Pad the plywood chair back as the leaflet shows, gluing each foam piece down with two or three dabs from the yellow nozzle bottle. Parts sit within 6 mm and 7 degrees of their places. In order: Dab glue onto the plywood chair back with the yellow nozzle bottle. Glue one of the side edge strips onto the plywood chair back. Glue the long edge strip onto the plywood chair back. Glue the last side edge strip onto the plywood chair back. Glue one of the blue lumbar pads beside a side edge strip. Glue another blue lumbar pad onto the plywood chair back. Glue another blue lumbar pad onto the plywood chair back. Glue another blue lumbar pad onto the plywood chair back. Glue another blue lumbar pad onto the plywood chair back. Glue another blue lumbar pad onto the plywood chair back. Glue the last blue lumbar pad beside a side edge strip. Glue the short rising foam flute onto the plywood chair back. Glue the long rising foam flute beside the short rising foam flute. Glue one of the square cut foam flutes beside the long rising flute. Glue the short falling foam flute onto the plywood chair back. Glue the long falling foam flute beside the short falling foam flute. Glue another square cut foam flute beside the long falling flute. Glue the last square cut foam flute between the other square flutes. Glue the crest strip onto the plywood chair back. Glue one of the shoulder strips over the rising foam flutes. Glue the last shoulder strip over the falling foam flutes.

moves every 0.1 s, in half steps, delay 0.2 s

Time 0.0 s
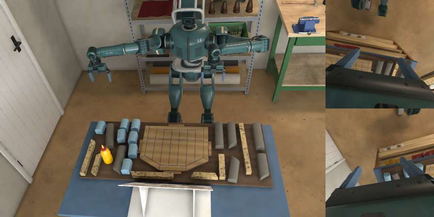C547 R369785584500600500599500488110e444729589 L546780560500600500599500486110e617738582

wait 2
R499500502
R498500506502498501500
R496498509503494502500
R495498511504492500500e498510496
R495498516506490502500e497514493
R493498519508488503500e497514493
R493496522509488501500e497512493
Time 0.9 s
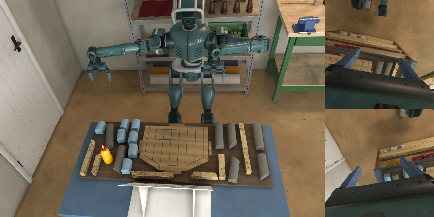C547 R368785587499600503600502493110e443731589 L546781560500600500599500486110e617738582

R493496526509486501500e497514493
R491494530511482502500e497516493
R491494532513480501500e497522491
R493490533514480500500e497524491
R492490535516478501500e497524491
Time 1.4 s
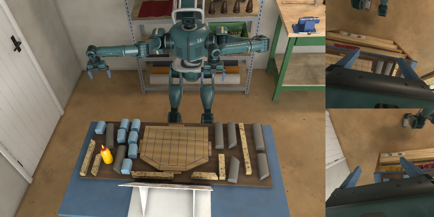C547 R366783594496599512600503508110e443735587 L546780560500600500599500486110e617738582

R492486538517476499500e495524492
R493484536518474497500e497528491
R495480537520472499500e498534489
R497478538521470497500e497534491
R500476538522468495500e494534491
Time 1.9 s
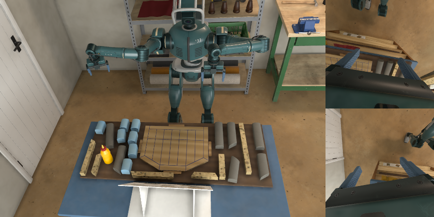C547 R364779603492596526595499531110e441742584 L546780560500600500599500486110e617738582

R501472536525468495500e497536491
R503468533526468493500e494540491
R506466532528466490500e493542493
R509464530528464487500e494540494
R512462526529464485500e496542495
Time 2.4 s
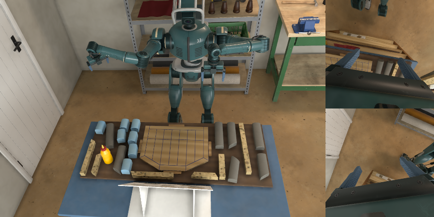C547 R364772612488590542584486553110e440752582 L546780560500600500599500486110e617738582

R515458521531464484500e493544496
R515456517534464484500e492546497
R514452516534464484500e491546499
R514446516539464484500e490544501
R510432518543464485500e491542503
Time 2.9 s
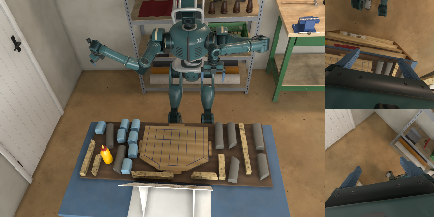C547 R368762617482577561559459569110e439763581 L546781560500600500599500486110e617737582

R504416519551464487500e484540506
R495382526561466494500e477530509
R490342534576470504500e468524513
R493302536588478511500e459512516
R503286528589488517500e455500519
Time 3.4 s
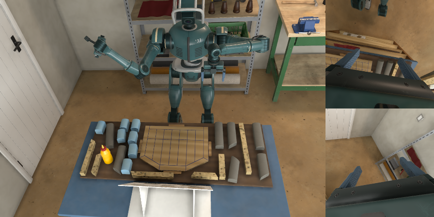C547 R369738623465545582533424556110e434772583 L546780560500600500599500486110e617738582

R515286517587496520500e455488519
R531290503587504520500e457486520
R545300486586512517500e454484523
R556310465587520516500e456484524
R565328444586526515500e462482523
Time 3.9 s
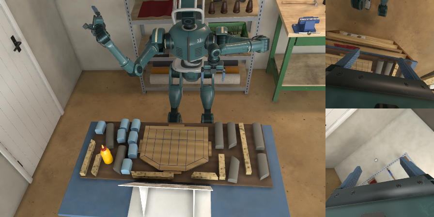C547 R373683627460470586543410488110e423769588 L546781560500600500599500486110e617738582

R570348424587532513500e460484525
R571368405588538511500e456484528
R563394391587546509500e458486532 Le500498500
R555418374586552507500e461484532
R541444362584556506500e462486533
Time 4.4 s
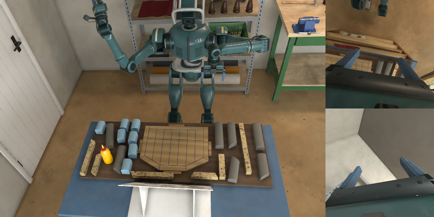C547 R391643609486412546535452419110e412764595 L546780560500600500599500486110e617737582

R524468359582558505500e459482538
R500494362581560504500e461484539
R478518367581562504500e463484538
R454536380577560499500e471486534
R436550400573552497500e475486531
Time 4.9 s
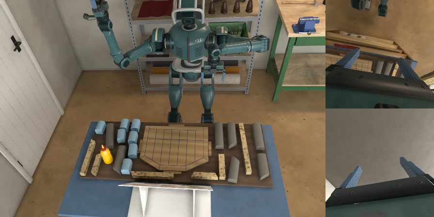C547 R397634573497403477485523404110e403760603 L546781560500600500599500486110e617737583

R425558421569542492500e481484526
R420560444564528486500e490482515
R429558462556504479500e502478501
R461546475544472472500e517474485
R503526485528444468500e530470472
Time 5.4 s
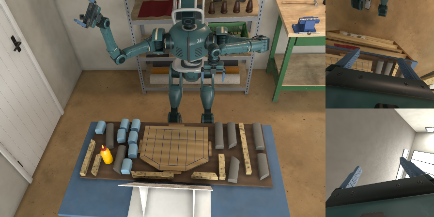C547 R380648550474434429458574447110e400756608 L546780560500600500599500486110e617738583

R539510494511428472500e541474462
R562496504499422480500e543474463
R571490515491420487500e542476468
R574488529485420493500e540474471
R577486543478420498500e542480472
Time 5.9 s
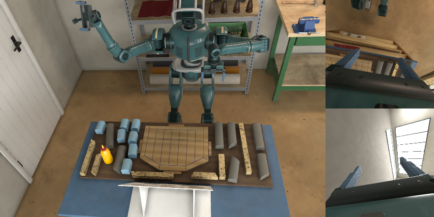C547 R388652549514449415510586450110e410749600 L546781560500600500599500486110e617738583

R574488552471424500500e544480472
R565490561467428503500e544478476
R554494568463432502500e543476478
R543500573458436502500e539478480
R532506575454440501500e541482484
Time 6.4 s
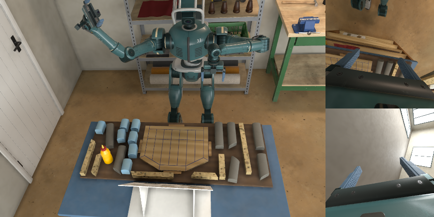C547 R406649563560432459546572448110e421744593 L546780560500600500599500486110e617738583

R521514571452446500500e542482487
R512522567452450497500e539482487
R502528560453454496500e537486490
R494534553453458491500e535486489
R492538545453462489500e537486490
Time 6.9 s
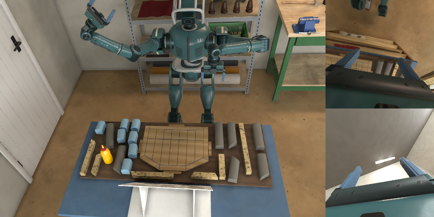C547 R411652580566427516570552450110e432739589 L546780560500600500599500486110e617738583

R492542535455466488500e531488492
R490544527456468486500e532488494
R487544520460472484500e529490495
R487544513464476482500e528490497
R488544507469478482500
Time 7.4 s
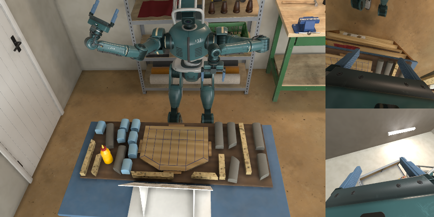C547 R409663590545437563589523461110e441737587 L546780560500600500599500486110e617737583

R493542503470480483500
R496538500474482485500
R495534497478486486500
R496530495481488485500
R498526496484490488500
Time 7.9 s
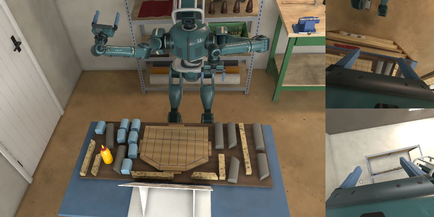C547 R406674591520453586597498476110e447735586 L546780560500600500599500486110e617738583

R500520496487492491500
R499516497490494494500
R499512497493496496500
hold
hold
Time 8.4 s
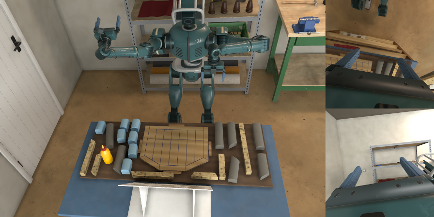C547 R406680590511461592598488484110e449735586 L546780560500600500599500486110e617738583

hold
R492502502504494500500
R481506504509490504500
R464514508517480506500
R447522511525472509500
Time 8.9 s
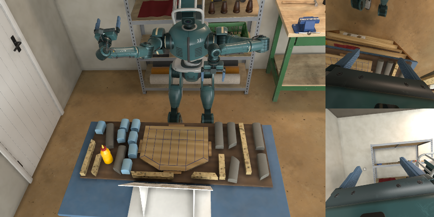C547 R404680590508459591599489487110e451736585 L546780560500600500599500486110e617738583

R439526513530466512500
R434526514532464513500e534532488
R431528515532462513500
R429528514532460513500
R430528512532460513500
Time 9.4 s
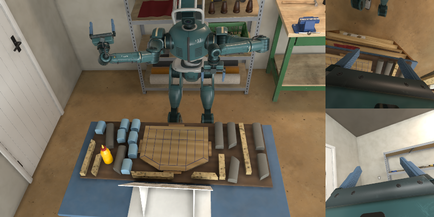C547 R390686593490439578599499512110e460744581 L546781560500600500599500486110e617738583

R433526512533462512500
R433528512535462513500
R434528510534462514500
R434528510532460513500
R437528509532460513500
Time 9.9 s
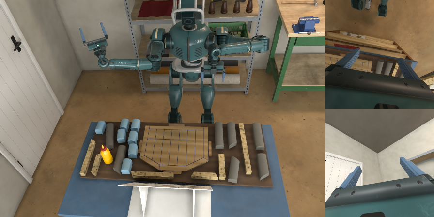C547 R370694597476415546587502549110e456759579 L546780560500600500599500486110e617738583

R440530509534460514500
R441530507534462514500
R451530502534462514500
R464528493535462513500
R478526486537468509500
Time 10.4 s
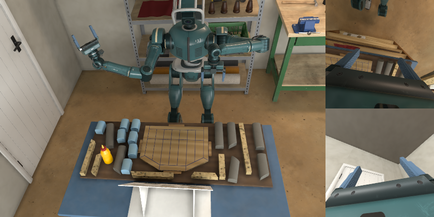C547 R355701598476404514568494573110e437780583 L546780560500600500599500486110e617738583

R491524480541478507500e455558540
R504522472547490504500
R512522467551500502500
R519522463551504502500
R526522460551504502500
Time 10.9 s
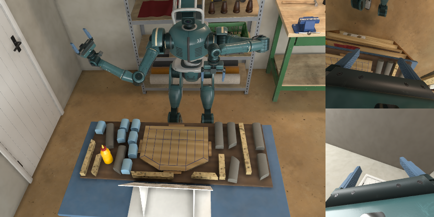C547 R352708593483405473554468578110e425797594 L546780560500600500599500486110e617737583

R533522457552504500500
R536522454552504500500e481534537
R539524454552504500500e478524534
R538524456551502502500e473514535
R540526457553502503500e467508536
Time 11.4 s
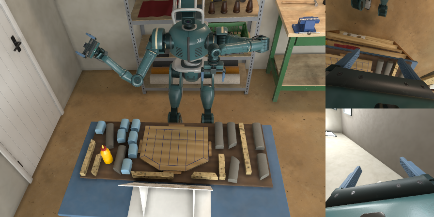C547 R361715581482431430557434550110e420808605 L546781560500600500599500486110e617738583

R539526458554504501500e463496531
R539528458552504500500e462492530
R539528458552504500500e457482530
R538528460551502502500
R538528463553502503500
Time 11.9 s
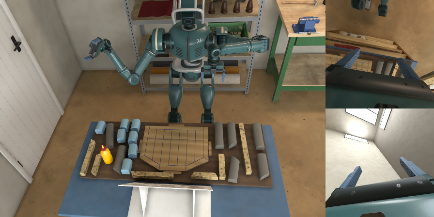C547 R370721571480467408558420516110e410807613 L546781560500600500599500486110e617738583

R537528464554504501500
R537528464552504500500
R538528467552502500500
R537528469552502500500e460430515
R533530474551502502500e458424525
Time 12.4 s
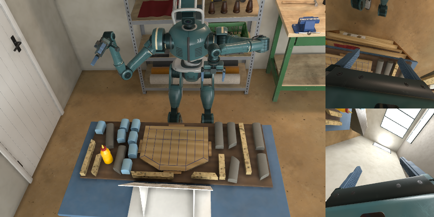C547 R381729560477517404559424472110e399794619 L546780560500600500599500486110e617738583

R528532478553502503500e460422533
R522534484554504501500e470418521
R519538489548504503500e481432514
R514554485534510517500e484464525
R509570482519514534500e482492543
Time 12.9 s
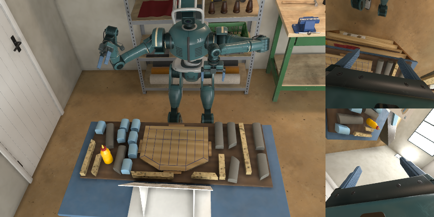C547 R388738555472559424558447438110e390775624 L546781560500600500599500486110e617738583

R496588488511518543500e480514556
R485592497506518547500
R478596505507518548500
R477596506507520548500
R477588506505518544500
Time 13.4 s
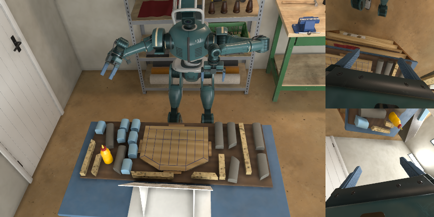C547 R387758553442552437560475424110e386777638 L546780560500600500599500486110e617738583

R480578506506516539500
R485556505503512528500
R492536502501508517500
R496516502502504508500
hold
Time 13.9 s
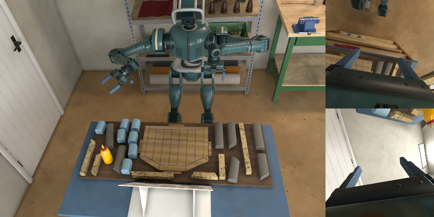C547 R381778554419530449553499415110e385782643 L546780560500600500599500486110e617738583

hold
hold
B503500503
B513499513
B528497528
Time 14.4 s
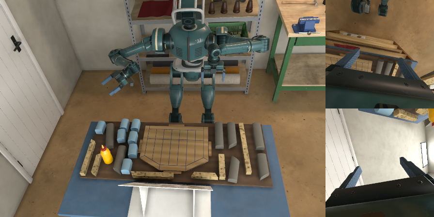C547 R381779554419530450553500415110e385782642 L546780560500600500599500487110e617738582

B543496542
B553496552
B559496559
B561496561
B560496560
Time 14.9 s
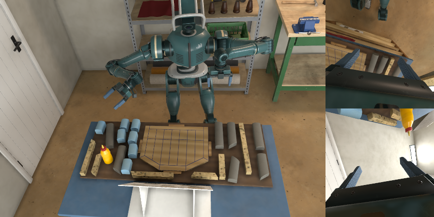C547 R395779512428530438565500424110e386782600 L557780544500600500600500502110e624738577

B554496554
B544497545
B532498533
B517499518
hold
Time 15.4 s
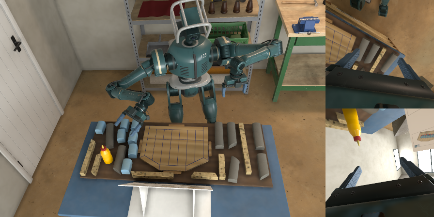C547 R422779464441530425578500438110e395782551 L574781525500600500598500521110e633738571

hold
hold
hold
hold
hold
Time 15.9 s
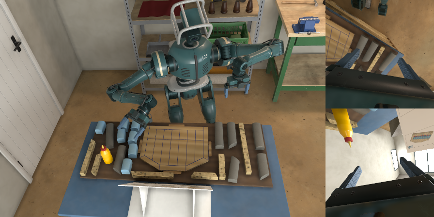C547 R422779464441530425579500438110e396782549 L574780526500600500598500521110e634738571

hold
R491502499499492502470 L511502502500498500500
R479506499498484503500 L524504503500494500500
R464510501498472506500 L541508507498490499500
R455512500500462507500 L556510510497488498500
R450520501503454509500 L568512513497486498500
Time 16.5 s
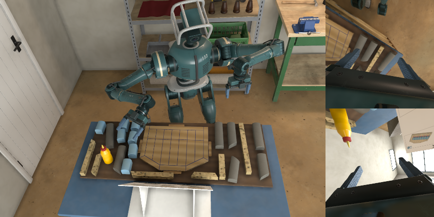C547 R419780464446528420583501444096e390774558 L578781526500600500597500524110e637739574

R443530504508450510500 L577512514498482499500
R437536505513450509500 L581514514498482499500
R432542506519448507500 L588516514497480498500e530524564
R428546508525444509500 L593520515498478496500
R430554512529442507500 L602520515497476498500
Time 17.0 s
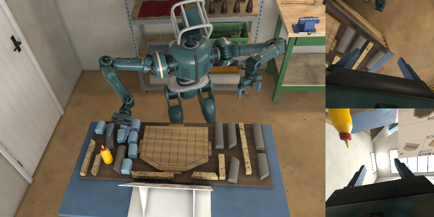C547 R402788464485532406599512489080e387743582 L600785530501600497592500540110e645746589

R438564512533440504500 L608524517495476497500
R446578513533442500500 L602522515495478497500
R454594513533444497500 L586520515497480498500
R463596514528452494500 L563514509498486499500
R469584511522462495500 L541508507499490497500
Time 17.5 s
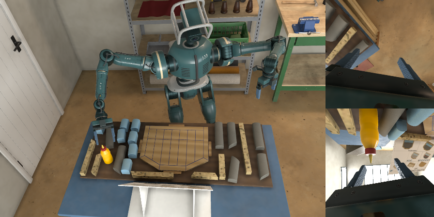C547 R387803468526555420592512538080e388743575 L624790534504600494583501556110e650755605

R477562509517472496500 L524504503
R483542508511482498500
R490522505506490499500
R494508501503498499500
hold
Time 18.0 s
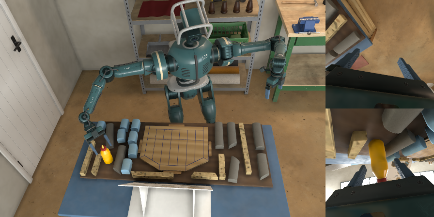C547 R380822471549565441577500564080e387762566 L632792535505600494579500561110e650757608

hold
R501500498
R504506493
R509514487
R517524478503502499500
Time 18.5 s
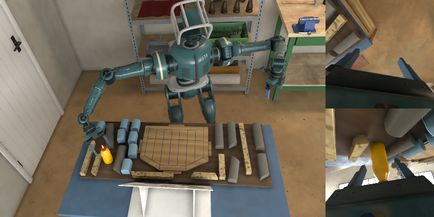C547 R380822470548565442577500564080e387764566 L632792535505600494579500561110e650757608

R521528471
R522528469
R521524471
R518518476
R512512484
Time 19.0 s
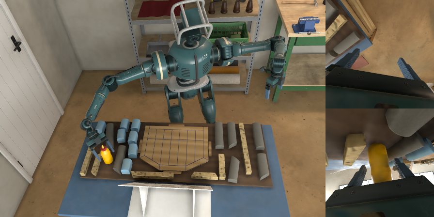C547 R386829462548566442578498563080e389776562 L632792535505600494579500561110e650757608

R507506493
hold
hold
R500500500500500500460
R500500500500500500460
R500500500500500500460
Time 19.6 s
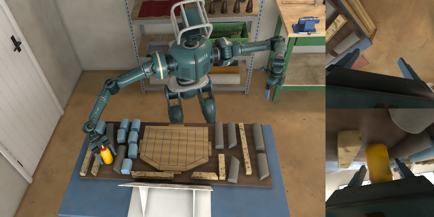C547 R387830461548566442578499563077e389779561 L632792535505600494579500561110e650757608

R500500500500500500460
R500500500500500500460
R500500500500500500460
R500500500500500500490
R500500500500500500490
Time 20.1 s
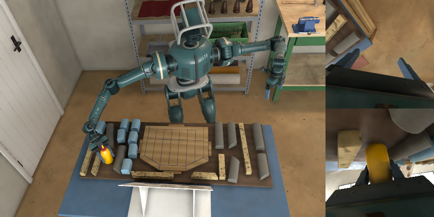C547 R387830461548566442578499563051e389779561 L632792535505600494579500561110e650757608

R500500500500500500490
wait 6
R499500502
hold
hold
hold
R499488502
R502472501499498502500
R514446504493492503500
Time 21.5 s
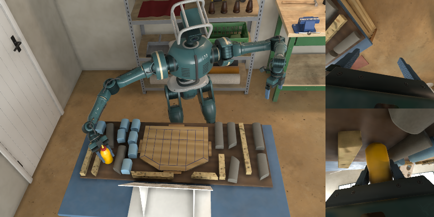C547 R387830461548566442578498563051e389778561 L631792535505600494579500561110e650757608

R530430509486482503500
R557436518472466506500
R584456525457452511500
R601472532449446513500
R602476534446446513500
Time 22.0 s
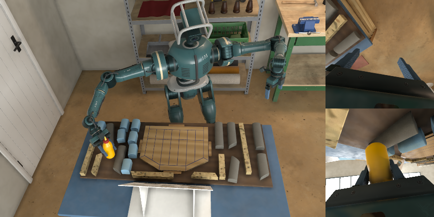C547 R398816465558557442561516578051e387764566 L631792535505600494579500561110e650757608

R603480535443446515500
R602484537441448514500
R607488538438450515500
R608492539437452517500
R608496539434454517500
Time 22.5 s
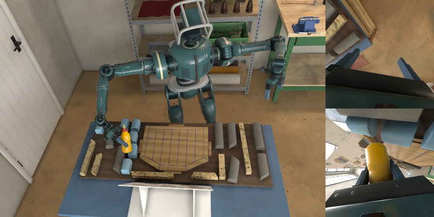C547 R426811474578538450517564575051e386757569 L631792535505600494579500561110e650757608

R607496540434456514500
R608498539434458514500
R607498540434458514500
R611498543432458513500
R609498541431460511500
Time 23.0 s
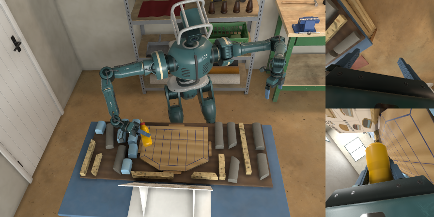C547 R455811484591524466484595525051e386763567 L631792535505600494579500561110e650757608

R612498544430460510500
R612498544429460507500
R612500544431460503500
R614500545432460502500
R616498546433458497500
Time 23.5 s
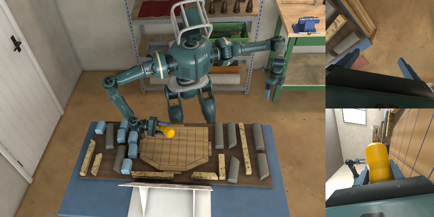C547 R484811495598516489480588457051e390779560 L632792535505600494579500561110e650757608

R613500546434458491500e552578445
R616502549435456487500e565578440
R615502547437456483500e578574438
R616504549441456477500
R611504545448458469500
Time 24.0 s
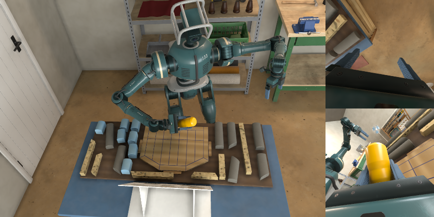C547 R518811509597509524518541411051e405800546 L632792535505600494579500561110e650757608

R601504543457462467500
R583504537463468472500
R559504526474478478500
R535502515484488488500
R516502508493494496500
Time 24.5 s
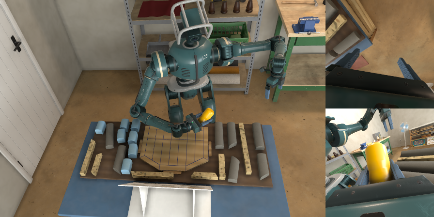C547 R540813518587498550550503413051e431815535 L632792535505600494579500561110e650757608

hold
R501498498500500500500
R499498497
hold
hold
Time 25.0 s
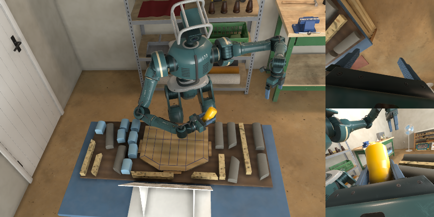C547 R542813519586499551551500414051e433816534 L632792535505600494579500561110e650757608

hold
Re490484489
Re485470479
Re484464478 L500500500
Re487466480
R499500502
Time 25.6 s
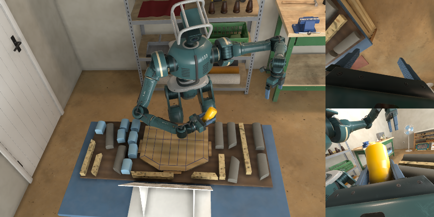C547 R541813519586498551551500414051e431811531 L632792535505600494579500561110e650757608

Re497488493
hold
hold
hold
hold
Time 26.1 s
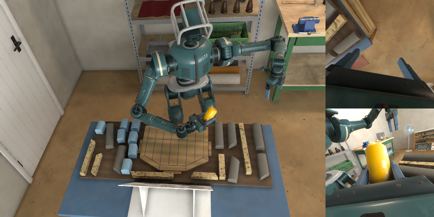C547 R541813519586499551551500414051e430808529 L632792535505600494579500561110e650757608

R502500501
R503504499
R504506500
R504508500
R503508499
R500508500
R500506500
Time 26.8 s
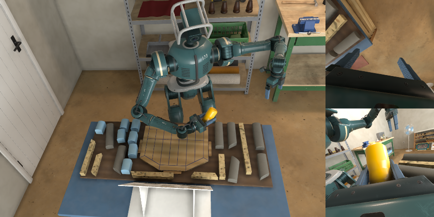C547 R542815519586499551551500414051e431809529 L632792535505600494579500561110e650757608

R502506501
R502506501
R500508500
R500508500
R500506500
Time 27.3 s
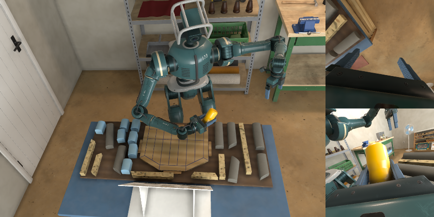C547 R542817519586499551551500414051e431809530 L632792535505600494579500561110e650757608

R500506500
R500506500
R500508500
R500508500
R500498500
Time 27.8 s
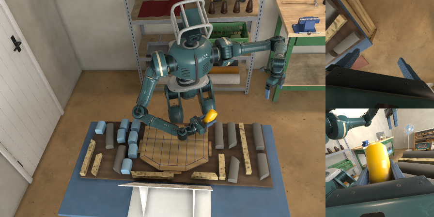C547 R542818519586499551551500414051e432810530 L632792535505600494579500561110e650757608

hold
hold
hold
hold
hold
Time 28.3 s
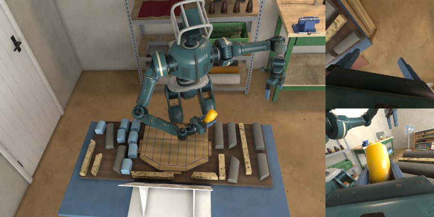C547 R542818519586498551551500414051e432810530 L632792535505600494579500561110e650757608

R499488490500506500500
R501478477500512500500
R500484452500514500500
R499498435500514500500
R499514442500516500500
R499520464500514500500
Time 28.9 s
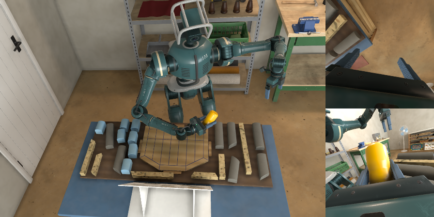C547 R542816508591499542542500409051e432809529 L632792535505600494579500561110e650757608

R501518484500508500500
R501504491500504500500
R501492487500508500500
R501482472501514498500
R499482450501516498500
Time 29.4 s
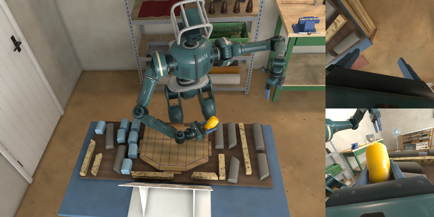C547 R543817503594499534534500406051e432810530 L632792535505600494579500561110e650757608

R498494432500516500500
R498510440500516500500
R502520461500516500500
R502516482500512500500
hold
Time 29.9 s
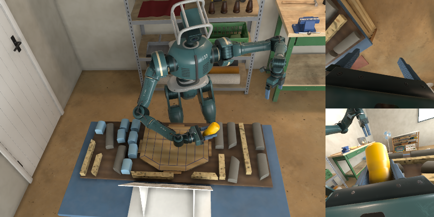C547 R543818490598498520520501402051e434810529 L632792535505600494579500561110e650757608

hold
hold
R498492489500506500500
R497482472500512500500
R497480446499516497500
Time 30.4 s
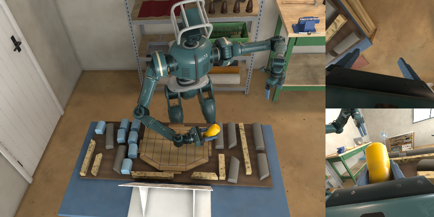C547 R543818489598499517517501402051e433810530 L632792535505600494579500561110e650757608

R496494429500518500500e514490485
R495508437500518500500
R497520460500516500500
R499516483500510500500
R500504493500506500500
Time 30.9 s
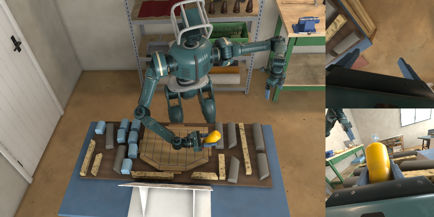C547 R542818475600499502502501400051e435810528 L632792535505600494579500561110e650757608

R499492487500508500500
R497482472501512498500
R495480449501516498500
R494494435500516500500
R495510442500516500500
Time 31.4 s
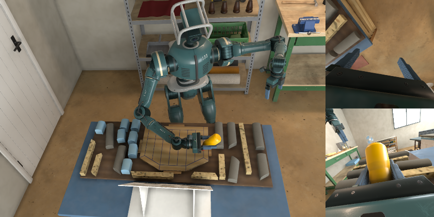C547 R541816468600499493493501400051e436809528 L632792535505600494579500561110e650757608

R494520461500516500500
R496516483
R500504496
R505492503
R512480510499496497500
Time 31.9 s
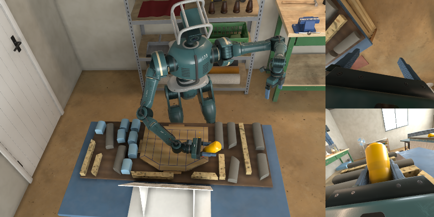C547 R540818459599499483483501401051e439810527 L632792535505600493579500561110e650757608

R531480518498492496500
R545490522499492497500
R539508520499494497500
R520518513499494497500
R507516507
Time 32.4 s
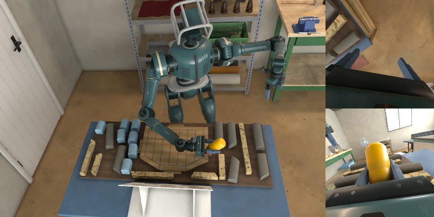C547 R548816463599497488488501401051e443811526 L632792535505600494579500561110e650757608

R502502504500496500500
R501492517500488500500
R502482534501480498500
R506480561501478498500
R507490581500480500500e473498509
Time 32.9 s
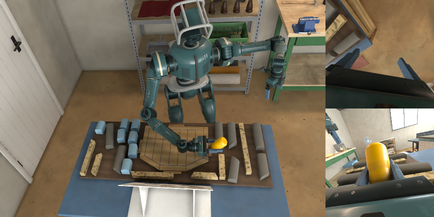C547 R549816467600497497497501400051e444810525 L632792535505600494579500561110e650757608

R507498593500480500500e468502513
R506500587500480500500
R504512571500478500500
R501518546498476499500
R499516523
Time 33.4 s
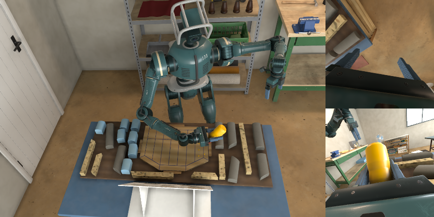C547 R551816489599497516516501401051e438811528 L632792535505600494579500561110e650757608

R501504510500492500500
R498492518500488500500
R497480534501478498500
R499480557501478498500
R501490579500480500500
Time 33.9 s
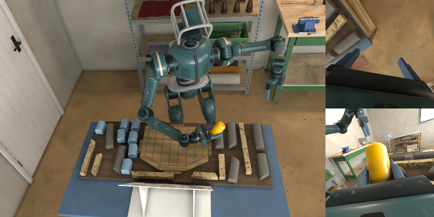C547 R550815496595496532532501405051e440810527 L632792535505600494579500561110e650757608

R501500591500482500500
R501500587500480500500
R499510568500476500500e502502501
R495518544498476499500e515500495
R496516521501484498500e512500496
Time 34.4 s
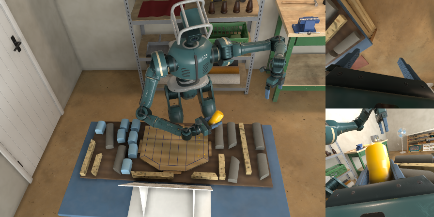C547 R550817517587497549550501413051e438812528 L632792535505600494579500561110e650757608

R496504509500492500500e506500499
R493492507499496502500e495494497
R484482514499494502500
R467486522499492502500
R454494527499494502500
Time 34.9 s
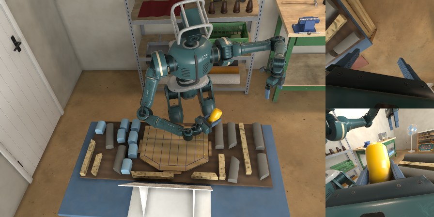C547 R548816521583498556556500417051e438810527 L632792535505600494579500561110e650757608

R447500530499496502500
R449502531499494502500
R461514527499492502500
R476522518499492502500
R491518511499494502500
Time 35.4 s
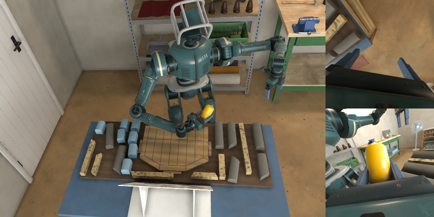C547 R536817528580499560560500420051e427809532 L631792535505600494579500561110e650757608

R498504503
R498492492500504500500
R494482480500510500500
R482484465500514500500
R474494452500514500500
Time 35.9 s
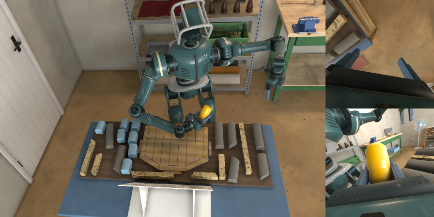C547 R534817526581501559559500419051e426808532 L632792535505600494579500561110e650757608

R478512457500514500500
R488520471499512502500
R497516486
R500504493500504500500
R502492489500506500500
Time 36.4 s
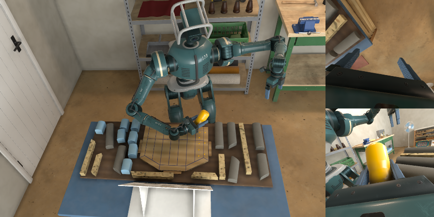C547 R530819518586502551551500414051e422807534 L632792535505600494579500561110e650757608

R502482478501510498500
R502482456501514498500
R501494443500516500500e504492491
R502508449500516500500
R503518466500514500500
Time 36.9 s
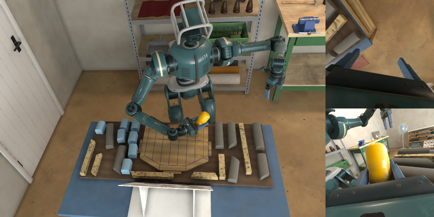C547 R531817508591502541541500409051e422806533 L632792535505600494579500561110e650757608

R503516485500508500500
hold
R498504499
hold
R499500497
R500490488501506498500
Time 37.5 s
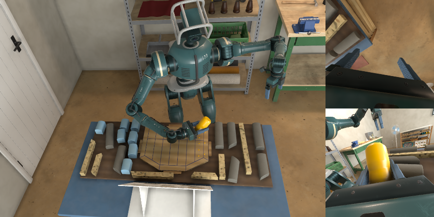C547 R531819505593502536536500407051e422807533 L632792535505600494579500561110e650757608

R501482472501514498500
R501482443500518500500
R502494423500518500500
R503510433500518500500
R502520456500518500500
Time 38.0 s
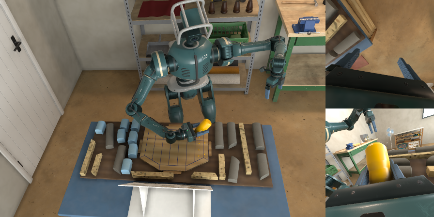C547 R531817493597502524524501403051e424806532 L632792535505600494579500561110e650757608

R500514481500512500500
R500504493500506500500
R500492486500510500500
R499482468500516500500
R495482437501518498500
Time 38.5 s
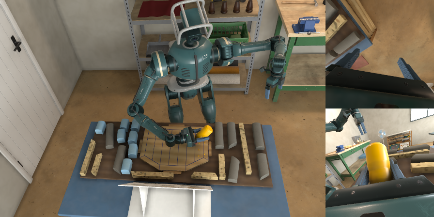C547 R532818487599502512512501401051e424807533 L632792535505600494579500561110e650757608

R493492415500520500500
R495510423500520500500
R497520453500520500500
R499516480e501504503
R498502492500506500500
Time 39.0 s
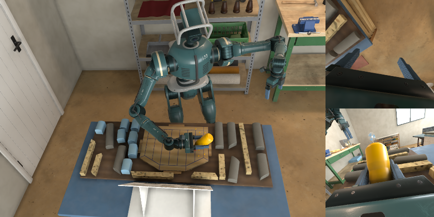C547 R530819471600502495495501400051e428808531 L632792535505600494579500561110e650757608

R498492484500508500500
R496482469498516499500
R492482438498520499500
R490494415500520500500
R491510425500520500500
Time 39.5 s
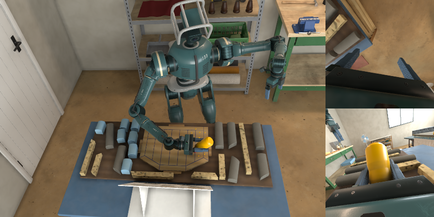C547 R529817461599502484483500401051e428807530 L632792535505600494579500561110e650757608

R494520453500518500500
R496516481500512500500
hold
hold
hold
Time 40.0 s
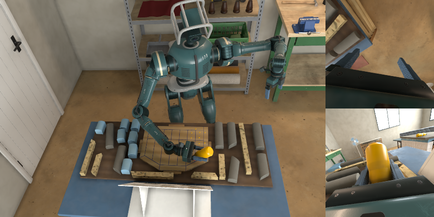C547 R528819452596502473473501404051e433808528 L632792535505600494579500561110e650757608

R493494500500502500500
R482484498
R456484495501502503500
R435496494501502503500
R442512494501502503500
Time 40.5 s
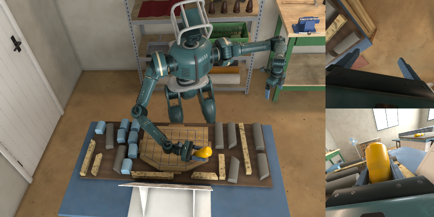C547 R522817451596504471471501404051e429806529 L632792535505600494579500561110e650757608

R470522495501502503500
R492518497
R499506502
R500494514500492500500
R504484531501484498500
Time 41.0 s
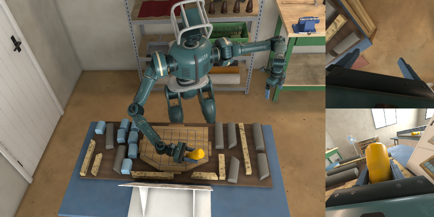C547 R516820451595506471471500404051e425806531 L632792535505600494579500561110e650757608

R509482563499480497500
R514492590498480499500e464494522
R511508579500480500500
R506518549500480500500
R503516521500486500500
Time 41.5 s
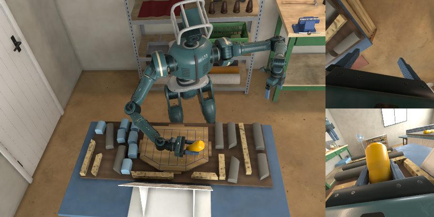C547 R518819467599505488488501401051e419804534 L631792535505600494579500561110e650757608

R501504510
R502492516501492498500
R504482531501484498500
R505480563499480497500
R508492588500480500500
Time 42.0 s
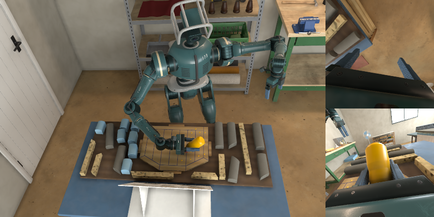C547 R519818474600505500500501400051e420804534 L632792535505600494579500561110e650757608

R505510577500480500500
R502518549500480500500
R500516522
R499504509500494500500
R499492516501490498500
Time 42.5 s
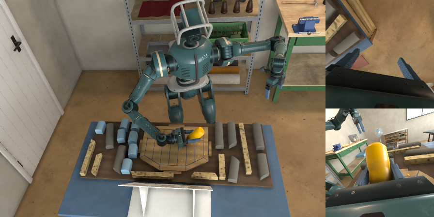C547 R519820488599506514514500401051e416804536 L632792535505600494579500561110e650757608

R499482531501484498500
R503482566498480499500
R503492595498478499500e476490515
R501510584501478498500
R497518548500480500500
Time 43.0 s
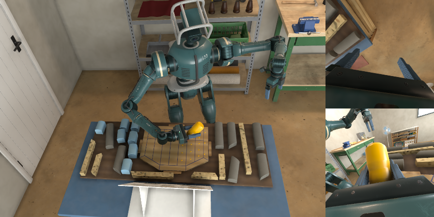C547 R520818503595505529529500404051e414803538 L632792535505600494579500561110e650757608

R499516521500486500500
R499504509
R499492513501494498500
R498482525501488498500
R501482543501486498500
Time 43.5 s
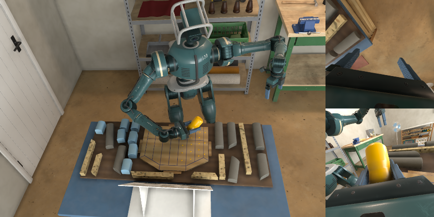C547 R519820508592505538538500408051e414803538 L632792535505600494579500561110e650757608

R501492558500486500500
R498510551500486500500
R494520534500486500500
R496516517500490500500
R498502506
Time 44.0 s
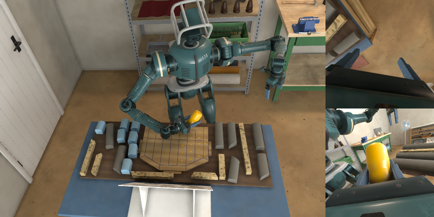C547 R519820520587505550550500413051e413803539 L632792535505600494579500561110e650757608

R495492508500494500500
R483482520500490500500
R455484545499488502500
R433496564499488502500
R442514558499486502500
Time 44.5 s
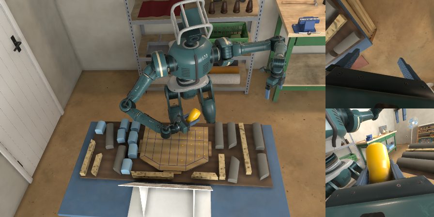C547 R512818527582507557557500418051e410801540 L632792535505600494579500561110e650757608

R467522533499486502500
R489518514
hold
hold
R498502499503500499500
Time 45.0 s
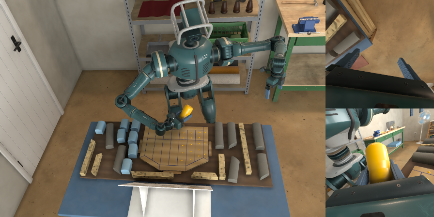C547 R506821534577509563563500422051e405799544 L632792535505600494579500561110e650757608

hold
hold
R502492489501506498500
R504482479501510498500
R505482463501512498500e497488493
R504492453500512500500
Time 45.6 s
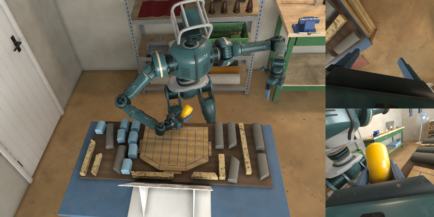C547 R506819531580508560560500420051e405798544 L631792535505600494579500561110e650757608

R504508457500514500500
R504520472500512500500
R503516485500508500500
R502504494
R502492489500506500500
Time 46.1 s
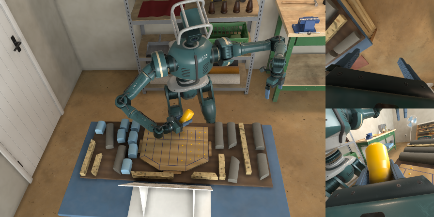C547 R507821523585508552552500415051e406798543 L632792535505600493579500561110e650757608

R503482476501512498500
R502482456501514498500
R502494442500514500500
R503508447500516500500
R504518464500514500500
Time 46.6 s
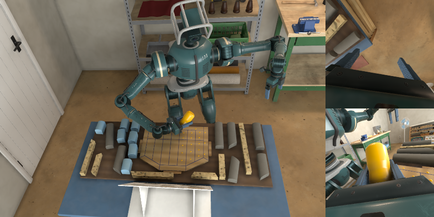C547 R508819513590508543543500410051e406798542 L632792535505600494579500561110e650757608

R501516484500508500500
R501504491500506500500
R503492485500510500500
R502482468501516498500
R500482433500520500500
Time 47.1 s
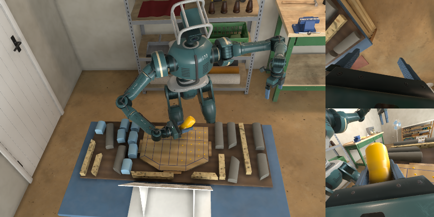C547 R508820508593508535535500406051e407799543 L632792535505600494579500561110e650757608

R497494405500522500500
R499510416500522500500
R502520449500522500500
R501516479
R500504493500506500500
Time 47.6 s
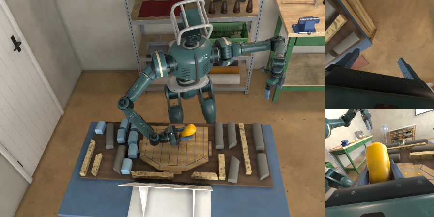C547 R508821490598508516516500401051e410801540 L632792535505600494579500561110e650757608

R500492486500508500500
R499482468501516498500
R496482436501520498500e509494487
R493494410500520500500e525498473
R494510420500520500500e523504479
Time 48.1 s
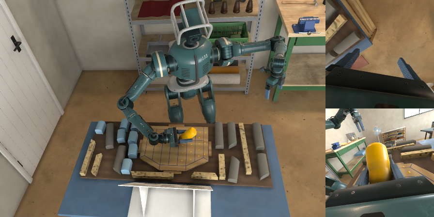C547 R508818480600508504504501400051e410800540 L632792535505600494579500561110e650757608

R498520451500520500500
R499514480
R498504492499506502500
R497492486500510500500
R494482468501516498500
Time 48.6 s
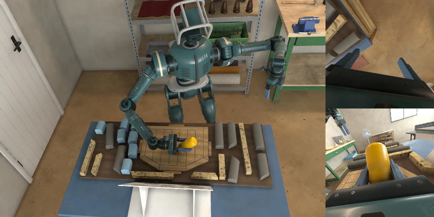C547 R507821470599509492492501400051e413801537 L632792535505600494579500561110e650757608

R493482436499520497500
R491494411498520499500
R491510421500520500500
R492520450502520501500
R494514480499514502500
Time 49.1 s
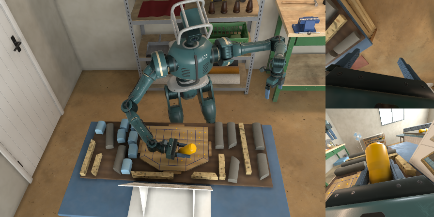C547 R505820453596508475474501403051e418802533 L632792535505600494579500561110e650757608

hold
R494494501
R484484502502500501500
R457484503
R436494507501500503500
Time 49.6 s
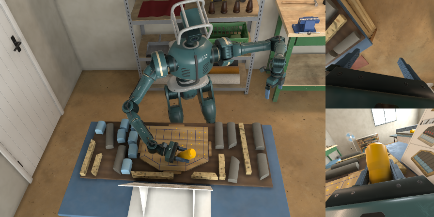C547 R503820452595510470470500405051e417802534 L632792535505600494579500561110e650757608

R448512507
R473522504501498503500
R493516500
R498506499
hold
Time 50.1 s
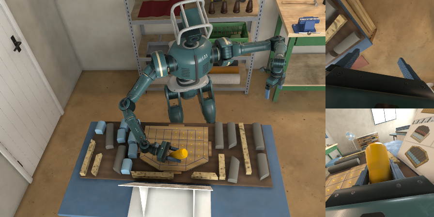C547 R493822453595512471471500404051e412800537 L632792535505600494579500561110e650757608

hold
R501492513501492498500
R503482533499484497500
R507482564499482497500
R510494587500480500500
R508508576500480500500
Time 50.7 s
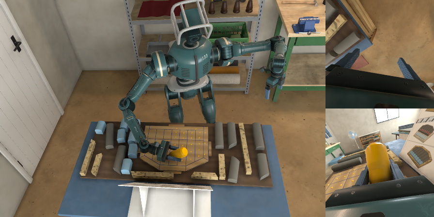C547 R494820460597512479479501402051e410799539 L632792535505600494579500561110e650757608

R505518548500480500500e495498504
R502516523
R500504507500494500500
R502494516501490498500
R503482533501484498500
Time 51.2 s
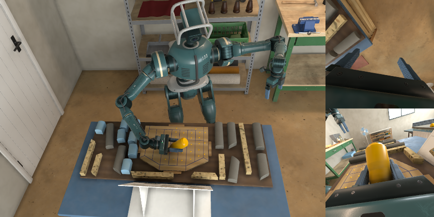C547 R495822472599513492492500400051e407798541 L632792535505600494579500561110e650757608

R507482564498482499500
R508492588498480499500
R506508580500478500500
R500518548500480500500
R500516522500488500500
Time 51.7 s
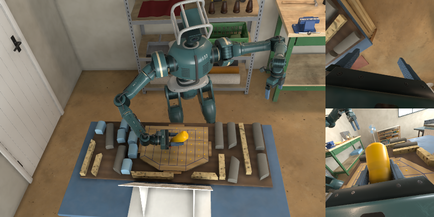C547 R496820488599512508508500400051e403796545 L631792535505600494579500561110e650757608

R501504510501494498500
R499492516501490498500
R498482532501484498500
R502482568501480498500
R505492596500478500500
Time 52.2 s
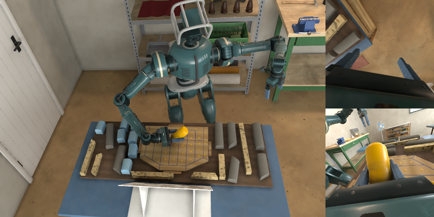C547 R496820494597512520520501402051e403796545 L632792535505600494579500561110e650757608

R501508584500478500500
R496518550498480499500e500500500
R498516522500486500500
R500504507500494500500
R498492511501494498500
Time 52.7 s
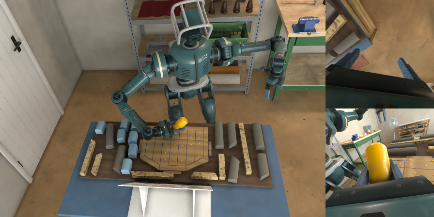C547 R496822510592512536536500407051e401794547 L632792535505600494579500561110e650757608

R498480522501490498500
R498482544501486498500
R500492559500484500500
R499510554500486500500
R496520536500486500500
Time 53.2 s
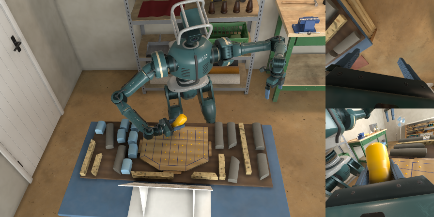C547 R496819519588511545546501411051e399793549 L632792535505600494579500561110e650757608

R496516517
R499504502
R498492492500506500500
R489484481500512500500
R459486460499514502500
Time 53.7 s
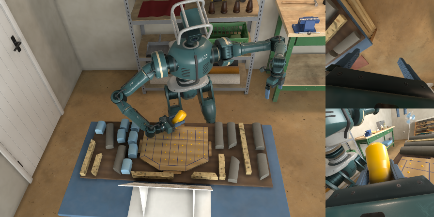C547 R495821523586512549550501413051e399793549 L632792535505600494579500561110e650757608

R434496443498514503500
R447512449499514502500
R475522469499514502500
R496518488
R499504497
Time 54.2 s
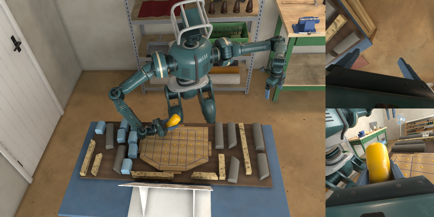C547 R484822512591514538538501408051e396790552 L631792535505600494579500561110e650757608

R498492511500494500500
R498482525501488498500
R500482545501486498500
R500494559500486500500
R497510553500486500500
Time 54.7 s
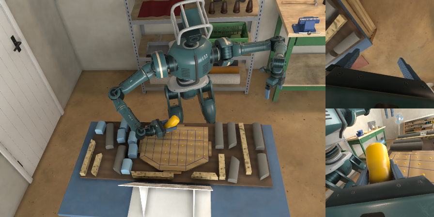C547 R484820515590515541542501409051e395788553 L632792535505600494579500561110e650757608

R496520536500486500500
R498516518500490500500
R498504506
R495490511501494498500
R488482523501490498500
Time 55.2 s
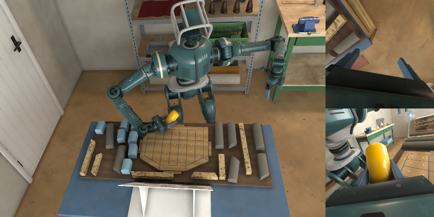C547 R483823525585516551551500414051e395788554 L632792535505600494579500561110e650757608

R476484541500488500500
R469496556499486502500
R473510549499486502500
R482520531500488500500
R491516513500492500500e501500498
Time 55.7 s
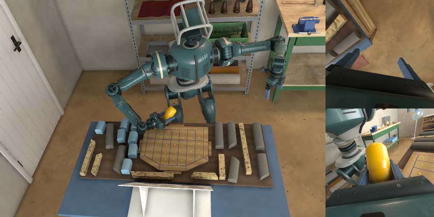C547 R478821536579516560560500420051e392783558 L631792535505600494579500561110e650757608

R496504502e500494496
R498492492500504500500
R494482480500512500500
R483484463500514500500
R472496451500514500500
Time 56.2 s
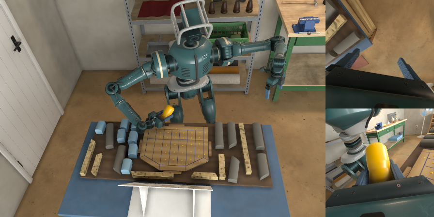C547 R476822536578517560561500421051e391781558 L632792535505600494579500561110e650757608

R477512454500514500500
R490522472499512502500
R499516487
hold
hold
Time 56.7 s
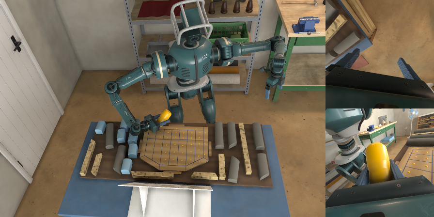C547 R472823527584518551552500414051e391781558 L632792535505600494579500561110e650757608

R500504500501500498500
hold
R497502501
R492492505501498498500
R482482510500496500500
R465484518500496500500
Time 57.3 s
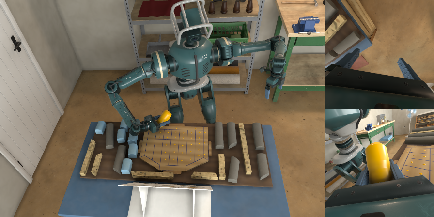C547 R471823527584519551552500414051e391781558 L632792535505600494579500561110e650757608

R453494522499496502500
R458512521499496502500
R474522514499494502500
R490516508
R500504500500500500500
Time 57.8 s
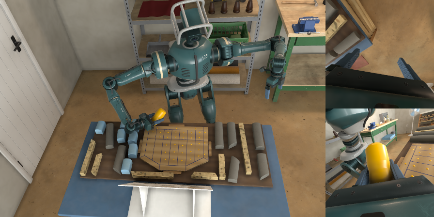C547 R462823531582520554555500416051e389776561 L631792535505600494579500561110e650757608

R505492484501512498500
R508482465501522498500
R506482439500522500500
R504492417500520500500
R501498406500520500500
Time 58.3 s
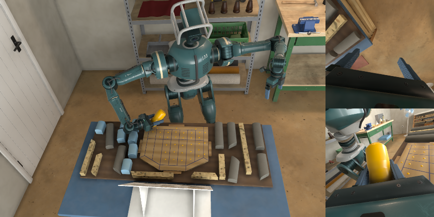C547 R463821522588520543544500410051e389775562 L632792535505600494579500561110e650757608

R501502410500520500500
R502510427500522500500
R504520450500524500500
R502516475500518500500
R502504494500506500500
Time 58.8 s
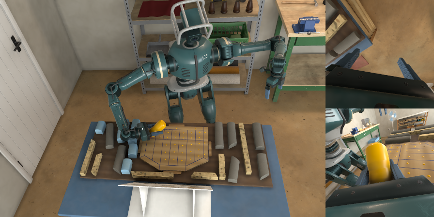C547 R463824503595520525526500403051e392783556 L632792535505600494579500561110e650757608

R503492509501496498500
R513480520502490497500
R536480537502488497500
R550490551501486498500
R540508545499486497500
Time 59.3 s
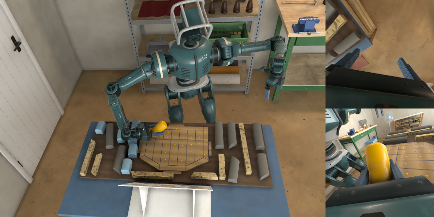C547 R469821509593519531531501405051e392782557 L632792535505600494579500561110e650757608

R519518529499488497500
R506514513
R502502501
R503490488501506498500
R504480472501512498500
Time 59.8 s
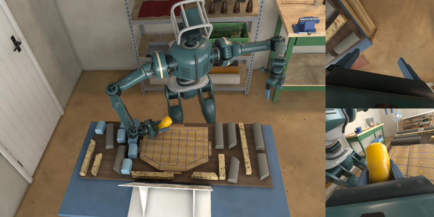C547 R473823514591519536537500407051e392784556 L632792535505600494579500561110e650757608

R501484446501516498500
R499494428500518500500
R500510438500518500500e513514480
R501520458500516500500
R501516479500512500500
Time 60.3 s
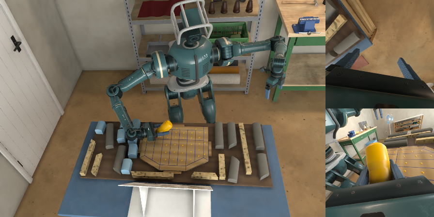C547 R473822501595518525525501403051e394786553 L632792535505600494579500561110e650757608

R502504494
R506492499
R515480495500502496500
R543478489500502496500
R564490486500502496500
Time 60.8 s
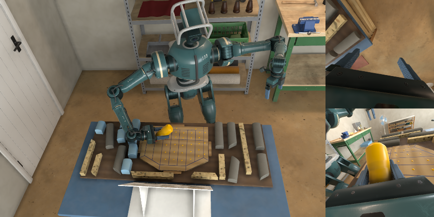C547 R474822497597517519519500402051e395787553 L631792535505600494579500561110e650757608

R553506489
R526516493501502498500
R508514495
R502504497500502500500
R501492487499508497500
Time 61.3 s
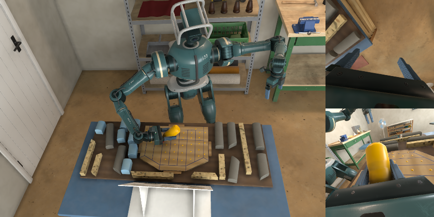C547 R485822495597516518518501402051e398791549 L632792535505600494579500561110e650757608

R499480468499516497500
R496482436500518500500
R495494411500520500500
R496510421500520500500
R497520453500520500500
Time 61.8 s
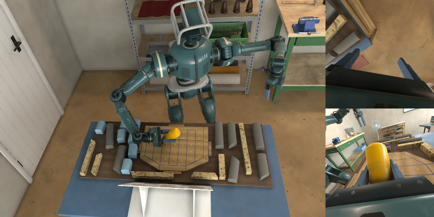C547 R484820483599515505505501400051e401793546 L632792535505600494579500561110e650757608

R497514479
R498504492500506500500
R498492484498510499500
R497482467499516497500
R495482437501518498500e513498480
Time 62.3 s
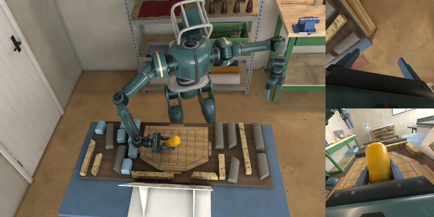C547 R483822474599515492492500400051e402794546 L632792535505600494579500561110e650757608

R491494414500520500500e529504462
R490510422500520500500e527512472
R492520450500520500500
R497516479
R498506496499504502500
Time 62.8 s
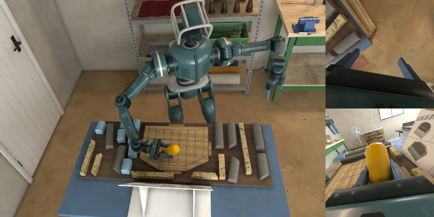C547 R482822458596515477476501403051e407796541 L632792535505600494579500561110e650757608

R496494507500498500500
R486484517500494500500
R461484534499492502500
R441496548501490503500
R451514540501490503500
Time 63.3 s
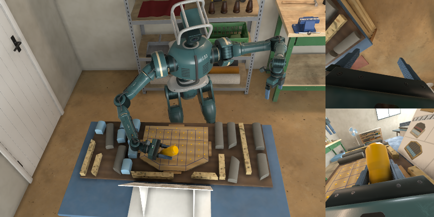C547 R478820461596516478478500402051e403794543 L632792535505600494579500561110e650757608

R475522524501490503500
R494516510
hold
hold
hold
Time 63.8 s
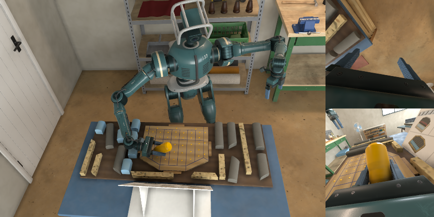C547 R471823467597519484484500401051e401792546 L632792535505600494579500561110e650757608

R501492513501494498500
R502482530501486498500
R507482552499484497500
R509494568500484500500
R506510561500484500500
R503518540500484500500
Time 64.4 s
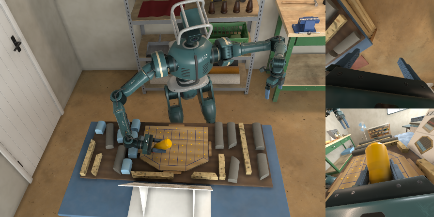C547 R472821477598518494494501400051e398790549 L632792535505600494579500561110e650757608

R501514520
hold
R494492494501502498500
R486484484501508498500
R463484469500510500500
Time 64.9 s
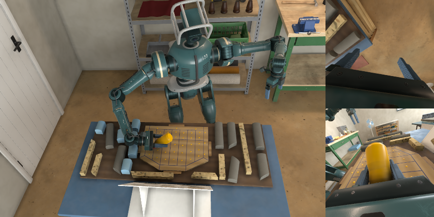C547 R472823482598519501501500400051e397790550 L632792535505600494579500561110e650757608

R447496461501510503500
R454512464501510503500
R476522478499510502500
R492516490499506502500
R496506495501504503500
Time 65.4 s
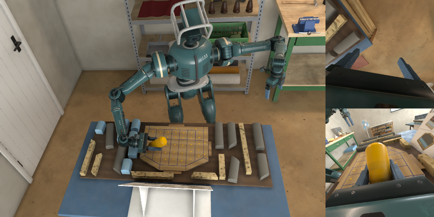C547 R463824474598520492492501400051e398790549 L631792535505600494579500561110e650757608

R500494486501508498500
R502482471499514497500
R510480440499518497500e514502478
R515490417498518499500
R512508427498518499500
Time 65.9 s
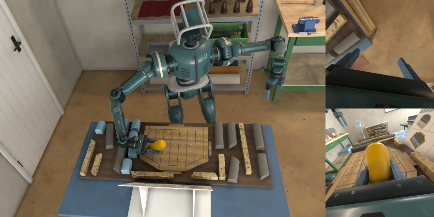C547 R463822469597520484484501401051e399790548 L631792535505600494579500561110e650757608

R505520456500518500500
R497516482500512500500
R499504494500506500500
R503494492499504497500
R510482485500506496500
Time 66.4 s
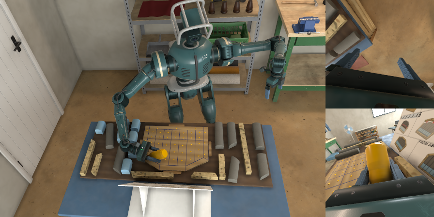C547 R465824456594520471471500404051e403793543 L632792535505600493579500561110e650757608

R528480471498508496500
R541488462498508499500
R534508465499510497500
R515516476499510497500
R504514491
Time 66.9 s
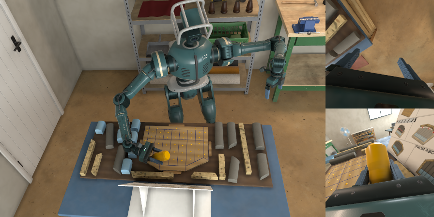C547 R471821449592518466465501406051e407795540 L632792535505600494579500561110e650757608

R502504497
R504494493499504497500
R510482485498506496500
R526480471498508496500
R539488461499508497500
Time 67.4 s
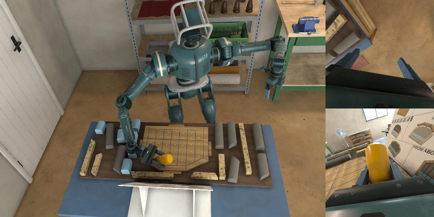C547 R473823446590517461460501408051e408796539 L631792535505600494579500561110e650757608

R534508465499508497500
R517518478498508499500
R504514491
R501504498500504500500
R505494496499504497500
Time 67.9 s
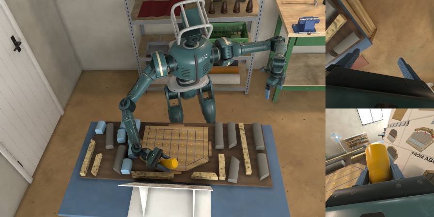C547 R479822439588516455454500411051e413798535 L632792535505600493579500561110e650757608

R514482493
R536480485498504496500
R550488478498504496500
R543506480499504497500
R520518487498504499500
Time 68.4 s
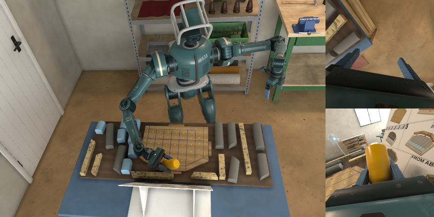C547 R486820435587513452451501413051e416799533 L632792535505600494579500561110e650757608

R505514496498504499500
R501504498
R506494499499502497500
R515482495
R541480488498502496500
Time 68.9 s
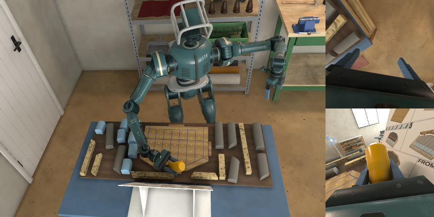C547 R489822434585513449449500414051e419801532 L632792535505600494579500561110e650757608

R562488481498504496500
R553506484
R527516491499504497500
R507514497
R502504501
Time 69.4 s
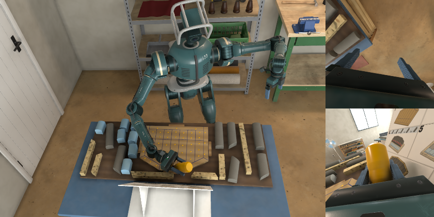C547 R500820430584510447447501415051e426803528 L632792535505600494579500561110e650757608

R504492500498498499500
R517482504498496496500e500492496
R545478508
R566490509498498496500
R558506506
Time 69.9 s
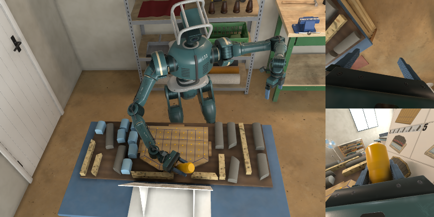C547 R504818431585508448448501415051e427802527 L631792535505600494579500561110e650757608

R530518505498498499500
R508514503498498499500
hold
hold
hold
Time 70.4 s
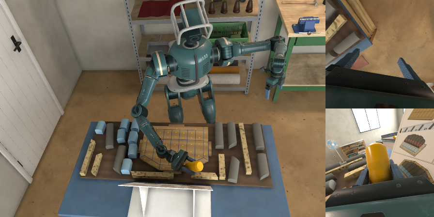C547 R513820432586506449449500414051e432805526 L632792535505600493579500561110e650757608

R508492503499498497500
R517482506498496496500
R541478510499496494500
R558488513498496496500
R549506512499496497500
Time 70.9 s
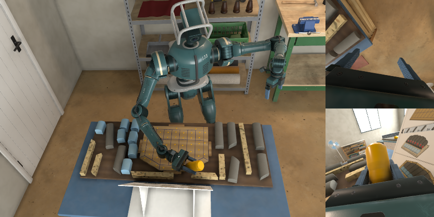C547 R517818433587504451451501413051e433805525 L631792535505600494579500561110e650757608

R526518507498496499500
R509514504
R505504503500498500500
R507494507499496497500
R516482512500494496500
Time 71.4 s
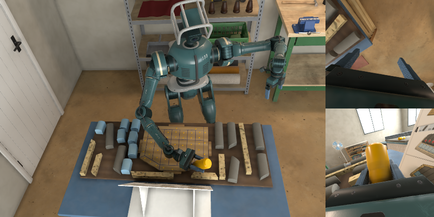C547 R524819435588503453453500412051e438806525 L631792535505600494579500561110e650757608

R535478523498492496500
R552488531498492499500
R545506529499492497500
R526518519499492497500
R509514508
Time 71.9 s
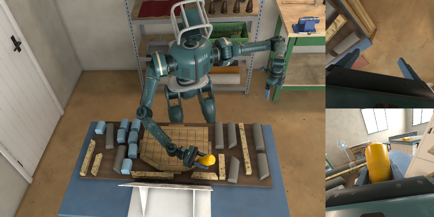C547 R532817440591501459459501409051e440808525 L632792535505600494579500561110e650757608

hold
R506492506499496497500
R515482514499492497500
R535480523499492497500
R550490530499492497500
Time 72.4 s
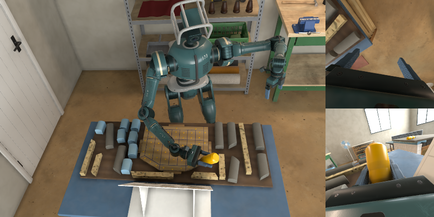C547 R535818442593500463463501407051e442808524 L632792535505600494579500561110e650757608

R544506528499490497500
R526518519499492497500
R509514508498496499500
hold
R500504500
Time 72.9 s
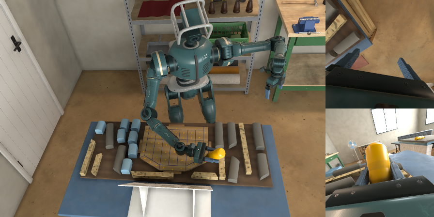C547 R544818448595498470470501405051e447810524 L632792535505600494579500561110e650757608

hold
R500502500
R499492502
R494478501501500498500
R483454501506500499500
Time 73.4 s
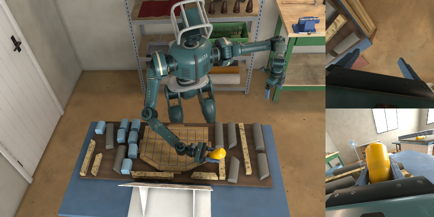C547 R544817449596498471471501404051e446809524 L632792535505600494579500561110e650757608

R465442503514500497500
R438458508538504496500e420448499
R415482510563508495500
R395494511575510494500
R388500516578510493500
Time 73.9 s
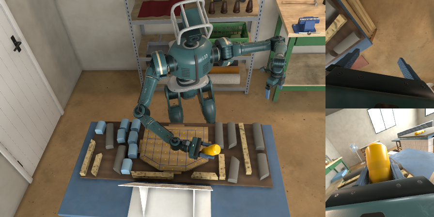C547 R529808450594506467467533412051e430799524 L632792535505600494579500561110e650757608

R382502514578514490500
R382504514576520489500
R382504514576522489500
R382502514574522488500
R382502514572526487500
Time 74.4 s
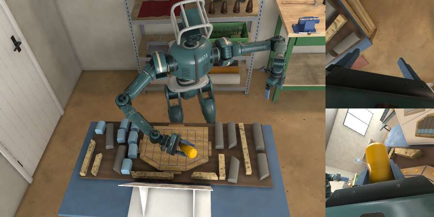C547 R501809454590521461461580454051e407781533 L632792535505600494579500561110e650757608

R378502512571532486500
R380502513571532486500
R380502513569534485500
R380502513566538483500
R378502512566542483500
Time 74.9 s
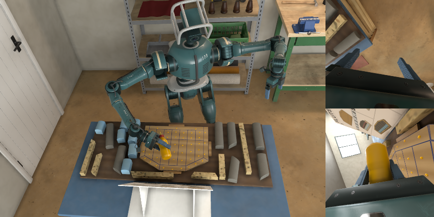C547 R466810458581538455473592530051e394769548 L632792535505600494579500561110e650757608

R381502511564542482500
R383502513562544481500
R383502513558546480500
R378502512555550478500
R383506513550550478500
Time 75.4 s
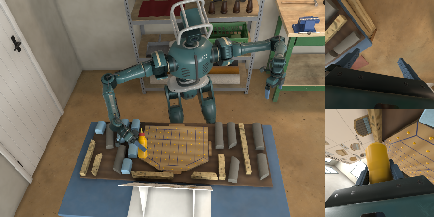C547 R434811461569552450510562578051e388767561 L632792535505600494579500561110e650757608

R383510513548550476500
R383516513547554475500
R383522513545556474500
R391528513545558474500
R405532510541556477500
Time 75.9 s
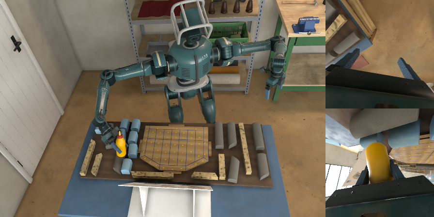C547 R406814465557560444556522580051e386766568 L632792535505600494579500561110e650757608

R431546508529538485500
R453556506514516493500
R476552504504504498500
R490536501
R497518501
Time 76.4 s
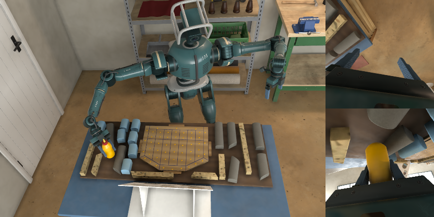C547 R389826467549566443577497563051e387767566 L631792535505600494579500561110e650757608

hold
R502500501
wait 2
R500502500
R500506500
R500510500
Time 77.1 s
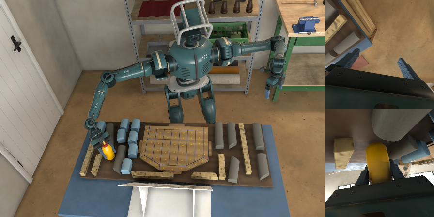C547 R389829467549566443577498563051e387768565 L632792535505600494579500561110e650757608

R500508500
R500498500
hold
R500498500
hold
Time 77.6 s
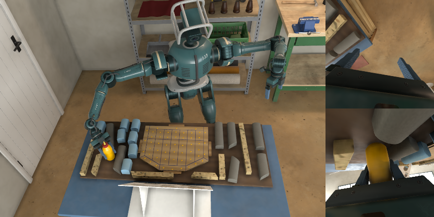C547 R389830467549566443577498563051e387768564 L631792535505600494579500561110e650757608

hold
hold
R500500500500500500525
hold
hold
hold
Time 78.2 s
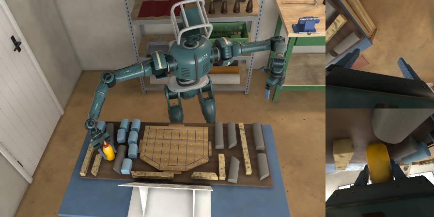C547 R389830467549566443577498563065e387768564 L632792535505600494579500561110e650757608

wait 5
R501500498
hold
hold
hold
R494492510
R484484521
R471470534499502502500
R466460542499502502463
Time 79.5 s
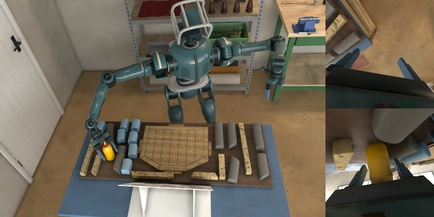C547 R388828469549566443577498563076e386767566 L632792535505600494579500561110e650757608

R466440538502502501500
R471428527509504501500
R454454520528522504500
R431492522547544509500
R419532522551560514500
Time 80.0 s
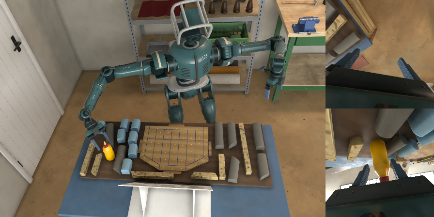C547 R378815477543572445582494557047e385765575 L632792535505600494579500561110e650757608

R418556521547566519500
R422564521544562521500
R428558523537556519500
R448544519528544516500
R467526510518528509500
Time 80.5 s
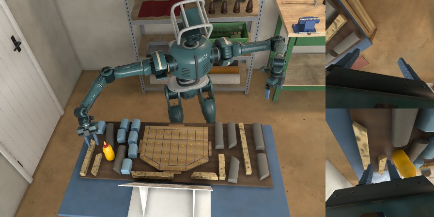C547 R359825483508593465600494507039e386765569 L632792535505600494579500561110e650757608

R485512505508512505500
hold
hold
R500500500500500500500
hold
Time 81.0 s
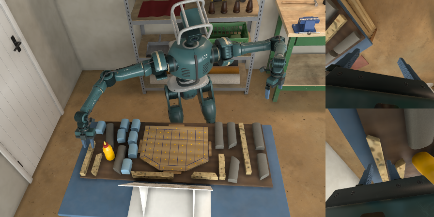C547 R353830485497597475599501489039e387766566 L632792535505600494579500561110e650757608

hold
R502506501
R502514501
R500526500
R500532500
R500530500
R500520500
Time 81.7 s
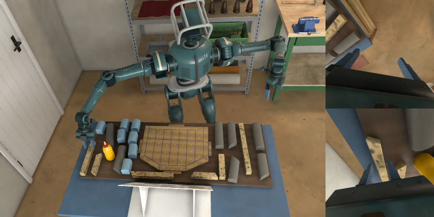C547 R353835485497597475599501489039e387767565 L632792535505600494579500561110e650757608

hold
R500502500
hold
R500500500500500500481
hold
hold
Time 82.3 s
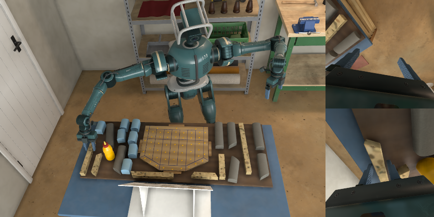C547 R353838485497597475599501489039e387767564 L632792535505600494579500561110e650757608

hold
hold
hold
hold
hold
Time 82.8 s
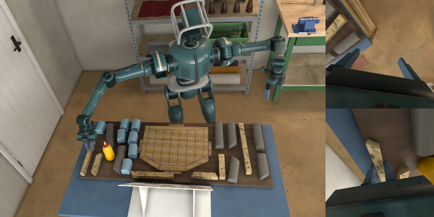C547 R353838485497597475599501489021e387767565 L632792535505600494579500561110e650757608

R500488500
R503472499
R510446499500498500500
R522424500502492501500
R540404497504480505500
R554394497506472506500
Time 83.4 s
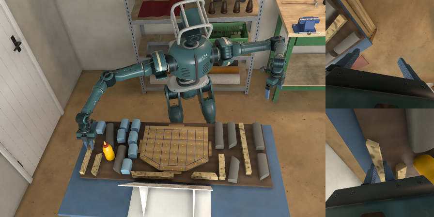C547 R355827485497597475600501492021e386765567 L632792535505600494579500561110e650757608

R560390496506468506500
R562392497507468507500
R564396496507466507500
R570406495507464507500
R590444493509456508500
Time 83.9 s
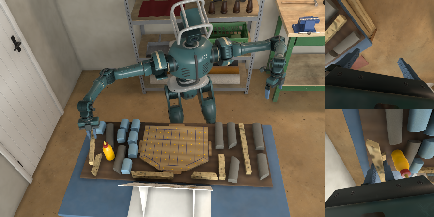C547 R369802484497598479598506516021e386764567 L632792535505600494579500561110e650757608

R612484491512448508500
R617514492511442505500
R614526493509440504500e510500473
R618532495511438502500e512498470 Le498496499
R621534492511438502500e519502460
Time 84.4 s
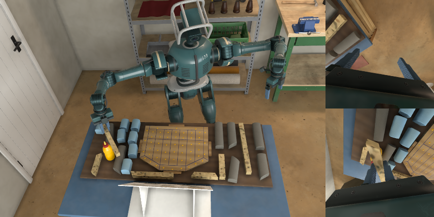C547 R398794482499599487577509563021e389764560 L632792535505600494579500561110e650757608

R622534491511436502500e524506451
R621534492511438502500e527508444
R623534493511440502500e533508438
R623534493511440502500e540508433
R621534492508438498500e545506434
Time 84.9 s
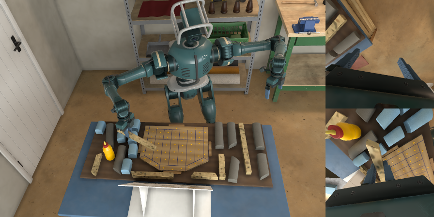C547 R430803480500600497531502595021e395766546 L632792535505600494579500561110e650757608

R621534492508436495500
R623534493508436491500
R621534492508438491500
R621536492506438490500
R621536492506438490500
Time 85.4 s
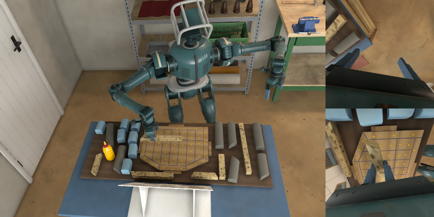C547 R459811478503600506479495598021e409769529 L632792535505600494579500561110e650757608

R620534494508438488500
R623534493508438488500
R619536493506440490500
R620536491506438490500
R620536491505438489500
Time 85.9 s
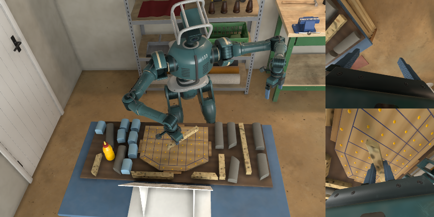C547 R491820476506599516429493570021e433774515 L632792535505600494579500561110e650757608

R617534492505440489500
R604530493505446492500
R587526494504456493500
R563518495502468494500
R538510496500480496500
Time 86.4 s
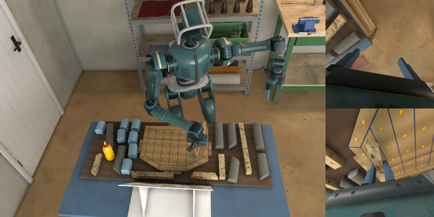C547 R523830474503597526402498520021e464777510 L632792535505600494579500561110e650757608

R517504496
R504502498498498499500
hold
hold
hold
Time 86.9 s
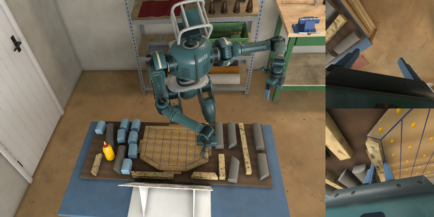C547 R528831474502596526401500511021e471777510 L632792535505600494579500561110e650757608

R500504500
R499510502497500501500
R497516501
R498518499
R498512499
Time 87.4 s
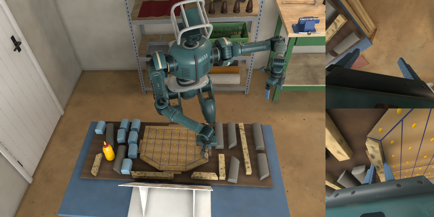C547 R528834474502597525401499511021e470778510 L632792535505600494579500561110e650757608

hold
hold
R500504500500500500516
hold
hold
hold
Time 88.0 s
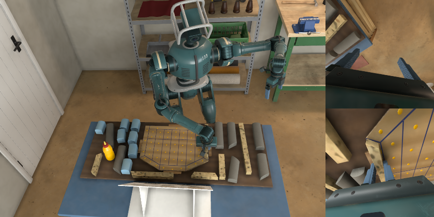C547 R527835474502597525401499511033e470779510 L632792535505600494579500561110e650757608

hold
hold
R500486500
R497472501
R483448504500498500500
R464434508500494500500
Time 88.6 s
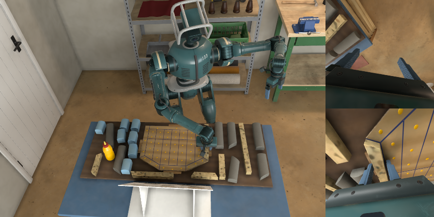C547 R528833474502597525401500511037e470778510 L632792535505600494579500561110e650757608

R436436514493474496500
R413448520487452494500
R395454523485442493500
R387454525487442494500
R385456524488444492500
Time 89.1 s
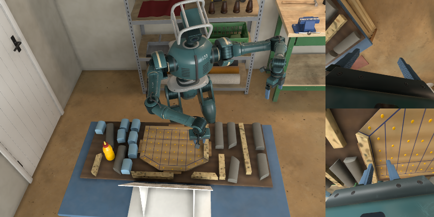C547 R509817478500598517402503482037e448772510 L632792535505600494579500561110e650757608

R384458525488444492500
R384458525489444495500
R384456525488444500500
R384458525489444502500
R384458525489444502500
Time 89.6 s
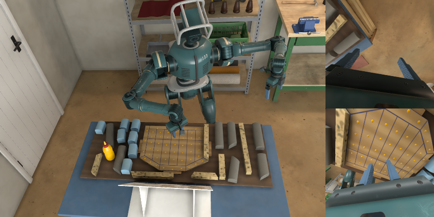C547 R479806484499600506423502436037e419767522 L632792535505600494579500561110e650757608

R382458524489444502500
R387458525489446502500
R398464522491452503500
R414468519492458505500
R440478512493470503500
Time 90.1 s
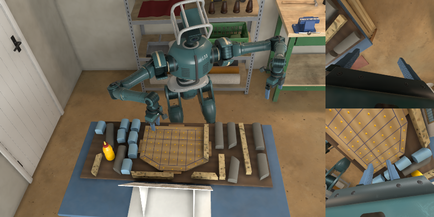C547 R450795491497600494462493408037e398764542 L632792535505600494579500561110e650757608

R464486508497482501500
R482494503
hold
hold
hold
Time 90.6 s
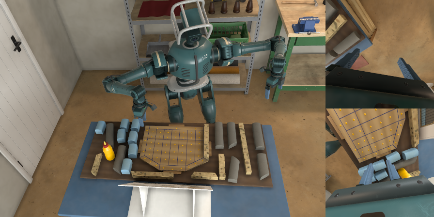C547 R440791493498600491477491403037e394764549 L632792535505600494579500561110e650757608

L490506494500504500460
L478516483497510501460
R500500500 L458532469496518500460
L441546455494526498460
L424558441491534499460
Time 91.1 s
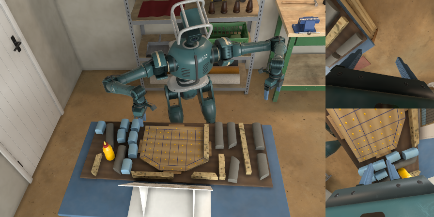C547 R441792493497600491476491403037e394764549 L625797530505599491584501554084e650757605

L415566433491538499460
L411570431491540499500e483498423
L408572429489542498500e476498416
L408570429488542497500
L410570433488538497500
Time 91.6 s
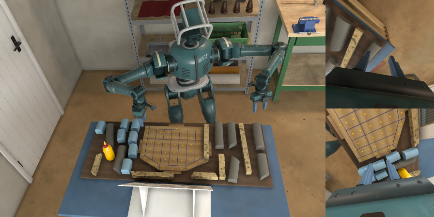C547 R441791493497600491476491403037e394764549 L605812515502599483597502524044e646756586

L419564438489536498500
L430556446492530497500
L454542464494520498500
L475530479496512500500
L493514493
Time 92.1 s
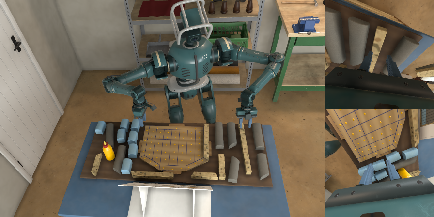C547 R440792493497600491476491403037e394764549 L585829500499597476600500495040e637761567

hold
hold
L496506495500502500500
L494514491500504500500
L494530494
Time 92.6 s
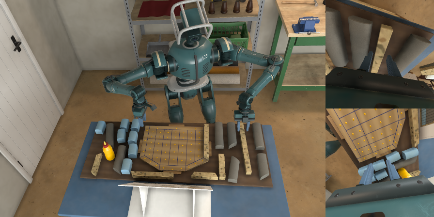C547 R441791493497600491476491403037e394764549 L584831499498597475600500493040e637762566

L498540496
L500538500
L500524500
L500512500
hold
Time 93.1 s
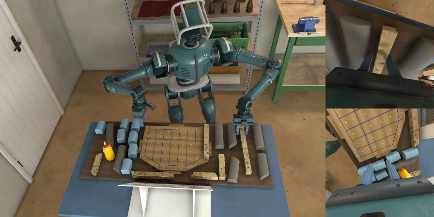C547 R441792493497600491476491403037e394764549 L583839498498597475600500492040e635766564

hold
L500500500499500502480
hold
L500500500500500500500
hold
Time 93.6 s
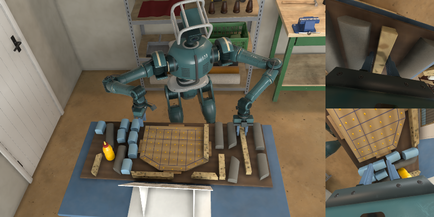C547 R441792493497600491476491403037e394764549 L583839498497597474600501492028e636766565

hold
hold
L500486500
L499470502500498500500
L492448509501486506500
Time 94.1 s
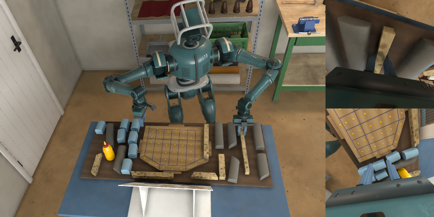C547 R441792493497600491476491403037e394764549 L583837498497597475600501492021e636766565

L484434518503468509500
L473434530505448515500e503470507
L462442540507432519500e499472502
L457452541509422523500e495478497
L456460538509420523500e493484493
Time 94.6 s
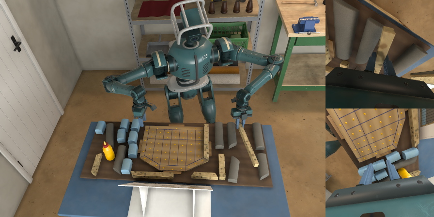C547 R440791493497600491476491403037e394764549 L578823504496597477596510527021e637759566

L459464538510420521500e493488493
L457462537510420521500e493486493
L456462536512418522500e491482492
L455464533512418522500e489480491
L454468530511418519500e485482486
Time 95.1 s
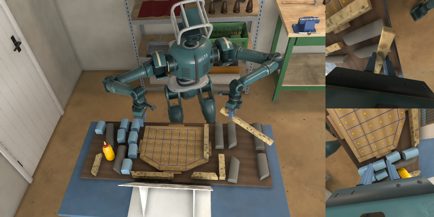C547 R440791493497600491476491403037e394764549 L565811515491598483542519588021e635755565

L454476527513420518500e483486482
L455488521515418517500e480486480
L458502518515418517500
L454512516516418515500
L451518514516418515500
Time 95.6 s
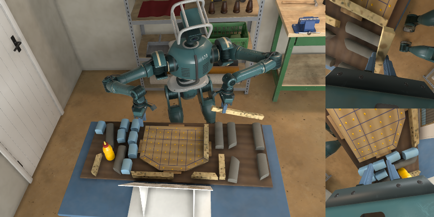C547 R440792493497600491476491403037e394764549 L555808521488598487476510596021e630751560

L453520510516418512500
L455518507517418511500
L456516502517418511500e466498471
L455518500519418512500e465498473
L455518500520420510500
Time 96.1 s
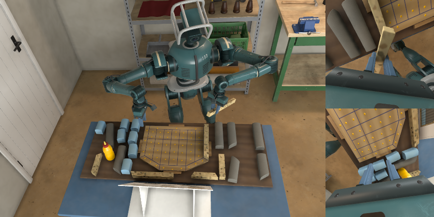C547 R441791493497600491476491403037e394764549 L542812524485598492416492554021e622752552

L453518499520420510500
L453518496518418509500
L452518493518418509500
L453518489521418509500
L451518488523418508500
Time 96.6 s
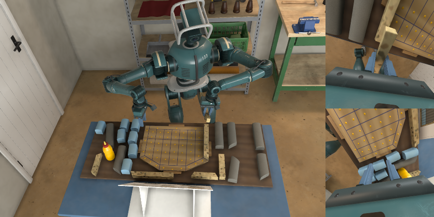C547 R440792493497600491476491403037e394764549 L530817523481598496404481482024e613754545

L448518485525414506500
L448518485525414506500
L448518481526412505500e454504480
L453518477526416505500
L458514480523422505500
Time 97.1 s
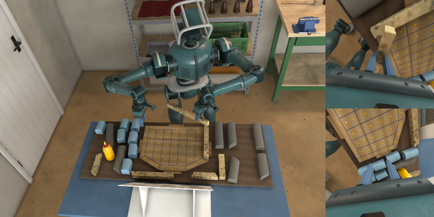C547 R441791493497600491476491403037e394764549 L516823518477597502449490414020e601756539

L465514485518432505500
L476516489512458503500
L485520493504484500500
L495516497
L498506499
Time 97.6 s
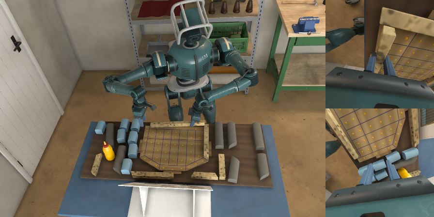C547 R441792493497600491476491403037e394764549 L509827515474596504488500401021e594759536

hold
L500500500500500500500
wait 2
L500498500501498503500
L501494503500498507500
L501492506501498513500
L501492506502498516500
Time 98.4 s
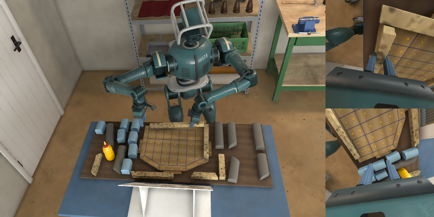C547 R440792493497600491476491403037e394764549 L509827515472596504488500401021e595760537

L502494504501498513500
L501496503502500508500
L499496502501500506500
hold
L500500500
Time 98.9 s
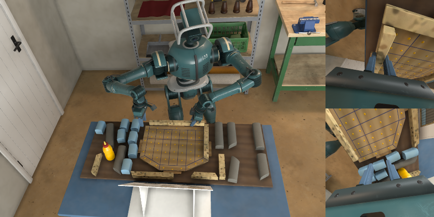C547 R440792493497600491476491403037e394764549 L509826516462593505489501401021e600762538

hold
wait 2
L496510502
L492522502
L493534503
L499538502
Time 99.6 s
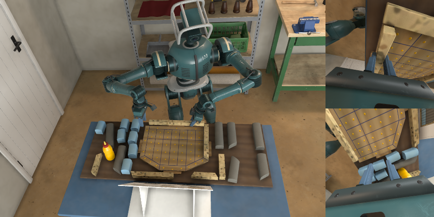C547 R441791493497600491476491403037e394764549 L508828516462592504490501401021e599763538

L502532501
L503522499
L503514499
hold
hold
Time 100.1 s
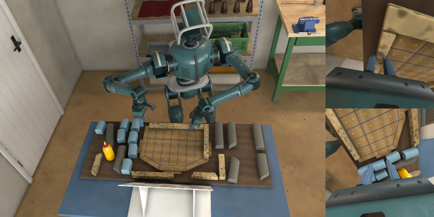C547 R440792493497600491476491403037e394764549 L508835516462592504490501401021e599767538

L500502500501500498516
hold
L500500500500500500500
hold
hold
hold
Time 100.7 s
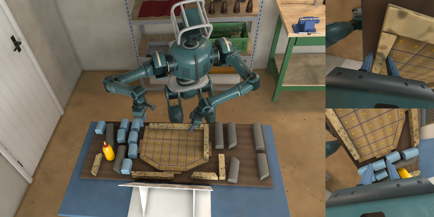C547 R441792493497600491476491403037e394764549 L508835516462593505490501401037e599767538

L500488500
L503472499
L519450503
L541436507498504499500
L576438511494512494500
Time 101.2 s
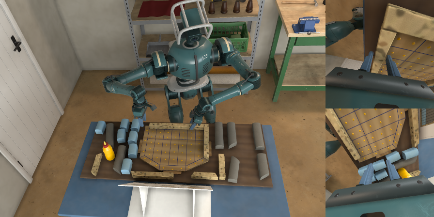C547 R440792493497600491476491403037e394764549 L510829516462593505490501401037e601764538

L608452517491522487500
L622462521491526485500
L624468522491524485500
L626468522490522486500
L625468521491522487500
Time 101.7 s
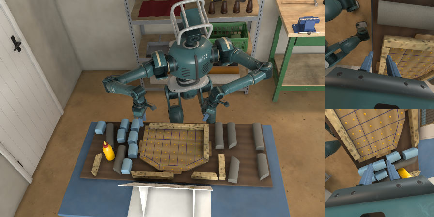C547 R440792493497600491476491403037e394764549 L540816521473596502471494405037e620755550

L626468519491524487500e573480583
L626468519493524486500
L627468520493522486500
L626468522495522485500
L625468521497524486500
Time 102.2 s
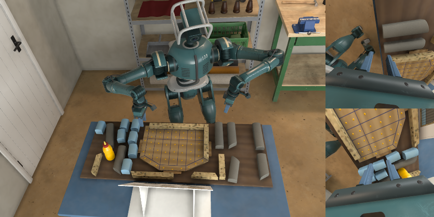C547 R440792493497600491476491403037e394764549 L573807526484599498451491413037e639752572

L627468520497524486500
L627468520495524485500
L627468520496524483500
L627468520498522484500e517508570
L627468517498522484500e513508565
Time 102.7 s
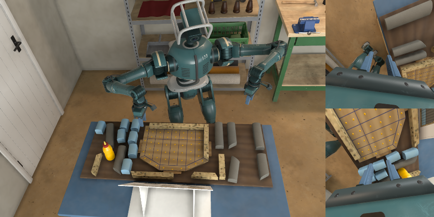C547 R441791493497600491476491403037e394764549 L606798532496600497433495426037e648754594

L615472517497520486500e510512559
L597478515496518488500e505512544
L569484511498514492500
L542490505499508494500
L521494501
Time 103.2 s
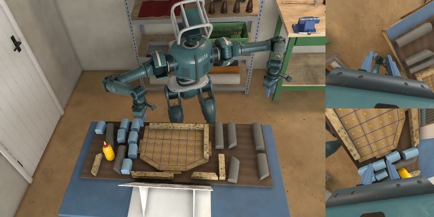C547 R441791493497600491476491403037e394764549 L629792535504600494422499437037e650757608

hold
L500500500501500498500
hold
B500500501
B501499511
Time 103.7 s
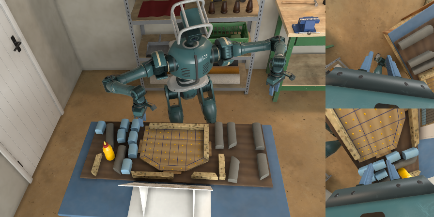C547 R440792493497600491476491403037e394764549 L632791535506600494421501438037e651757608

B503497526
B504496536
B503496534
B502498519
hold
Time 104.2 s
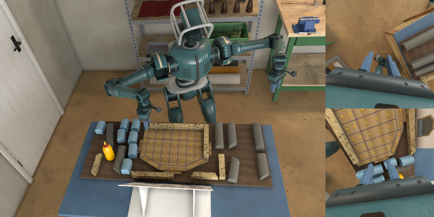C547 R450792485498600491485491402037e398764537 L637792544506600494427501431037e649757619

hold
hold
hold
hold
R502508489
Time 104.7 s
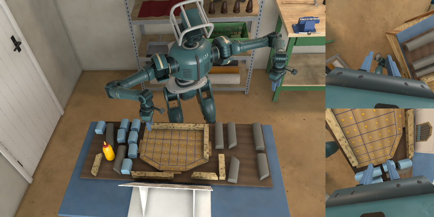C547 R451791485498600491486491401037e399764536 L637792545506600494428501431037e649757619

R504516479
R508532458503498499500
R513546439506498499500
R515562422
R518570409503498499500
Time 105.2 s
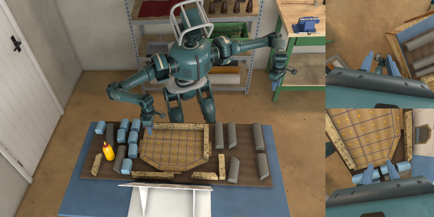C547 R453798476499600493487493401037e403765531 L637792545506600494428501431037e649757619

R518576402504498498500
R518578402506498499500
R519578403504498500500
R518576405503498499500
R516570415501498498500
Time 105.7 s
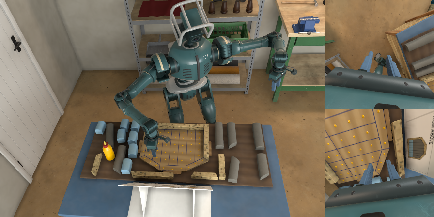C547 R458819449499600499488499401037e418771516 L637792545506600494428501431037e649757619

R512558429501498498500
R509540449
R506524468500500500500
R503512485
hold
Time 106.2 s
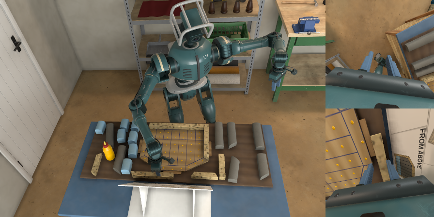C547 R460830436501600501489501401037e437775507 L637792545506600494428501431037e649757619

hold
hold
R502504497
R505512496
R505524496
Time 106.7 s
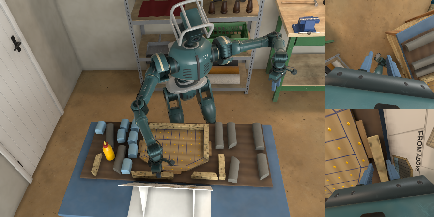C547 R460831435501600500489500401037e438775507 L637792545506600494428501431037e649757619

R504534498
R501530498
R500520500
R500510500
hold
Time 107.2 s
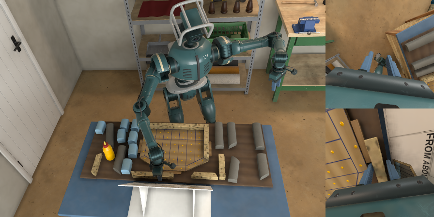C547 R461838434500600501489501401037e440778506 L637792545506600494428501431037e649757619

hold
R500500500502500501482
hold
hold
hold
hold
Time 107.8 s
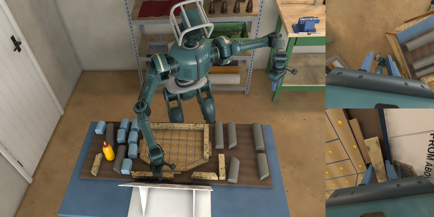C547 R461838434500600501489501401025e441778506 L637792545506600494428501431037e649757619

hold
R500486500
R499470502
R498442506
R495424516500494500500
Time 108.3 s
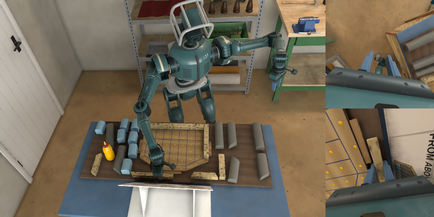C547 R461836434500600501489501401021e441777506 L637792545506600494428501431037e649757619

R486438544498474499500
R475464576500450500500
R465486603500434500500
R462492618500426500500
R461496624500424500500
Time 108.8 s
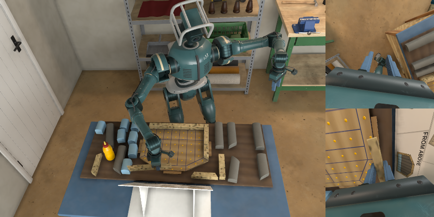C547 R457823446500600500514500401021e421773515 L637792545506600494428501431037e649757619

R462498625503424499500
R461502624503424499500
R461504624503424499500
R461506624503424499500
R462508623502424501500
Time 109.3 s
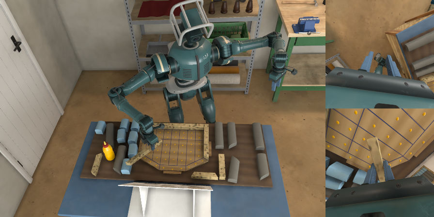C547 R447822478500600500573500432021e397769539 L637792545506600494428501431037e649757619

R466508609502432501500
R472508591503440499500
R483512560503462499500
R491516530501484498500e492500528
R496514509e498504511
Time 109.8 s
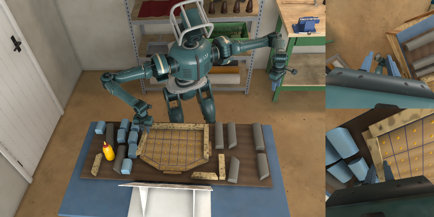C547 R438824507500600500599500488021e388762561 L637792545506600494428501431037e649757619

hold
hold
R500500500
hold
hold
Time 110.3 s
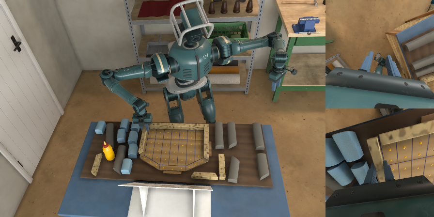C547 R438826508500600501599500489021e387762563 L637792545506600494428501431037e649757619

R499512502
R496524502
R496534502
R497536501
R500532500
R502524501
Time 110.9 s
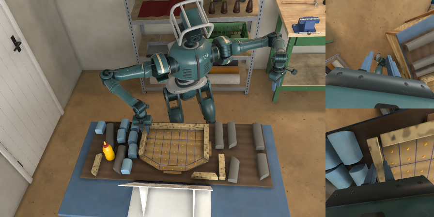C547 R437833508500600501599500489021e387762562 L637792545506600494428501431037e649757619

R502512501
hold
hold
R500502500500500500516
hold
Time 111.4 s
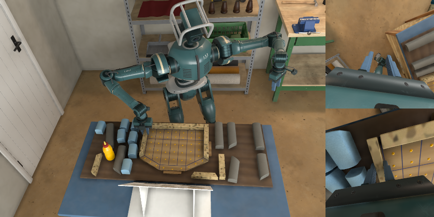C547 R437836508500600501599500489022e388762562 L637792545506600494428501431037e649757619

hold
hold
hold
hold
R500486500
R500472500
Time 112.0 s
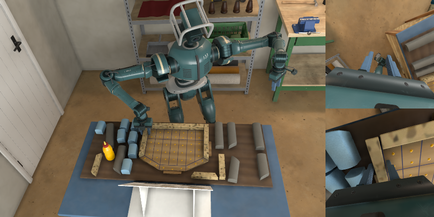C547 R437836508500600501599500489037e388762562 L637792545506600494428501431037e649757619

R496448500500502500500
R486430503502506501500
R455440511502528501500
R420466520500552500540
R394490525499568502540e494484587
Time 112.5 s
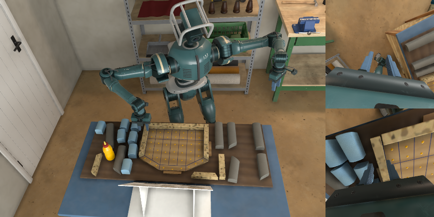C547 R431822510500600501597500475037e386760567 L637792545506600494428501431037e649757619

R386502526500572500540
R380508528500574500538
R379510529501574503500
R379510529501576503500
R380508528500576500500e507494540
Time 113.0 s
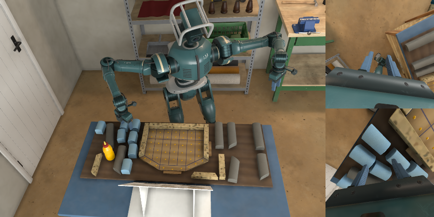C547 R403823517500600501566501425075e387755588 L637792545506600494428501431037e649757619

R379508529500576500500e506500532
R382508529499574502500e504498519
R393506526501566503500e502498508
R410506521501556503500e500500500
R439504513499538502500e499500497
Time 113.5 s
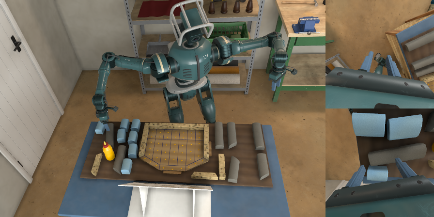C547 R372825524500600501504501400086e388754596 L637791545506600494428501431037e649757619

R461504508499524502500e499500497
R481502504e500502500
R494500501500502500500e500500500
Re500500500
hold
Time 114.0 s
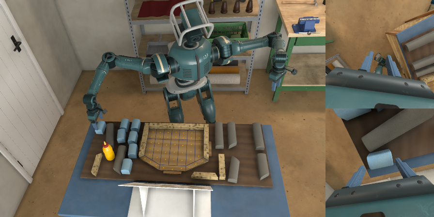C547 R363826527500600501484501401086e388754595 L637791545506600494428501431037e649757619

R501500498
hold
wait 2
R499506497
R499514497
R499524497
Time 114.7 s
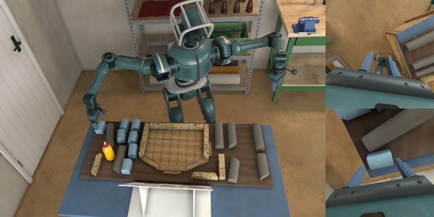C547 R363826526500600501484501401086e388754595 L637792545506600494428501431037e649757619

R500532500
R500528500
R500520500
hold
R500504500
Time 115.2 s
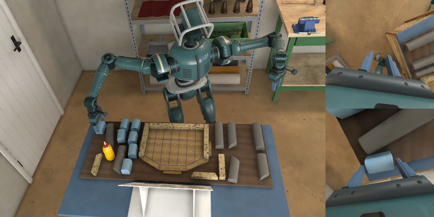C547 R363832526500600501484501401086e387755593 L637792545506600494428501431037e649757619

hold
R500500500500500500464
hold
hold
hold
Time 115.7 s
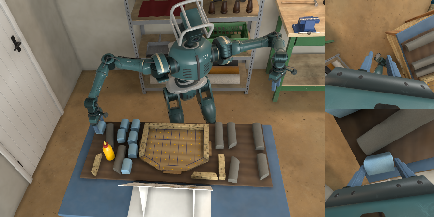C547 R363833526500600501484501401075e387755593 L637792545506600494428501431037e649757619

hold
hold
hold
hold
hold
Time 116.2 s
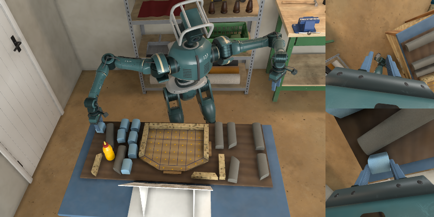C547 R363833526500600501484501401053e387755593 L637792545506600494428501431037e649757619

R500492500
R500478500
R508454498e503496514
R524436496e505490518
R558444487e504490512
R593462481500498500500e503490507
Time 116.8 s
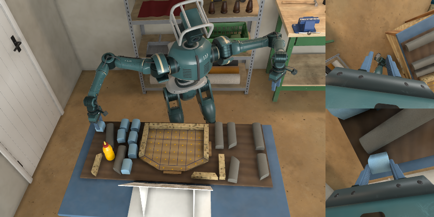C547 R365824526500600500484500401052e388754596 L637792545506600494428501431037e649757619

R612472477e501492498
R615480476500498500500e499494487
R617488477e496502473
R619494477501498498500e493504462
R618498476501498498500e490510456
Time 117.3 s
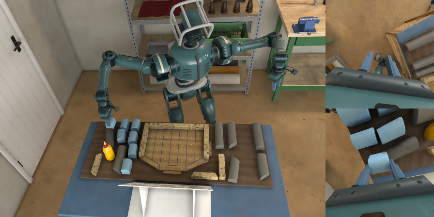C547 R389817520499600500485500401052e388752594 L637792545506600494428501431037e649757619

R617500477501498498500
R618502476
R617502477501498498500
R617506477501496498500
R612508477
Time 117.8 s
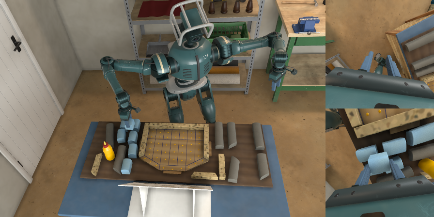C547 R420816514499600501487501401052e386756578 L637792545506600494428501431037e649757619

R601510479
R585510483
R551514490498498499500
R524518496
R507514500
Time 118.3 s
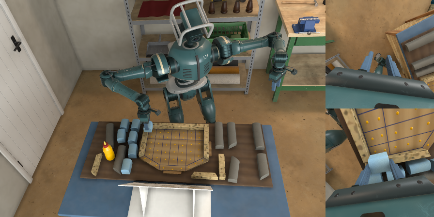C547 R447819509499600501489501401052e389763556 L637792545506600494428501431037e649757619

hold
hold
hold
R499510497
R499522497
R500534500
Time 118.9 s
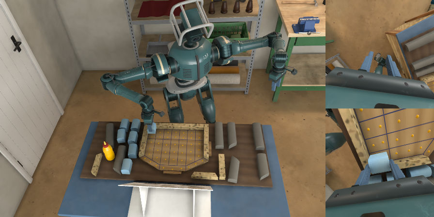C547 R448821508500600500489500401052e389764555 L637792545506600494428501431037e649757619

R500538500
R497532501
R493520500
R494510501
R497504501
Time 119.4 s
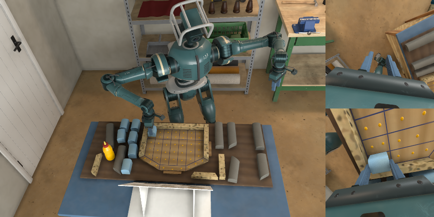C547 R448829508499600501489500401052e389764555 L637792545506600494428501431037e649757619

hold
hold
R500500500500500500500
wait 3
R500500500500500500523
hold
hold
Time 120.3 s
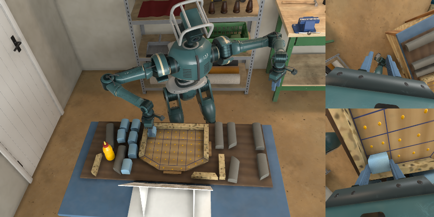C547 R447830508500600500489500401059e389764555 L637792545506600494428501431037e649757619

hold
hold
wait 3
R500500500500500500508
hold
hold
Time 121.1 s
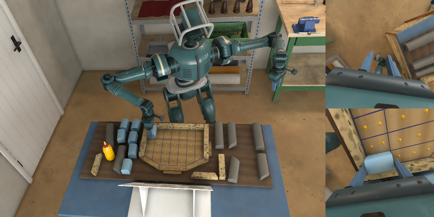C547 R447830508500600500489500401076e389764555 L637792545506600494428501431037e649757619

hold
R498498499
R497490501
R497474501
R498450503
R484440511
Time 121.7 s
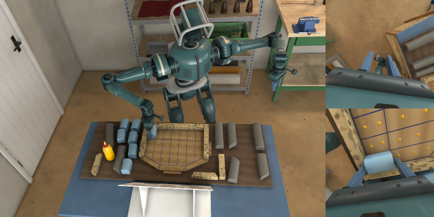C547 R447827508500600500489500401083e389764555 L637792545506600494428501431037e649757619

R453450529
R428476546502500501503
R417508556
R420532553e498460603
R430540546
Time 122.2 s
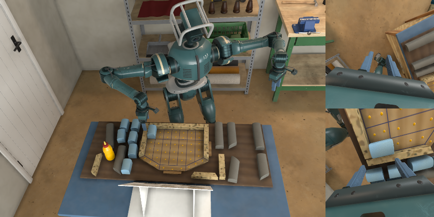C547 R434818517500600501489501401086e386755574 L637792545506600494428501431037e649757619

R447536535
R464526522
R481514511
R492506505
hold
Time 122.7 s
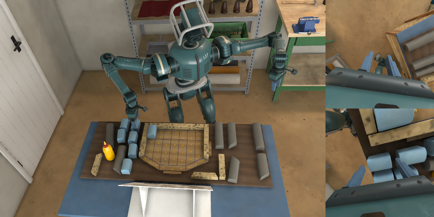C547 R421826525500600501489501401086e387749588 L637792545506600494428501431037e649757619

hold
R496504500
R490510501
R490522501
R496530500
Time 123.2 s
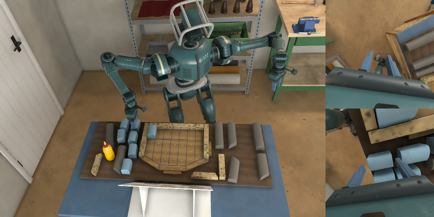C547 R420828526499600501489501401086e388749588 L637792545506600494428501431037e649757619

R500528500500502500500
R500520500
hold
hold
R500500500
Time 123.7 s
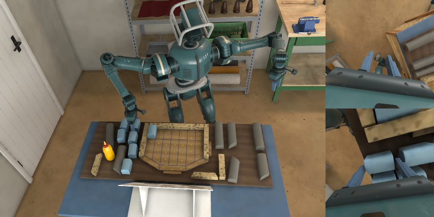C547 R420833526499600501488501401086e387749586 L637792545506600494428501431037e649757619

R500500500500500500464
hold
hold
hold
hold
hold
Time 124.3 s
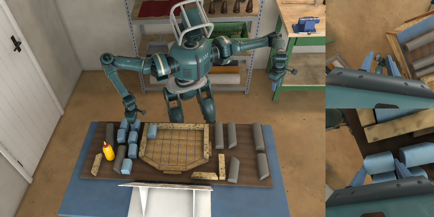C547 R420833526499600501488501401069e387749586 L637792545506600494428501431037e649757619

hold
hold
hold
R498494499
R500482500
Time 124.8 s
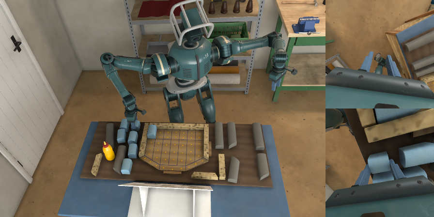C547 R420833526499600501488501401053e387749586 L637792545506600494428501431037e649757619

R507458497
R520440491e498510506
R545436479e495518475
R570440469e492528438
R587454461
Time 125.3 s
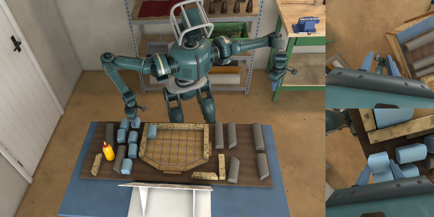C547 R424822523499600501488500401053e387751586 L637792545506600494428501431037e649757619

R597468456
R601484453
R599494454
R587500461
R572504470
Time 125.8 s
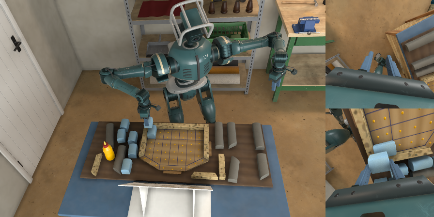C547 R451814511499600501488501401053e389762557 L637792545506600494428501431037e649757619

R543510480
R521516490
R507512497
hold
hold
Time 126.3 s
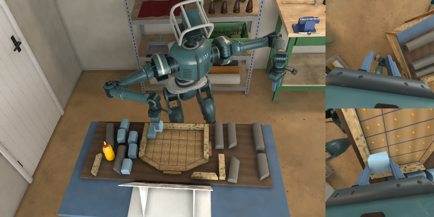C547 R459816507499600501488501401053e394769543 L637792545506600494428501431037e649757619

hold
R503510499498500499500
R508522498
R506536499
R503544499
R499544502
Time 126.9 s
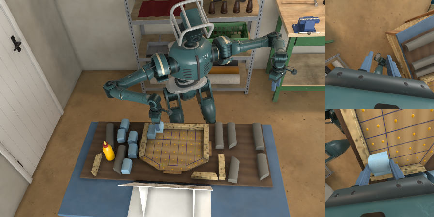C547 R460819507500600500488500401053e395770543 L637792545506600494428501431037e649757619

R497536501
R494528501
R493520500
hold
R497502501
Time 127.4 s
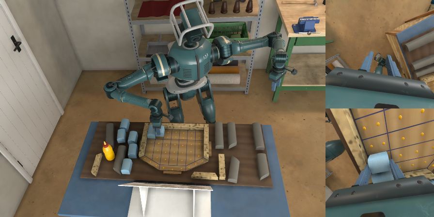C547 R460829507499600500488500401053e394771544 L637792545506600494428501431037e649757619

hold
hold
R499502502500500500523
hold
hold
hold
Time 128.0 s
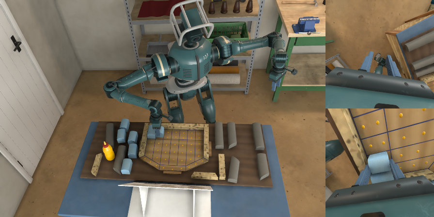C547 R459830507500600500488500401066e394771544 L637792545506600494428501431037e649757619

hold
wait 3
R501500498500500500507
hold
hold
hold
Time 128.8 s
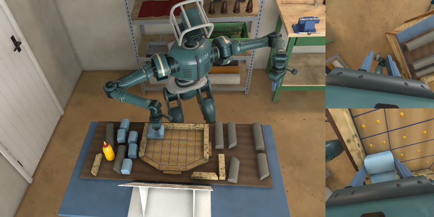C547 R459830507500600500488500401083e394771544 L637792545506600494428501431037e649757619

R500492500
R500480500
R496460500
R489436498
R466434494
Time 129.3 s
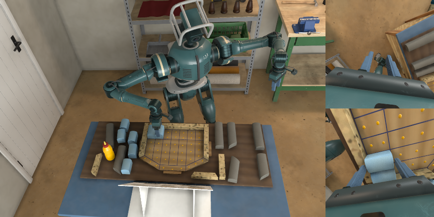C547 R459824507500600500488500401083e394770545 L637792545506600494428501431037e649757619

R429454488
R401480484500500500503
R390494482
R390500482e483470567
R390500482
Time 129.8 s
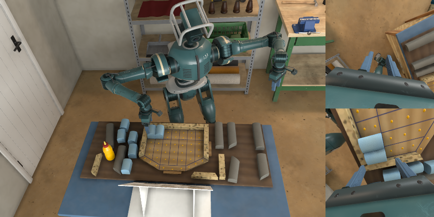C547 R440816504500600500488500401086e388761559 L637792545506600494428501431037e649757619

R405516484
R427542488
R458554492
R483544496
R497528501
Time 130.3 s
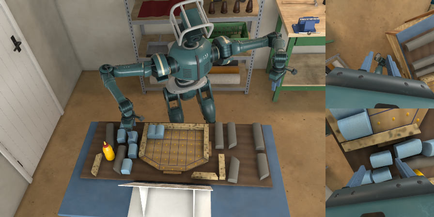C547 R418822501500600500488500401086e387757568 L637792545506600494428501431037e649757619

hold
hold
R501500498
hold
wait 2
R498506499
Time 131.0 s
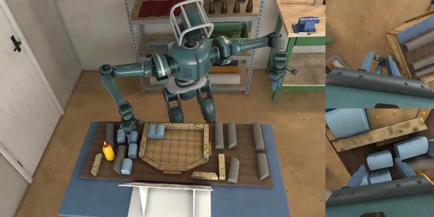C547 R418826501500600500488500401086e387757567 L637792545506600494428501431037e649757619

R494512498502500501500
R496524500
R498532499
R500528500
R500518500
hold
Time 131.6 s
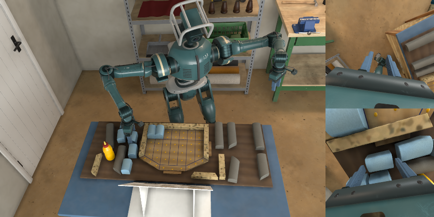C547 R417832500499600501488501401086e387757566 L637792545506600494428501431037e649757619

hold
R500500500
R500500500500500500464
hold
hold
hold
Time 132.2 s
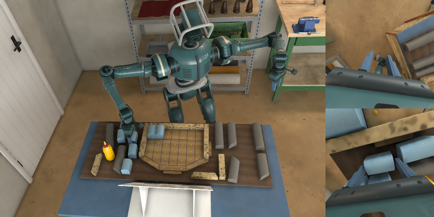C547 R417833500499600501488501401075e387757566 L637792545506600494428501431037e649757619

hold
hold
hold
hold
hold
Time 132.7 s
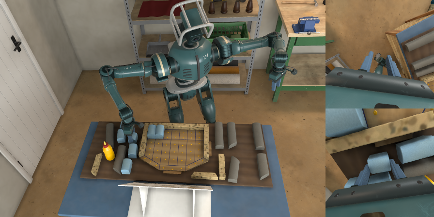C547 R417833500499600501488501401053e387757566 L637792545506600494428501431037e649757619

R500490500
R503474499
R516450501
R536432504
R568428506
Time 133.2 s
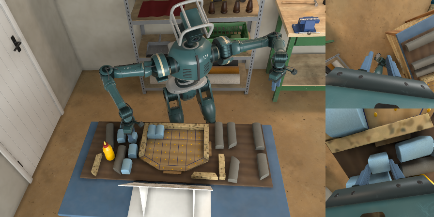C547 R420825501499600501488501401052e387757566 L637792545506600494428501431037e649757619

R596440509
R614462511
R623480512
R627494513
R626500512e543548399
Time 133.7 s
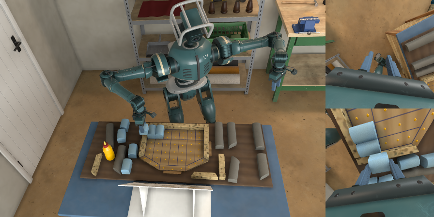C547 R447814503499600501488500401052e390763554 L637792545506600494428501431037e649757619

R614502511e551540406
R594502508
R559510507501500498500
R531516503
R511514502
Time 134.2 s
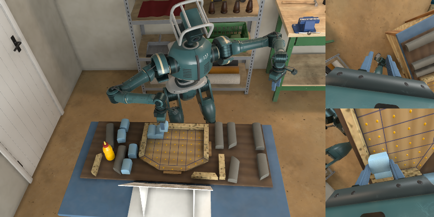C547 R470814505499600501488500401052e402773532 L637792545506600494428501431037e649757619

hold
hold
hold
R506508502
R511518502500498500500
R509536501
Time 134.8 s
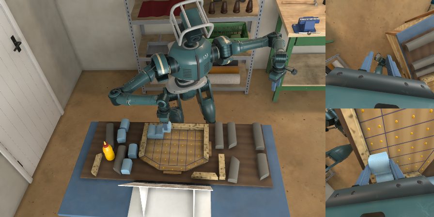C547 R472817506500600501488501401052e403774531 L637792545506600494428501431037e649757619

R502548501
R500548500
R497538501
R494528501498500499500
R493518500
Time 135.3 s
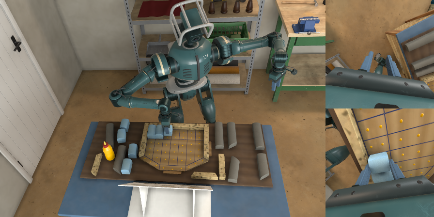C547 R473828506499600501489501401052e403777532 L637792545506600494428501431037e649757619

R494510501
R497504501
hold
hold
R500500500
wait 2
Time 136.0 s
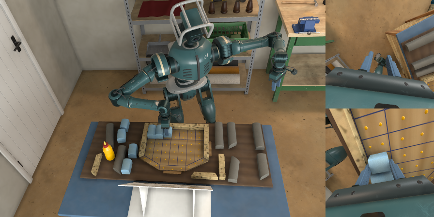C547 R472830506500600500489500401052e402777533 L637792545506600494428501431037e649757619

hold
R500500500500500500524
hold
hold
R500500500
hold
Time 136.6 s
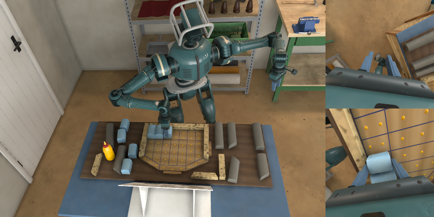C547 R472830506500600500489500401076e402777533 L637792545506600494428501431037e649757619

hold
hold
hold
R500500500500500500507
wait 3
R500496500
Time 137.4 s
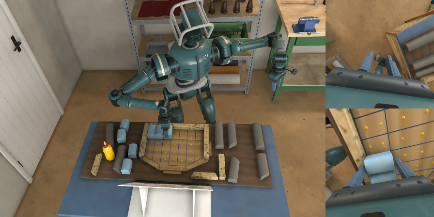C547 R472830506500600500489500401083e402777533 L637792545506600494428501431037e649757619

R498488499
R497472498
R491450496
R475438487
R444448469500498500500
R417466451502496501503
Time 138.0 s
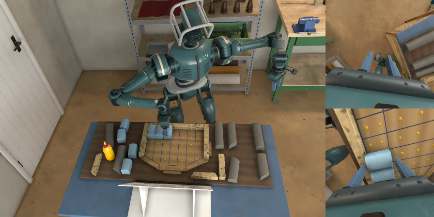C547 R471822505500600500489500401083e401774534 L637792545506600494428501431037e649757619

R401486443502496501500
R397500441499496502500
R397508441497496501500
R399516442499496502500
R401530443500496500500
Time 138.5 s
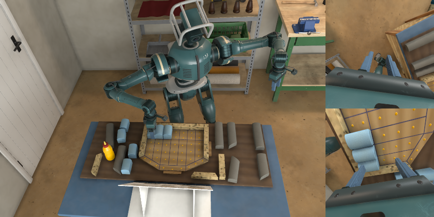C547 R448816492500600500492500400086e394768545 L637792545506600494428501431037e649757619

R410540447500496500500
R422540455499496502500
R439532466
R460522477
R478514486
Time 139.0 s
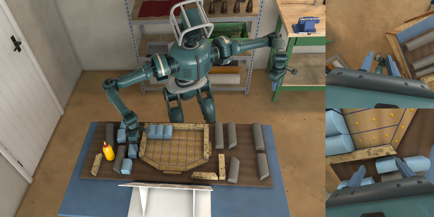C547 R424824479500600501496501400086e393768547 L637792545506600494428501431037e649757619

hold
hold
hold
hold
R496512500
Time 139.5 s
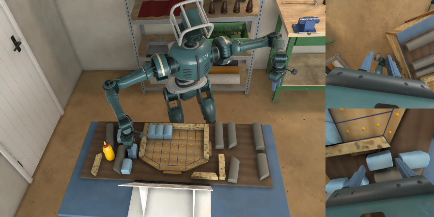C547 R420827477500600500496500400086e393769546 L637792545506600494428501431037e649757619

R494524498
R496530500501498498500
R500528500
R500518500500500500500
hold
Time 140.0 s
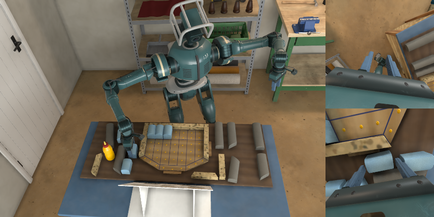C547 R419832476500600501497501400086e393769546 L637792545506600494428501431037e649757619

hold
R500500500500500500464
hold
hold
hold
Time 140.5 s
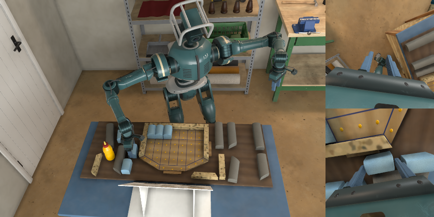C547 R419833476500600501497501400073e393770546 L637792545506600494428501431037e649757619

hold
hold
hold
hold
hold
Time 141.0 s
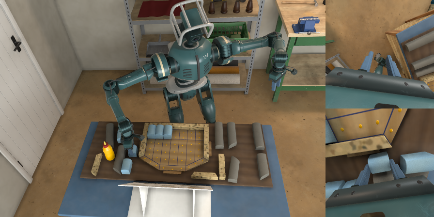C547 R419832476500600501497501400052e393770546 L637792545506600494428501431037e649757619

R500494500
R502478501
R503450502
R511430505
R540430516500502500500
R572442529
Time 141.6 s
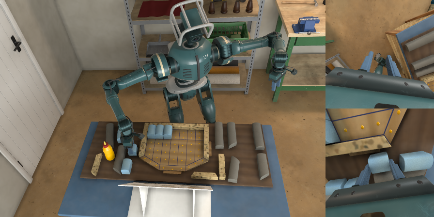C547 R420826477500600501497501400052e393768547 L637792545506600494428501431037e649757619

R594458542500504500500
R604474545500504500500
R609484549503504499500e515510469
R610488547503504499500e524512459
R610492547e531516451
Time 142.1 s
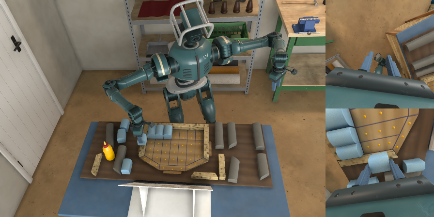C547 R444813487500600501493501400052e395769543 L637792545506600494428501431037e649757619

R612496548501504498500e537518446
R609500549e544524443
R606502546501504498500e553528439
R594506542e556524443
R577510533500502500500
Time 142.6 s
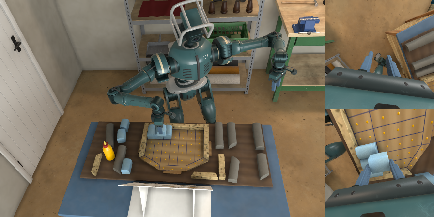C547 R470812498500600501491501400052e406775528 L637791545506600494428501431037e649757619

R546516520500502500500
R518520509
R503516502
hold
hold
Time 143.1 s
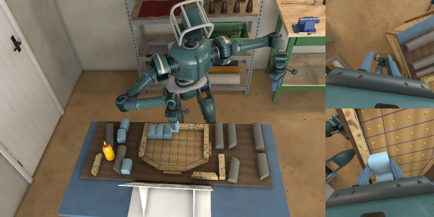C547 R484816504500600501489501401052e413778522 L637792545506600494428501431037e649757619

hold
R504510500
R509520501
R509536501
R503546499
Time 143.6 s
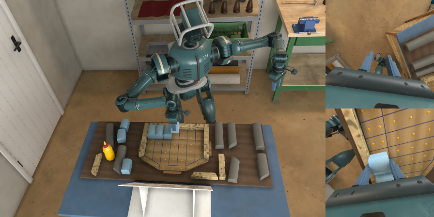C547 R485819504500600501489501401052e414779521 L637792545506600494428501431037e649757619

R498548499
R496540500
R494528501498500499500
R493520503
R494510501
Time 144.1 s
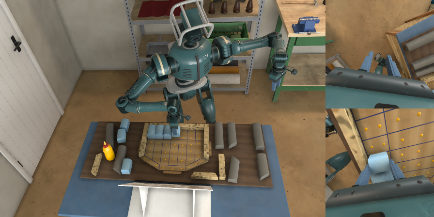C547 R484829504500600501489501401052e412783523 L637792545506600494428501431037e649757619

R497504501
hold
hold
R500500500500500500500
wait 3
R500500500500500500524
hold
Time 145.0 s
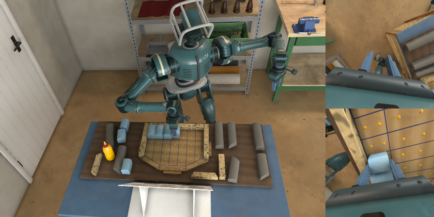C547 R484829504500600500489500401052e412783524 L637792545506600494428501431037e649757619

hold
hold
hold
hold
hold
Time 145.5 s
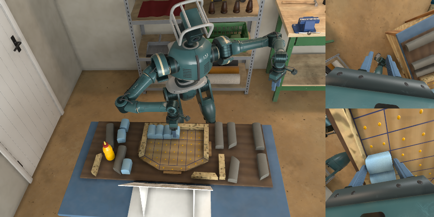C547 R484829504500600500489500401076e412783524 L637792545506600494428501431037e649757619

hold
R500500500500500500507
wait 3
R500496500
R497486501
R492470495
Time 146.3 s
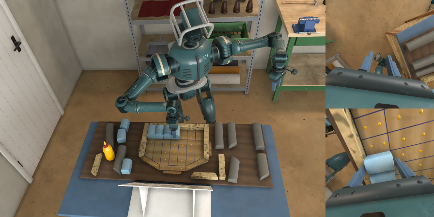C547 R484829504500600500489500401083e412783524 L637792545506600494428501431037e649757619

R474452481
R451450461
R422472440
R403494426501500503503
R394502420
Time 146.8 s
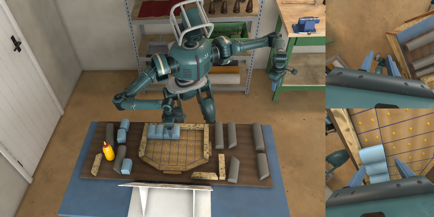C547 R471820495500600500489500401083e406777528 L637792545506600494428501431037e649757619

R394502420
R394504420
R394508420
R395514419
R397518420
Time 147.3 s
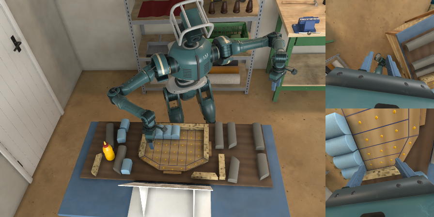C547 R443821474500600501489501401086e400774535 L637792545506600494428501431037e649757619

R397520420497500501500
R400518422
R409518430
R425514442
R451510461
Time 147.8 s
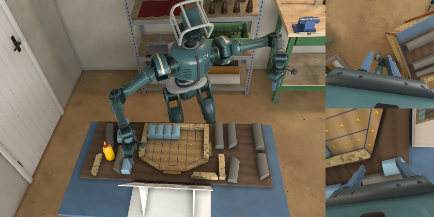C547 R418826455500600501489501401086e405776530 L637792545506600494428501431037e649757619

R473506475
hold
hold
R500500500
hold
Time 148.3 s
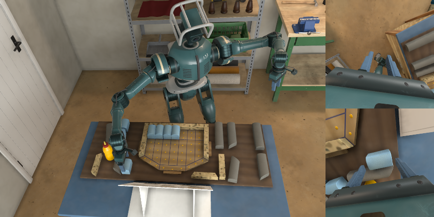C547 R412827451500600500489500401086e408776526 L637792545506600494428501431037e649757619

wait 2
R501512498
R502524501
R502530501503500499500
R500528500
R501518498500500500500
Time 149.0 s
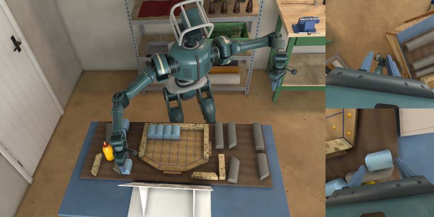C547 R412830451500600500489500401086e408777526 L637792545506600494428501431037e649757619

hold
hold
R500500500500500500464
hold
hold
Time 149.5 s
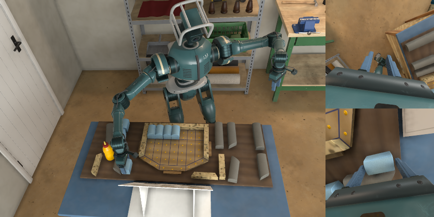C547 R412833451500600501489501401081e409778526 L637792545506600494428501431037e649757619

hold
hold
hold
hold
hold
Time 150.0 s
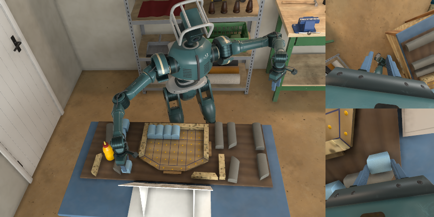C547 R412832451500600501489501401054e409778526 L637792545506600494428501431037e649757619

hold
R502492501
R503476502
R517452511
R539438525
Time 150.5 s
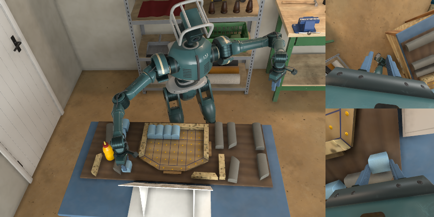C547 R413830451500600501489501401052e408777526 L637792545506600494428501431037e649757619

R569448544
R594468558e474488529
R606482568e480492523
R609486570e490496512
R609488570e496496502
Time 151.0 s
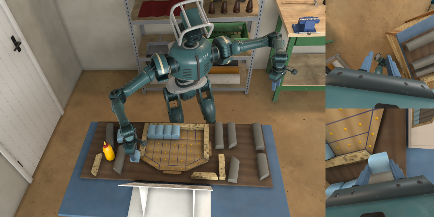C547 R434819465499600500489500401052e403774531 L637791545506600494428501431037e649757619

R610490569e504500493
R610488569e516508482
R612488570
R609490570
R610492569
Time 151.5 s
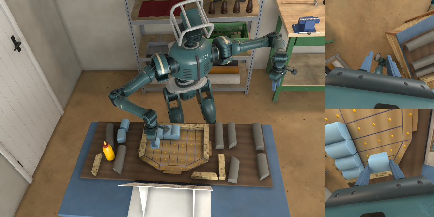C547 R463816483499600500489500401052e405775529 L637791545506600494428501431037e649757619

R610496569503500499500
R607498566e557514451
R596500562e555498455
R582500553501500498500e551496461
R556506536e538500474
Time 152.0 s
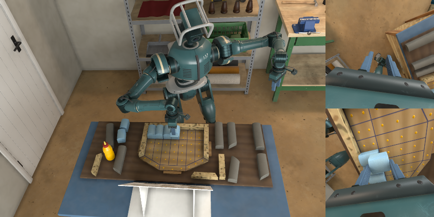C547 R490815500499600501489500401052e418778517 L637792545506600494428501431037e649757619

R532508521e523506486
R512506508
R503502502
hold
hold
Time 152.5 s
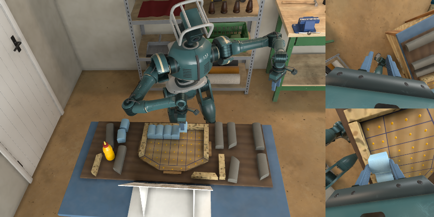C547 R496816503499600501489501401052e424778514 L637792545506600494428501431037e649757619

R506510499
R509520497
R508536498
R503546499
R499546502
R497538501
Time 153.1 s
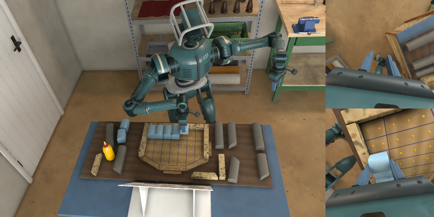C547 R498823503499600501489501401052e425781514 L637792545506600494428501431037e649757619

R494526501498500499500
R492520502
hold
hold
hold
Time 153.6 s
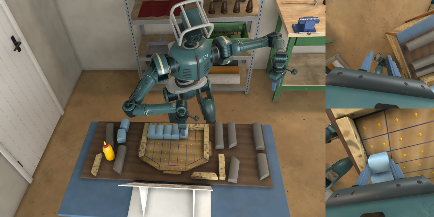C547 R497829503500600500489500401052e423784516 L637792545506600494428501431037e649757619

R500502500500500500524
hold
R500500500
hold
hold
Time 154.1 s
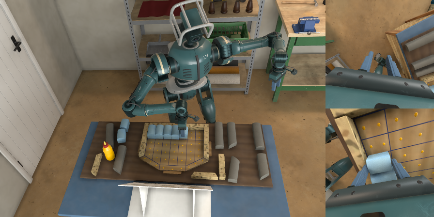C547 R496830503500600500489500401076e423784516 L637792545506600494428501431037e649757619

hold
hold
hold
R500500500500500500507
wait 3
R500494500
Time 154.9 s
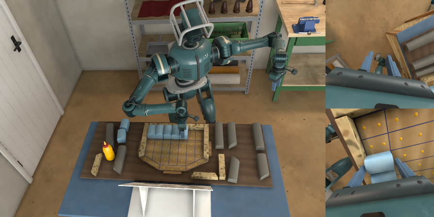C547 R496829503500600500489500401083e423784516 L637792545506600494428501431037e649757619

R500480500
R493458500
R481434500
R451432499499498497500
R412456500501496491500
R382480503501494487503
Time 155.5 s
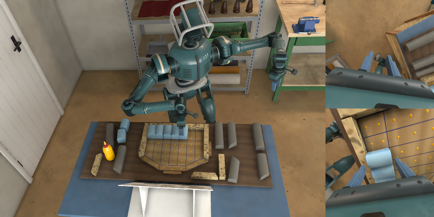C547 R494819503500600500489500401083e419779517 L637792545506600494428501431037e649757619

R374494504500494486500
R374498504499494487500
R374500504500494488500
R372504503500494488500
R371510501499496487500
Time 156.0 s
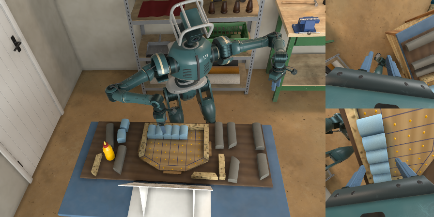C547 R460815504513599501495502400086e392766548 L637792545506600494428500431037e649757619

R373516502499496487500e479456603
R375522503500494488500e489468583
R373526502499494487500e496476566
R373528502500494488500
R380524501498494489500
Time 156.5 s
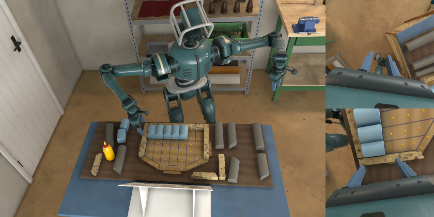C547 R429819505524597501499502400086e386755574 L637792545506600494428501431037e649757620

R396524502499494490500
R418518502500496493500
R445512500500498496500
R471506500
R488502500
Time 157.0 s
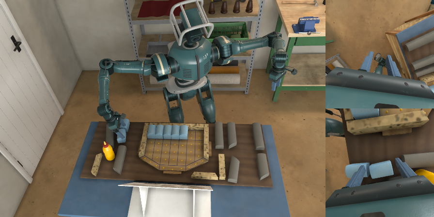C547 R401825506534594502503501400086e386754578 L637792545506600494428501431037e649757619

hold
hold
hold
hold
R498510499
R497518498
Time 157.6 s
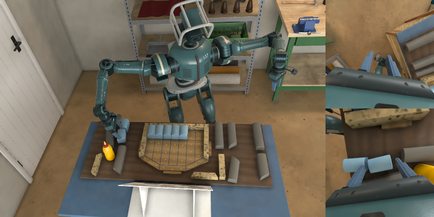C547 R400825506534594502503501400086e386754577 L637792545506600494428501431037e649757619

R497518493
R501512491
R500510493
R500514496
R499520497498500499500
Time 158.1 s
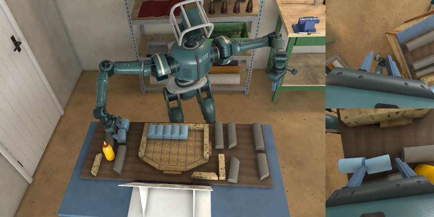C547 R399828504534594502503501400086e386755575 L637792545506600494428501431037e649757619

R500524500498500499464
R501522498
hold
hold
R500508496
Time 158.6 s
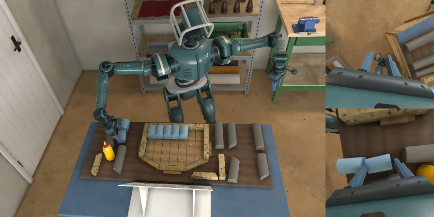C547 R399831505534594504503503400069e386755573 L637792545506600494428501431037e649757619

hold
hold
hold
hold
hold
R499492502
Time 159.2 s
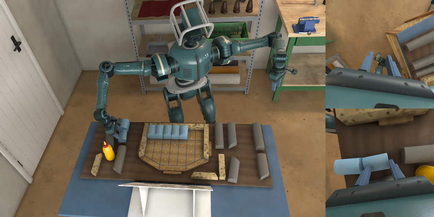C547 R400831504534594502503501400051e386755574 L637792545506600494428501431037e649757619

R504478500
R524456499
R550444499e499498516
R581448500500502500500
R605458499500504500500
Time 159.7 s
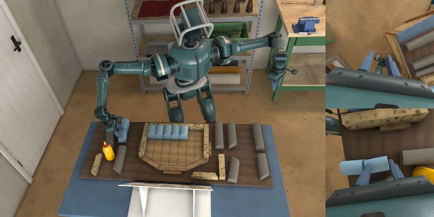C547 R405824504534594502503501400050e386754576 L637791545506600494428501431037e649757619

R620464499500506500500
R623466498
R623472498501504498500
R623480498501504498500
R625488497501506498500
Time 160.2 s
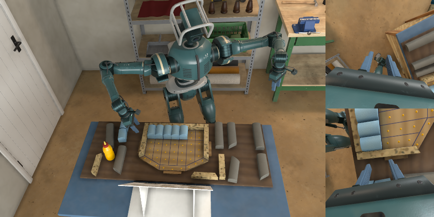C547 R438813503533594500499501400050e386755572 L637792545506600494428501431037e649757619

R628494497501506498500
R627500498501506498500
R625500497
R625500497498504499500
R625500497498506499500e559546393
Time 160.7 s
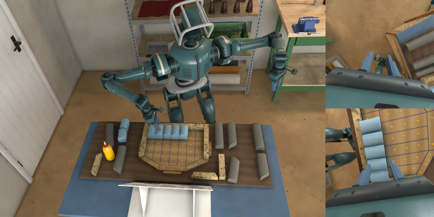C547 R468812502534594499495501400050e391765550 L637792545506600494428501431037e649757619

R625500497501506498500
R621500497500506500500
R611502498
R594502498499504497500
R560508498
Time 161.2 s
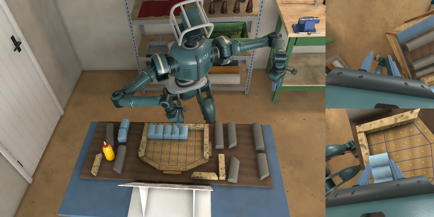C547 R503813502533594497490501400050e411776523 L637792545506600494428501431037e649757619

R529514500
R509514501500500500500
hold
hold
hold
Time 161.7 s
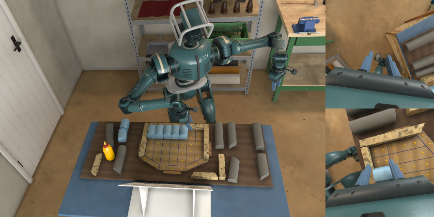C547 R509815502534594497489501401050e418779518 L637792545506600494428501431037e649757619

R506504499500500504536
R516510498501500510500
R528520497502500523500
R537526495504500531500
R544530495503500535500
R542530494502500534500
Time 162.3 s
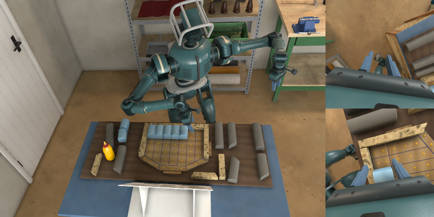C547 R514819501520598499489501401081e430780511 L637792545506600494428501431037e649757619

R533522497502500527500
R518512497502502516500
R508506498
R503502499501500503500
hold
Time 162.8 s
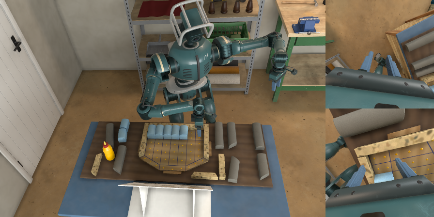C547 R521824500500600501488501401086e447780505 L637792545506600494428501431037e649757619

hold
hold
R498488499
R490476501498502499473
R463474502498512499500
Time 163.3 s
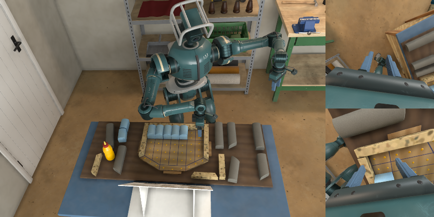C547 R521823500499600501488501401086e447779505 L637792545506600494428501431037e649757619

R429482504500526500500
R399494506502536501500
R379504508502542501500
R369508508500544500500
R369508508500544500500
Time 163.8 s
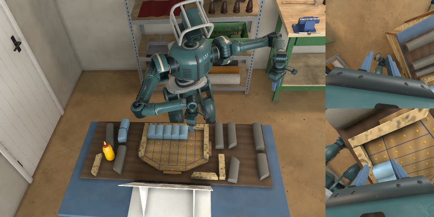C547 R501819501500600500464500407059e428777512 L637792545506600494428501431037e649757619

R369508508502546501500
R371508508501546503500
R370508507501546503500
R370508507500544500500
R370510507500544500500
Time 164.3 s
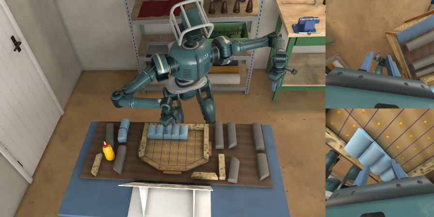C547 R466821503499600500430500429059e399772536 L637792545506600494428500431037e649757619

R369510508499546502500
R370510507501546503500
R370510507500544500500e478466593
R370512507500544500500
R373510506499544502500
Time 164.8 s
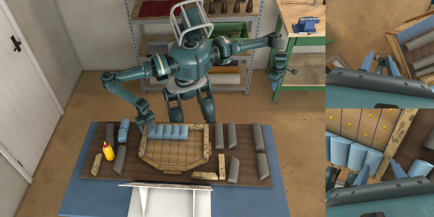C547 R431824505500600501407500463059e387760565 L637792545506600494428500431037e649757620

R381510507501540503500
R401508506500534500500
R430506502500524500500
R456502502499516502500
R480502501
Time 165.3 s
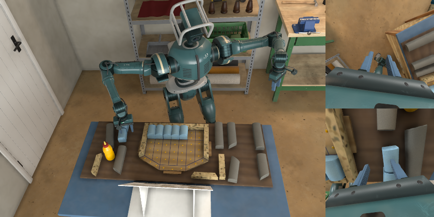C547 R404826507500600501400500496059e386755578 L637792545506600494428501431037e649757620

R493500500
hold
hold
hold
R498510499
R496522500
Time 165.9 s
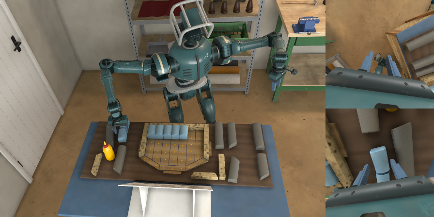C547 R401827507499600500400499499059e386754579 L637792545506600494428501431037e649757620

R496538500
R498546499
R500542500
R500530500
R500516500
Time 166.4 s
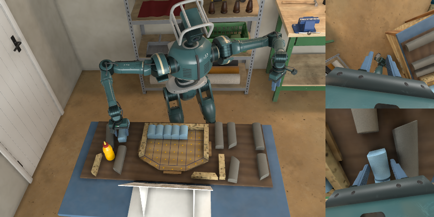C547 R400836507499600500400499499059e386755576 L637792545506600494428501431037e649757620

hold
hold
R502498501501500498476
hold
hold
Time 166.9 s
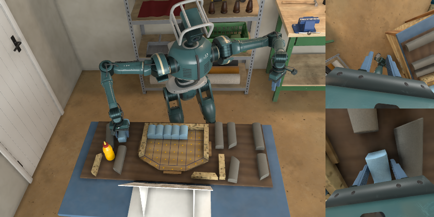C547 R400838507500600501400500499052e386755575 L637792545506600494428501431037e649757620

hold
hold
hold
hold
hold
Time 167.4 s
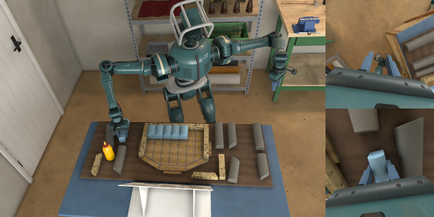C547 R400838507500600501400500499037e386755575 L637792545506600494428501431037e649757620

R502492497
R509484494
R525486483
R538496477500500500522
R531510482
R515518491e501514484
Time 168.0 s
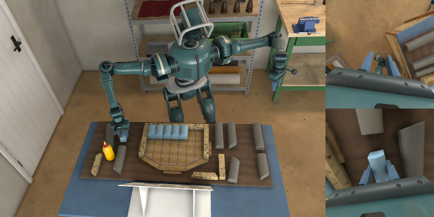C547 R406836503500600501400500499045e386756572 L637792545506600494428501431037e649757620

hold
hold
R498500499
hold
hold
hold
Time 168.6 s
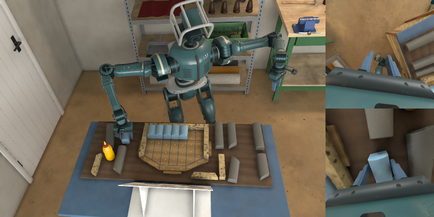C547 R407838503500600501400500499059e386758570 L637792545506600494428501431037e649757619

R500488500
R500472500
R500450500500496500500
R500440500500486500500
R499456502500460500500
R500480500500434500527
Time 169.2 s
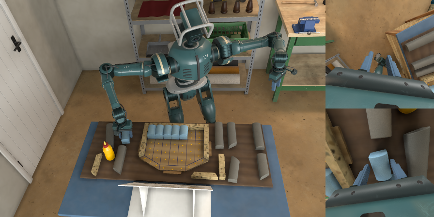C547 R407830503500600501400500497059e386757573 L637792545506600494428501431037e649757619

R502496501500420500500
R502498501500418500500e499508502
R500498500500418500500
R500498500500418500500
R500500500500418500500
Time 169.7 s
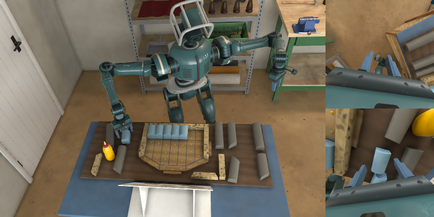C547 R407826503500600500421500439086e386757574 L637791545506600494428501431037e649757619

R500500500500420500500
R500502500500424500500
R499502502500432500500
R499500502500450500500
R500500500500470500500
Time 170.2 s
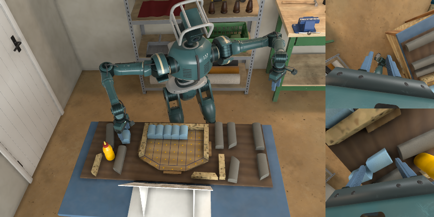C547 R407826503500600500487500401086e386757574 L637792545506600494428501431037e649757619

R500500500500486500500
hold
hold
hold
R498504503500498500500
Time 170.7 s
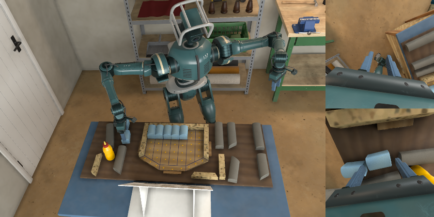C547 R407826503500600500501500400086e386756574 L637792545506600494428501431037e649757619

R495512504500496500500
R495524504
R497532501e499506497
R500530500e500512493
R500520500e499506497
R500510500
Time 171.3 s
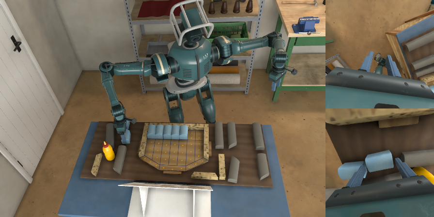C547 R406832504500600500503500400086e386757573 L637792545506600494428501431037e649757619

hold
hold
R502500501500500500464
hold
R500500500
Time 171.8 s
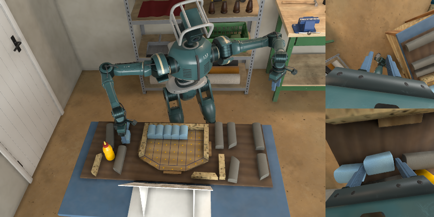C547 R406833504500600500503500400085e386757573 L637792545506600494428501431037e649757619

hold
hold
hold
hold
hold
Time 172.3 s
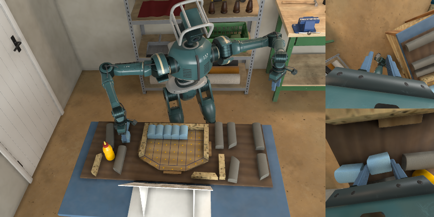C547 R406833504500600500503500400053e386757573 L637792545506600494428501431037e649757619

hold
R500490500
R506474499
R527452498
R555440500
R588442500500502500500
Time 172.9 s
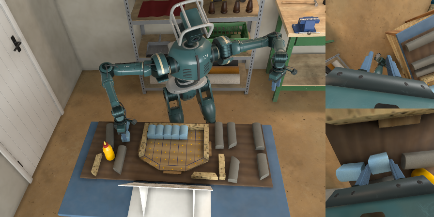C547 R408828504500600500502500400052e386757574 L637792545506600494428501431037e649757619

R611452498501504498500
R624462499503506499500
R627470498
R629480499500504500500
R630490498498506499500
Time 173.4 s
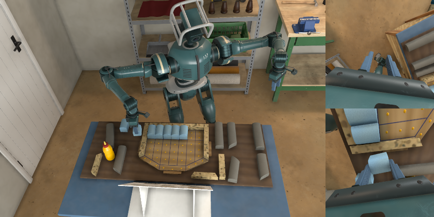C547 R437815503499600501499501400052e388762560 L637792545506600494428501431037e649757619

R631496499501506498500
R630500498501506498500e566530386
R633500497501506498500e582528387
R633500497e595526392
R630502501501504498500e605522403
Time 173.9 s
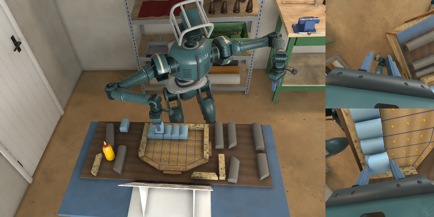C547 R468814503499600500495500400052e403771530 L637792545506600494428501431037e649757619

R629500499500506500500
R619500500
R600502500499504497500
R567510500
R534516498
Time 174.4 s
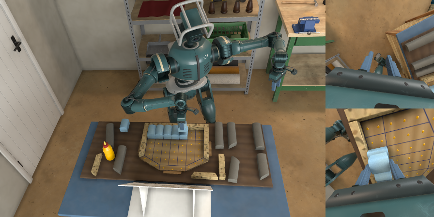C547 R503814502499600501490501400052e431775510 L637792545506600494428501431037e649757619

R511514498500500500500
R503506499
hold
hold
hold
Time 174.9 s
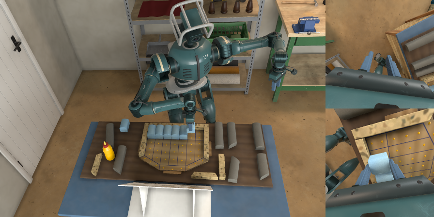C547 R508816502500600501490501401052e435777508 L637792545506600494428501431037e649757619

R506508499
R511518498498502499500
R508534498
R503546499
R499546502
R497538501
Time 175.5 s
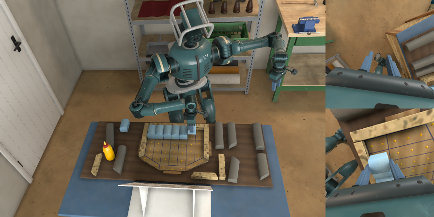C547 R509824502500600500489500401052e435780508 L637792545506600494428501431037e649757619

R496528500
R493520500
R494510501
hold
hold
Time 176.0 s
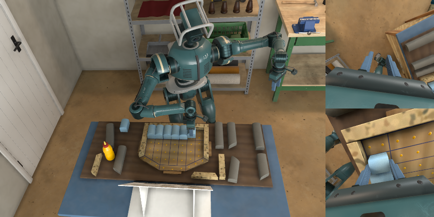C547 R509829502500600500489500401052e434782510 L637792545506600494428501431037e649757619

hold
R494502501
R493502500502500501524
hold
hold
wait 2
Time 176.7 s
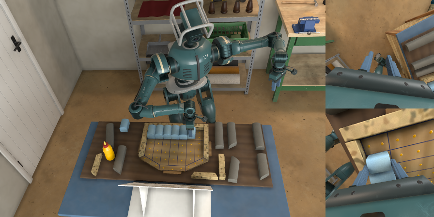C547 R508830502500600500489500401071e433783510 L637792545506600494428501431037e649757619

hold
hold
hold
R500500500500500500507
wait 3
R500494500
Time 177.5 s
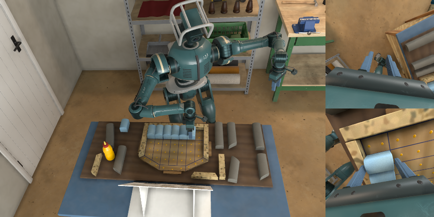C547 R508830502500600500489500401083e433782510 L637792545506600494428501431037e649757619

R499482502
R497460501
R494436501
R471434508
R435454516499500502500
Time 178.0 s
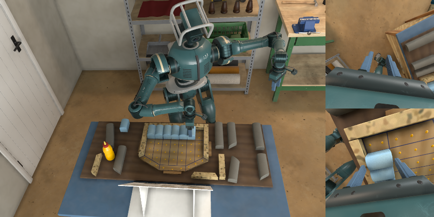C547 R507820502500600500489500401083e433779509 L637792545506600494428501431037e649757619

R405478522499500502503
R396492526
R396498526
R394500525
R394500525
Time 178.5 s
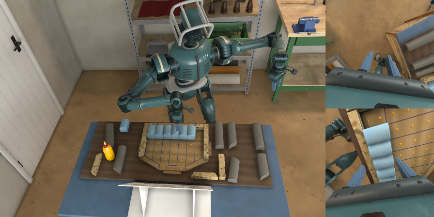C547 R485815508500600500489500401086e412774522 L637792545506600494428501431037e649757619

R396500526
R393500526
R396500526
R394500525
R394500525
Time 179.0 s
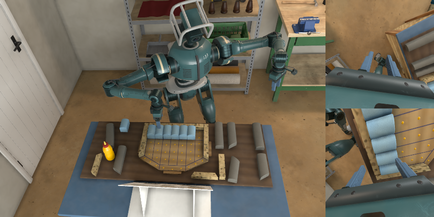C547 R454815515500600500489500401086e391765551 L637792545506600494428501431037e649757619

R394500525e480462623
R397500524e491472613
R397500524499500502500
R394500525
R394500525
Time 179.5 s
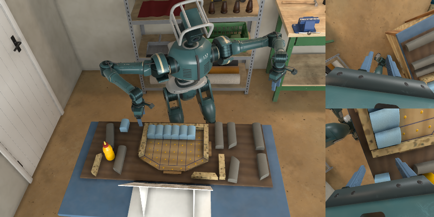C547 R426815522500600500489500401086e386755583 L637792545506600494428501431037e649757619

R394500525
R408516522e513494554
R433542516e507504530
R462552507
R486542503
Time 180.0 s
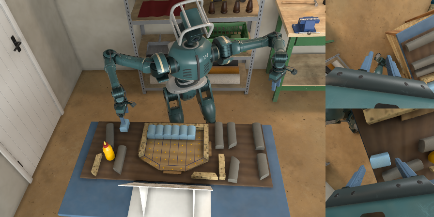C547 R404819527500600500489500401086e389752600 L637792545506600494428501431037e649757620

R497526501
R502510501
hold
hold
R498508499
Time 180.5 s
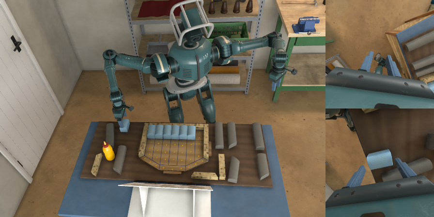C547 R402826528500600500489500401086e389752599 L637792545506600494428501431037e649757619

R498516499
R498530499
R501536498
R500532500
R500522500
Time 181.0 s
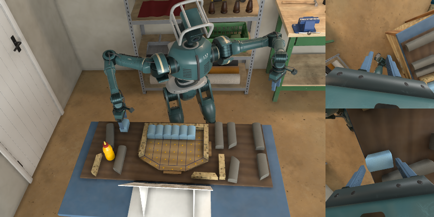C547 R402831527500600500489500401086e389752597 L637792545506600494428501431037e649757619

R500512500
hold
hold
R500498500500500500464
hold
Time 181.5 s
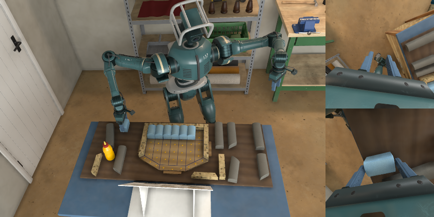C547 R402834527500600500489500401086e388752596 L637792545506600494428501431037e649757619

R500500500
hold
hold
hold
hold
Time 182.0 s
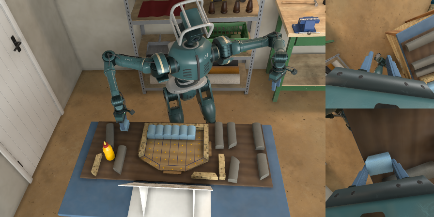C547 R402834527500600500489500401056e388752597 L637792545506600494428501431037e649757619

hold
hold
R500492500
R504478500
R522458495e500504507
R547444490
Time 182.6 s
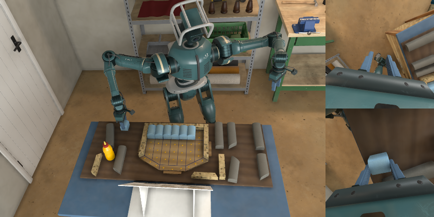C547 R402832527500600500489500401052e388752597 L637792545506600494428501431037e649757619

R578446481
R602458478
R614466474
R616468475e490528405
R621474475501500498500
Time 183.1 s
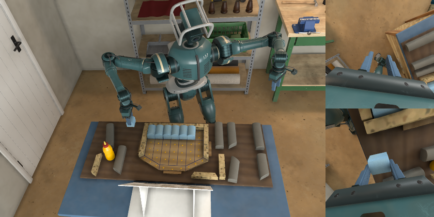C547 R423819522499600500489500401052e387754587 L637792545506600494428501431037e649757619

R619482474
R623490472
R623496472
R623498472
R622500474501500498500e575538361
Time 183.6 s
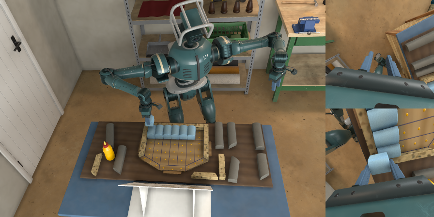C547 R455815515499600500489500401052e390765552 L637791545506600494428501431037e649757619

R622500474
R623500472
R622502474
R623502472
R623500472
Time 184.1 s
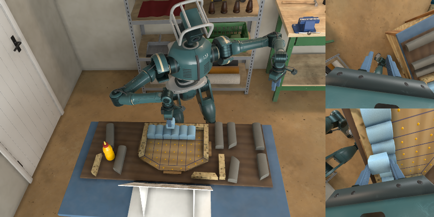C547 R487815508499600501489501401052e415774519 L637792545506600494428501431037e649757619

R622500474
R608500477
R587502480
R556510486
R529516492
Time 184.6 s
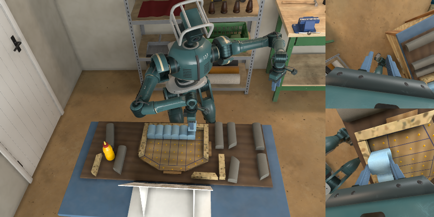C547 R515815502499600501489500401052e444776505 L637792545506600494428501431037e649757619

R509512497
hold
hold
R502508501
R506516502
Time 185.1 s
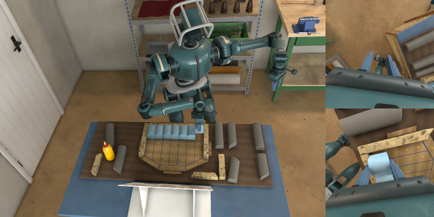C547 R520817500500600500489500401052e447777505 L637792545506600494428501431037e649757619

R506522502
R503522499
R498518499
R496514500
R493508500
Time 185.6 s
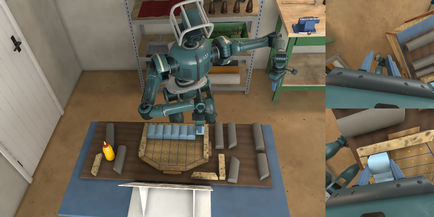C547 R521822501500600500489500401052e447779505 L637792545506600494428501431037e649757619

R490504501
R493508500
R497516501499500502500
R497524501
R499526502
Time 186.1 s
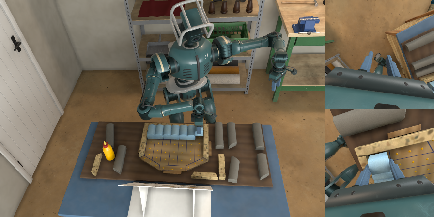C547 R520825501500600499489499401052e446780505 L637792545506600494428501431037e649757619

R500524500e499506502
R500522500e502504501
R503518499e502506501
R503516499e500502500
Re500502500
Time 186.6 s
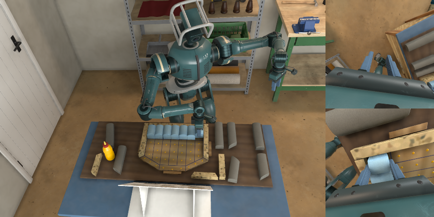C547 R520831501499600500489500401052e446782506 L637792545506600494428501431037e649757619

R500506500
hold
hold
R500500500
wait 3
R500500500500500500524
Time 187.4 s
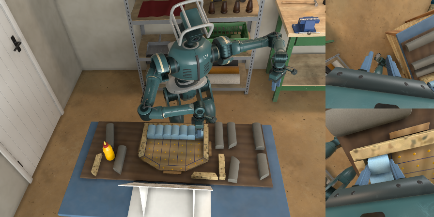C547 R520831501499600500489499401052e446782506 L637792545506600494428501431037e649757619

hold
hold
hold
hold
R502502501
hold
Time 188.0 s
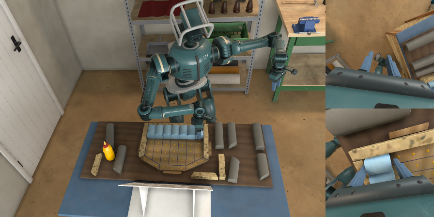C547 R520830501499600500489500401076e446782506 L637792545506600494428501431037e649757619

hold
R500502500500500500507
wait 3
R500498500
R502490501
R498474499
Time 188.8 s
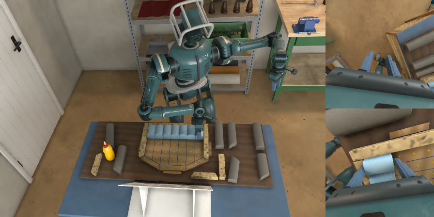C547 R520830501499600500489500401083e446782506 L637792545506600494428501431037e649757619

R492448497
R472432492
R439432484497500501500
R410442478497502501500
R395450475497502501500
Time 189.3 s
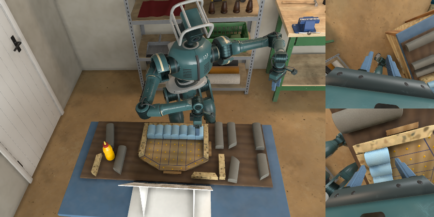C547 R514818499499600499489499401083e441776506 L637792545506600494428501431037e649757619

R392456476496502502500
R390456475494502501500
R391458473
R390458472496502502500
R391460473496502502500
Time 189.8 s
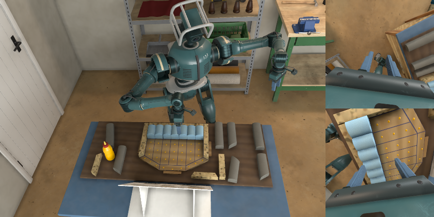C547 R486805492499600495487495401083e417770517 L637792545506600494428500431037e649757619

R391460473496502502500
R395464475496502502500
R409470479
R428474482497500501500
R451482488
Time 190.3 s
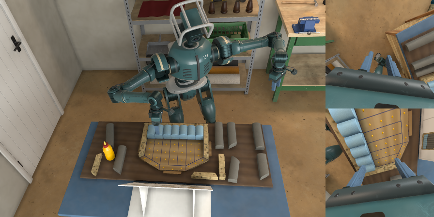C547 R458795486498600492486492401083e402766532 L637792545506600494428501431037e649757619

R472490492
hold
hold
R500500500
hold
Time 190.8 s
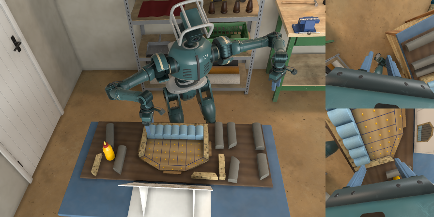C547 R451793484498600492486492401083e399765535 L637792545506600494428501431037e649757619

B500500498
B500498490
B499495478
B499492464
B498490452
B498488441
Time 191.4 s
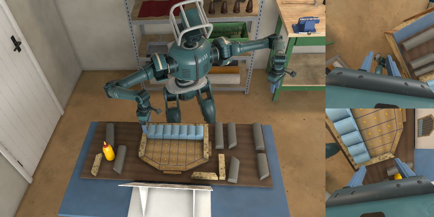C547 R439793489497600492479491403083e394765541 L630792536506600494423500437037e648757611

B498487433
R499500502 B498486428
B497484423
B497484422
B497484423
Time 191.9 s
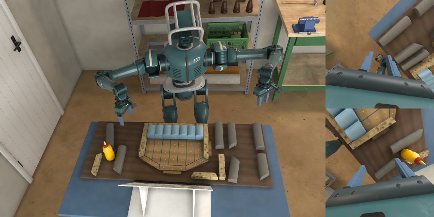C547 R408793508496600493457492410083e373765573 L603792510504600493410501456037e637757578

B497486428
B497487435
B498489444
B499491454
B499493465
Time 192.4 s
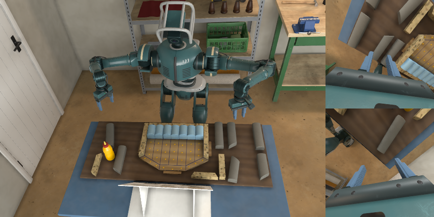C547 R376793540494600494434491425083e361765609 L565791490502600492402501481037e617757547

B499495479
B500498491
hold
R501500498
hold
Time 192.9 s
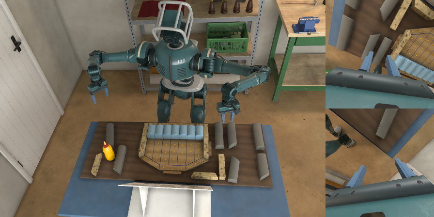C547 R371793548494600494430492429083e359765619 L557792487502600492401501487037e611757539

hold
hold
hold
L507506493500502500522
L515512484
L531524467497504501500
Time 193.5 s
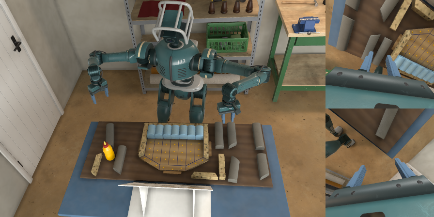C547 R371793548494600494430492429083e360765619 L557792487502600492401501487037e611757539

L544536454496506500500
L556546439496510500500
L565552428494512501500
L570556424494512501500
L570558424493510500500
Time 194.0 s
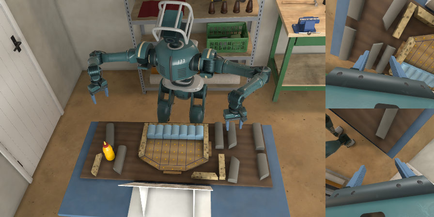C547 R371793548494600494430492429083e360765619 L570802473500599489400500494059e612760540

L569560423493510500500
L571560422493512500500
L571560422493512500500
L568560425491512499500e470502462
L558552435494510498500e468508461
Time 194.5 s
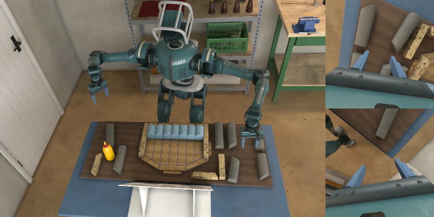C547 R371793548494600494430492429083e360765619 L587816454499599484400499503059e608763535

L550540444494508498500e466512461
L535532461
L521518475496502500500
L508506488
hold
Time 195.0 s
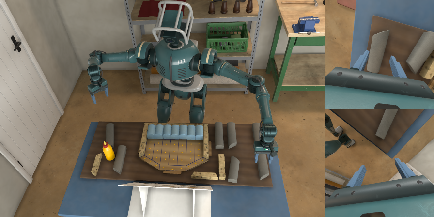C547 R371793548494600494430492429083e360766619 L600828440498598480401500510059e600765526

L498500499
hold
hold
L501508498
L502518497
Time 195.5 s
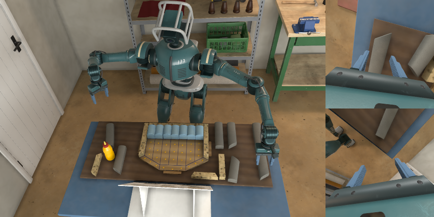C547 R371793548494600494430492429083e360765619 L600828439498598479401500510059e600765526

L501530498
L500538500
L500534500
L500524500
L500512500
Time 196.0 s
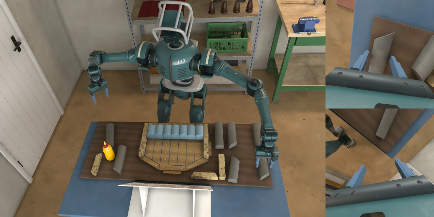C547 R371793548494600494430492429083e360766619 L601836439498598480401500510059e599768524

hold
hold
L500500500500500500476
hold
hold
hold
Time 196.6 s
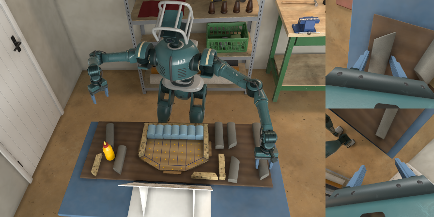C547 R371793548494600494430492429083e360765619 L601837439498598479401500510047e599768524

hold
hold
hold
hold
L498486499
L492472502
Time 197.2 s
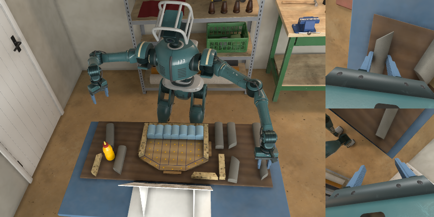C547 R371793548494600494430492429083e360765619 L601837439498598479401500510036e599768524

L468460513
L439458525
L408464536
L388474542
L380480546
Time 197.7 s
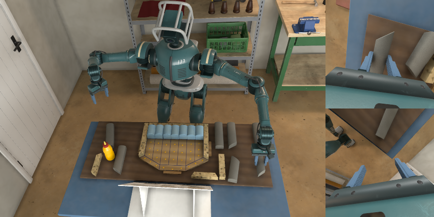C547 R371793548494600494430492429083e360765619 L592828443498598479401500510038e603764529

L379484548e499484502
L379486548
L374486548
L376488549500500500500
L379488548
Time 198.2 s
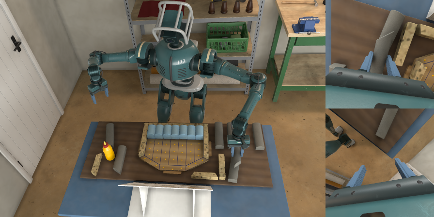C547 R371793548494600494430492429083e360766619 L557823456498598479401500510036e602761528

L377488547
L378490545e449484458
L390490541
L407490538
L435498527
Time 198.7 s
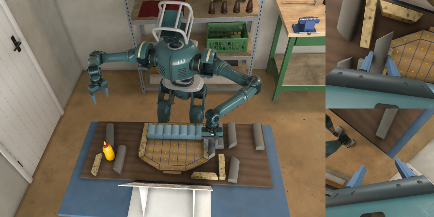C547 R371793548494600494430492429083e360765619 L525820469499598479401501510036e591758518

L464504515
L485506505
hold
L500500500
hold
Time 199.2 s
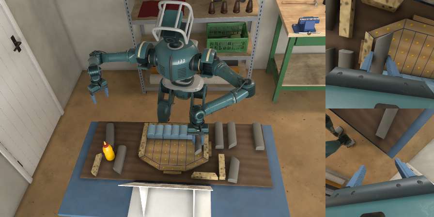C547 R371793548494600494430492429083e360765619 L516820473499598479401501510036e585758515

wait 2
L500510496
L500522493501500503500
L500536496
L501546498500500500500
L500546500
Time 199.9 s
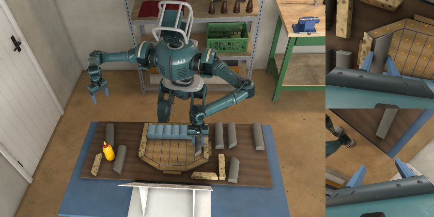C547 R371793548494600494430492429083e359765619 L516824472497598480401499510036e585760515

L500538500
L501528503
L502520504
L501510503
hold
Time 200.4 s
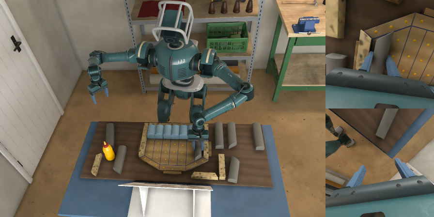C547 R371793548494600494430492429083e360765619 L516834472498598480401500510037e584764514

hold
L493502500
L487502501500500500515e492496495
Re500502500 L487502501e487494494
hold
hold
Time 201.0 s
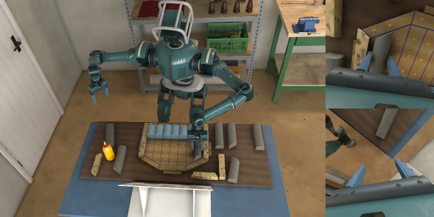C547 R371793548494600494430492429083e360765619 L514834472498598479401500510051e583763513

hold
L502496501500500496500
L500494500499500490500
L498488499498500477500
L498480499496500469500
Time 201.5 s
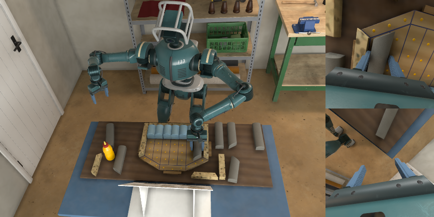C547 R371793548494600494430492429083e360766619 L514834473501598480401503510052e581762512

L499480502496500462500
L501484503495500459505
L502490501496500466500
L502496501498500477500
L509498501500500488500
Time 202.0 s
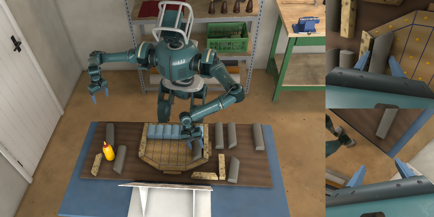C547 R371793548494600494430492429083e360766619 L514829473533591476407536510057e567758507

L517500499
L521500497
L518500497
L504500500
L494500501
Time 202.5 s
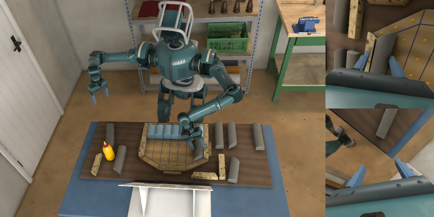C547 R371793548494600494430492429083e360766619 L518829472536590476408539510057e567758507

L490500501
L494500501
hold
hold
L500490500
L506476502
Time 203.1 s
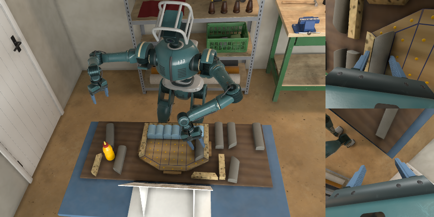C547 R371793548494600494430492429083e360766619 L517829473536590476408539510057e566758507

L525464509501500506500
L549462517507498512500
L577476528511498516500e596488543
L598496537513496520503
L609512541516496522500
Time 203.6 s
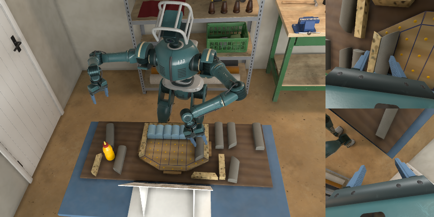C547 R371793548494600494430492429083e360765619 L524822475531593479406533510057e580755512

L609518541516496522500
L608520543515496524500
L604520541515496521500
L595518537514498519500
L578516531511498516500
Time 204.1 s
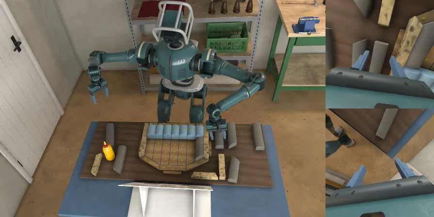C547 R371793548494600494430492429083e360765619 L555826487509599494401510510060e609762536

L555512521507498512500
L535506513506498506500
L514502504
hold
L500500500500500500500
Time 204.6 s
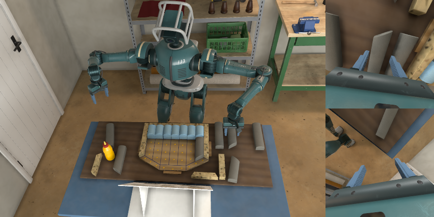C547 R371793548494600494430492429083e359765619 L568828492500600500400500509060e616765549

hold
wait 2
L501508498
L504516498501502498500
L503530499
L500538500
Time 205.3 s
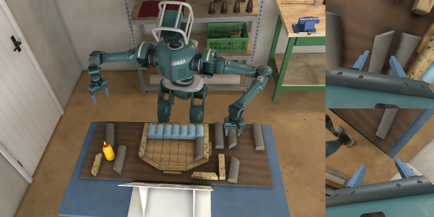C547 R371793548494600494430492429083e360765619 L568831492500600501400500510060e616766549

L500536500
L500526500
L500512500
hold
L500500500
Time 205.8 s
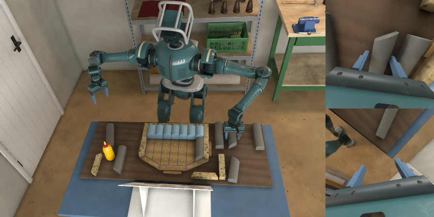C547 R371793548494600494430492429083e360765619 L568838492500600501401500510060e616766547

L500500500499500502475
hold
hold
hold
hold
hold
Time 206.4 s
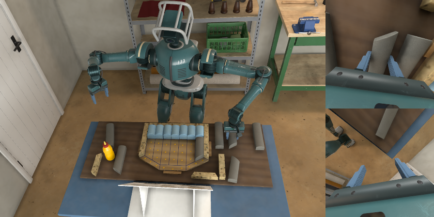C547 R371793548494600494430492429083e360765619 L568838492500600500400500510040e616766548

hold
hold
L500488500
L497474498
L479456491
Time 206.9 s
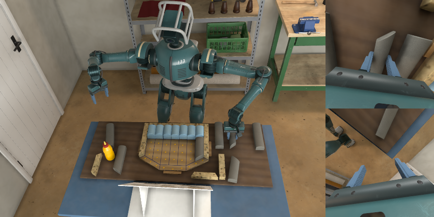C547 R371793548494600494430492429083e360765619 L568836492500600500401500510036e616766548

L456446484
L424450470e462474437
L400464460
L389472455
L386478455
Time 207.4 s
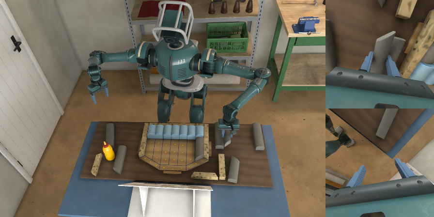C547 R371793548494600494430491429083e360765619 L554825486500600500401500510036e609761536

L386480455500500500500
L386486455
L384490454e398480432
L388494456e399488442
L400496460e405492456
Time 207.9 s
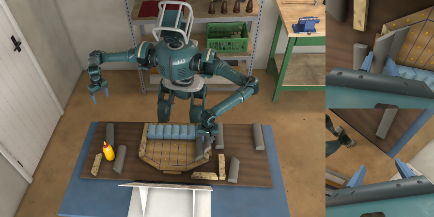C547 R371793548493600494430491429083e360765619 L523821474500600501401500510036e585756515

L416500468e417500466
L443504478
L470508488
L490506494
L497502498
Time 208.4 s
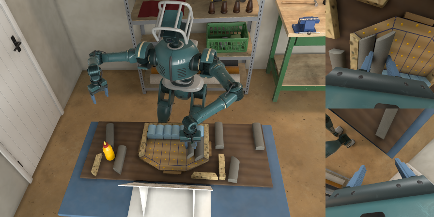C547 R371793548494600494430492429083e359765619 L504821467500600501400500510036e567756507

hold
hold
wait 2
L501510498
L502522497
L502538497498500499500
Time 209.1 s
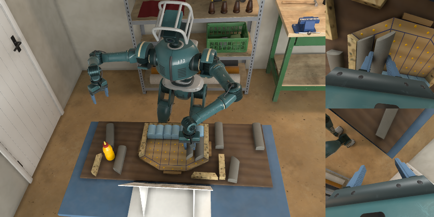C547 R371793548494600494430492429083e359765619 L504822466500600501401500510036e566757507

L501546498
L501544503
L501536503
L501528503
L501520503
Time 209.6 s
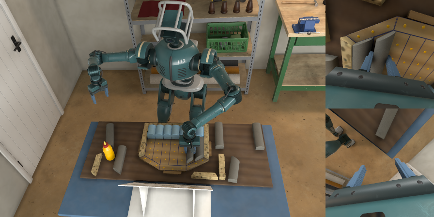C547 R371793548494600494430492429083e359765619 L504833466500600500401500510036e566761506

L499510502
L500504500
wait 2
L493502500
L487504501500500500515
L487502501
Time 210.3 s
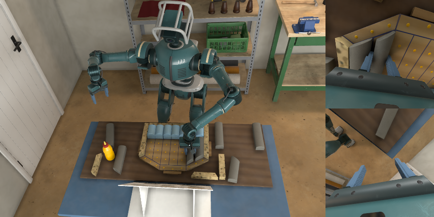C547 R371793548494600494430491429083e360765619 L504834467501600500400501510036e565762506

L494502501
hold
hold
L500496500500500496500
L499492502500500488500
L500484504498500477500
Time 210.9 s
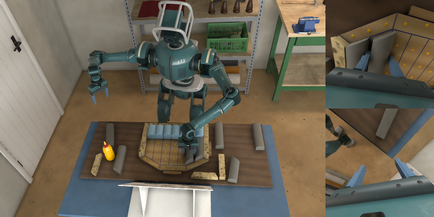C547 R371793548494600494430492429083e359765619 L502835467500600500401500510051e564762506

L500478507496500469500
L503476518496500462500
L504484527496500462506
L504490527497500467500
L501492520496500476500
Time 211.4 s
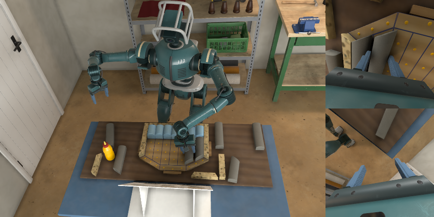C547 R371793548494600494430492429083e359765619 L503831470528596497405528510056e552758504

L510498511499500487500
L517500504
L520500499
L518502497
L508502498
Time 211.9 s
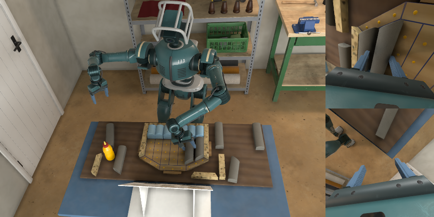C547 R371793548494600494430492429083e359765619 L505830473538592496408539509057e550757504

L494500501
L490500501
hold
hold
hold
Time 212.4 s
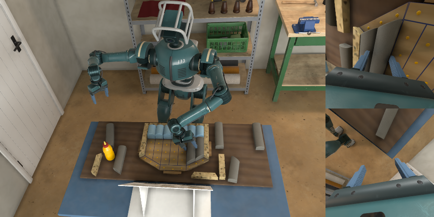C547 R371793548494600494430492429083e359765619 L505830473538592496408539509057e550757504

L500486500
L504472500
L526460505501500503500e533470507
L556458510501500506500
L591472513501500510500
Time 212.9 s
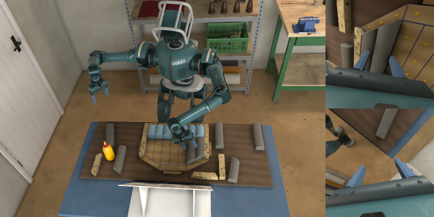C547 R371793548494600494430492429083e359765619 L507825473538592496408538510057e553754505

L615492517501500513503
L626504519503498514500
L626508519503500514500
L626510519501500513500
L626512519501500513500
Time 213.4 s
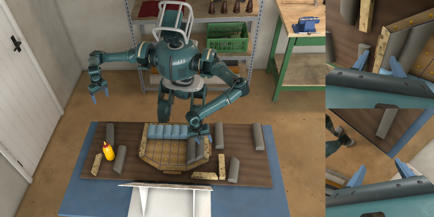C547 R371793548494600494430492429083e360765619 L533822477528596497405528510060e585753516

L627512520503500514500
L626512519503500514500
L626512519503500514500
L626512519501500513500
L626510519501500513500
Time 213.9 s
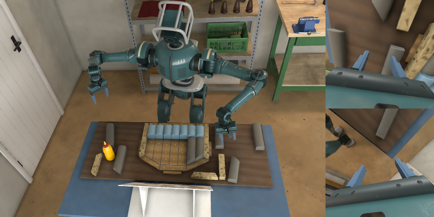C547 R371793548494600494430492429083e360765619 L566825482515599499402515510060e611761539

L623510520501500513500
L612510518501500513500
L597510515502500511500e514524552
L569506511502500508500
L539504506
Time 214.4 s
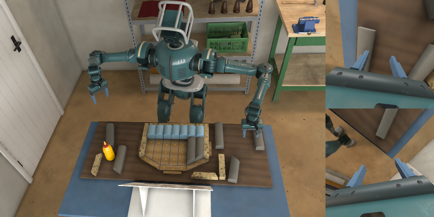C547 R371793548494600494430492429083e359765619 L598827487503600500401503511060e620769559

L519502503
hold
hold
hold
L504506498
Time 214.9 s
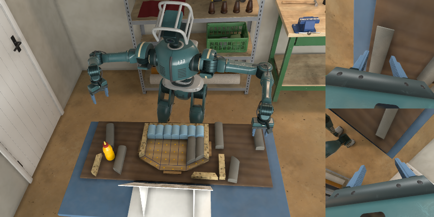C547 R371793548494600494430492429083e360766619 L606828488500600500401500511060e621770562

L508516498
L507530500
L504540500
L500536500
L500526500
L500512500
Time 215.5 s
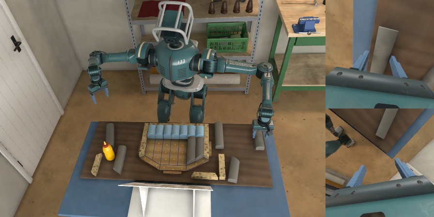C547 R371793548494600494430492429083e360766619 L607836488500600500401500511060e621770561

L500504500
hold
L500500500500500500475
hold
hold
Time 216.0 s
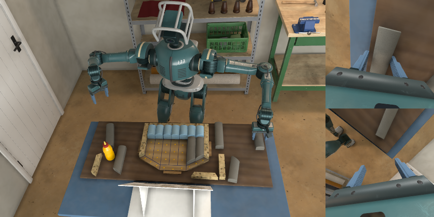C547 R371793548494600494430492429083e360766619 L607837488500600500401500511051e621769561

hold
hold
hold
hold
hold
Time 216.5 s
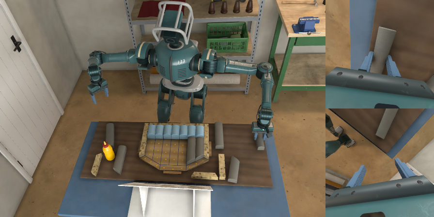C547 R371793548494600494430492429083e360766619 L607837488500600500401500511036e621769561

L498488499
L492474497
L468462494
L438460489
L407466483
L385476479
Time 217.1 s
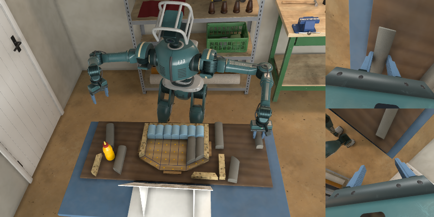C547 R371793548494600494430492429083e360766619 L598830486500600500401500511036e620769559

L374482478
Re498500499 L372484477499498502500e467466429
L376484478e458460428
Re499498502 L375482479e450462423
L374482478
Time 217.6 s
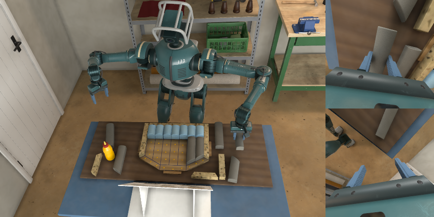C547 R371793548494600494430492429083e360766619 L565825480500600500400500510037e612761542

L374484478
L375484477
L376486478
L374488478e407476433
L372492477
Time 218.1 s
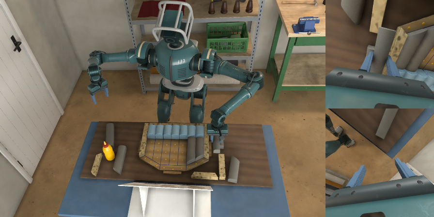C547 R371793548494600494430492429083e360766619 L535821475500600500400500510036e594754521

L375494477
L378498479
L388500482
L404502483
L434506488
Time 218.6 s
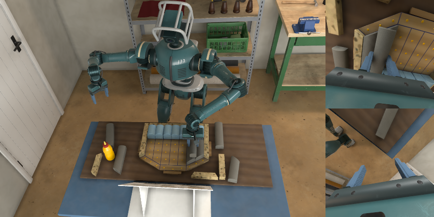C547 R371793548494600494430492429083e360766619 L500820469500600500400500510036e567752508

L464508493
L488506497
L497502498
hold
hold
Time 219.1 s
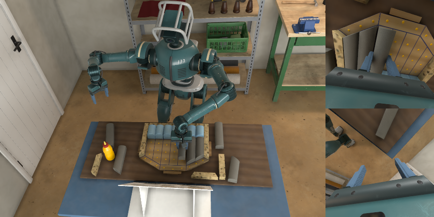C547 R371793548494600494430492429083e360766619 L493821468500600500400500510036e557753506

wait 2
L497508498
L492518495
L493536496
L498546499
L502546501
L500538500
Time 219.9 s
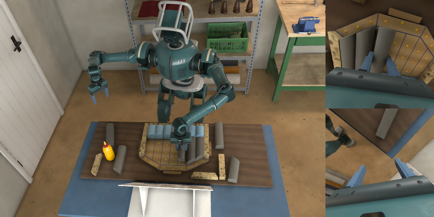C547 R371793548494600494430492429083e360766619 L492827467500600500400500510036e556756505

L499528502e494506498
L501520503
L501510503
hold
hold
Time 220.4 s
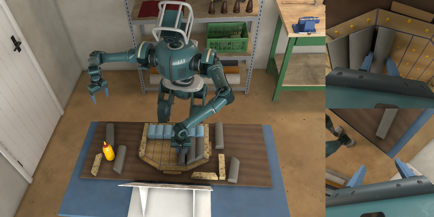C547 R371793548494600494430492429083e360766619 L492834468500600500400500510036e555758504

L494502501
L487502501500500500515
L486502503
hold
hold
hold
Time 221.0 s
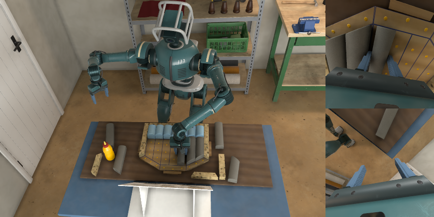C547 R371793548494600494430492429083e359766619 L490835468500600500400500510051e553759504

L500496500500500496500
L500492500500500488500
L499484502498500477500
L500480504496500469500
L502480511496500462500
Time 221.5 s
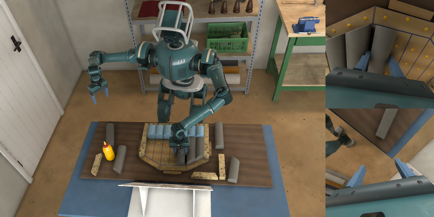C547 R371793547494600494430492429083e360766619 L490833468508600499401508510051e549757504

L505482518495500459506
L503490518496500466500
L501494513498500477500
L507498507500500488500
L515500503
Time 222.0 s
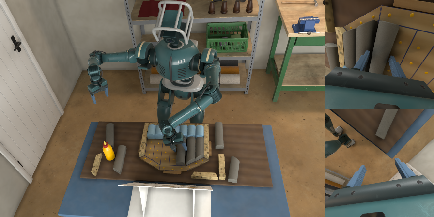C547 R371793548494600494430492429083e360766619 L491830472536593496407536509057e535755505

L520500499
L520500499
L506500499
L496502500
L490500501
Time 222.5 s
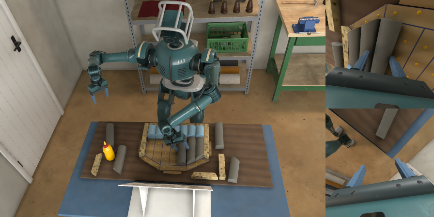C547 R371793548494600494430492429083e359766619 L494830472538592496408539509057e537754505

L494500501
hold
hold
L500490500
L503476499
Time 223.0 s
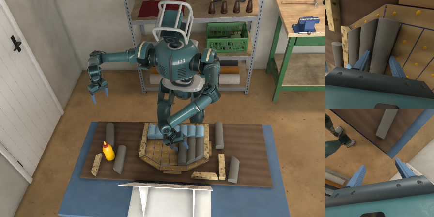C547 R371793548494600494430492429083e360766619 L493830472539592496408539509057e536754505

L517462492501500503500
L538458482501502506500
L567472467502506511500
L590490456505508515500
L601502451504508517500
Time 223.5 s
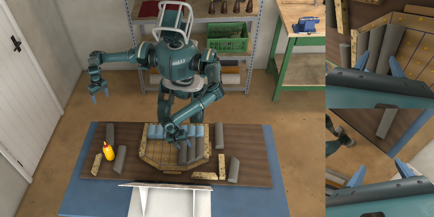C547 R371793548494600494430492429083e360766619 L501822468535594496407535511057e545750505

L603506450504506517500
L606508449504508517500
L603512450504508517500e573514516
L603514450504508517500e561516516
L603516450504508517500e553518517
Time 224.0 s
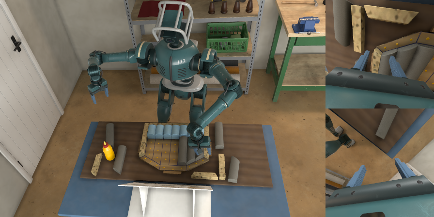C547 R371793548494600494430492429083e360765619 L530823454518598498404518520057e569752508

L602518452503508518500
L600518452501508517500
L589514457500506514500
L573512464501506510500
L548508476502504508500
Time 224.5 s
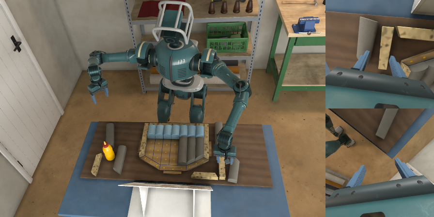C547 R371793548494600494430492429083e360766619 L556828441503600499404503526057e579759512

L529504485
L514502493499502502500
hold
hold
hold
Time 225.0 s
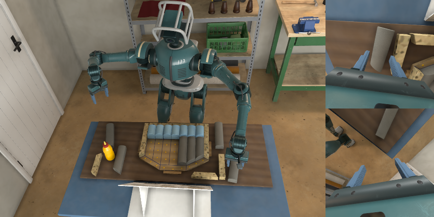C547 R371793548494600494430492429083e360766619 L562829438500600500404500529057e579761511

L504508498
L507516497500502500500
L504530498
L501538498
L500536500
L500524500
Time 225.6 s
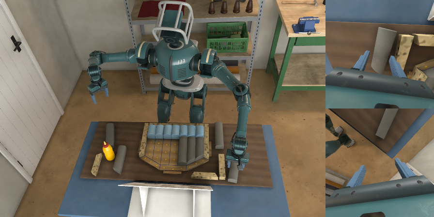C547 R371793548494600494430492429083e360766619 L562833438500600500404500529057e578764510

L500512500
hold
L500500500
L500500500500500500478
hold
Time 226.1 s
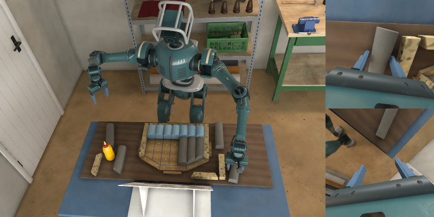C547 R371793548494600494430492429083e360766619 L562838438500600500404500529057e577766510

hold
hold
hold
hold
hold
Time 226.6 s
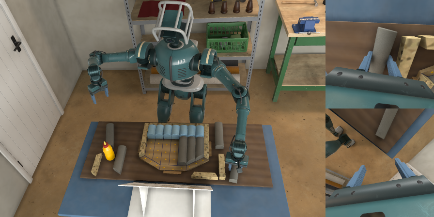C547 R371793548494600494430492429083e360766619 L562838438500600500404500529037e577766510

hold
L500486500
L498472499500502500500
L489450502499508502500
L474440512500520500500
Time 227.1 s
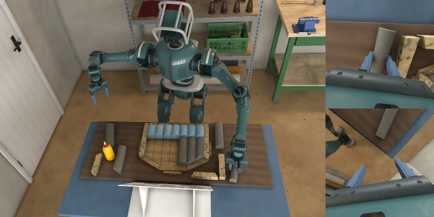C547 R371793548494600494430492429083e360766619 L562835438500600500405500530036e578765510

L440450523500544500500
L406472535500568500500
L390484538500580500500e489478498
L390486538500580500500
L392486538500580500500
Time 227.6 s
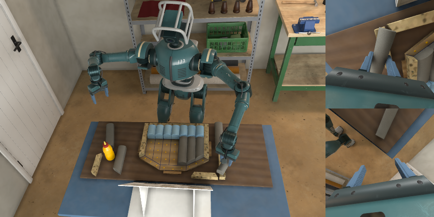C547 R371793548494600494430492429083e360766619 L542824446500600499433500574037e579758511

L398488537500580500500
L394492539500578500500
L388494542500576500500
L385494542500572500500
L389494540502568501500e436490485
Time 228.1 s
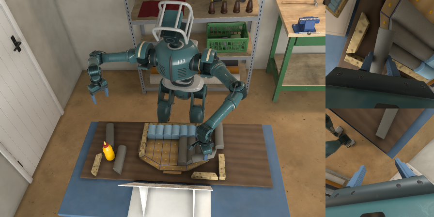C547 R371793548494600494430492429083e360766619 L516822455500600499492501600037e569756508

L397496538502572501500e433492486
L407496533500578500500
L401498536500582500500
L392498538500582500500
L389496540500580500500
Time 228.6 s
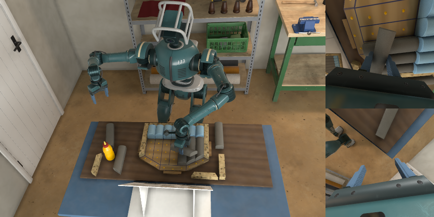C547 R371793548494600494430492429083e359766619 L486820466499600500563501578037e552755505

L390496541500580500500
L389496540500582500500
L391498540500580500500
L401498536499574502500
L417500530499564502500
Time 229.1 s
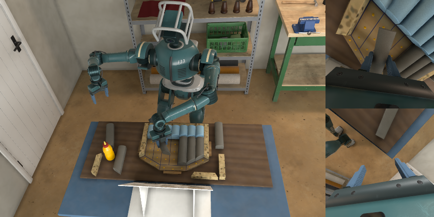C547 R371793548494600494430492429083e359766619 L456820477500600500599500515037e528757506

L448506519500540500500
L472516510500518500500
hold
hold
L500500500
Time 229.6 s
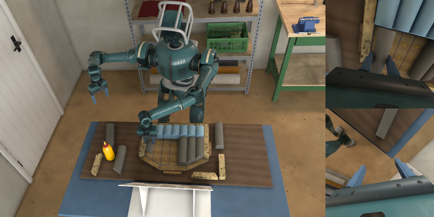C547 R371793547494600494430492429083e359766619 L446822481499600500599501490037e516760510

L500500500
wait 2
L495508497
L492518495501500498500
L493534496
L497546498
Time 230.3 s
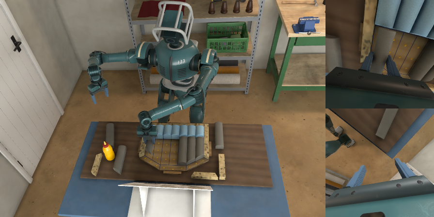C547 R371793548494600494430492429083e359766619 L446823480500600500599500490037e515761510

L500546500
L501538503
L501528503
L501520503
L501510503
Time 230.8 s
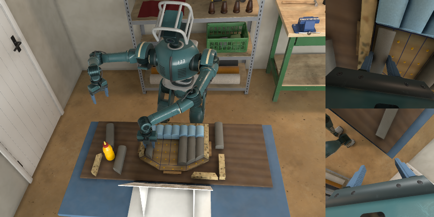C547 R371793548494600494430492429083e359766619 L445833480500600500599500490037e513767511

L500504500
hold
hold
L507502500
L513502499500500500515
L513502499
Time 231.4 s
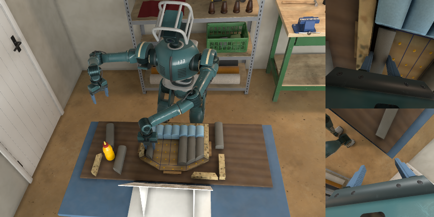C547 R371793548494600494430492429083e360766619 L446835481500600500599500490037e514767511

hold
hold
hold
L500496500501500506500
L500492500501500510500
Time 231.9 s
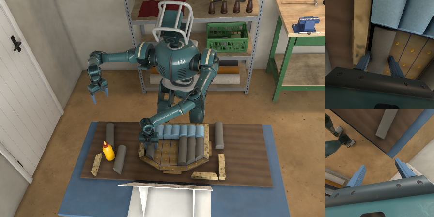C547 R371793548494600494430492429083e360766619 L447835480500600500599500490052e515767510

L501486498501500520500
L500480500502500530500
L501482503505500537500
L498484506506500539505e577506483
L498488506504500534500
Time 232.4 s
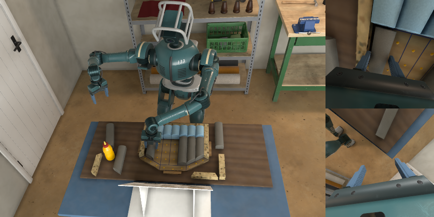C547 R371793548494600494430492429083e359766619 L447831481480598502597521490052e528767506

L498492506503500525500
L493500503
L486500500501500506500
L482502503
L483502504
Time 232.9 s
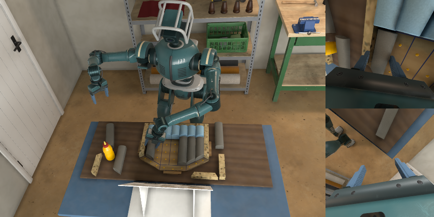C547 R371793548494600494430492429083e360765619 L446830481461592504592539491056e538769504

L494502501
L504502500
hold
L504500500
hold
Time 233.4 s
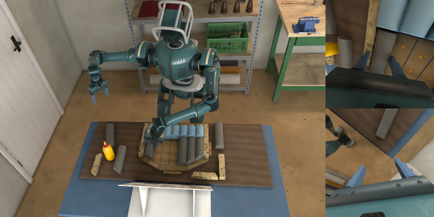C547 R371793548494600494430492429083e359765619 L445830482461592504592539491057e537769504

hold
L501486498
L506470499
L519450500500498500500
L539438502501492498500
L570442502507470493500
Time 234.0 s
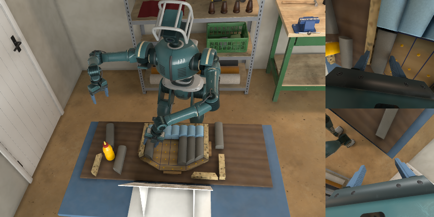C547 R371793548494600494430492429083e360765619 L446826482461592504592539491057e539766504

L594456501512448489500
L615466502514440485500
L625470505514440485500e593458517
L629468507516442486500
L631468508516442486500
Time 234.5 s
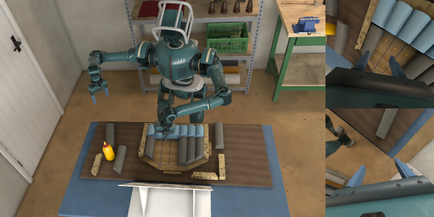C547 R371793548494600494430492429083e360765619 L468813482468595499591531527057e561756506

L630470505514442485500
L632470506514440485500
L630468505510440488500
L630470505505440489500e586490555
L631470503503438488500e581494559
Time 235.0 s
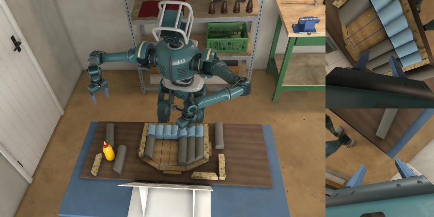C547 R371793548494600494430492429083e360765619 L505804484481598496562515577057e585751516

L630470505503440488500e573498561
L630470505502438489500
L627470506502440489500
L615472505502446489500
L600476503503454492500
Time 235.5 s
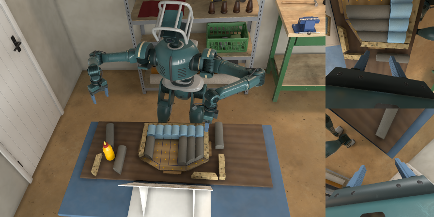C547 R371793548494600494430492429083e360766619 L539796485494599491513510599057e604752532

L570484502502466494500
L545490500502478494500
L522496500
hold
hold
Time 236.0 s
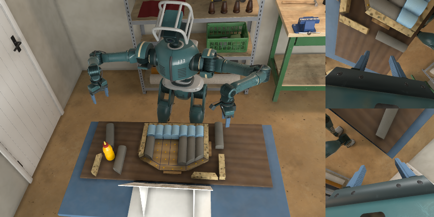C547 R371793548494600494430492429083e360766619 L556792486501600492487508599057e610755539

hold
B500501503
B500502510
B501503521
B501505532
B501507542
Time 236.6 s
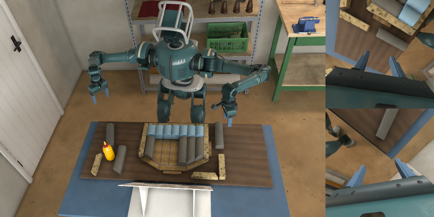C547 R374793544494600494433492427083e360766615 L560792487502600492484509598057e613755542

B501508552
L502500501 B501510561
B501511567
B502512573
B502512578
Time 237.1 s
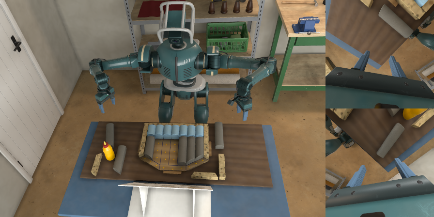C547 R394793519495600493448492415083e366766586 L588792501503600492465508593057e628755565

B502512579
B501513580
B501513580
B501513580
B502512575
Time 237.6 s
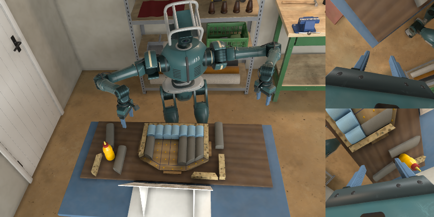C547 R427793493497600492472492404083e385766547 L619792526505600493442508581057e643755603

B502511569
B501510562
B501509555
B501507546
B501505536
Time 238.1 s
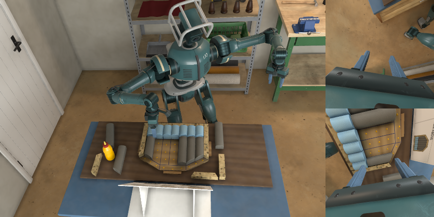C547 R468793477499600492500492400083e410766520 L644792561507600495422508562057e645755637

B501504526
B500503514
hold
hold
hold
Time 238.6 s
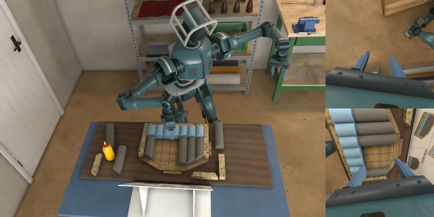C547 R481793474500600492508492401083e419766513 L649792573507600495417508555057e644755649

hold
hold
hold
hold
R489504498500506500476
R475510494501516498500
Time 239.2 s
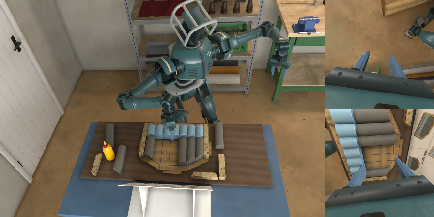C547 R481793474500600492508492401083e419766513 L649792573507600496417508555057e644755648

R451522488501530498500
R429532481502544497500
R406540476502558497500
R394544472504566498500
R388546471505570496500
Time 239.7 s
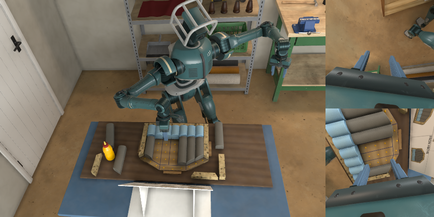C547 R466799470500600493476493403059e411765521 L649792573507600496417508555057e644755648

R386548470503570495500
R388548471502568497500
R388548471503570499500
R388550471503570499500
R390550472503568499500
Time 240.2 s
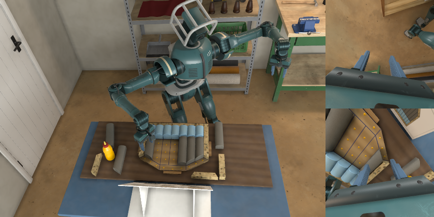C547 R436812463500600497423498437059e404763532 L649792573507600495417508555057e644755648

R390550472503568499500
R391550470503568499500
R403546473502560501500
R421540478502550501500
R444528483500536500500
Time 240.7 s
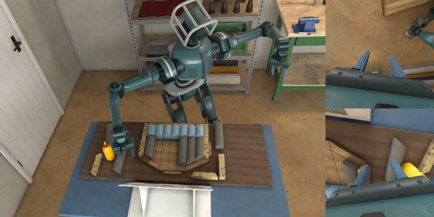C547 R410824456500600500401500488059e405764531 L649792573507600495417508555057e644755648

R467516488500522500500
R487508494500510500500
R497502498
R500500500
hold
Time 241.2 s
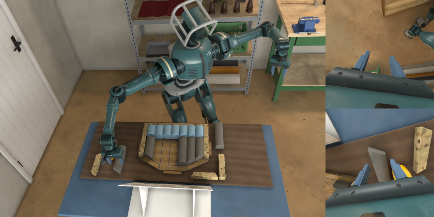C547 R399829454500600501401500512059e407766527 L649792573507600496417508555057e644755648

hold
R502508501
R502516501
R502528501
R502538501
R502534501
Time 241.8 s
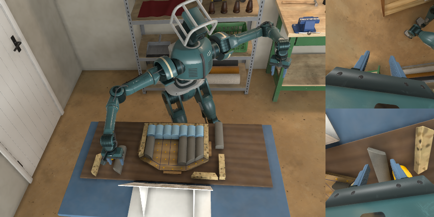C547 R399831454500600501401500512059e407766527 L649792573507600496417508555057e644755648

R500522500
R500512500
hold
hold
R500498500500498500476
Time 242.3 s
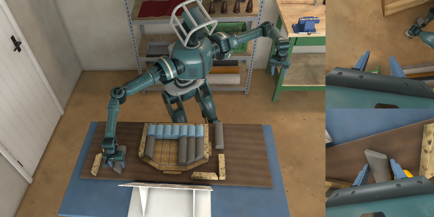C547 R399838454500600501401500512059e407767526 L649792573507600496417508555057e644755648

hold
R500500500500500500500
hold
hold
hold
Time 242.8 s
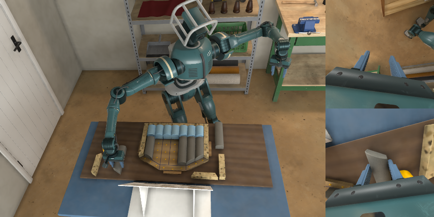C547 R399838454500600501401500511039e407767526 L649792573507600496417508555057e644755648

hold
hold
R503488499
R507474500
R527458506
R555452511
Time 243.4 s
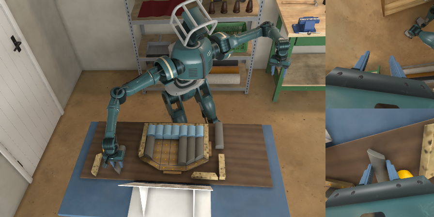C547 R400836454500600501401500511036e407766527 L649792573507600496417508555057e644755648

R584456518
R607466521
R620472525
R624476525
R621480526
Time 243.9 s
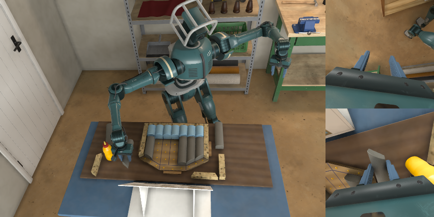C547 R423825458499600501401499511036e404763531 L649792573507600496417508555057e644755648

R621482526501498498500
R609486523
R591490521
R562496514
R535502508
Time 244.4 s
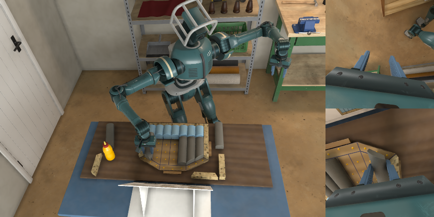C547 R450821464499600500401499510036e408766525 L649792573507600496417508555057e644755648

R515504503
R503502499501500498500
hold
hold
hold
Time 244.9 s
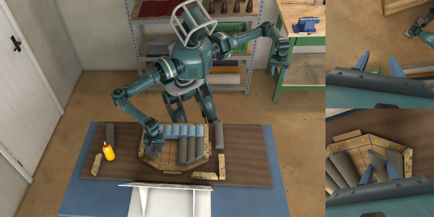C547 R457821465500600501401500510036e409767524 L649792573507600496417508555057e644755648

R499512497
R499524497
R499538497
R500548500
R502546501
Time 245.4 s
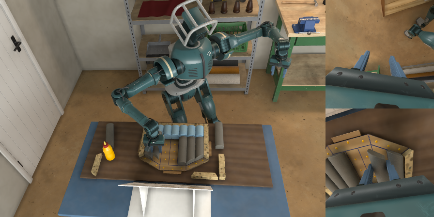C547 R456825465500600501401500510036e410768523 L649792573507600496417508555057e644755648

R502538501
R501528503
R501522503
R499512502
hold
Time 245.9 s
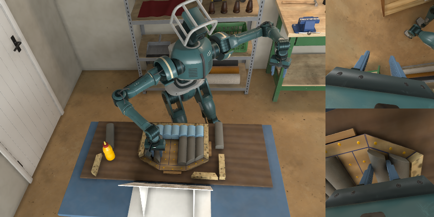C547 R457835465500600501401500510036e410769523 L649792573507600496417508555057e644755648

hold
R507504500
R513504499502500501515
R514504500
hold
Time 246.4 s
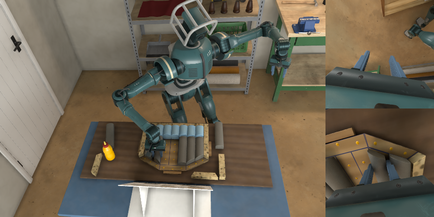C547 R458835465500600501401499510046e410770522 L649792573507600496417508555057e644755648

hold
R500498500
R500496500500500504500
R501492503501500510500
R501486506503500521500
R502480508503498528500
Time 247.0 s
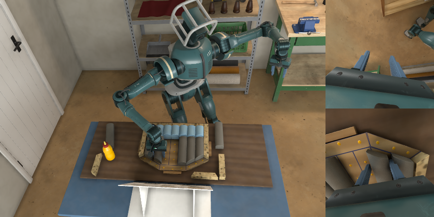C547 R458835466496600502401496510051e411770521 L649792573507600496417508555057e644755648

R503482518502498530500
R502488530503500525500
R501492536502500523500
R501494539502500523506
R503496535503500521500
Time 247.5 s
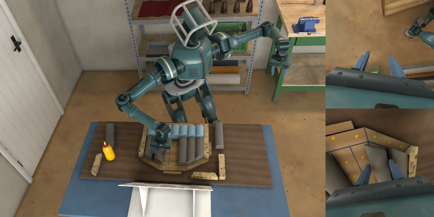C547 R459831470475597504404475509051e415773517 L649792573507600496417508555057e644755648

R505498529504500517500
R494498517502500511500
R483500508
R478500505
R482502503
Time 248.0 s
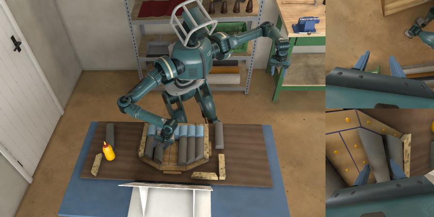C547 R458830477461592505408461509057e417774516 L649792573507600496417508555057e644755648

R493502500
R506500499
R510500499
hold
R500500500
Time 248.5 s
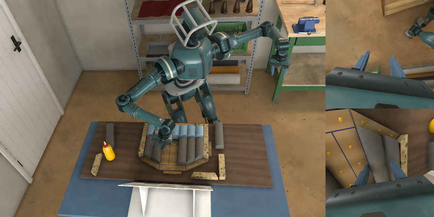C547 R457830478461592505408461509057e416773516 L649792573507600496417508555057e644755648

hold
hold
hold
R500488500
R497472501
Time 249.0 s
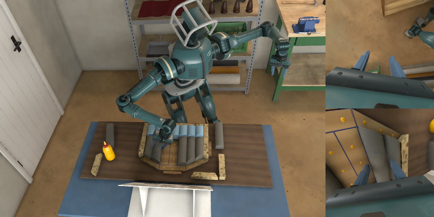C547 R457830478461592506408461509057e416773516 L649792573507600496417508555057e644755648

R481452507499500497500
R460442515498498496500
R426456526495494490500
R401480536494490484500
R388496542493490481500e432426635
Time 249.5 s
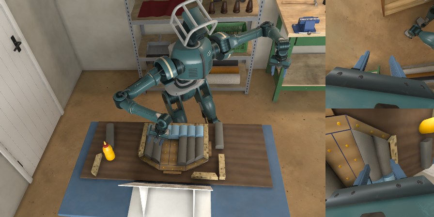C547 R445819482466594502406466507057e408766525 L649792573507600496417508555057e644755648

R388504542492490483500e448438640
R389512540490490482500
R386516541490488482500
R386520541490490482500
R387520539489490484500
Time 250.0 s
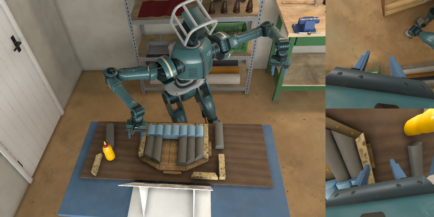C547 R419821492481598493402481500057e396750561 L649792573507600495417508555057e644755649

R387520539489490484500e504502590
R387518539491488485500e504520576
R400516538493490486500e503528559
R416514531493492488500
R441512522495494492500
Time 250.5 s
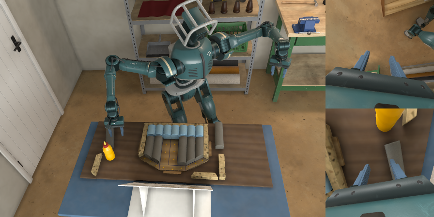C547 R387827503499599483400498492057e396752584 L649791573507600495417508555057e644755648

R464506512498496496500
R485502505498498499500
hold
R500500500
hold
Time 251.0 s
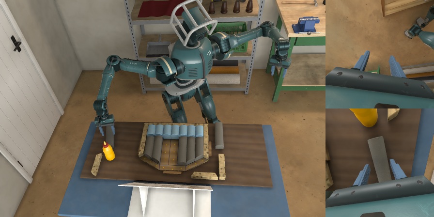C547 R381828506502598481401500489057e396754587 L649792573507600496417508555057e644755648

hold
R498508499
R498518496
R498532496
R498540499
R500534500
R502524501
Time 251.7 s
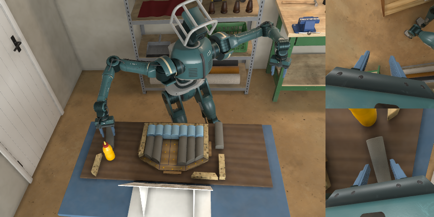C547 R380833505502598481401500489057e396756585 L649792573507600496417508555057e644755648

R502514501
hold
hold
R500498500500500500478
hold
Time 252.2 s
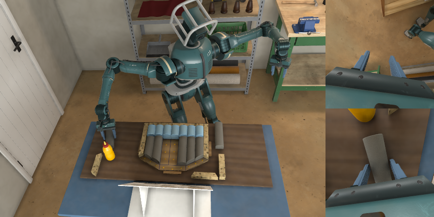C547 R380838505502598481401500489057e396757584 L649792573507600496417508555057e644755648

R500500500
hold
hold
hold
hold
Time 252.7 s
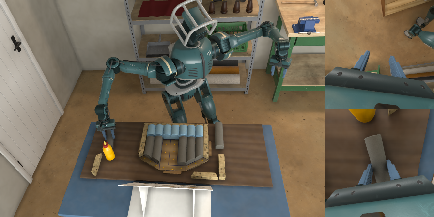C547 R380837505502598481401500489037e396757584 L649792573507600496417508555057e644755648

hold
R501488498e501502506
R507476497e502500508
R525462490500502500500
R548456481500504500500
R579462470500506500500
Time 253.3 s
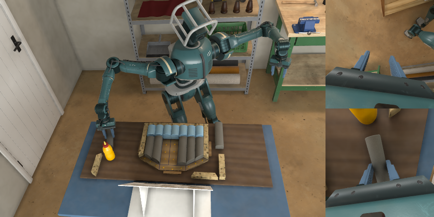C547 R384832504502598481401500490036e396756585 L649792573507600496417508555057e644755648

R601474461500506500500
R614480456501508498500e495492456
R614480456501508498500e494500451
R614478456500508500500e495502442
R611480457500508500500
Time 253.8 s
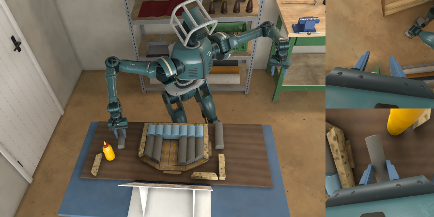C547 R411824493501598481400500497036e395752576 L649792573507600496417508555057e644755648

R614482456501508498500
R614484456501508498500
R615486455498508499500
R614490456498508499500
R612496458500508500500
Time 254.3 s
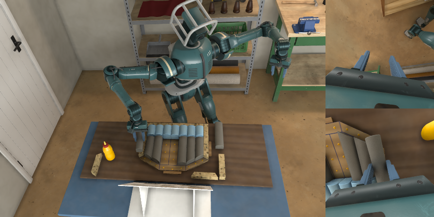C547 R438820482499598481400500503036e396755554 L649792573507600496417508555057e644755648

R612498455501508498500
R599500461501506498500
R583500468500506500500
R556504479
R532506487498502499500
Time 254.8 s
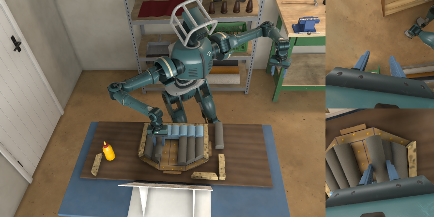C547 R467820471498598481401500510036e406765528 L649792573507600496417508555057e644755648

R512506496
hold
hold
R500500500
hold
hold
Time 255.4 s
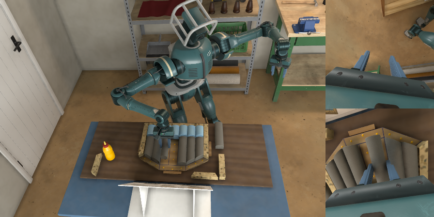C547 R469820470498598480401500511036e409766524 L649792573507600496417508555057e644755648

R500510496
R498522492
R499538494
R498546499
R499546502
R499538502
R501528503
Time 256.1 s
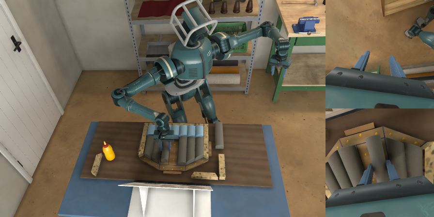C547 R469829469498598481401500510036e409768524 L649792573507600496417508555057e644755648

R501520503
R501512503
hold
hold
R508504503
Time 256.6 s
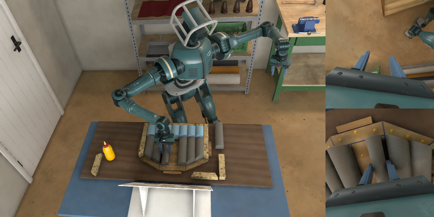C547 R469834470498598480401500511037e409768524 L649792573507600495417508555057e644755648

R513504501502502501515
hold
R506502499500500500500
hold
R500498500
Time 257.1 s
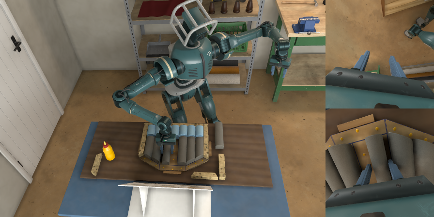C547 R471835470497598480401499511051e410769522 L649792573507600496417508555057e644755648

R500496500500500504500
R500492500501500513500
R502486501502500523500
R502482501503500533500e539514458
R500484504504500538500
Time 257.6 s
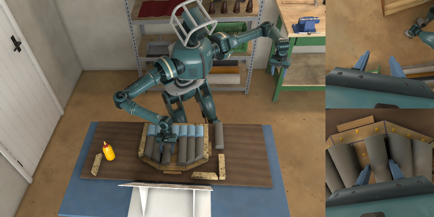C547 R471833470486597481401488511052e413771519 L649792573507600496417508555057e644755648

R500486507505500541505
R499492509504500534500
R498496506501500520500
R490500505501500510500
R482500503
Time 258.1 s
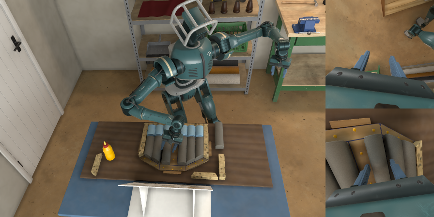C547 R471830471461590484408462510056e423775510 L649792573507600496417508555057e644755648

R477500502
R482500503
R492500502
R504502500
R507502500
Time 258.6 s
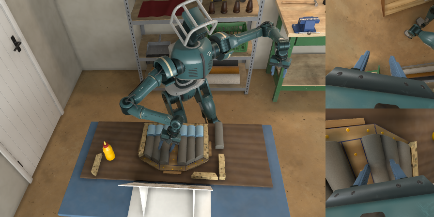C547 R467830472460590484409461510056e421774512 L649792573507600496417508555057e644755648

hold
hold
hold
R500486500
R507472500501500498500
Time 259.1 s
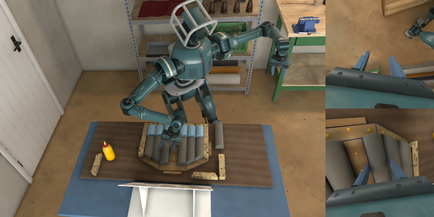C547 R468830472459590484409460510056e422774511 L649792573507600496417508555057e644755648

R535462501502500494500
R566464504504500491500
R599478504507502485500
R624494506507504481503e579508451
R632502509509502479500e584502454
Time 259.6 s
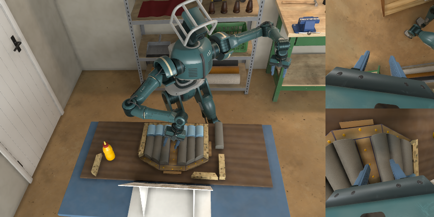C547 R484822473467594488406468510057e429775506 L649792573507600496417508555057e644755648

R635504508509502479500e585500460
R635508508509502479500
R635512508507502478500
R634516510507502478500
R629520509509504479500
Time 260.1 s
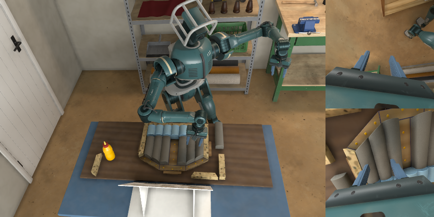C547 R516824474483598494402484510059e453777495 L649792573507600496417508555057e644755648

R619520507507504481500
R601518505506502483500
R573514504503500488500
R544510502501500491500
R521504501
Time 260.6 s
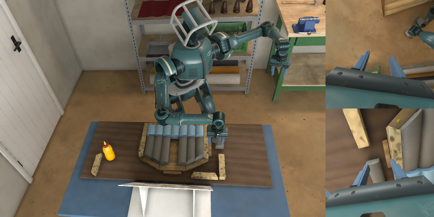C547 R545828477498600501401497511059e473781494 L649792573507600496417508555057e644755648

hold
R501500498
hold
hold
hold
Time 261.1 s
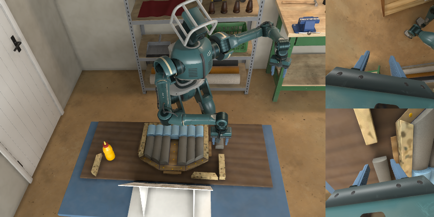C547 R548829476500600501401500512059e475782494 L649792573507600496417508555057e644755648

R500506500
R498516499
R498530499
R500540500
R499536502
R499524502
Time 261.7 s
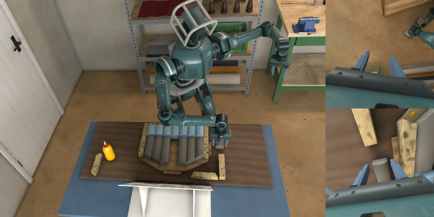C547 R547836477500600501401500511059e475784495 L649792573507600496417508555057e644755648

R500512500
hold
hold
R500500500500500500475
hold
hold
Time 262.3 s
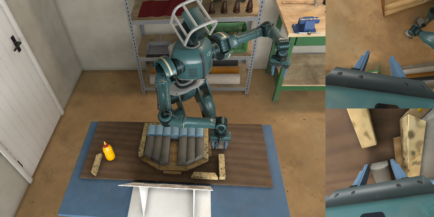C547 R547838477500600501401500511059e475785495 L649792573507600496417508555057e644755648

hold
hold
hold
hold
hold
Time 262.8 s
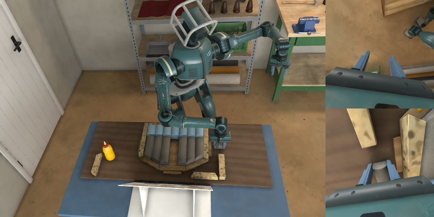C547 R547838477500600501401500511036e475785495 L649792573507600496417508555057e644755648

R500488500
R497474498
R482454491
R465440485
R436438473
R412448463500498500500
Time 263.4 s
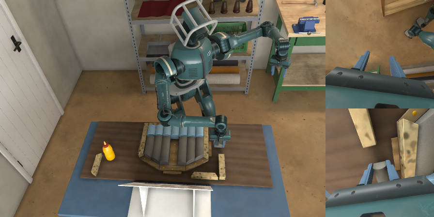C547 R544829475500600500401500511036e471782494 L649792573507600496417508555057e644755648

R395458456
R392468454
R392480454
R392492454
R387498454
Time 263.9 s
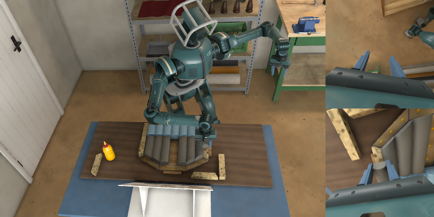C547 R518819464500600501401500511036e451776496 L649792573507600495417508555057e644755648

R387500454
R387502454499500502500
R393504455
R409514460
R431526470
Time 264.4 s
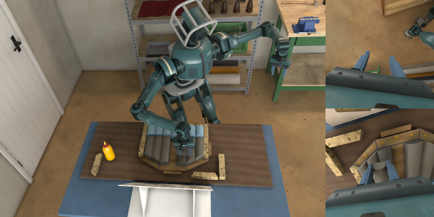C547 R491819453500600501401500511036e434774503 L649792573507600495417508555057e644755648

R459532483
R483528494
R496516500
R500506500
hold
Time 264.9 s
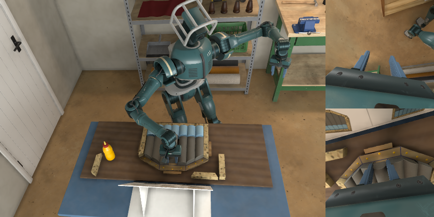C547 R478825448500600501401500510036e430775505 L649792573507600496417508555057e644755648

hold
hold
R500506500
R501516498
R500524500
R500530500
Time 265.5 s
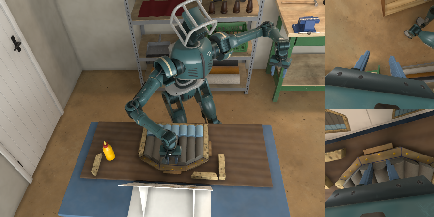C547 R478828448500600501401500511036e430775505 L649792573507600496417508555057e644755648

R500530500
R500526500
R500520500
R500516500
R500510500
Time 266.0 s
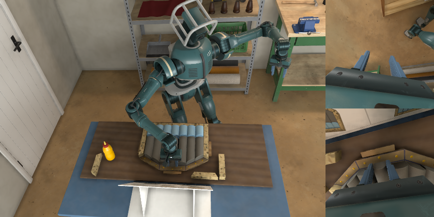C547 R478834448500600501401500511036e430777505 L649792573507600496417508555057e644755648

hold
hold
R502500501500500500516
hold
hold
R500500500
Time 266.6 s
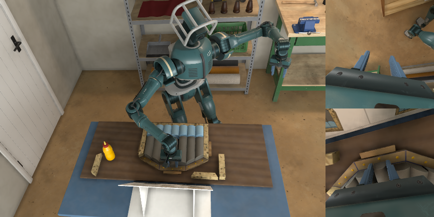C547 R478835448500600501401499511042e430778505 L649792573507600496417508555057e644755648

hold
hold
R499500494
R496498483
R497498475
R497498472
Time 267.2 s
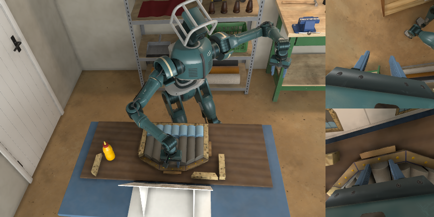C547 R478835446500600501401500511052e431778505 L649792573507600496417508555057e644755648

R498498477
R500498486
hold
hold
R500500500500500500473
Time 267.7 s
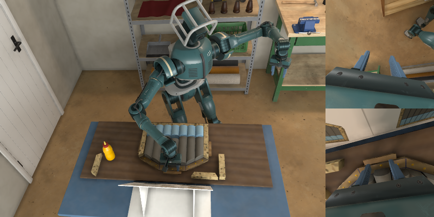C547 R478834442500600501401500511052e435778503 L649792573507600496417508555057e644755648

hold
hold
hold
hold
hold
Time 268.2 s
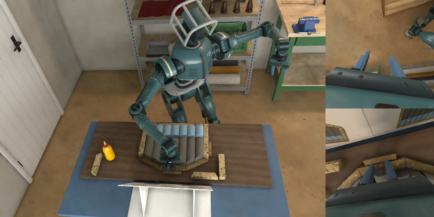C547 R478834442500600501401500511025e435778503 L649792573507600496417508555057e644755648

hold
R500500507
R502500516
R501500524
R502500527
R503500525
R501498520
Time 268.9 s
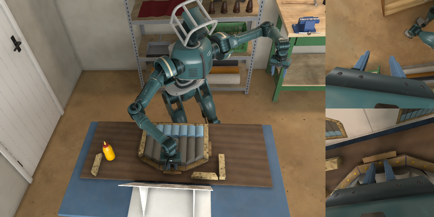C547 R478834445500600500401500511025e432778505 L649792573507600496417508555057e644755648

R500500504
R500500493
hold
R500500496
hold
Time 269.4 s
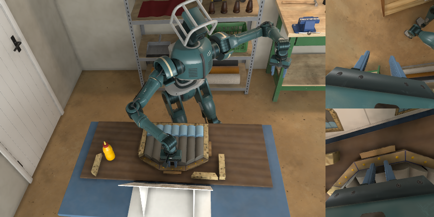C547 R478834447500600501401500511025e431778505 L649792573507600496417508555057e644755648

hold
R500488500e499486497
R504474500e503488495
R520458499e510488492
R544452498
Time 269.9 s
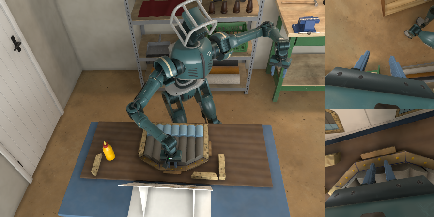C547 R478833447500600501401500511025e431776505 L649792573507600496417508555057e644755648

R577462495
R606484494500500500518
R620502494
R620508494
R622510495
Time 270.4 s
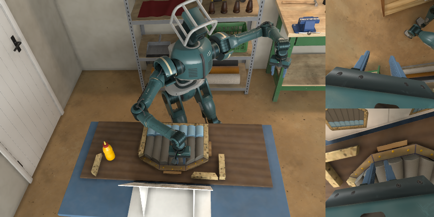C547 R500825445500600501401500511039e446776497 L649792573507600496417508555057e644755648

R622512495
R620516494
R618520495500500500500
R603518495
R586514496
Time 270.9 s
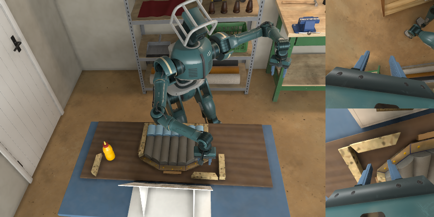C547 R528828444499600501401499511043e476777493 L649792573507600496417509555057e644755648

R560510496
R537506498
R517504496
R506502499
hold
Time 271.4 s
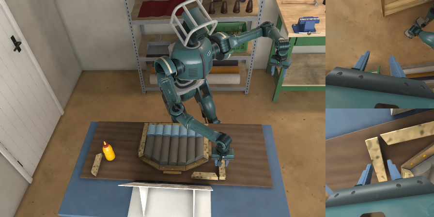C547 R546831443499600501401499511043e493776496 L649792573507600496417508555057e644755648

hold
hold
hold
R499510502
R498520503
R498526503
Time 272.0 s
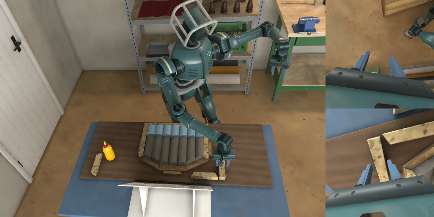C547 R546831443499600501401499511043e493776496 L649792573507600496417508555057e644755648

R501522503
R502514501
R500506500
hold
R500500500500500500481
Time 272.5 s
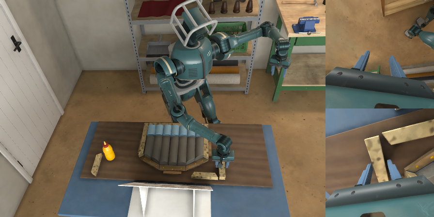C547 R546836444499600501401499511043e492779496 L649792573507600496417508555057e644755648

hold
hold
hold
hold
hold
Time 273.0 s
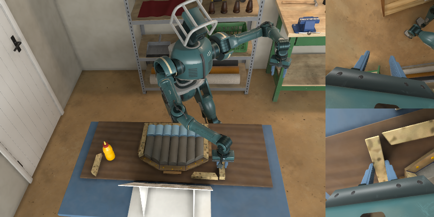C547 R546836444499600501401499511026e493779496 L649792573507600496417508555057e644755648

hold
R500488500
R497474501
R485452497500498500500
R468440498500490500500
R442442498500464500500
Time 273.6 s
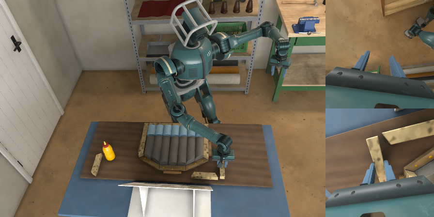C547 R545833444499600501401499510025e491776495 L649792573507600496417508555057e644755648

R416456501500440500500
R403472499500430500500
R397484501501430498500
R396494500501430498500
R388496500500426500500
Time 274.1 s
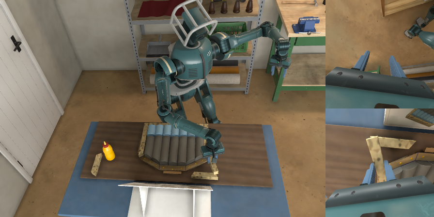C547 R524821444500600500408500462025e467773493 L649792573507600495417508555057e644755648

R386498500500422500500
R383500501502422501500
R383502501502422501500
R387502499500424500500
R406514499500436500500
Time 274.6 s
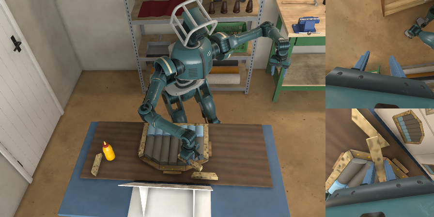C547 R497820444499600501447500415025e443773498 L649792573507600495417508555057e644755648

R431526501500452500500
R461532501500472500500
R483528501500488500500
R496516500
hold
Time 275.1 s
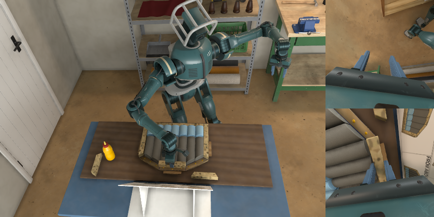C547 R478826444500600501489501401025e432773504 L649792573507600496417508555057e644755648

hold
hold
R503508499
R504518500
R503528499
R501530498
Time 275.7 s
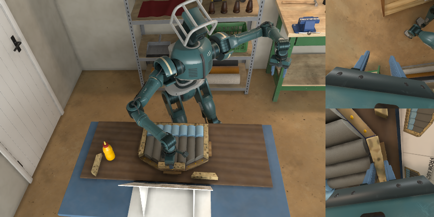C547 R478828444500600501489501401025e432774503 L649792573507600496417508555057e644755648

R500526500
R501518503500498500500
R500510500
R500506500
hold
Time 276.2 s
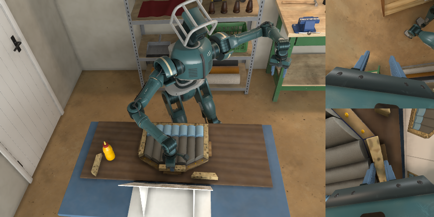C547 R478833444500600500490500401025e433776503 L649792573507600495417508555057e644755648

hold
R500502500
hold
hold
hold
R500500500
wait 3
R500500500500500500510
hold
hold
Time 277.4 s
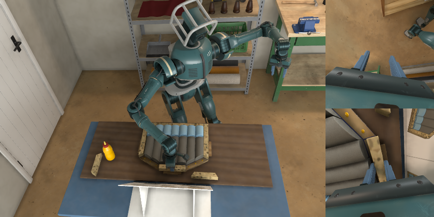C547 R478833444499600501490500401031e433776503 L649792573507600496417508555057e644755648

hold
R501496503
R501474503
R499454497
R496464476
R494490453
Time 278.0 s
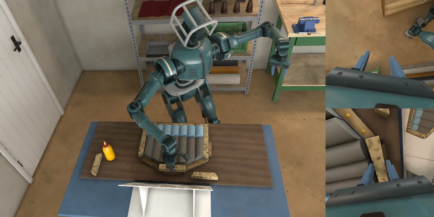C547 R478827443500600500490500401035e433774503 L649792573507600495417508555057e644755648

R493506444
R494514446
R496534469
R498550492
R499540509
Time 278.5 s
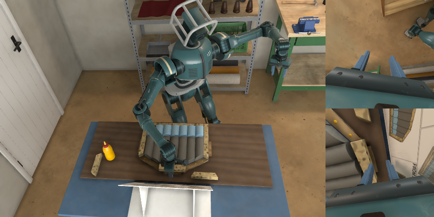C547 R476832432500600501490501401035e443775499 L649792573507600496417508555057e644755648

R501514517
R503500521
R503498521
R500500507
R499500494
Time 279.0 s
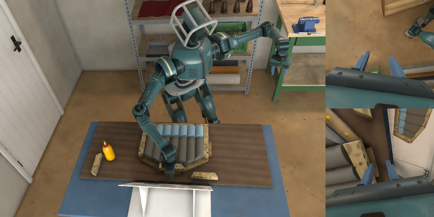C547 R477835436499600500490500401035e439777500 L649792573507600496417508555057e644755648

hold
hold
hold
R500490500
R506478499
R523464498499500497500
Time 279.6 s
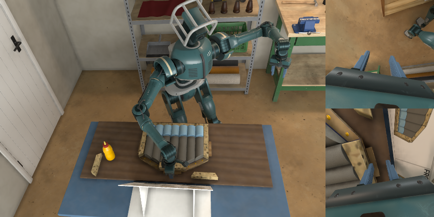C547 R477835435499600501490501401035e440777500 L649792573507600496417508555057e644755648

R545460496500500496500
R578472493501502491500
R604490490499502487504
R615502491499502487500
R616508489499502487500
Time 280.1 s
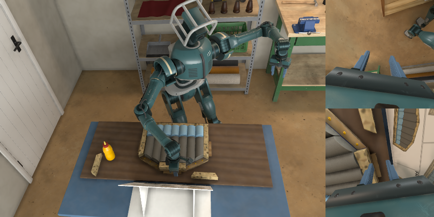C547 R492828434506600500489501401039e448775497 L649792573507600496417508555057e644755648

R618510490497502486500
R614512490497502486500
R598512492498500489500
R581512493498500492500
R555508495499500494500
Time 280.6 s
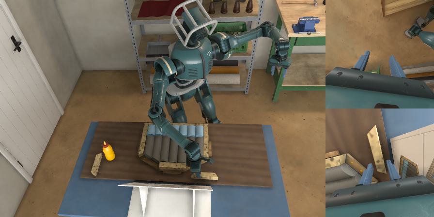C547 R519830431516599499488501401039e469777493 L649792573507600496417508555057e644755648

R534504498499500494500
R516502498
hold
hold
hold
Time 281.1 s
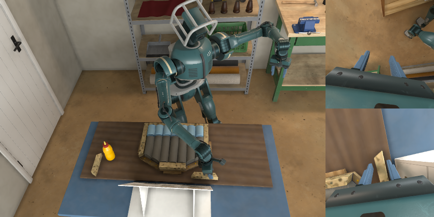C547 R530831430520598498488501401039e476778493 L649792573507600496417508555057e644755648

R501508498
R504518498500502500500
R504524500
R500522500
R500514500
hold
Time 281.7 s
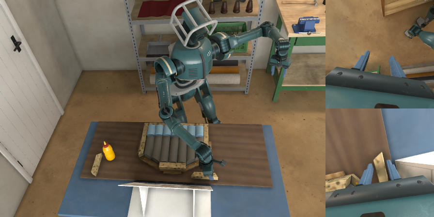C547 R531835430520598498487501401039e477779494 L649792573507600496417508555057e644755648

hold
R500500500500500500481
hold
hold
hold
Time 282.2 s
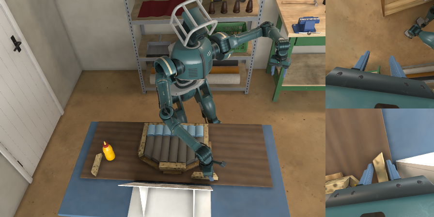C547 R531836430520598498487501401029e478780494 L649792573507600496417508555057e644755648

hold
hold
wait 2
R500490500
R498478503500498500500
R493462515500492500500
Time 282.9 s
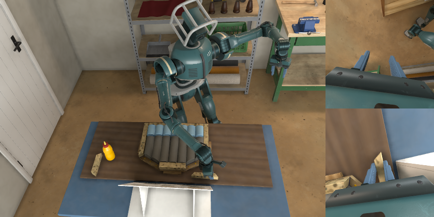C547 R531836430520598498487501401021e478779494 L649792573507600496417508555057e644755648

R487454532500482500500
R474452559500466500500
R465462580500454500500
R464470582500452500500
R470478569503460499500
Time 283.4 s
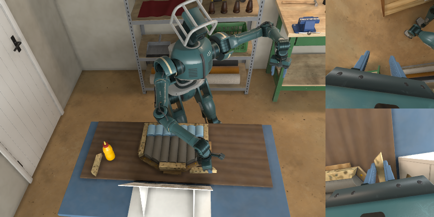C547 R527826439520598501505500400021e462777494 L649792573507600496417508555057e644755648

R480490546503474499500
R490500527503486499500
R497504512502494501500
hold
hold
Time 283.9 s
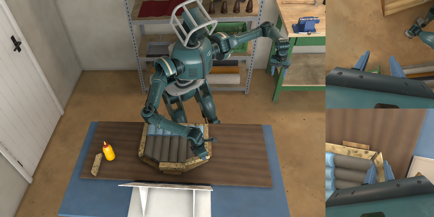C547 R521822452520598507530501405021e452777496 L649792573507600496417508555057e644755648

hold
R501506498500498500500
R501514498502498501500
R501530498
R500540500
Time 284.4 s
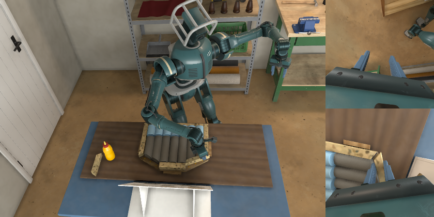C547 R521824452519598508532501405021e453778496 L649792573507600496417508555057e644755648

R497540501
R496534502
R494526501
R491520499
R492510497
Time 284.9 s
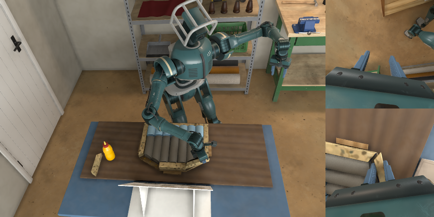C547 R521833453519598508532502405022e453781496 L649792573507600496417508555057e644755648

hold
hold
hold
R492506497
R489506498500502500509
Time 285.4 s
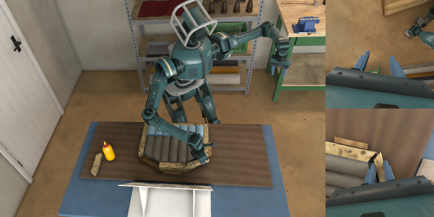C547 R521833453519598508532502405021e453782496 L649792573507600495417508555057e644755648

hold
hold
hold
R497496501
R497472501
R496448495499498502500
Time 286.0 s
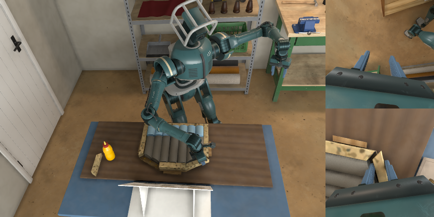C547 R520834452520598508531501405030e452782497 L649792573507600496417508555057e644755648

R494452477499494502500
R491482454500488500500
R490504441502484501500
R492512445500484500500
R496532466
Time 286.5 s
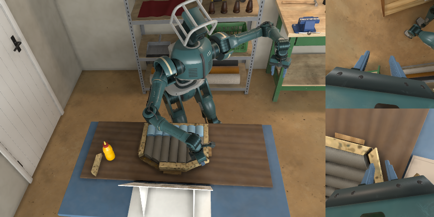C547 R518827444518598510538502408030e457778495 L649792573507600496417508555057e644755648

R498550489
R497540505
R496516514
R495500518500500500500
R495500518
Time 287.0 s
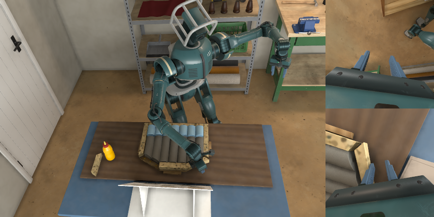C547 R517835442518598510542501409030e460781495 L649792573507600496417508555057e644755648

R498500506
R502500497
R502500494
hold
R500500500
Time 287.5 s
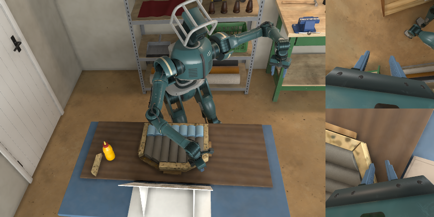C547 R517835442518598510542502409030e459781495 L649792573507600496417508555057e644755648

hold
R500498500
R500488500
R501474503
R501450510
R503430521
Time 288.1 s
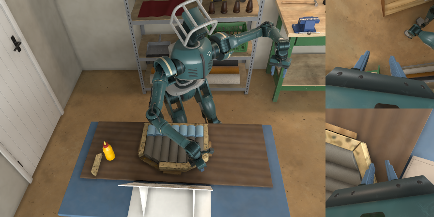C547 R517831443518598510542502409030e458780495 L649792573507600496417508555057e644755648

R504416538
R504414553
R506412561
R507414559
R507420556
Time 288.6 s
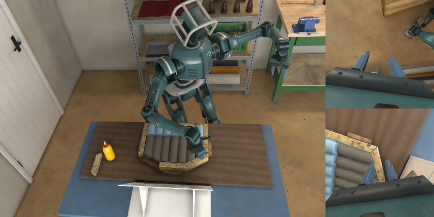C547 R518809455518598510542501409030e452773495 L649792573507600496417508555057e644755648

R505430548
R503450535
R502468523
R501486510
R501496503
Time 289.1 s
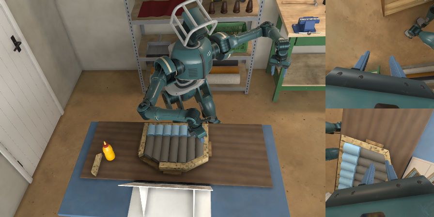C547 R519795464518598510542501409030e449768496 L649792573507600496417508555057e644755648

hold
hold
B499498496
B495491484
B490483467
B485476453
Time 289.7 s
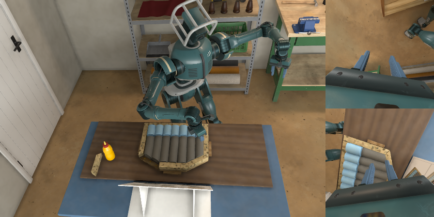C547 R516795465518598510541502409030e446768497 L647792570507600495418508557057e644755646

B483472445
B483473446
B486477455
B491485470
B496493487
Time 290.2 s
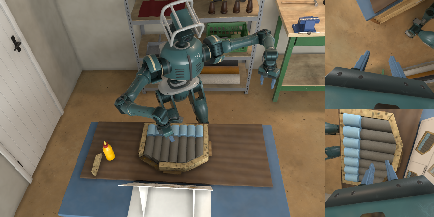C547 R471795468520598506522502403030e411768512 L620791547506600494430509571057e633755623

hold
hold
hold
R498500499
hold
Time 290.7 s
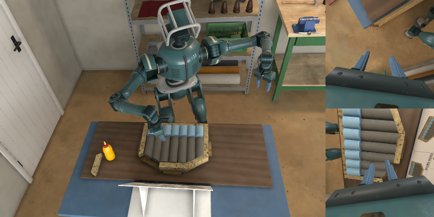C547 R469795469520598506521502402030e407768514 L619792546506600494431508572057e631755621

hold
R489502498500506500509
R474506495502514501500
R449510491501526503500
R428514487500538504500
R405518482501550506500
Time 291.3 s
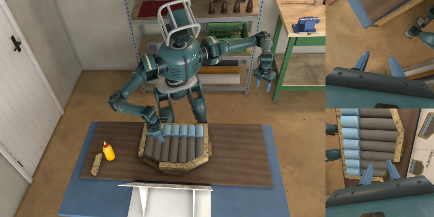C547 R463796468519598505511502401039e404768516 L619792546506600494431508572057e631755621

R391520480501558506500
R384522478500562507500
R381524478502562508500
R383524479503564507500
R381526478501566506500
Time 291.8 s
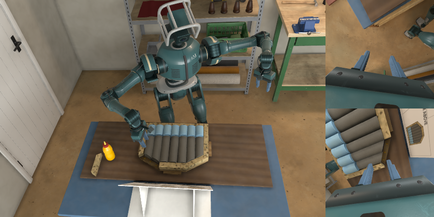C547 R435802462514599496461502408039e391769526 L619792546506600494431508572057e631755621

R383526479498562506500
R383526479498558503500
R384528478496558502500
R384530478494562501500
R387536480494566501500
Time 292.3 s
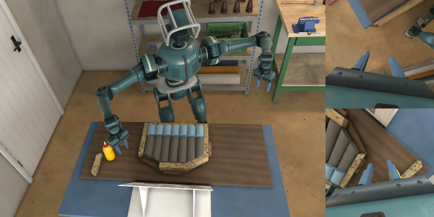C547 R404809457507599490417500444039e384769534 L619792546506600494431508572057e631755621

R389542481493566500500
R393554481493558500500
R405562482494544498500
R422564485496534500500
R438560489496528500500
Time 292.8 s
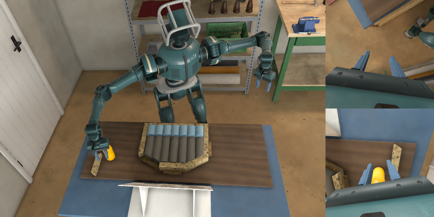C547 R375821452500599483400499495039e383771536 L619792546506600494431508572057e631755621

R460544491496522500500
R477528495497514501500
R491514496
hold
hold
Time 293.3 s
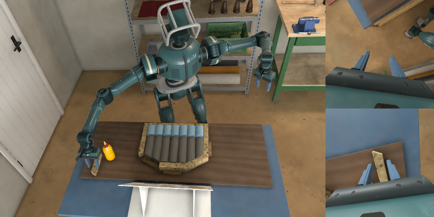C547 R365831451497598481401500512039e385774534 L619792546506600494431508572057e631755621

R500498500
hold
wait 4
R503500499
hold
hold
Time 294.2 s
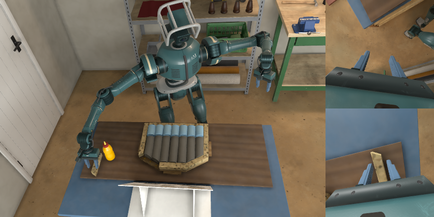C547 R365831450497598481401499512039e385774534 L619792546506600494431508572057e631755621

hold
R504508498
R506516494
R505522496
R501522498
R499514502
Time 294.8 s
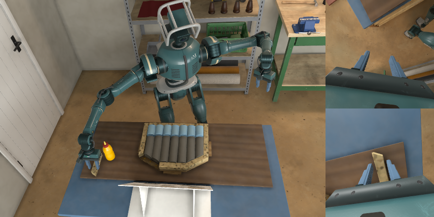C547 R366834449497598481401499512039e386775533 L619792546506600494431508572057e631755621

R500506500
hold
R500500500498500499481
hold
hold
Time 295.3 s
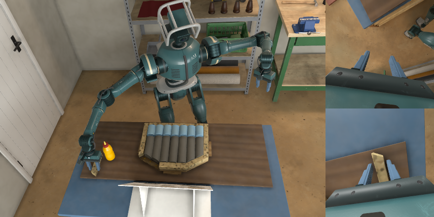C547 R366836450497598481401500512035e386776533 L619792546506600494431508572057e631755621

hold
hold
hold
hold
R500486500
R501470498
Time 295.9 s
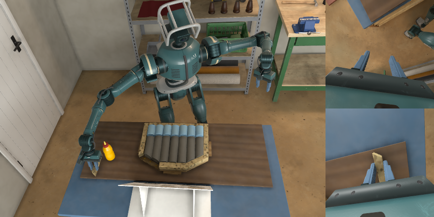C547 R366836450498598480401500512022e385776533 L619792546506600494431508572057e631755621

R503440499
R504414500
R509390501503508499500
R514376500504514498500
R519372500504516498500e511456483
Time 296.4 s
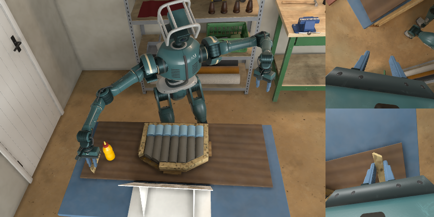C547 R367821450498598480401500512022e385771533 L619792546506600494431508572057e631755621

R522378502503520499500
R542404505504534498500
R564438508505548496500
R581484511508564495500
R596520514508574495500
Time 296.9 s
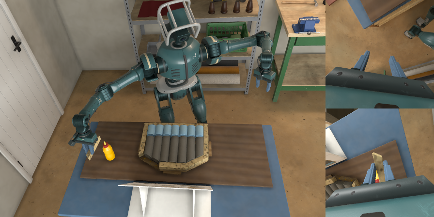C547 R376791451495599485408501540022e388762529 L619792546506600494431508572057e631755621

R605544515507580497500
R608552517508582498500
R605552518506582502500
R597548515502580504500
R597548515501582506500
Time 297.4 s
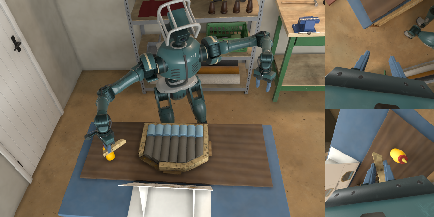C547 R403800455488599496457498590022e391767526 L619792546506600494431508572057e631755621

R602550515501582506500
R606552516500584507500e543512466
R603552517502582508500e548508466
R580546513501566506500e542512472
R557546511501548503500
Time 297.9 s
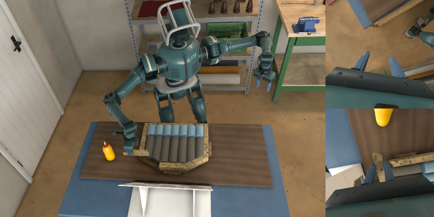C547 R430813459482598507529498596022e401772518 L619792546506600494431508572057e631755621

R532542506501528503500
R513534501
R503520499
hold
hold
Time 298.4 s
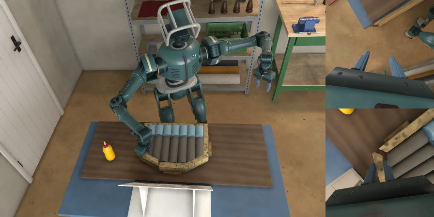C547 R438823460481598512550499586022e406776516 L619792546506600494431508572057e631755621

hold
R493504500
R487510501
R490524501
R497536501
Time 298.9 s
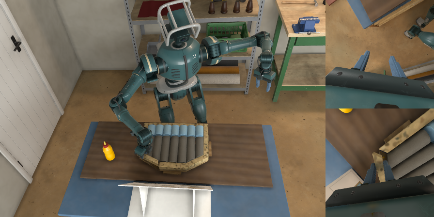C547 R437824460482598512550499586022e405776516 L619792546506600494431508572057e631755621

R502540501
R504536500498500499500
R506526499
R506518499
hold
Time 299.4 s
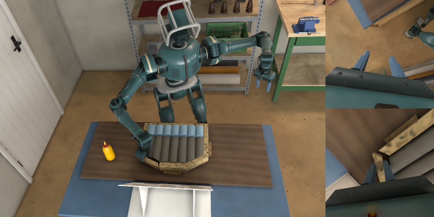C547 R437832460482598511550499587022e405779517 L619792546506600494431508572057e631755621

hold
hold
R504506498
R504506498500500500509
R504506498
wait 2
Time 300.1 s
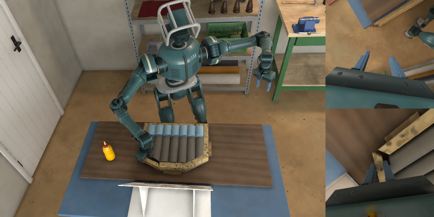C547 R438834460482598511550500586031e406780516 L619792546506600494431508572057e631755621

R500494500
R500470500
R500448496
R499460476500506500500
R500488452502514501500
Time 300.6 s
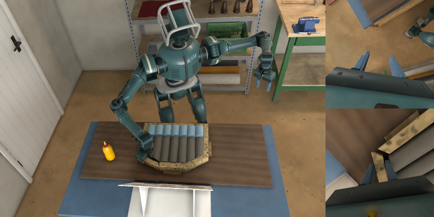C547 R438830460482598511550500586031e406778516 L619792546506600494431508572057e631755621

R500504441502518501500
R499510442500516500500
R499532464498510499500
R500552488
R503542507
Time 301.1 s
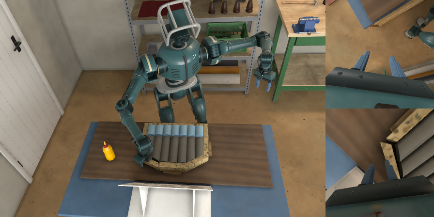C547 R438829447484598514561499580031e419777510 L619792546506600494431508572057e631755621

R504516517
R504500519
R504500519
R503500509
R501498498
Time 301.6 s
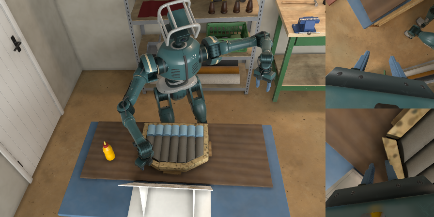C547 R438834450483598513561500579031e416780511 L619792546506600494431508572057e631755621

R500498493
hold
hold
hold
R500488500
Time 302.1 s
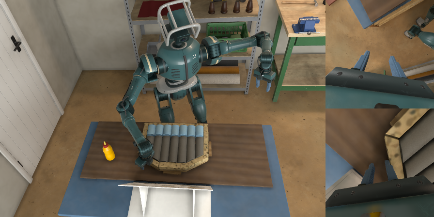C547 R438834450484598514561499580031e416780511 L619792546506600494431508572057e631755621

R499472502
R491450511
R484436521500494500500
R479438529500468496500
R477452535503438492540
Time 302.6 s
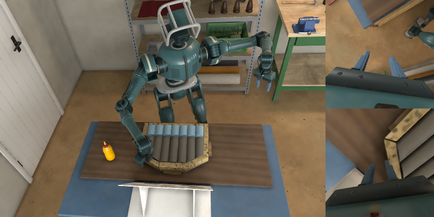C547 R437825452483598513559499580031e412776512 L619792546506600494431508572057e631755621

R471460545505424489540
R464460556503420488540
R460458562503420488535
R462458563503420488500
R463458562504420491500
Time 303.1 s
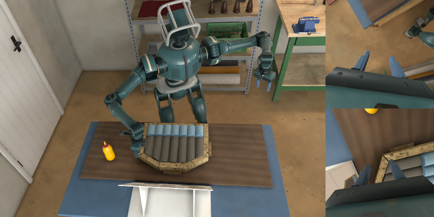C547 R429813465487599505498494600063e395772523 L619792546506600494431508572057e631755621

R461458561503422492500
R458458561499420494500
R460458562498420496500
R460460562498420496500
R462460559498422496500
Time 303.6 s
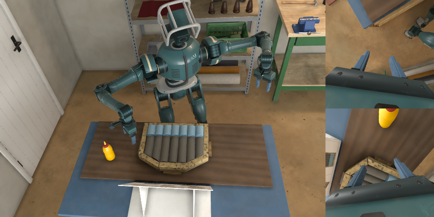C547 R417801483493600497426497568080e379767541 L619792546506600494431508572057e631755621

R464462556497426498500
R469466552498434499500
R478476538499452497500
R486486522501470498500
R492494509500486500500
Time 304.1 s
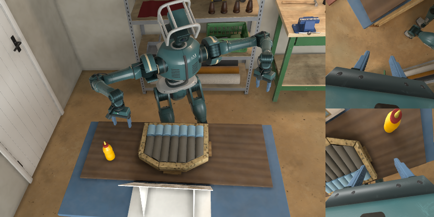C547 R410793495498600492402500520080e371763558 L619792546506600494431508572057e631755621

R498498503
hold
hold
hold
hold
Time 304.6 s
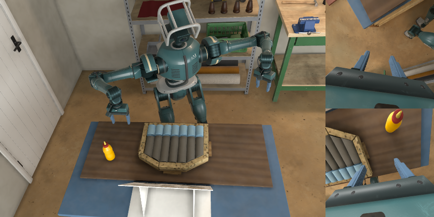C547 R409792496499600492401500514080e371763560 L619792546506600494431508572057e631755621

hold
hold
hold
hold
hold
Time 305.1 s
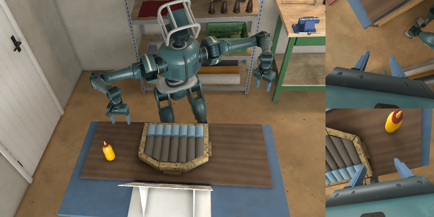C547 R409792496499600492401500514080e371763560 L619792546506600494431508572057e631755621

hold
hold
hold
hold
hold
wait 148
done
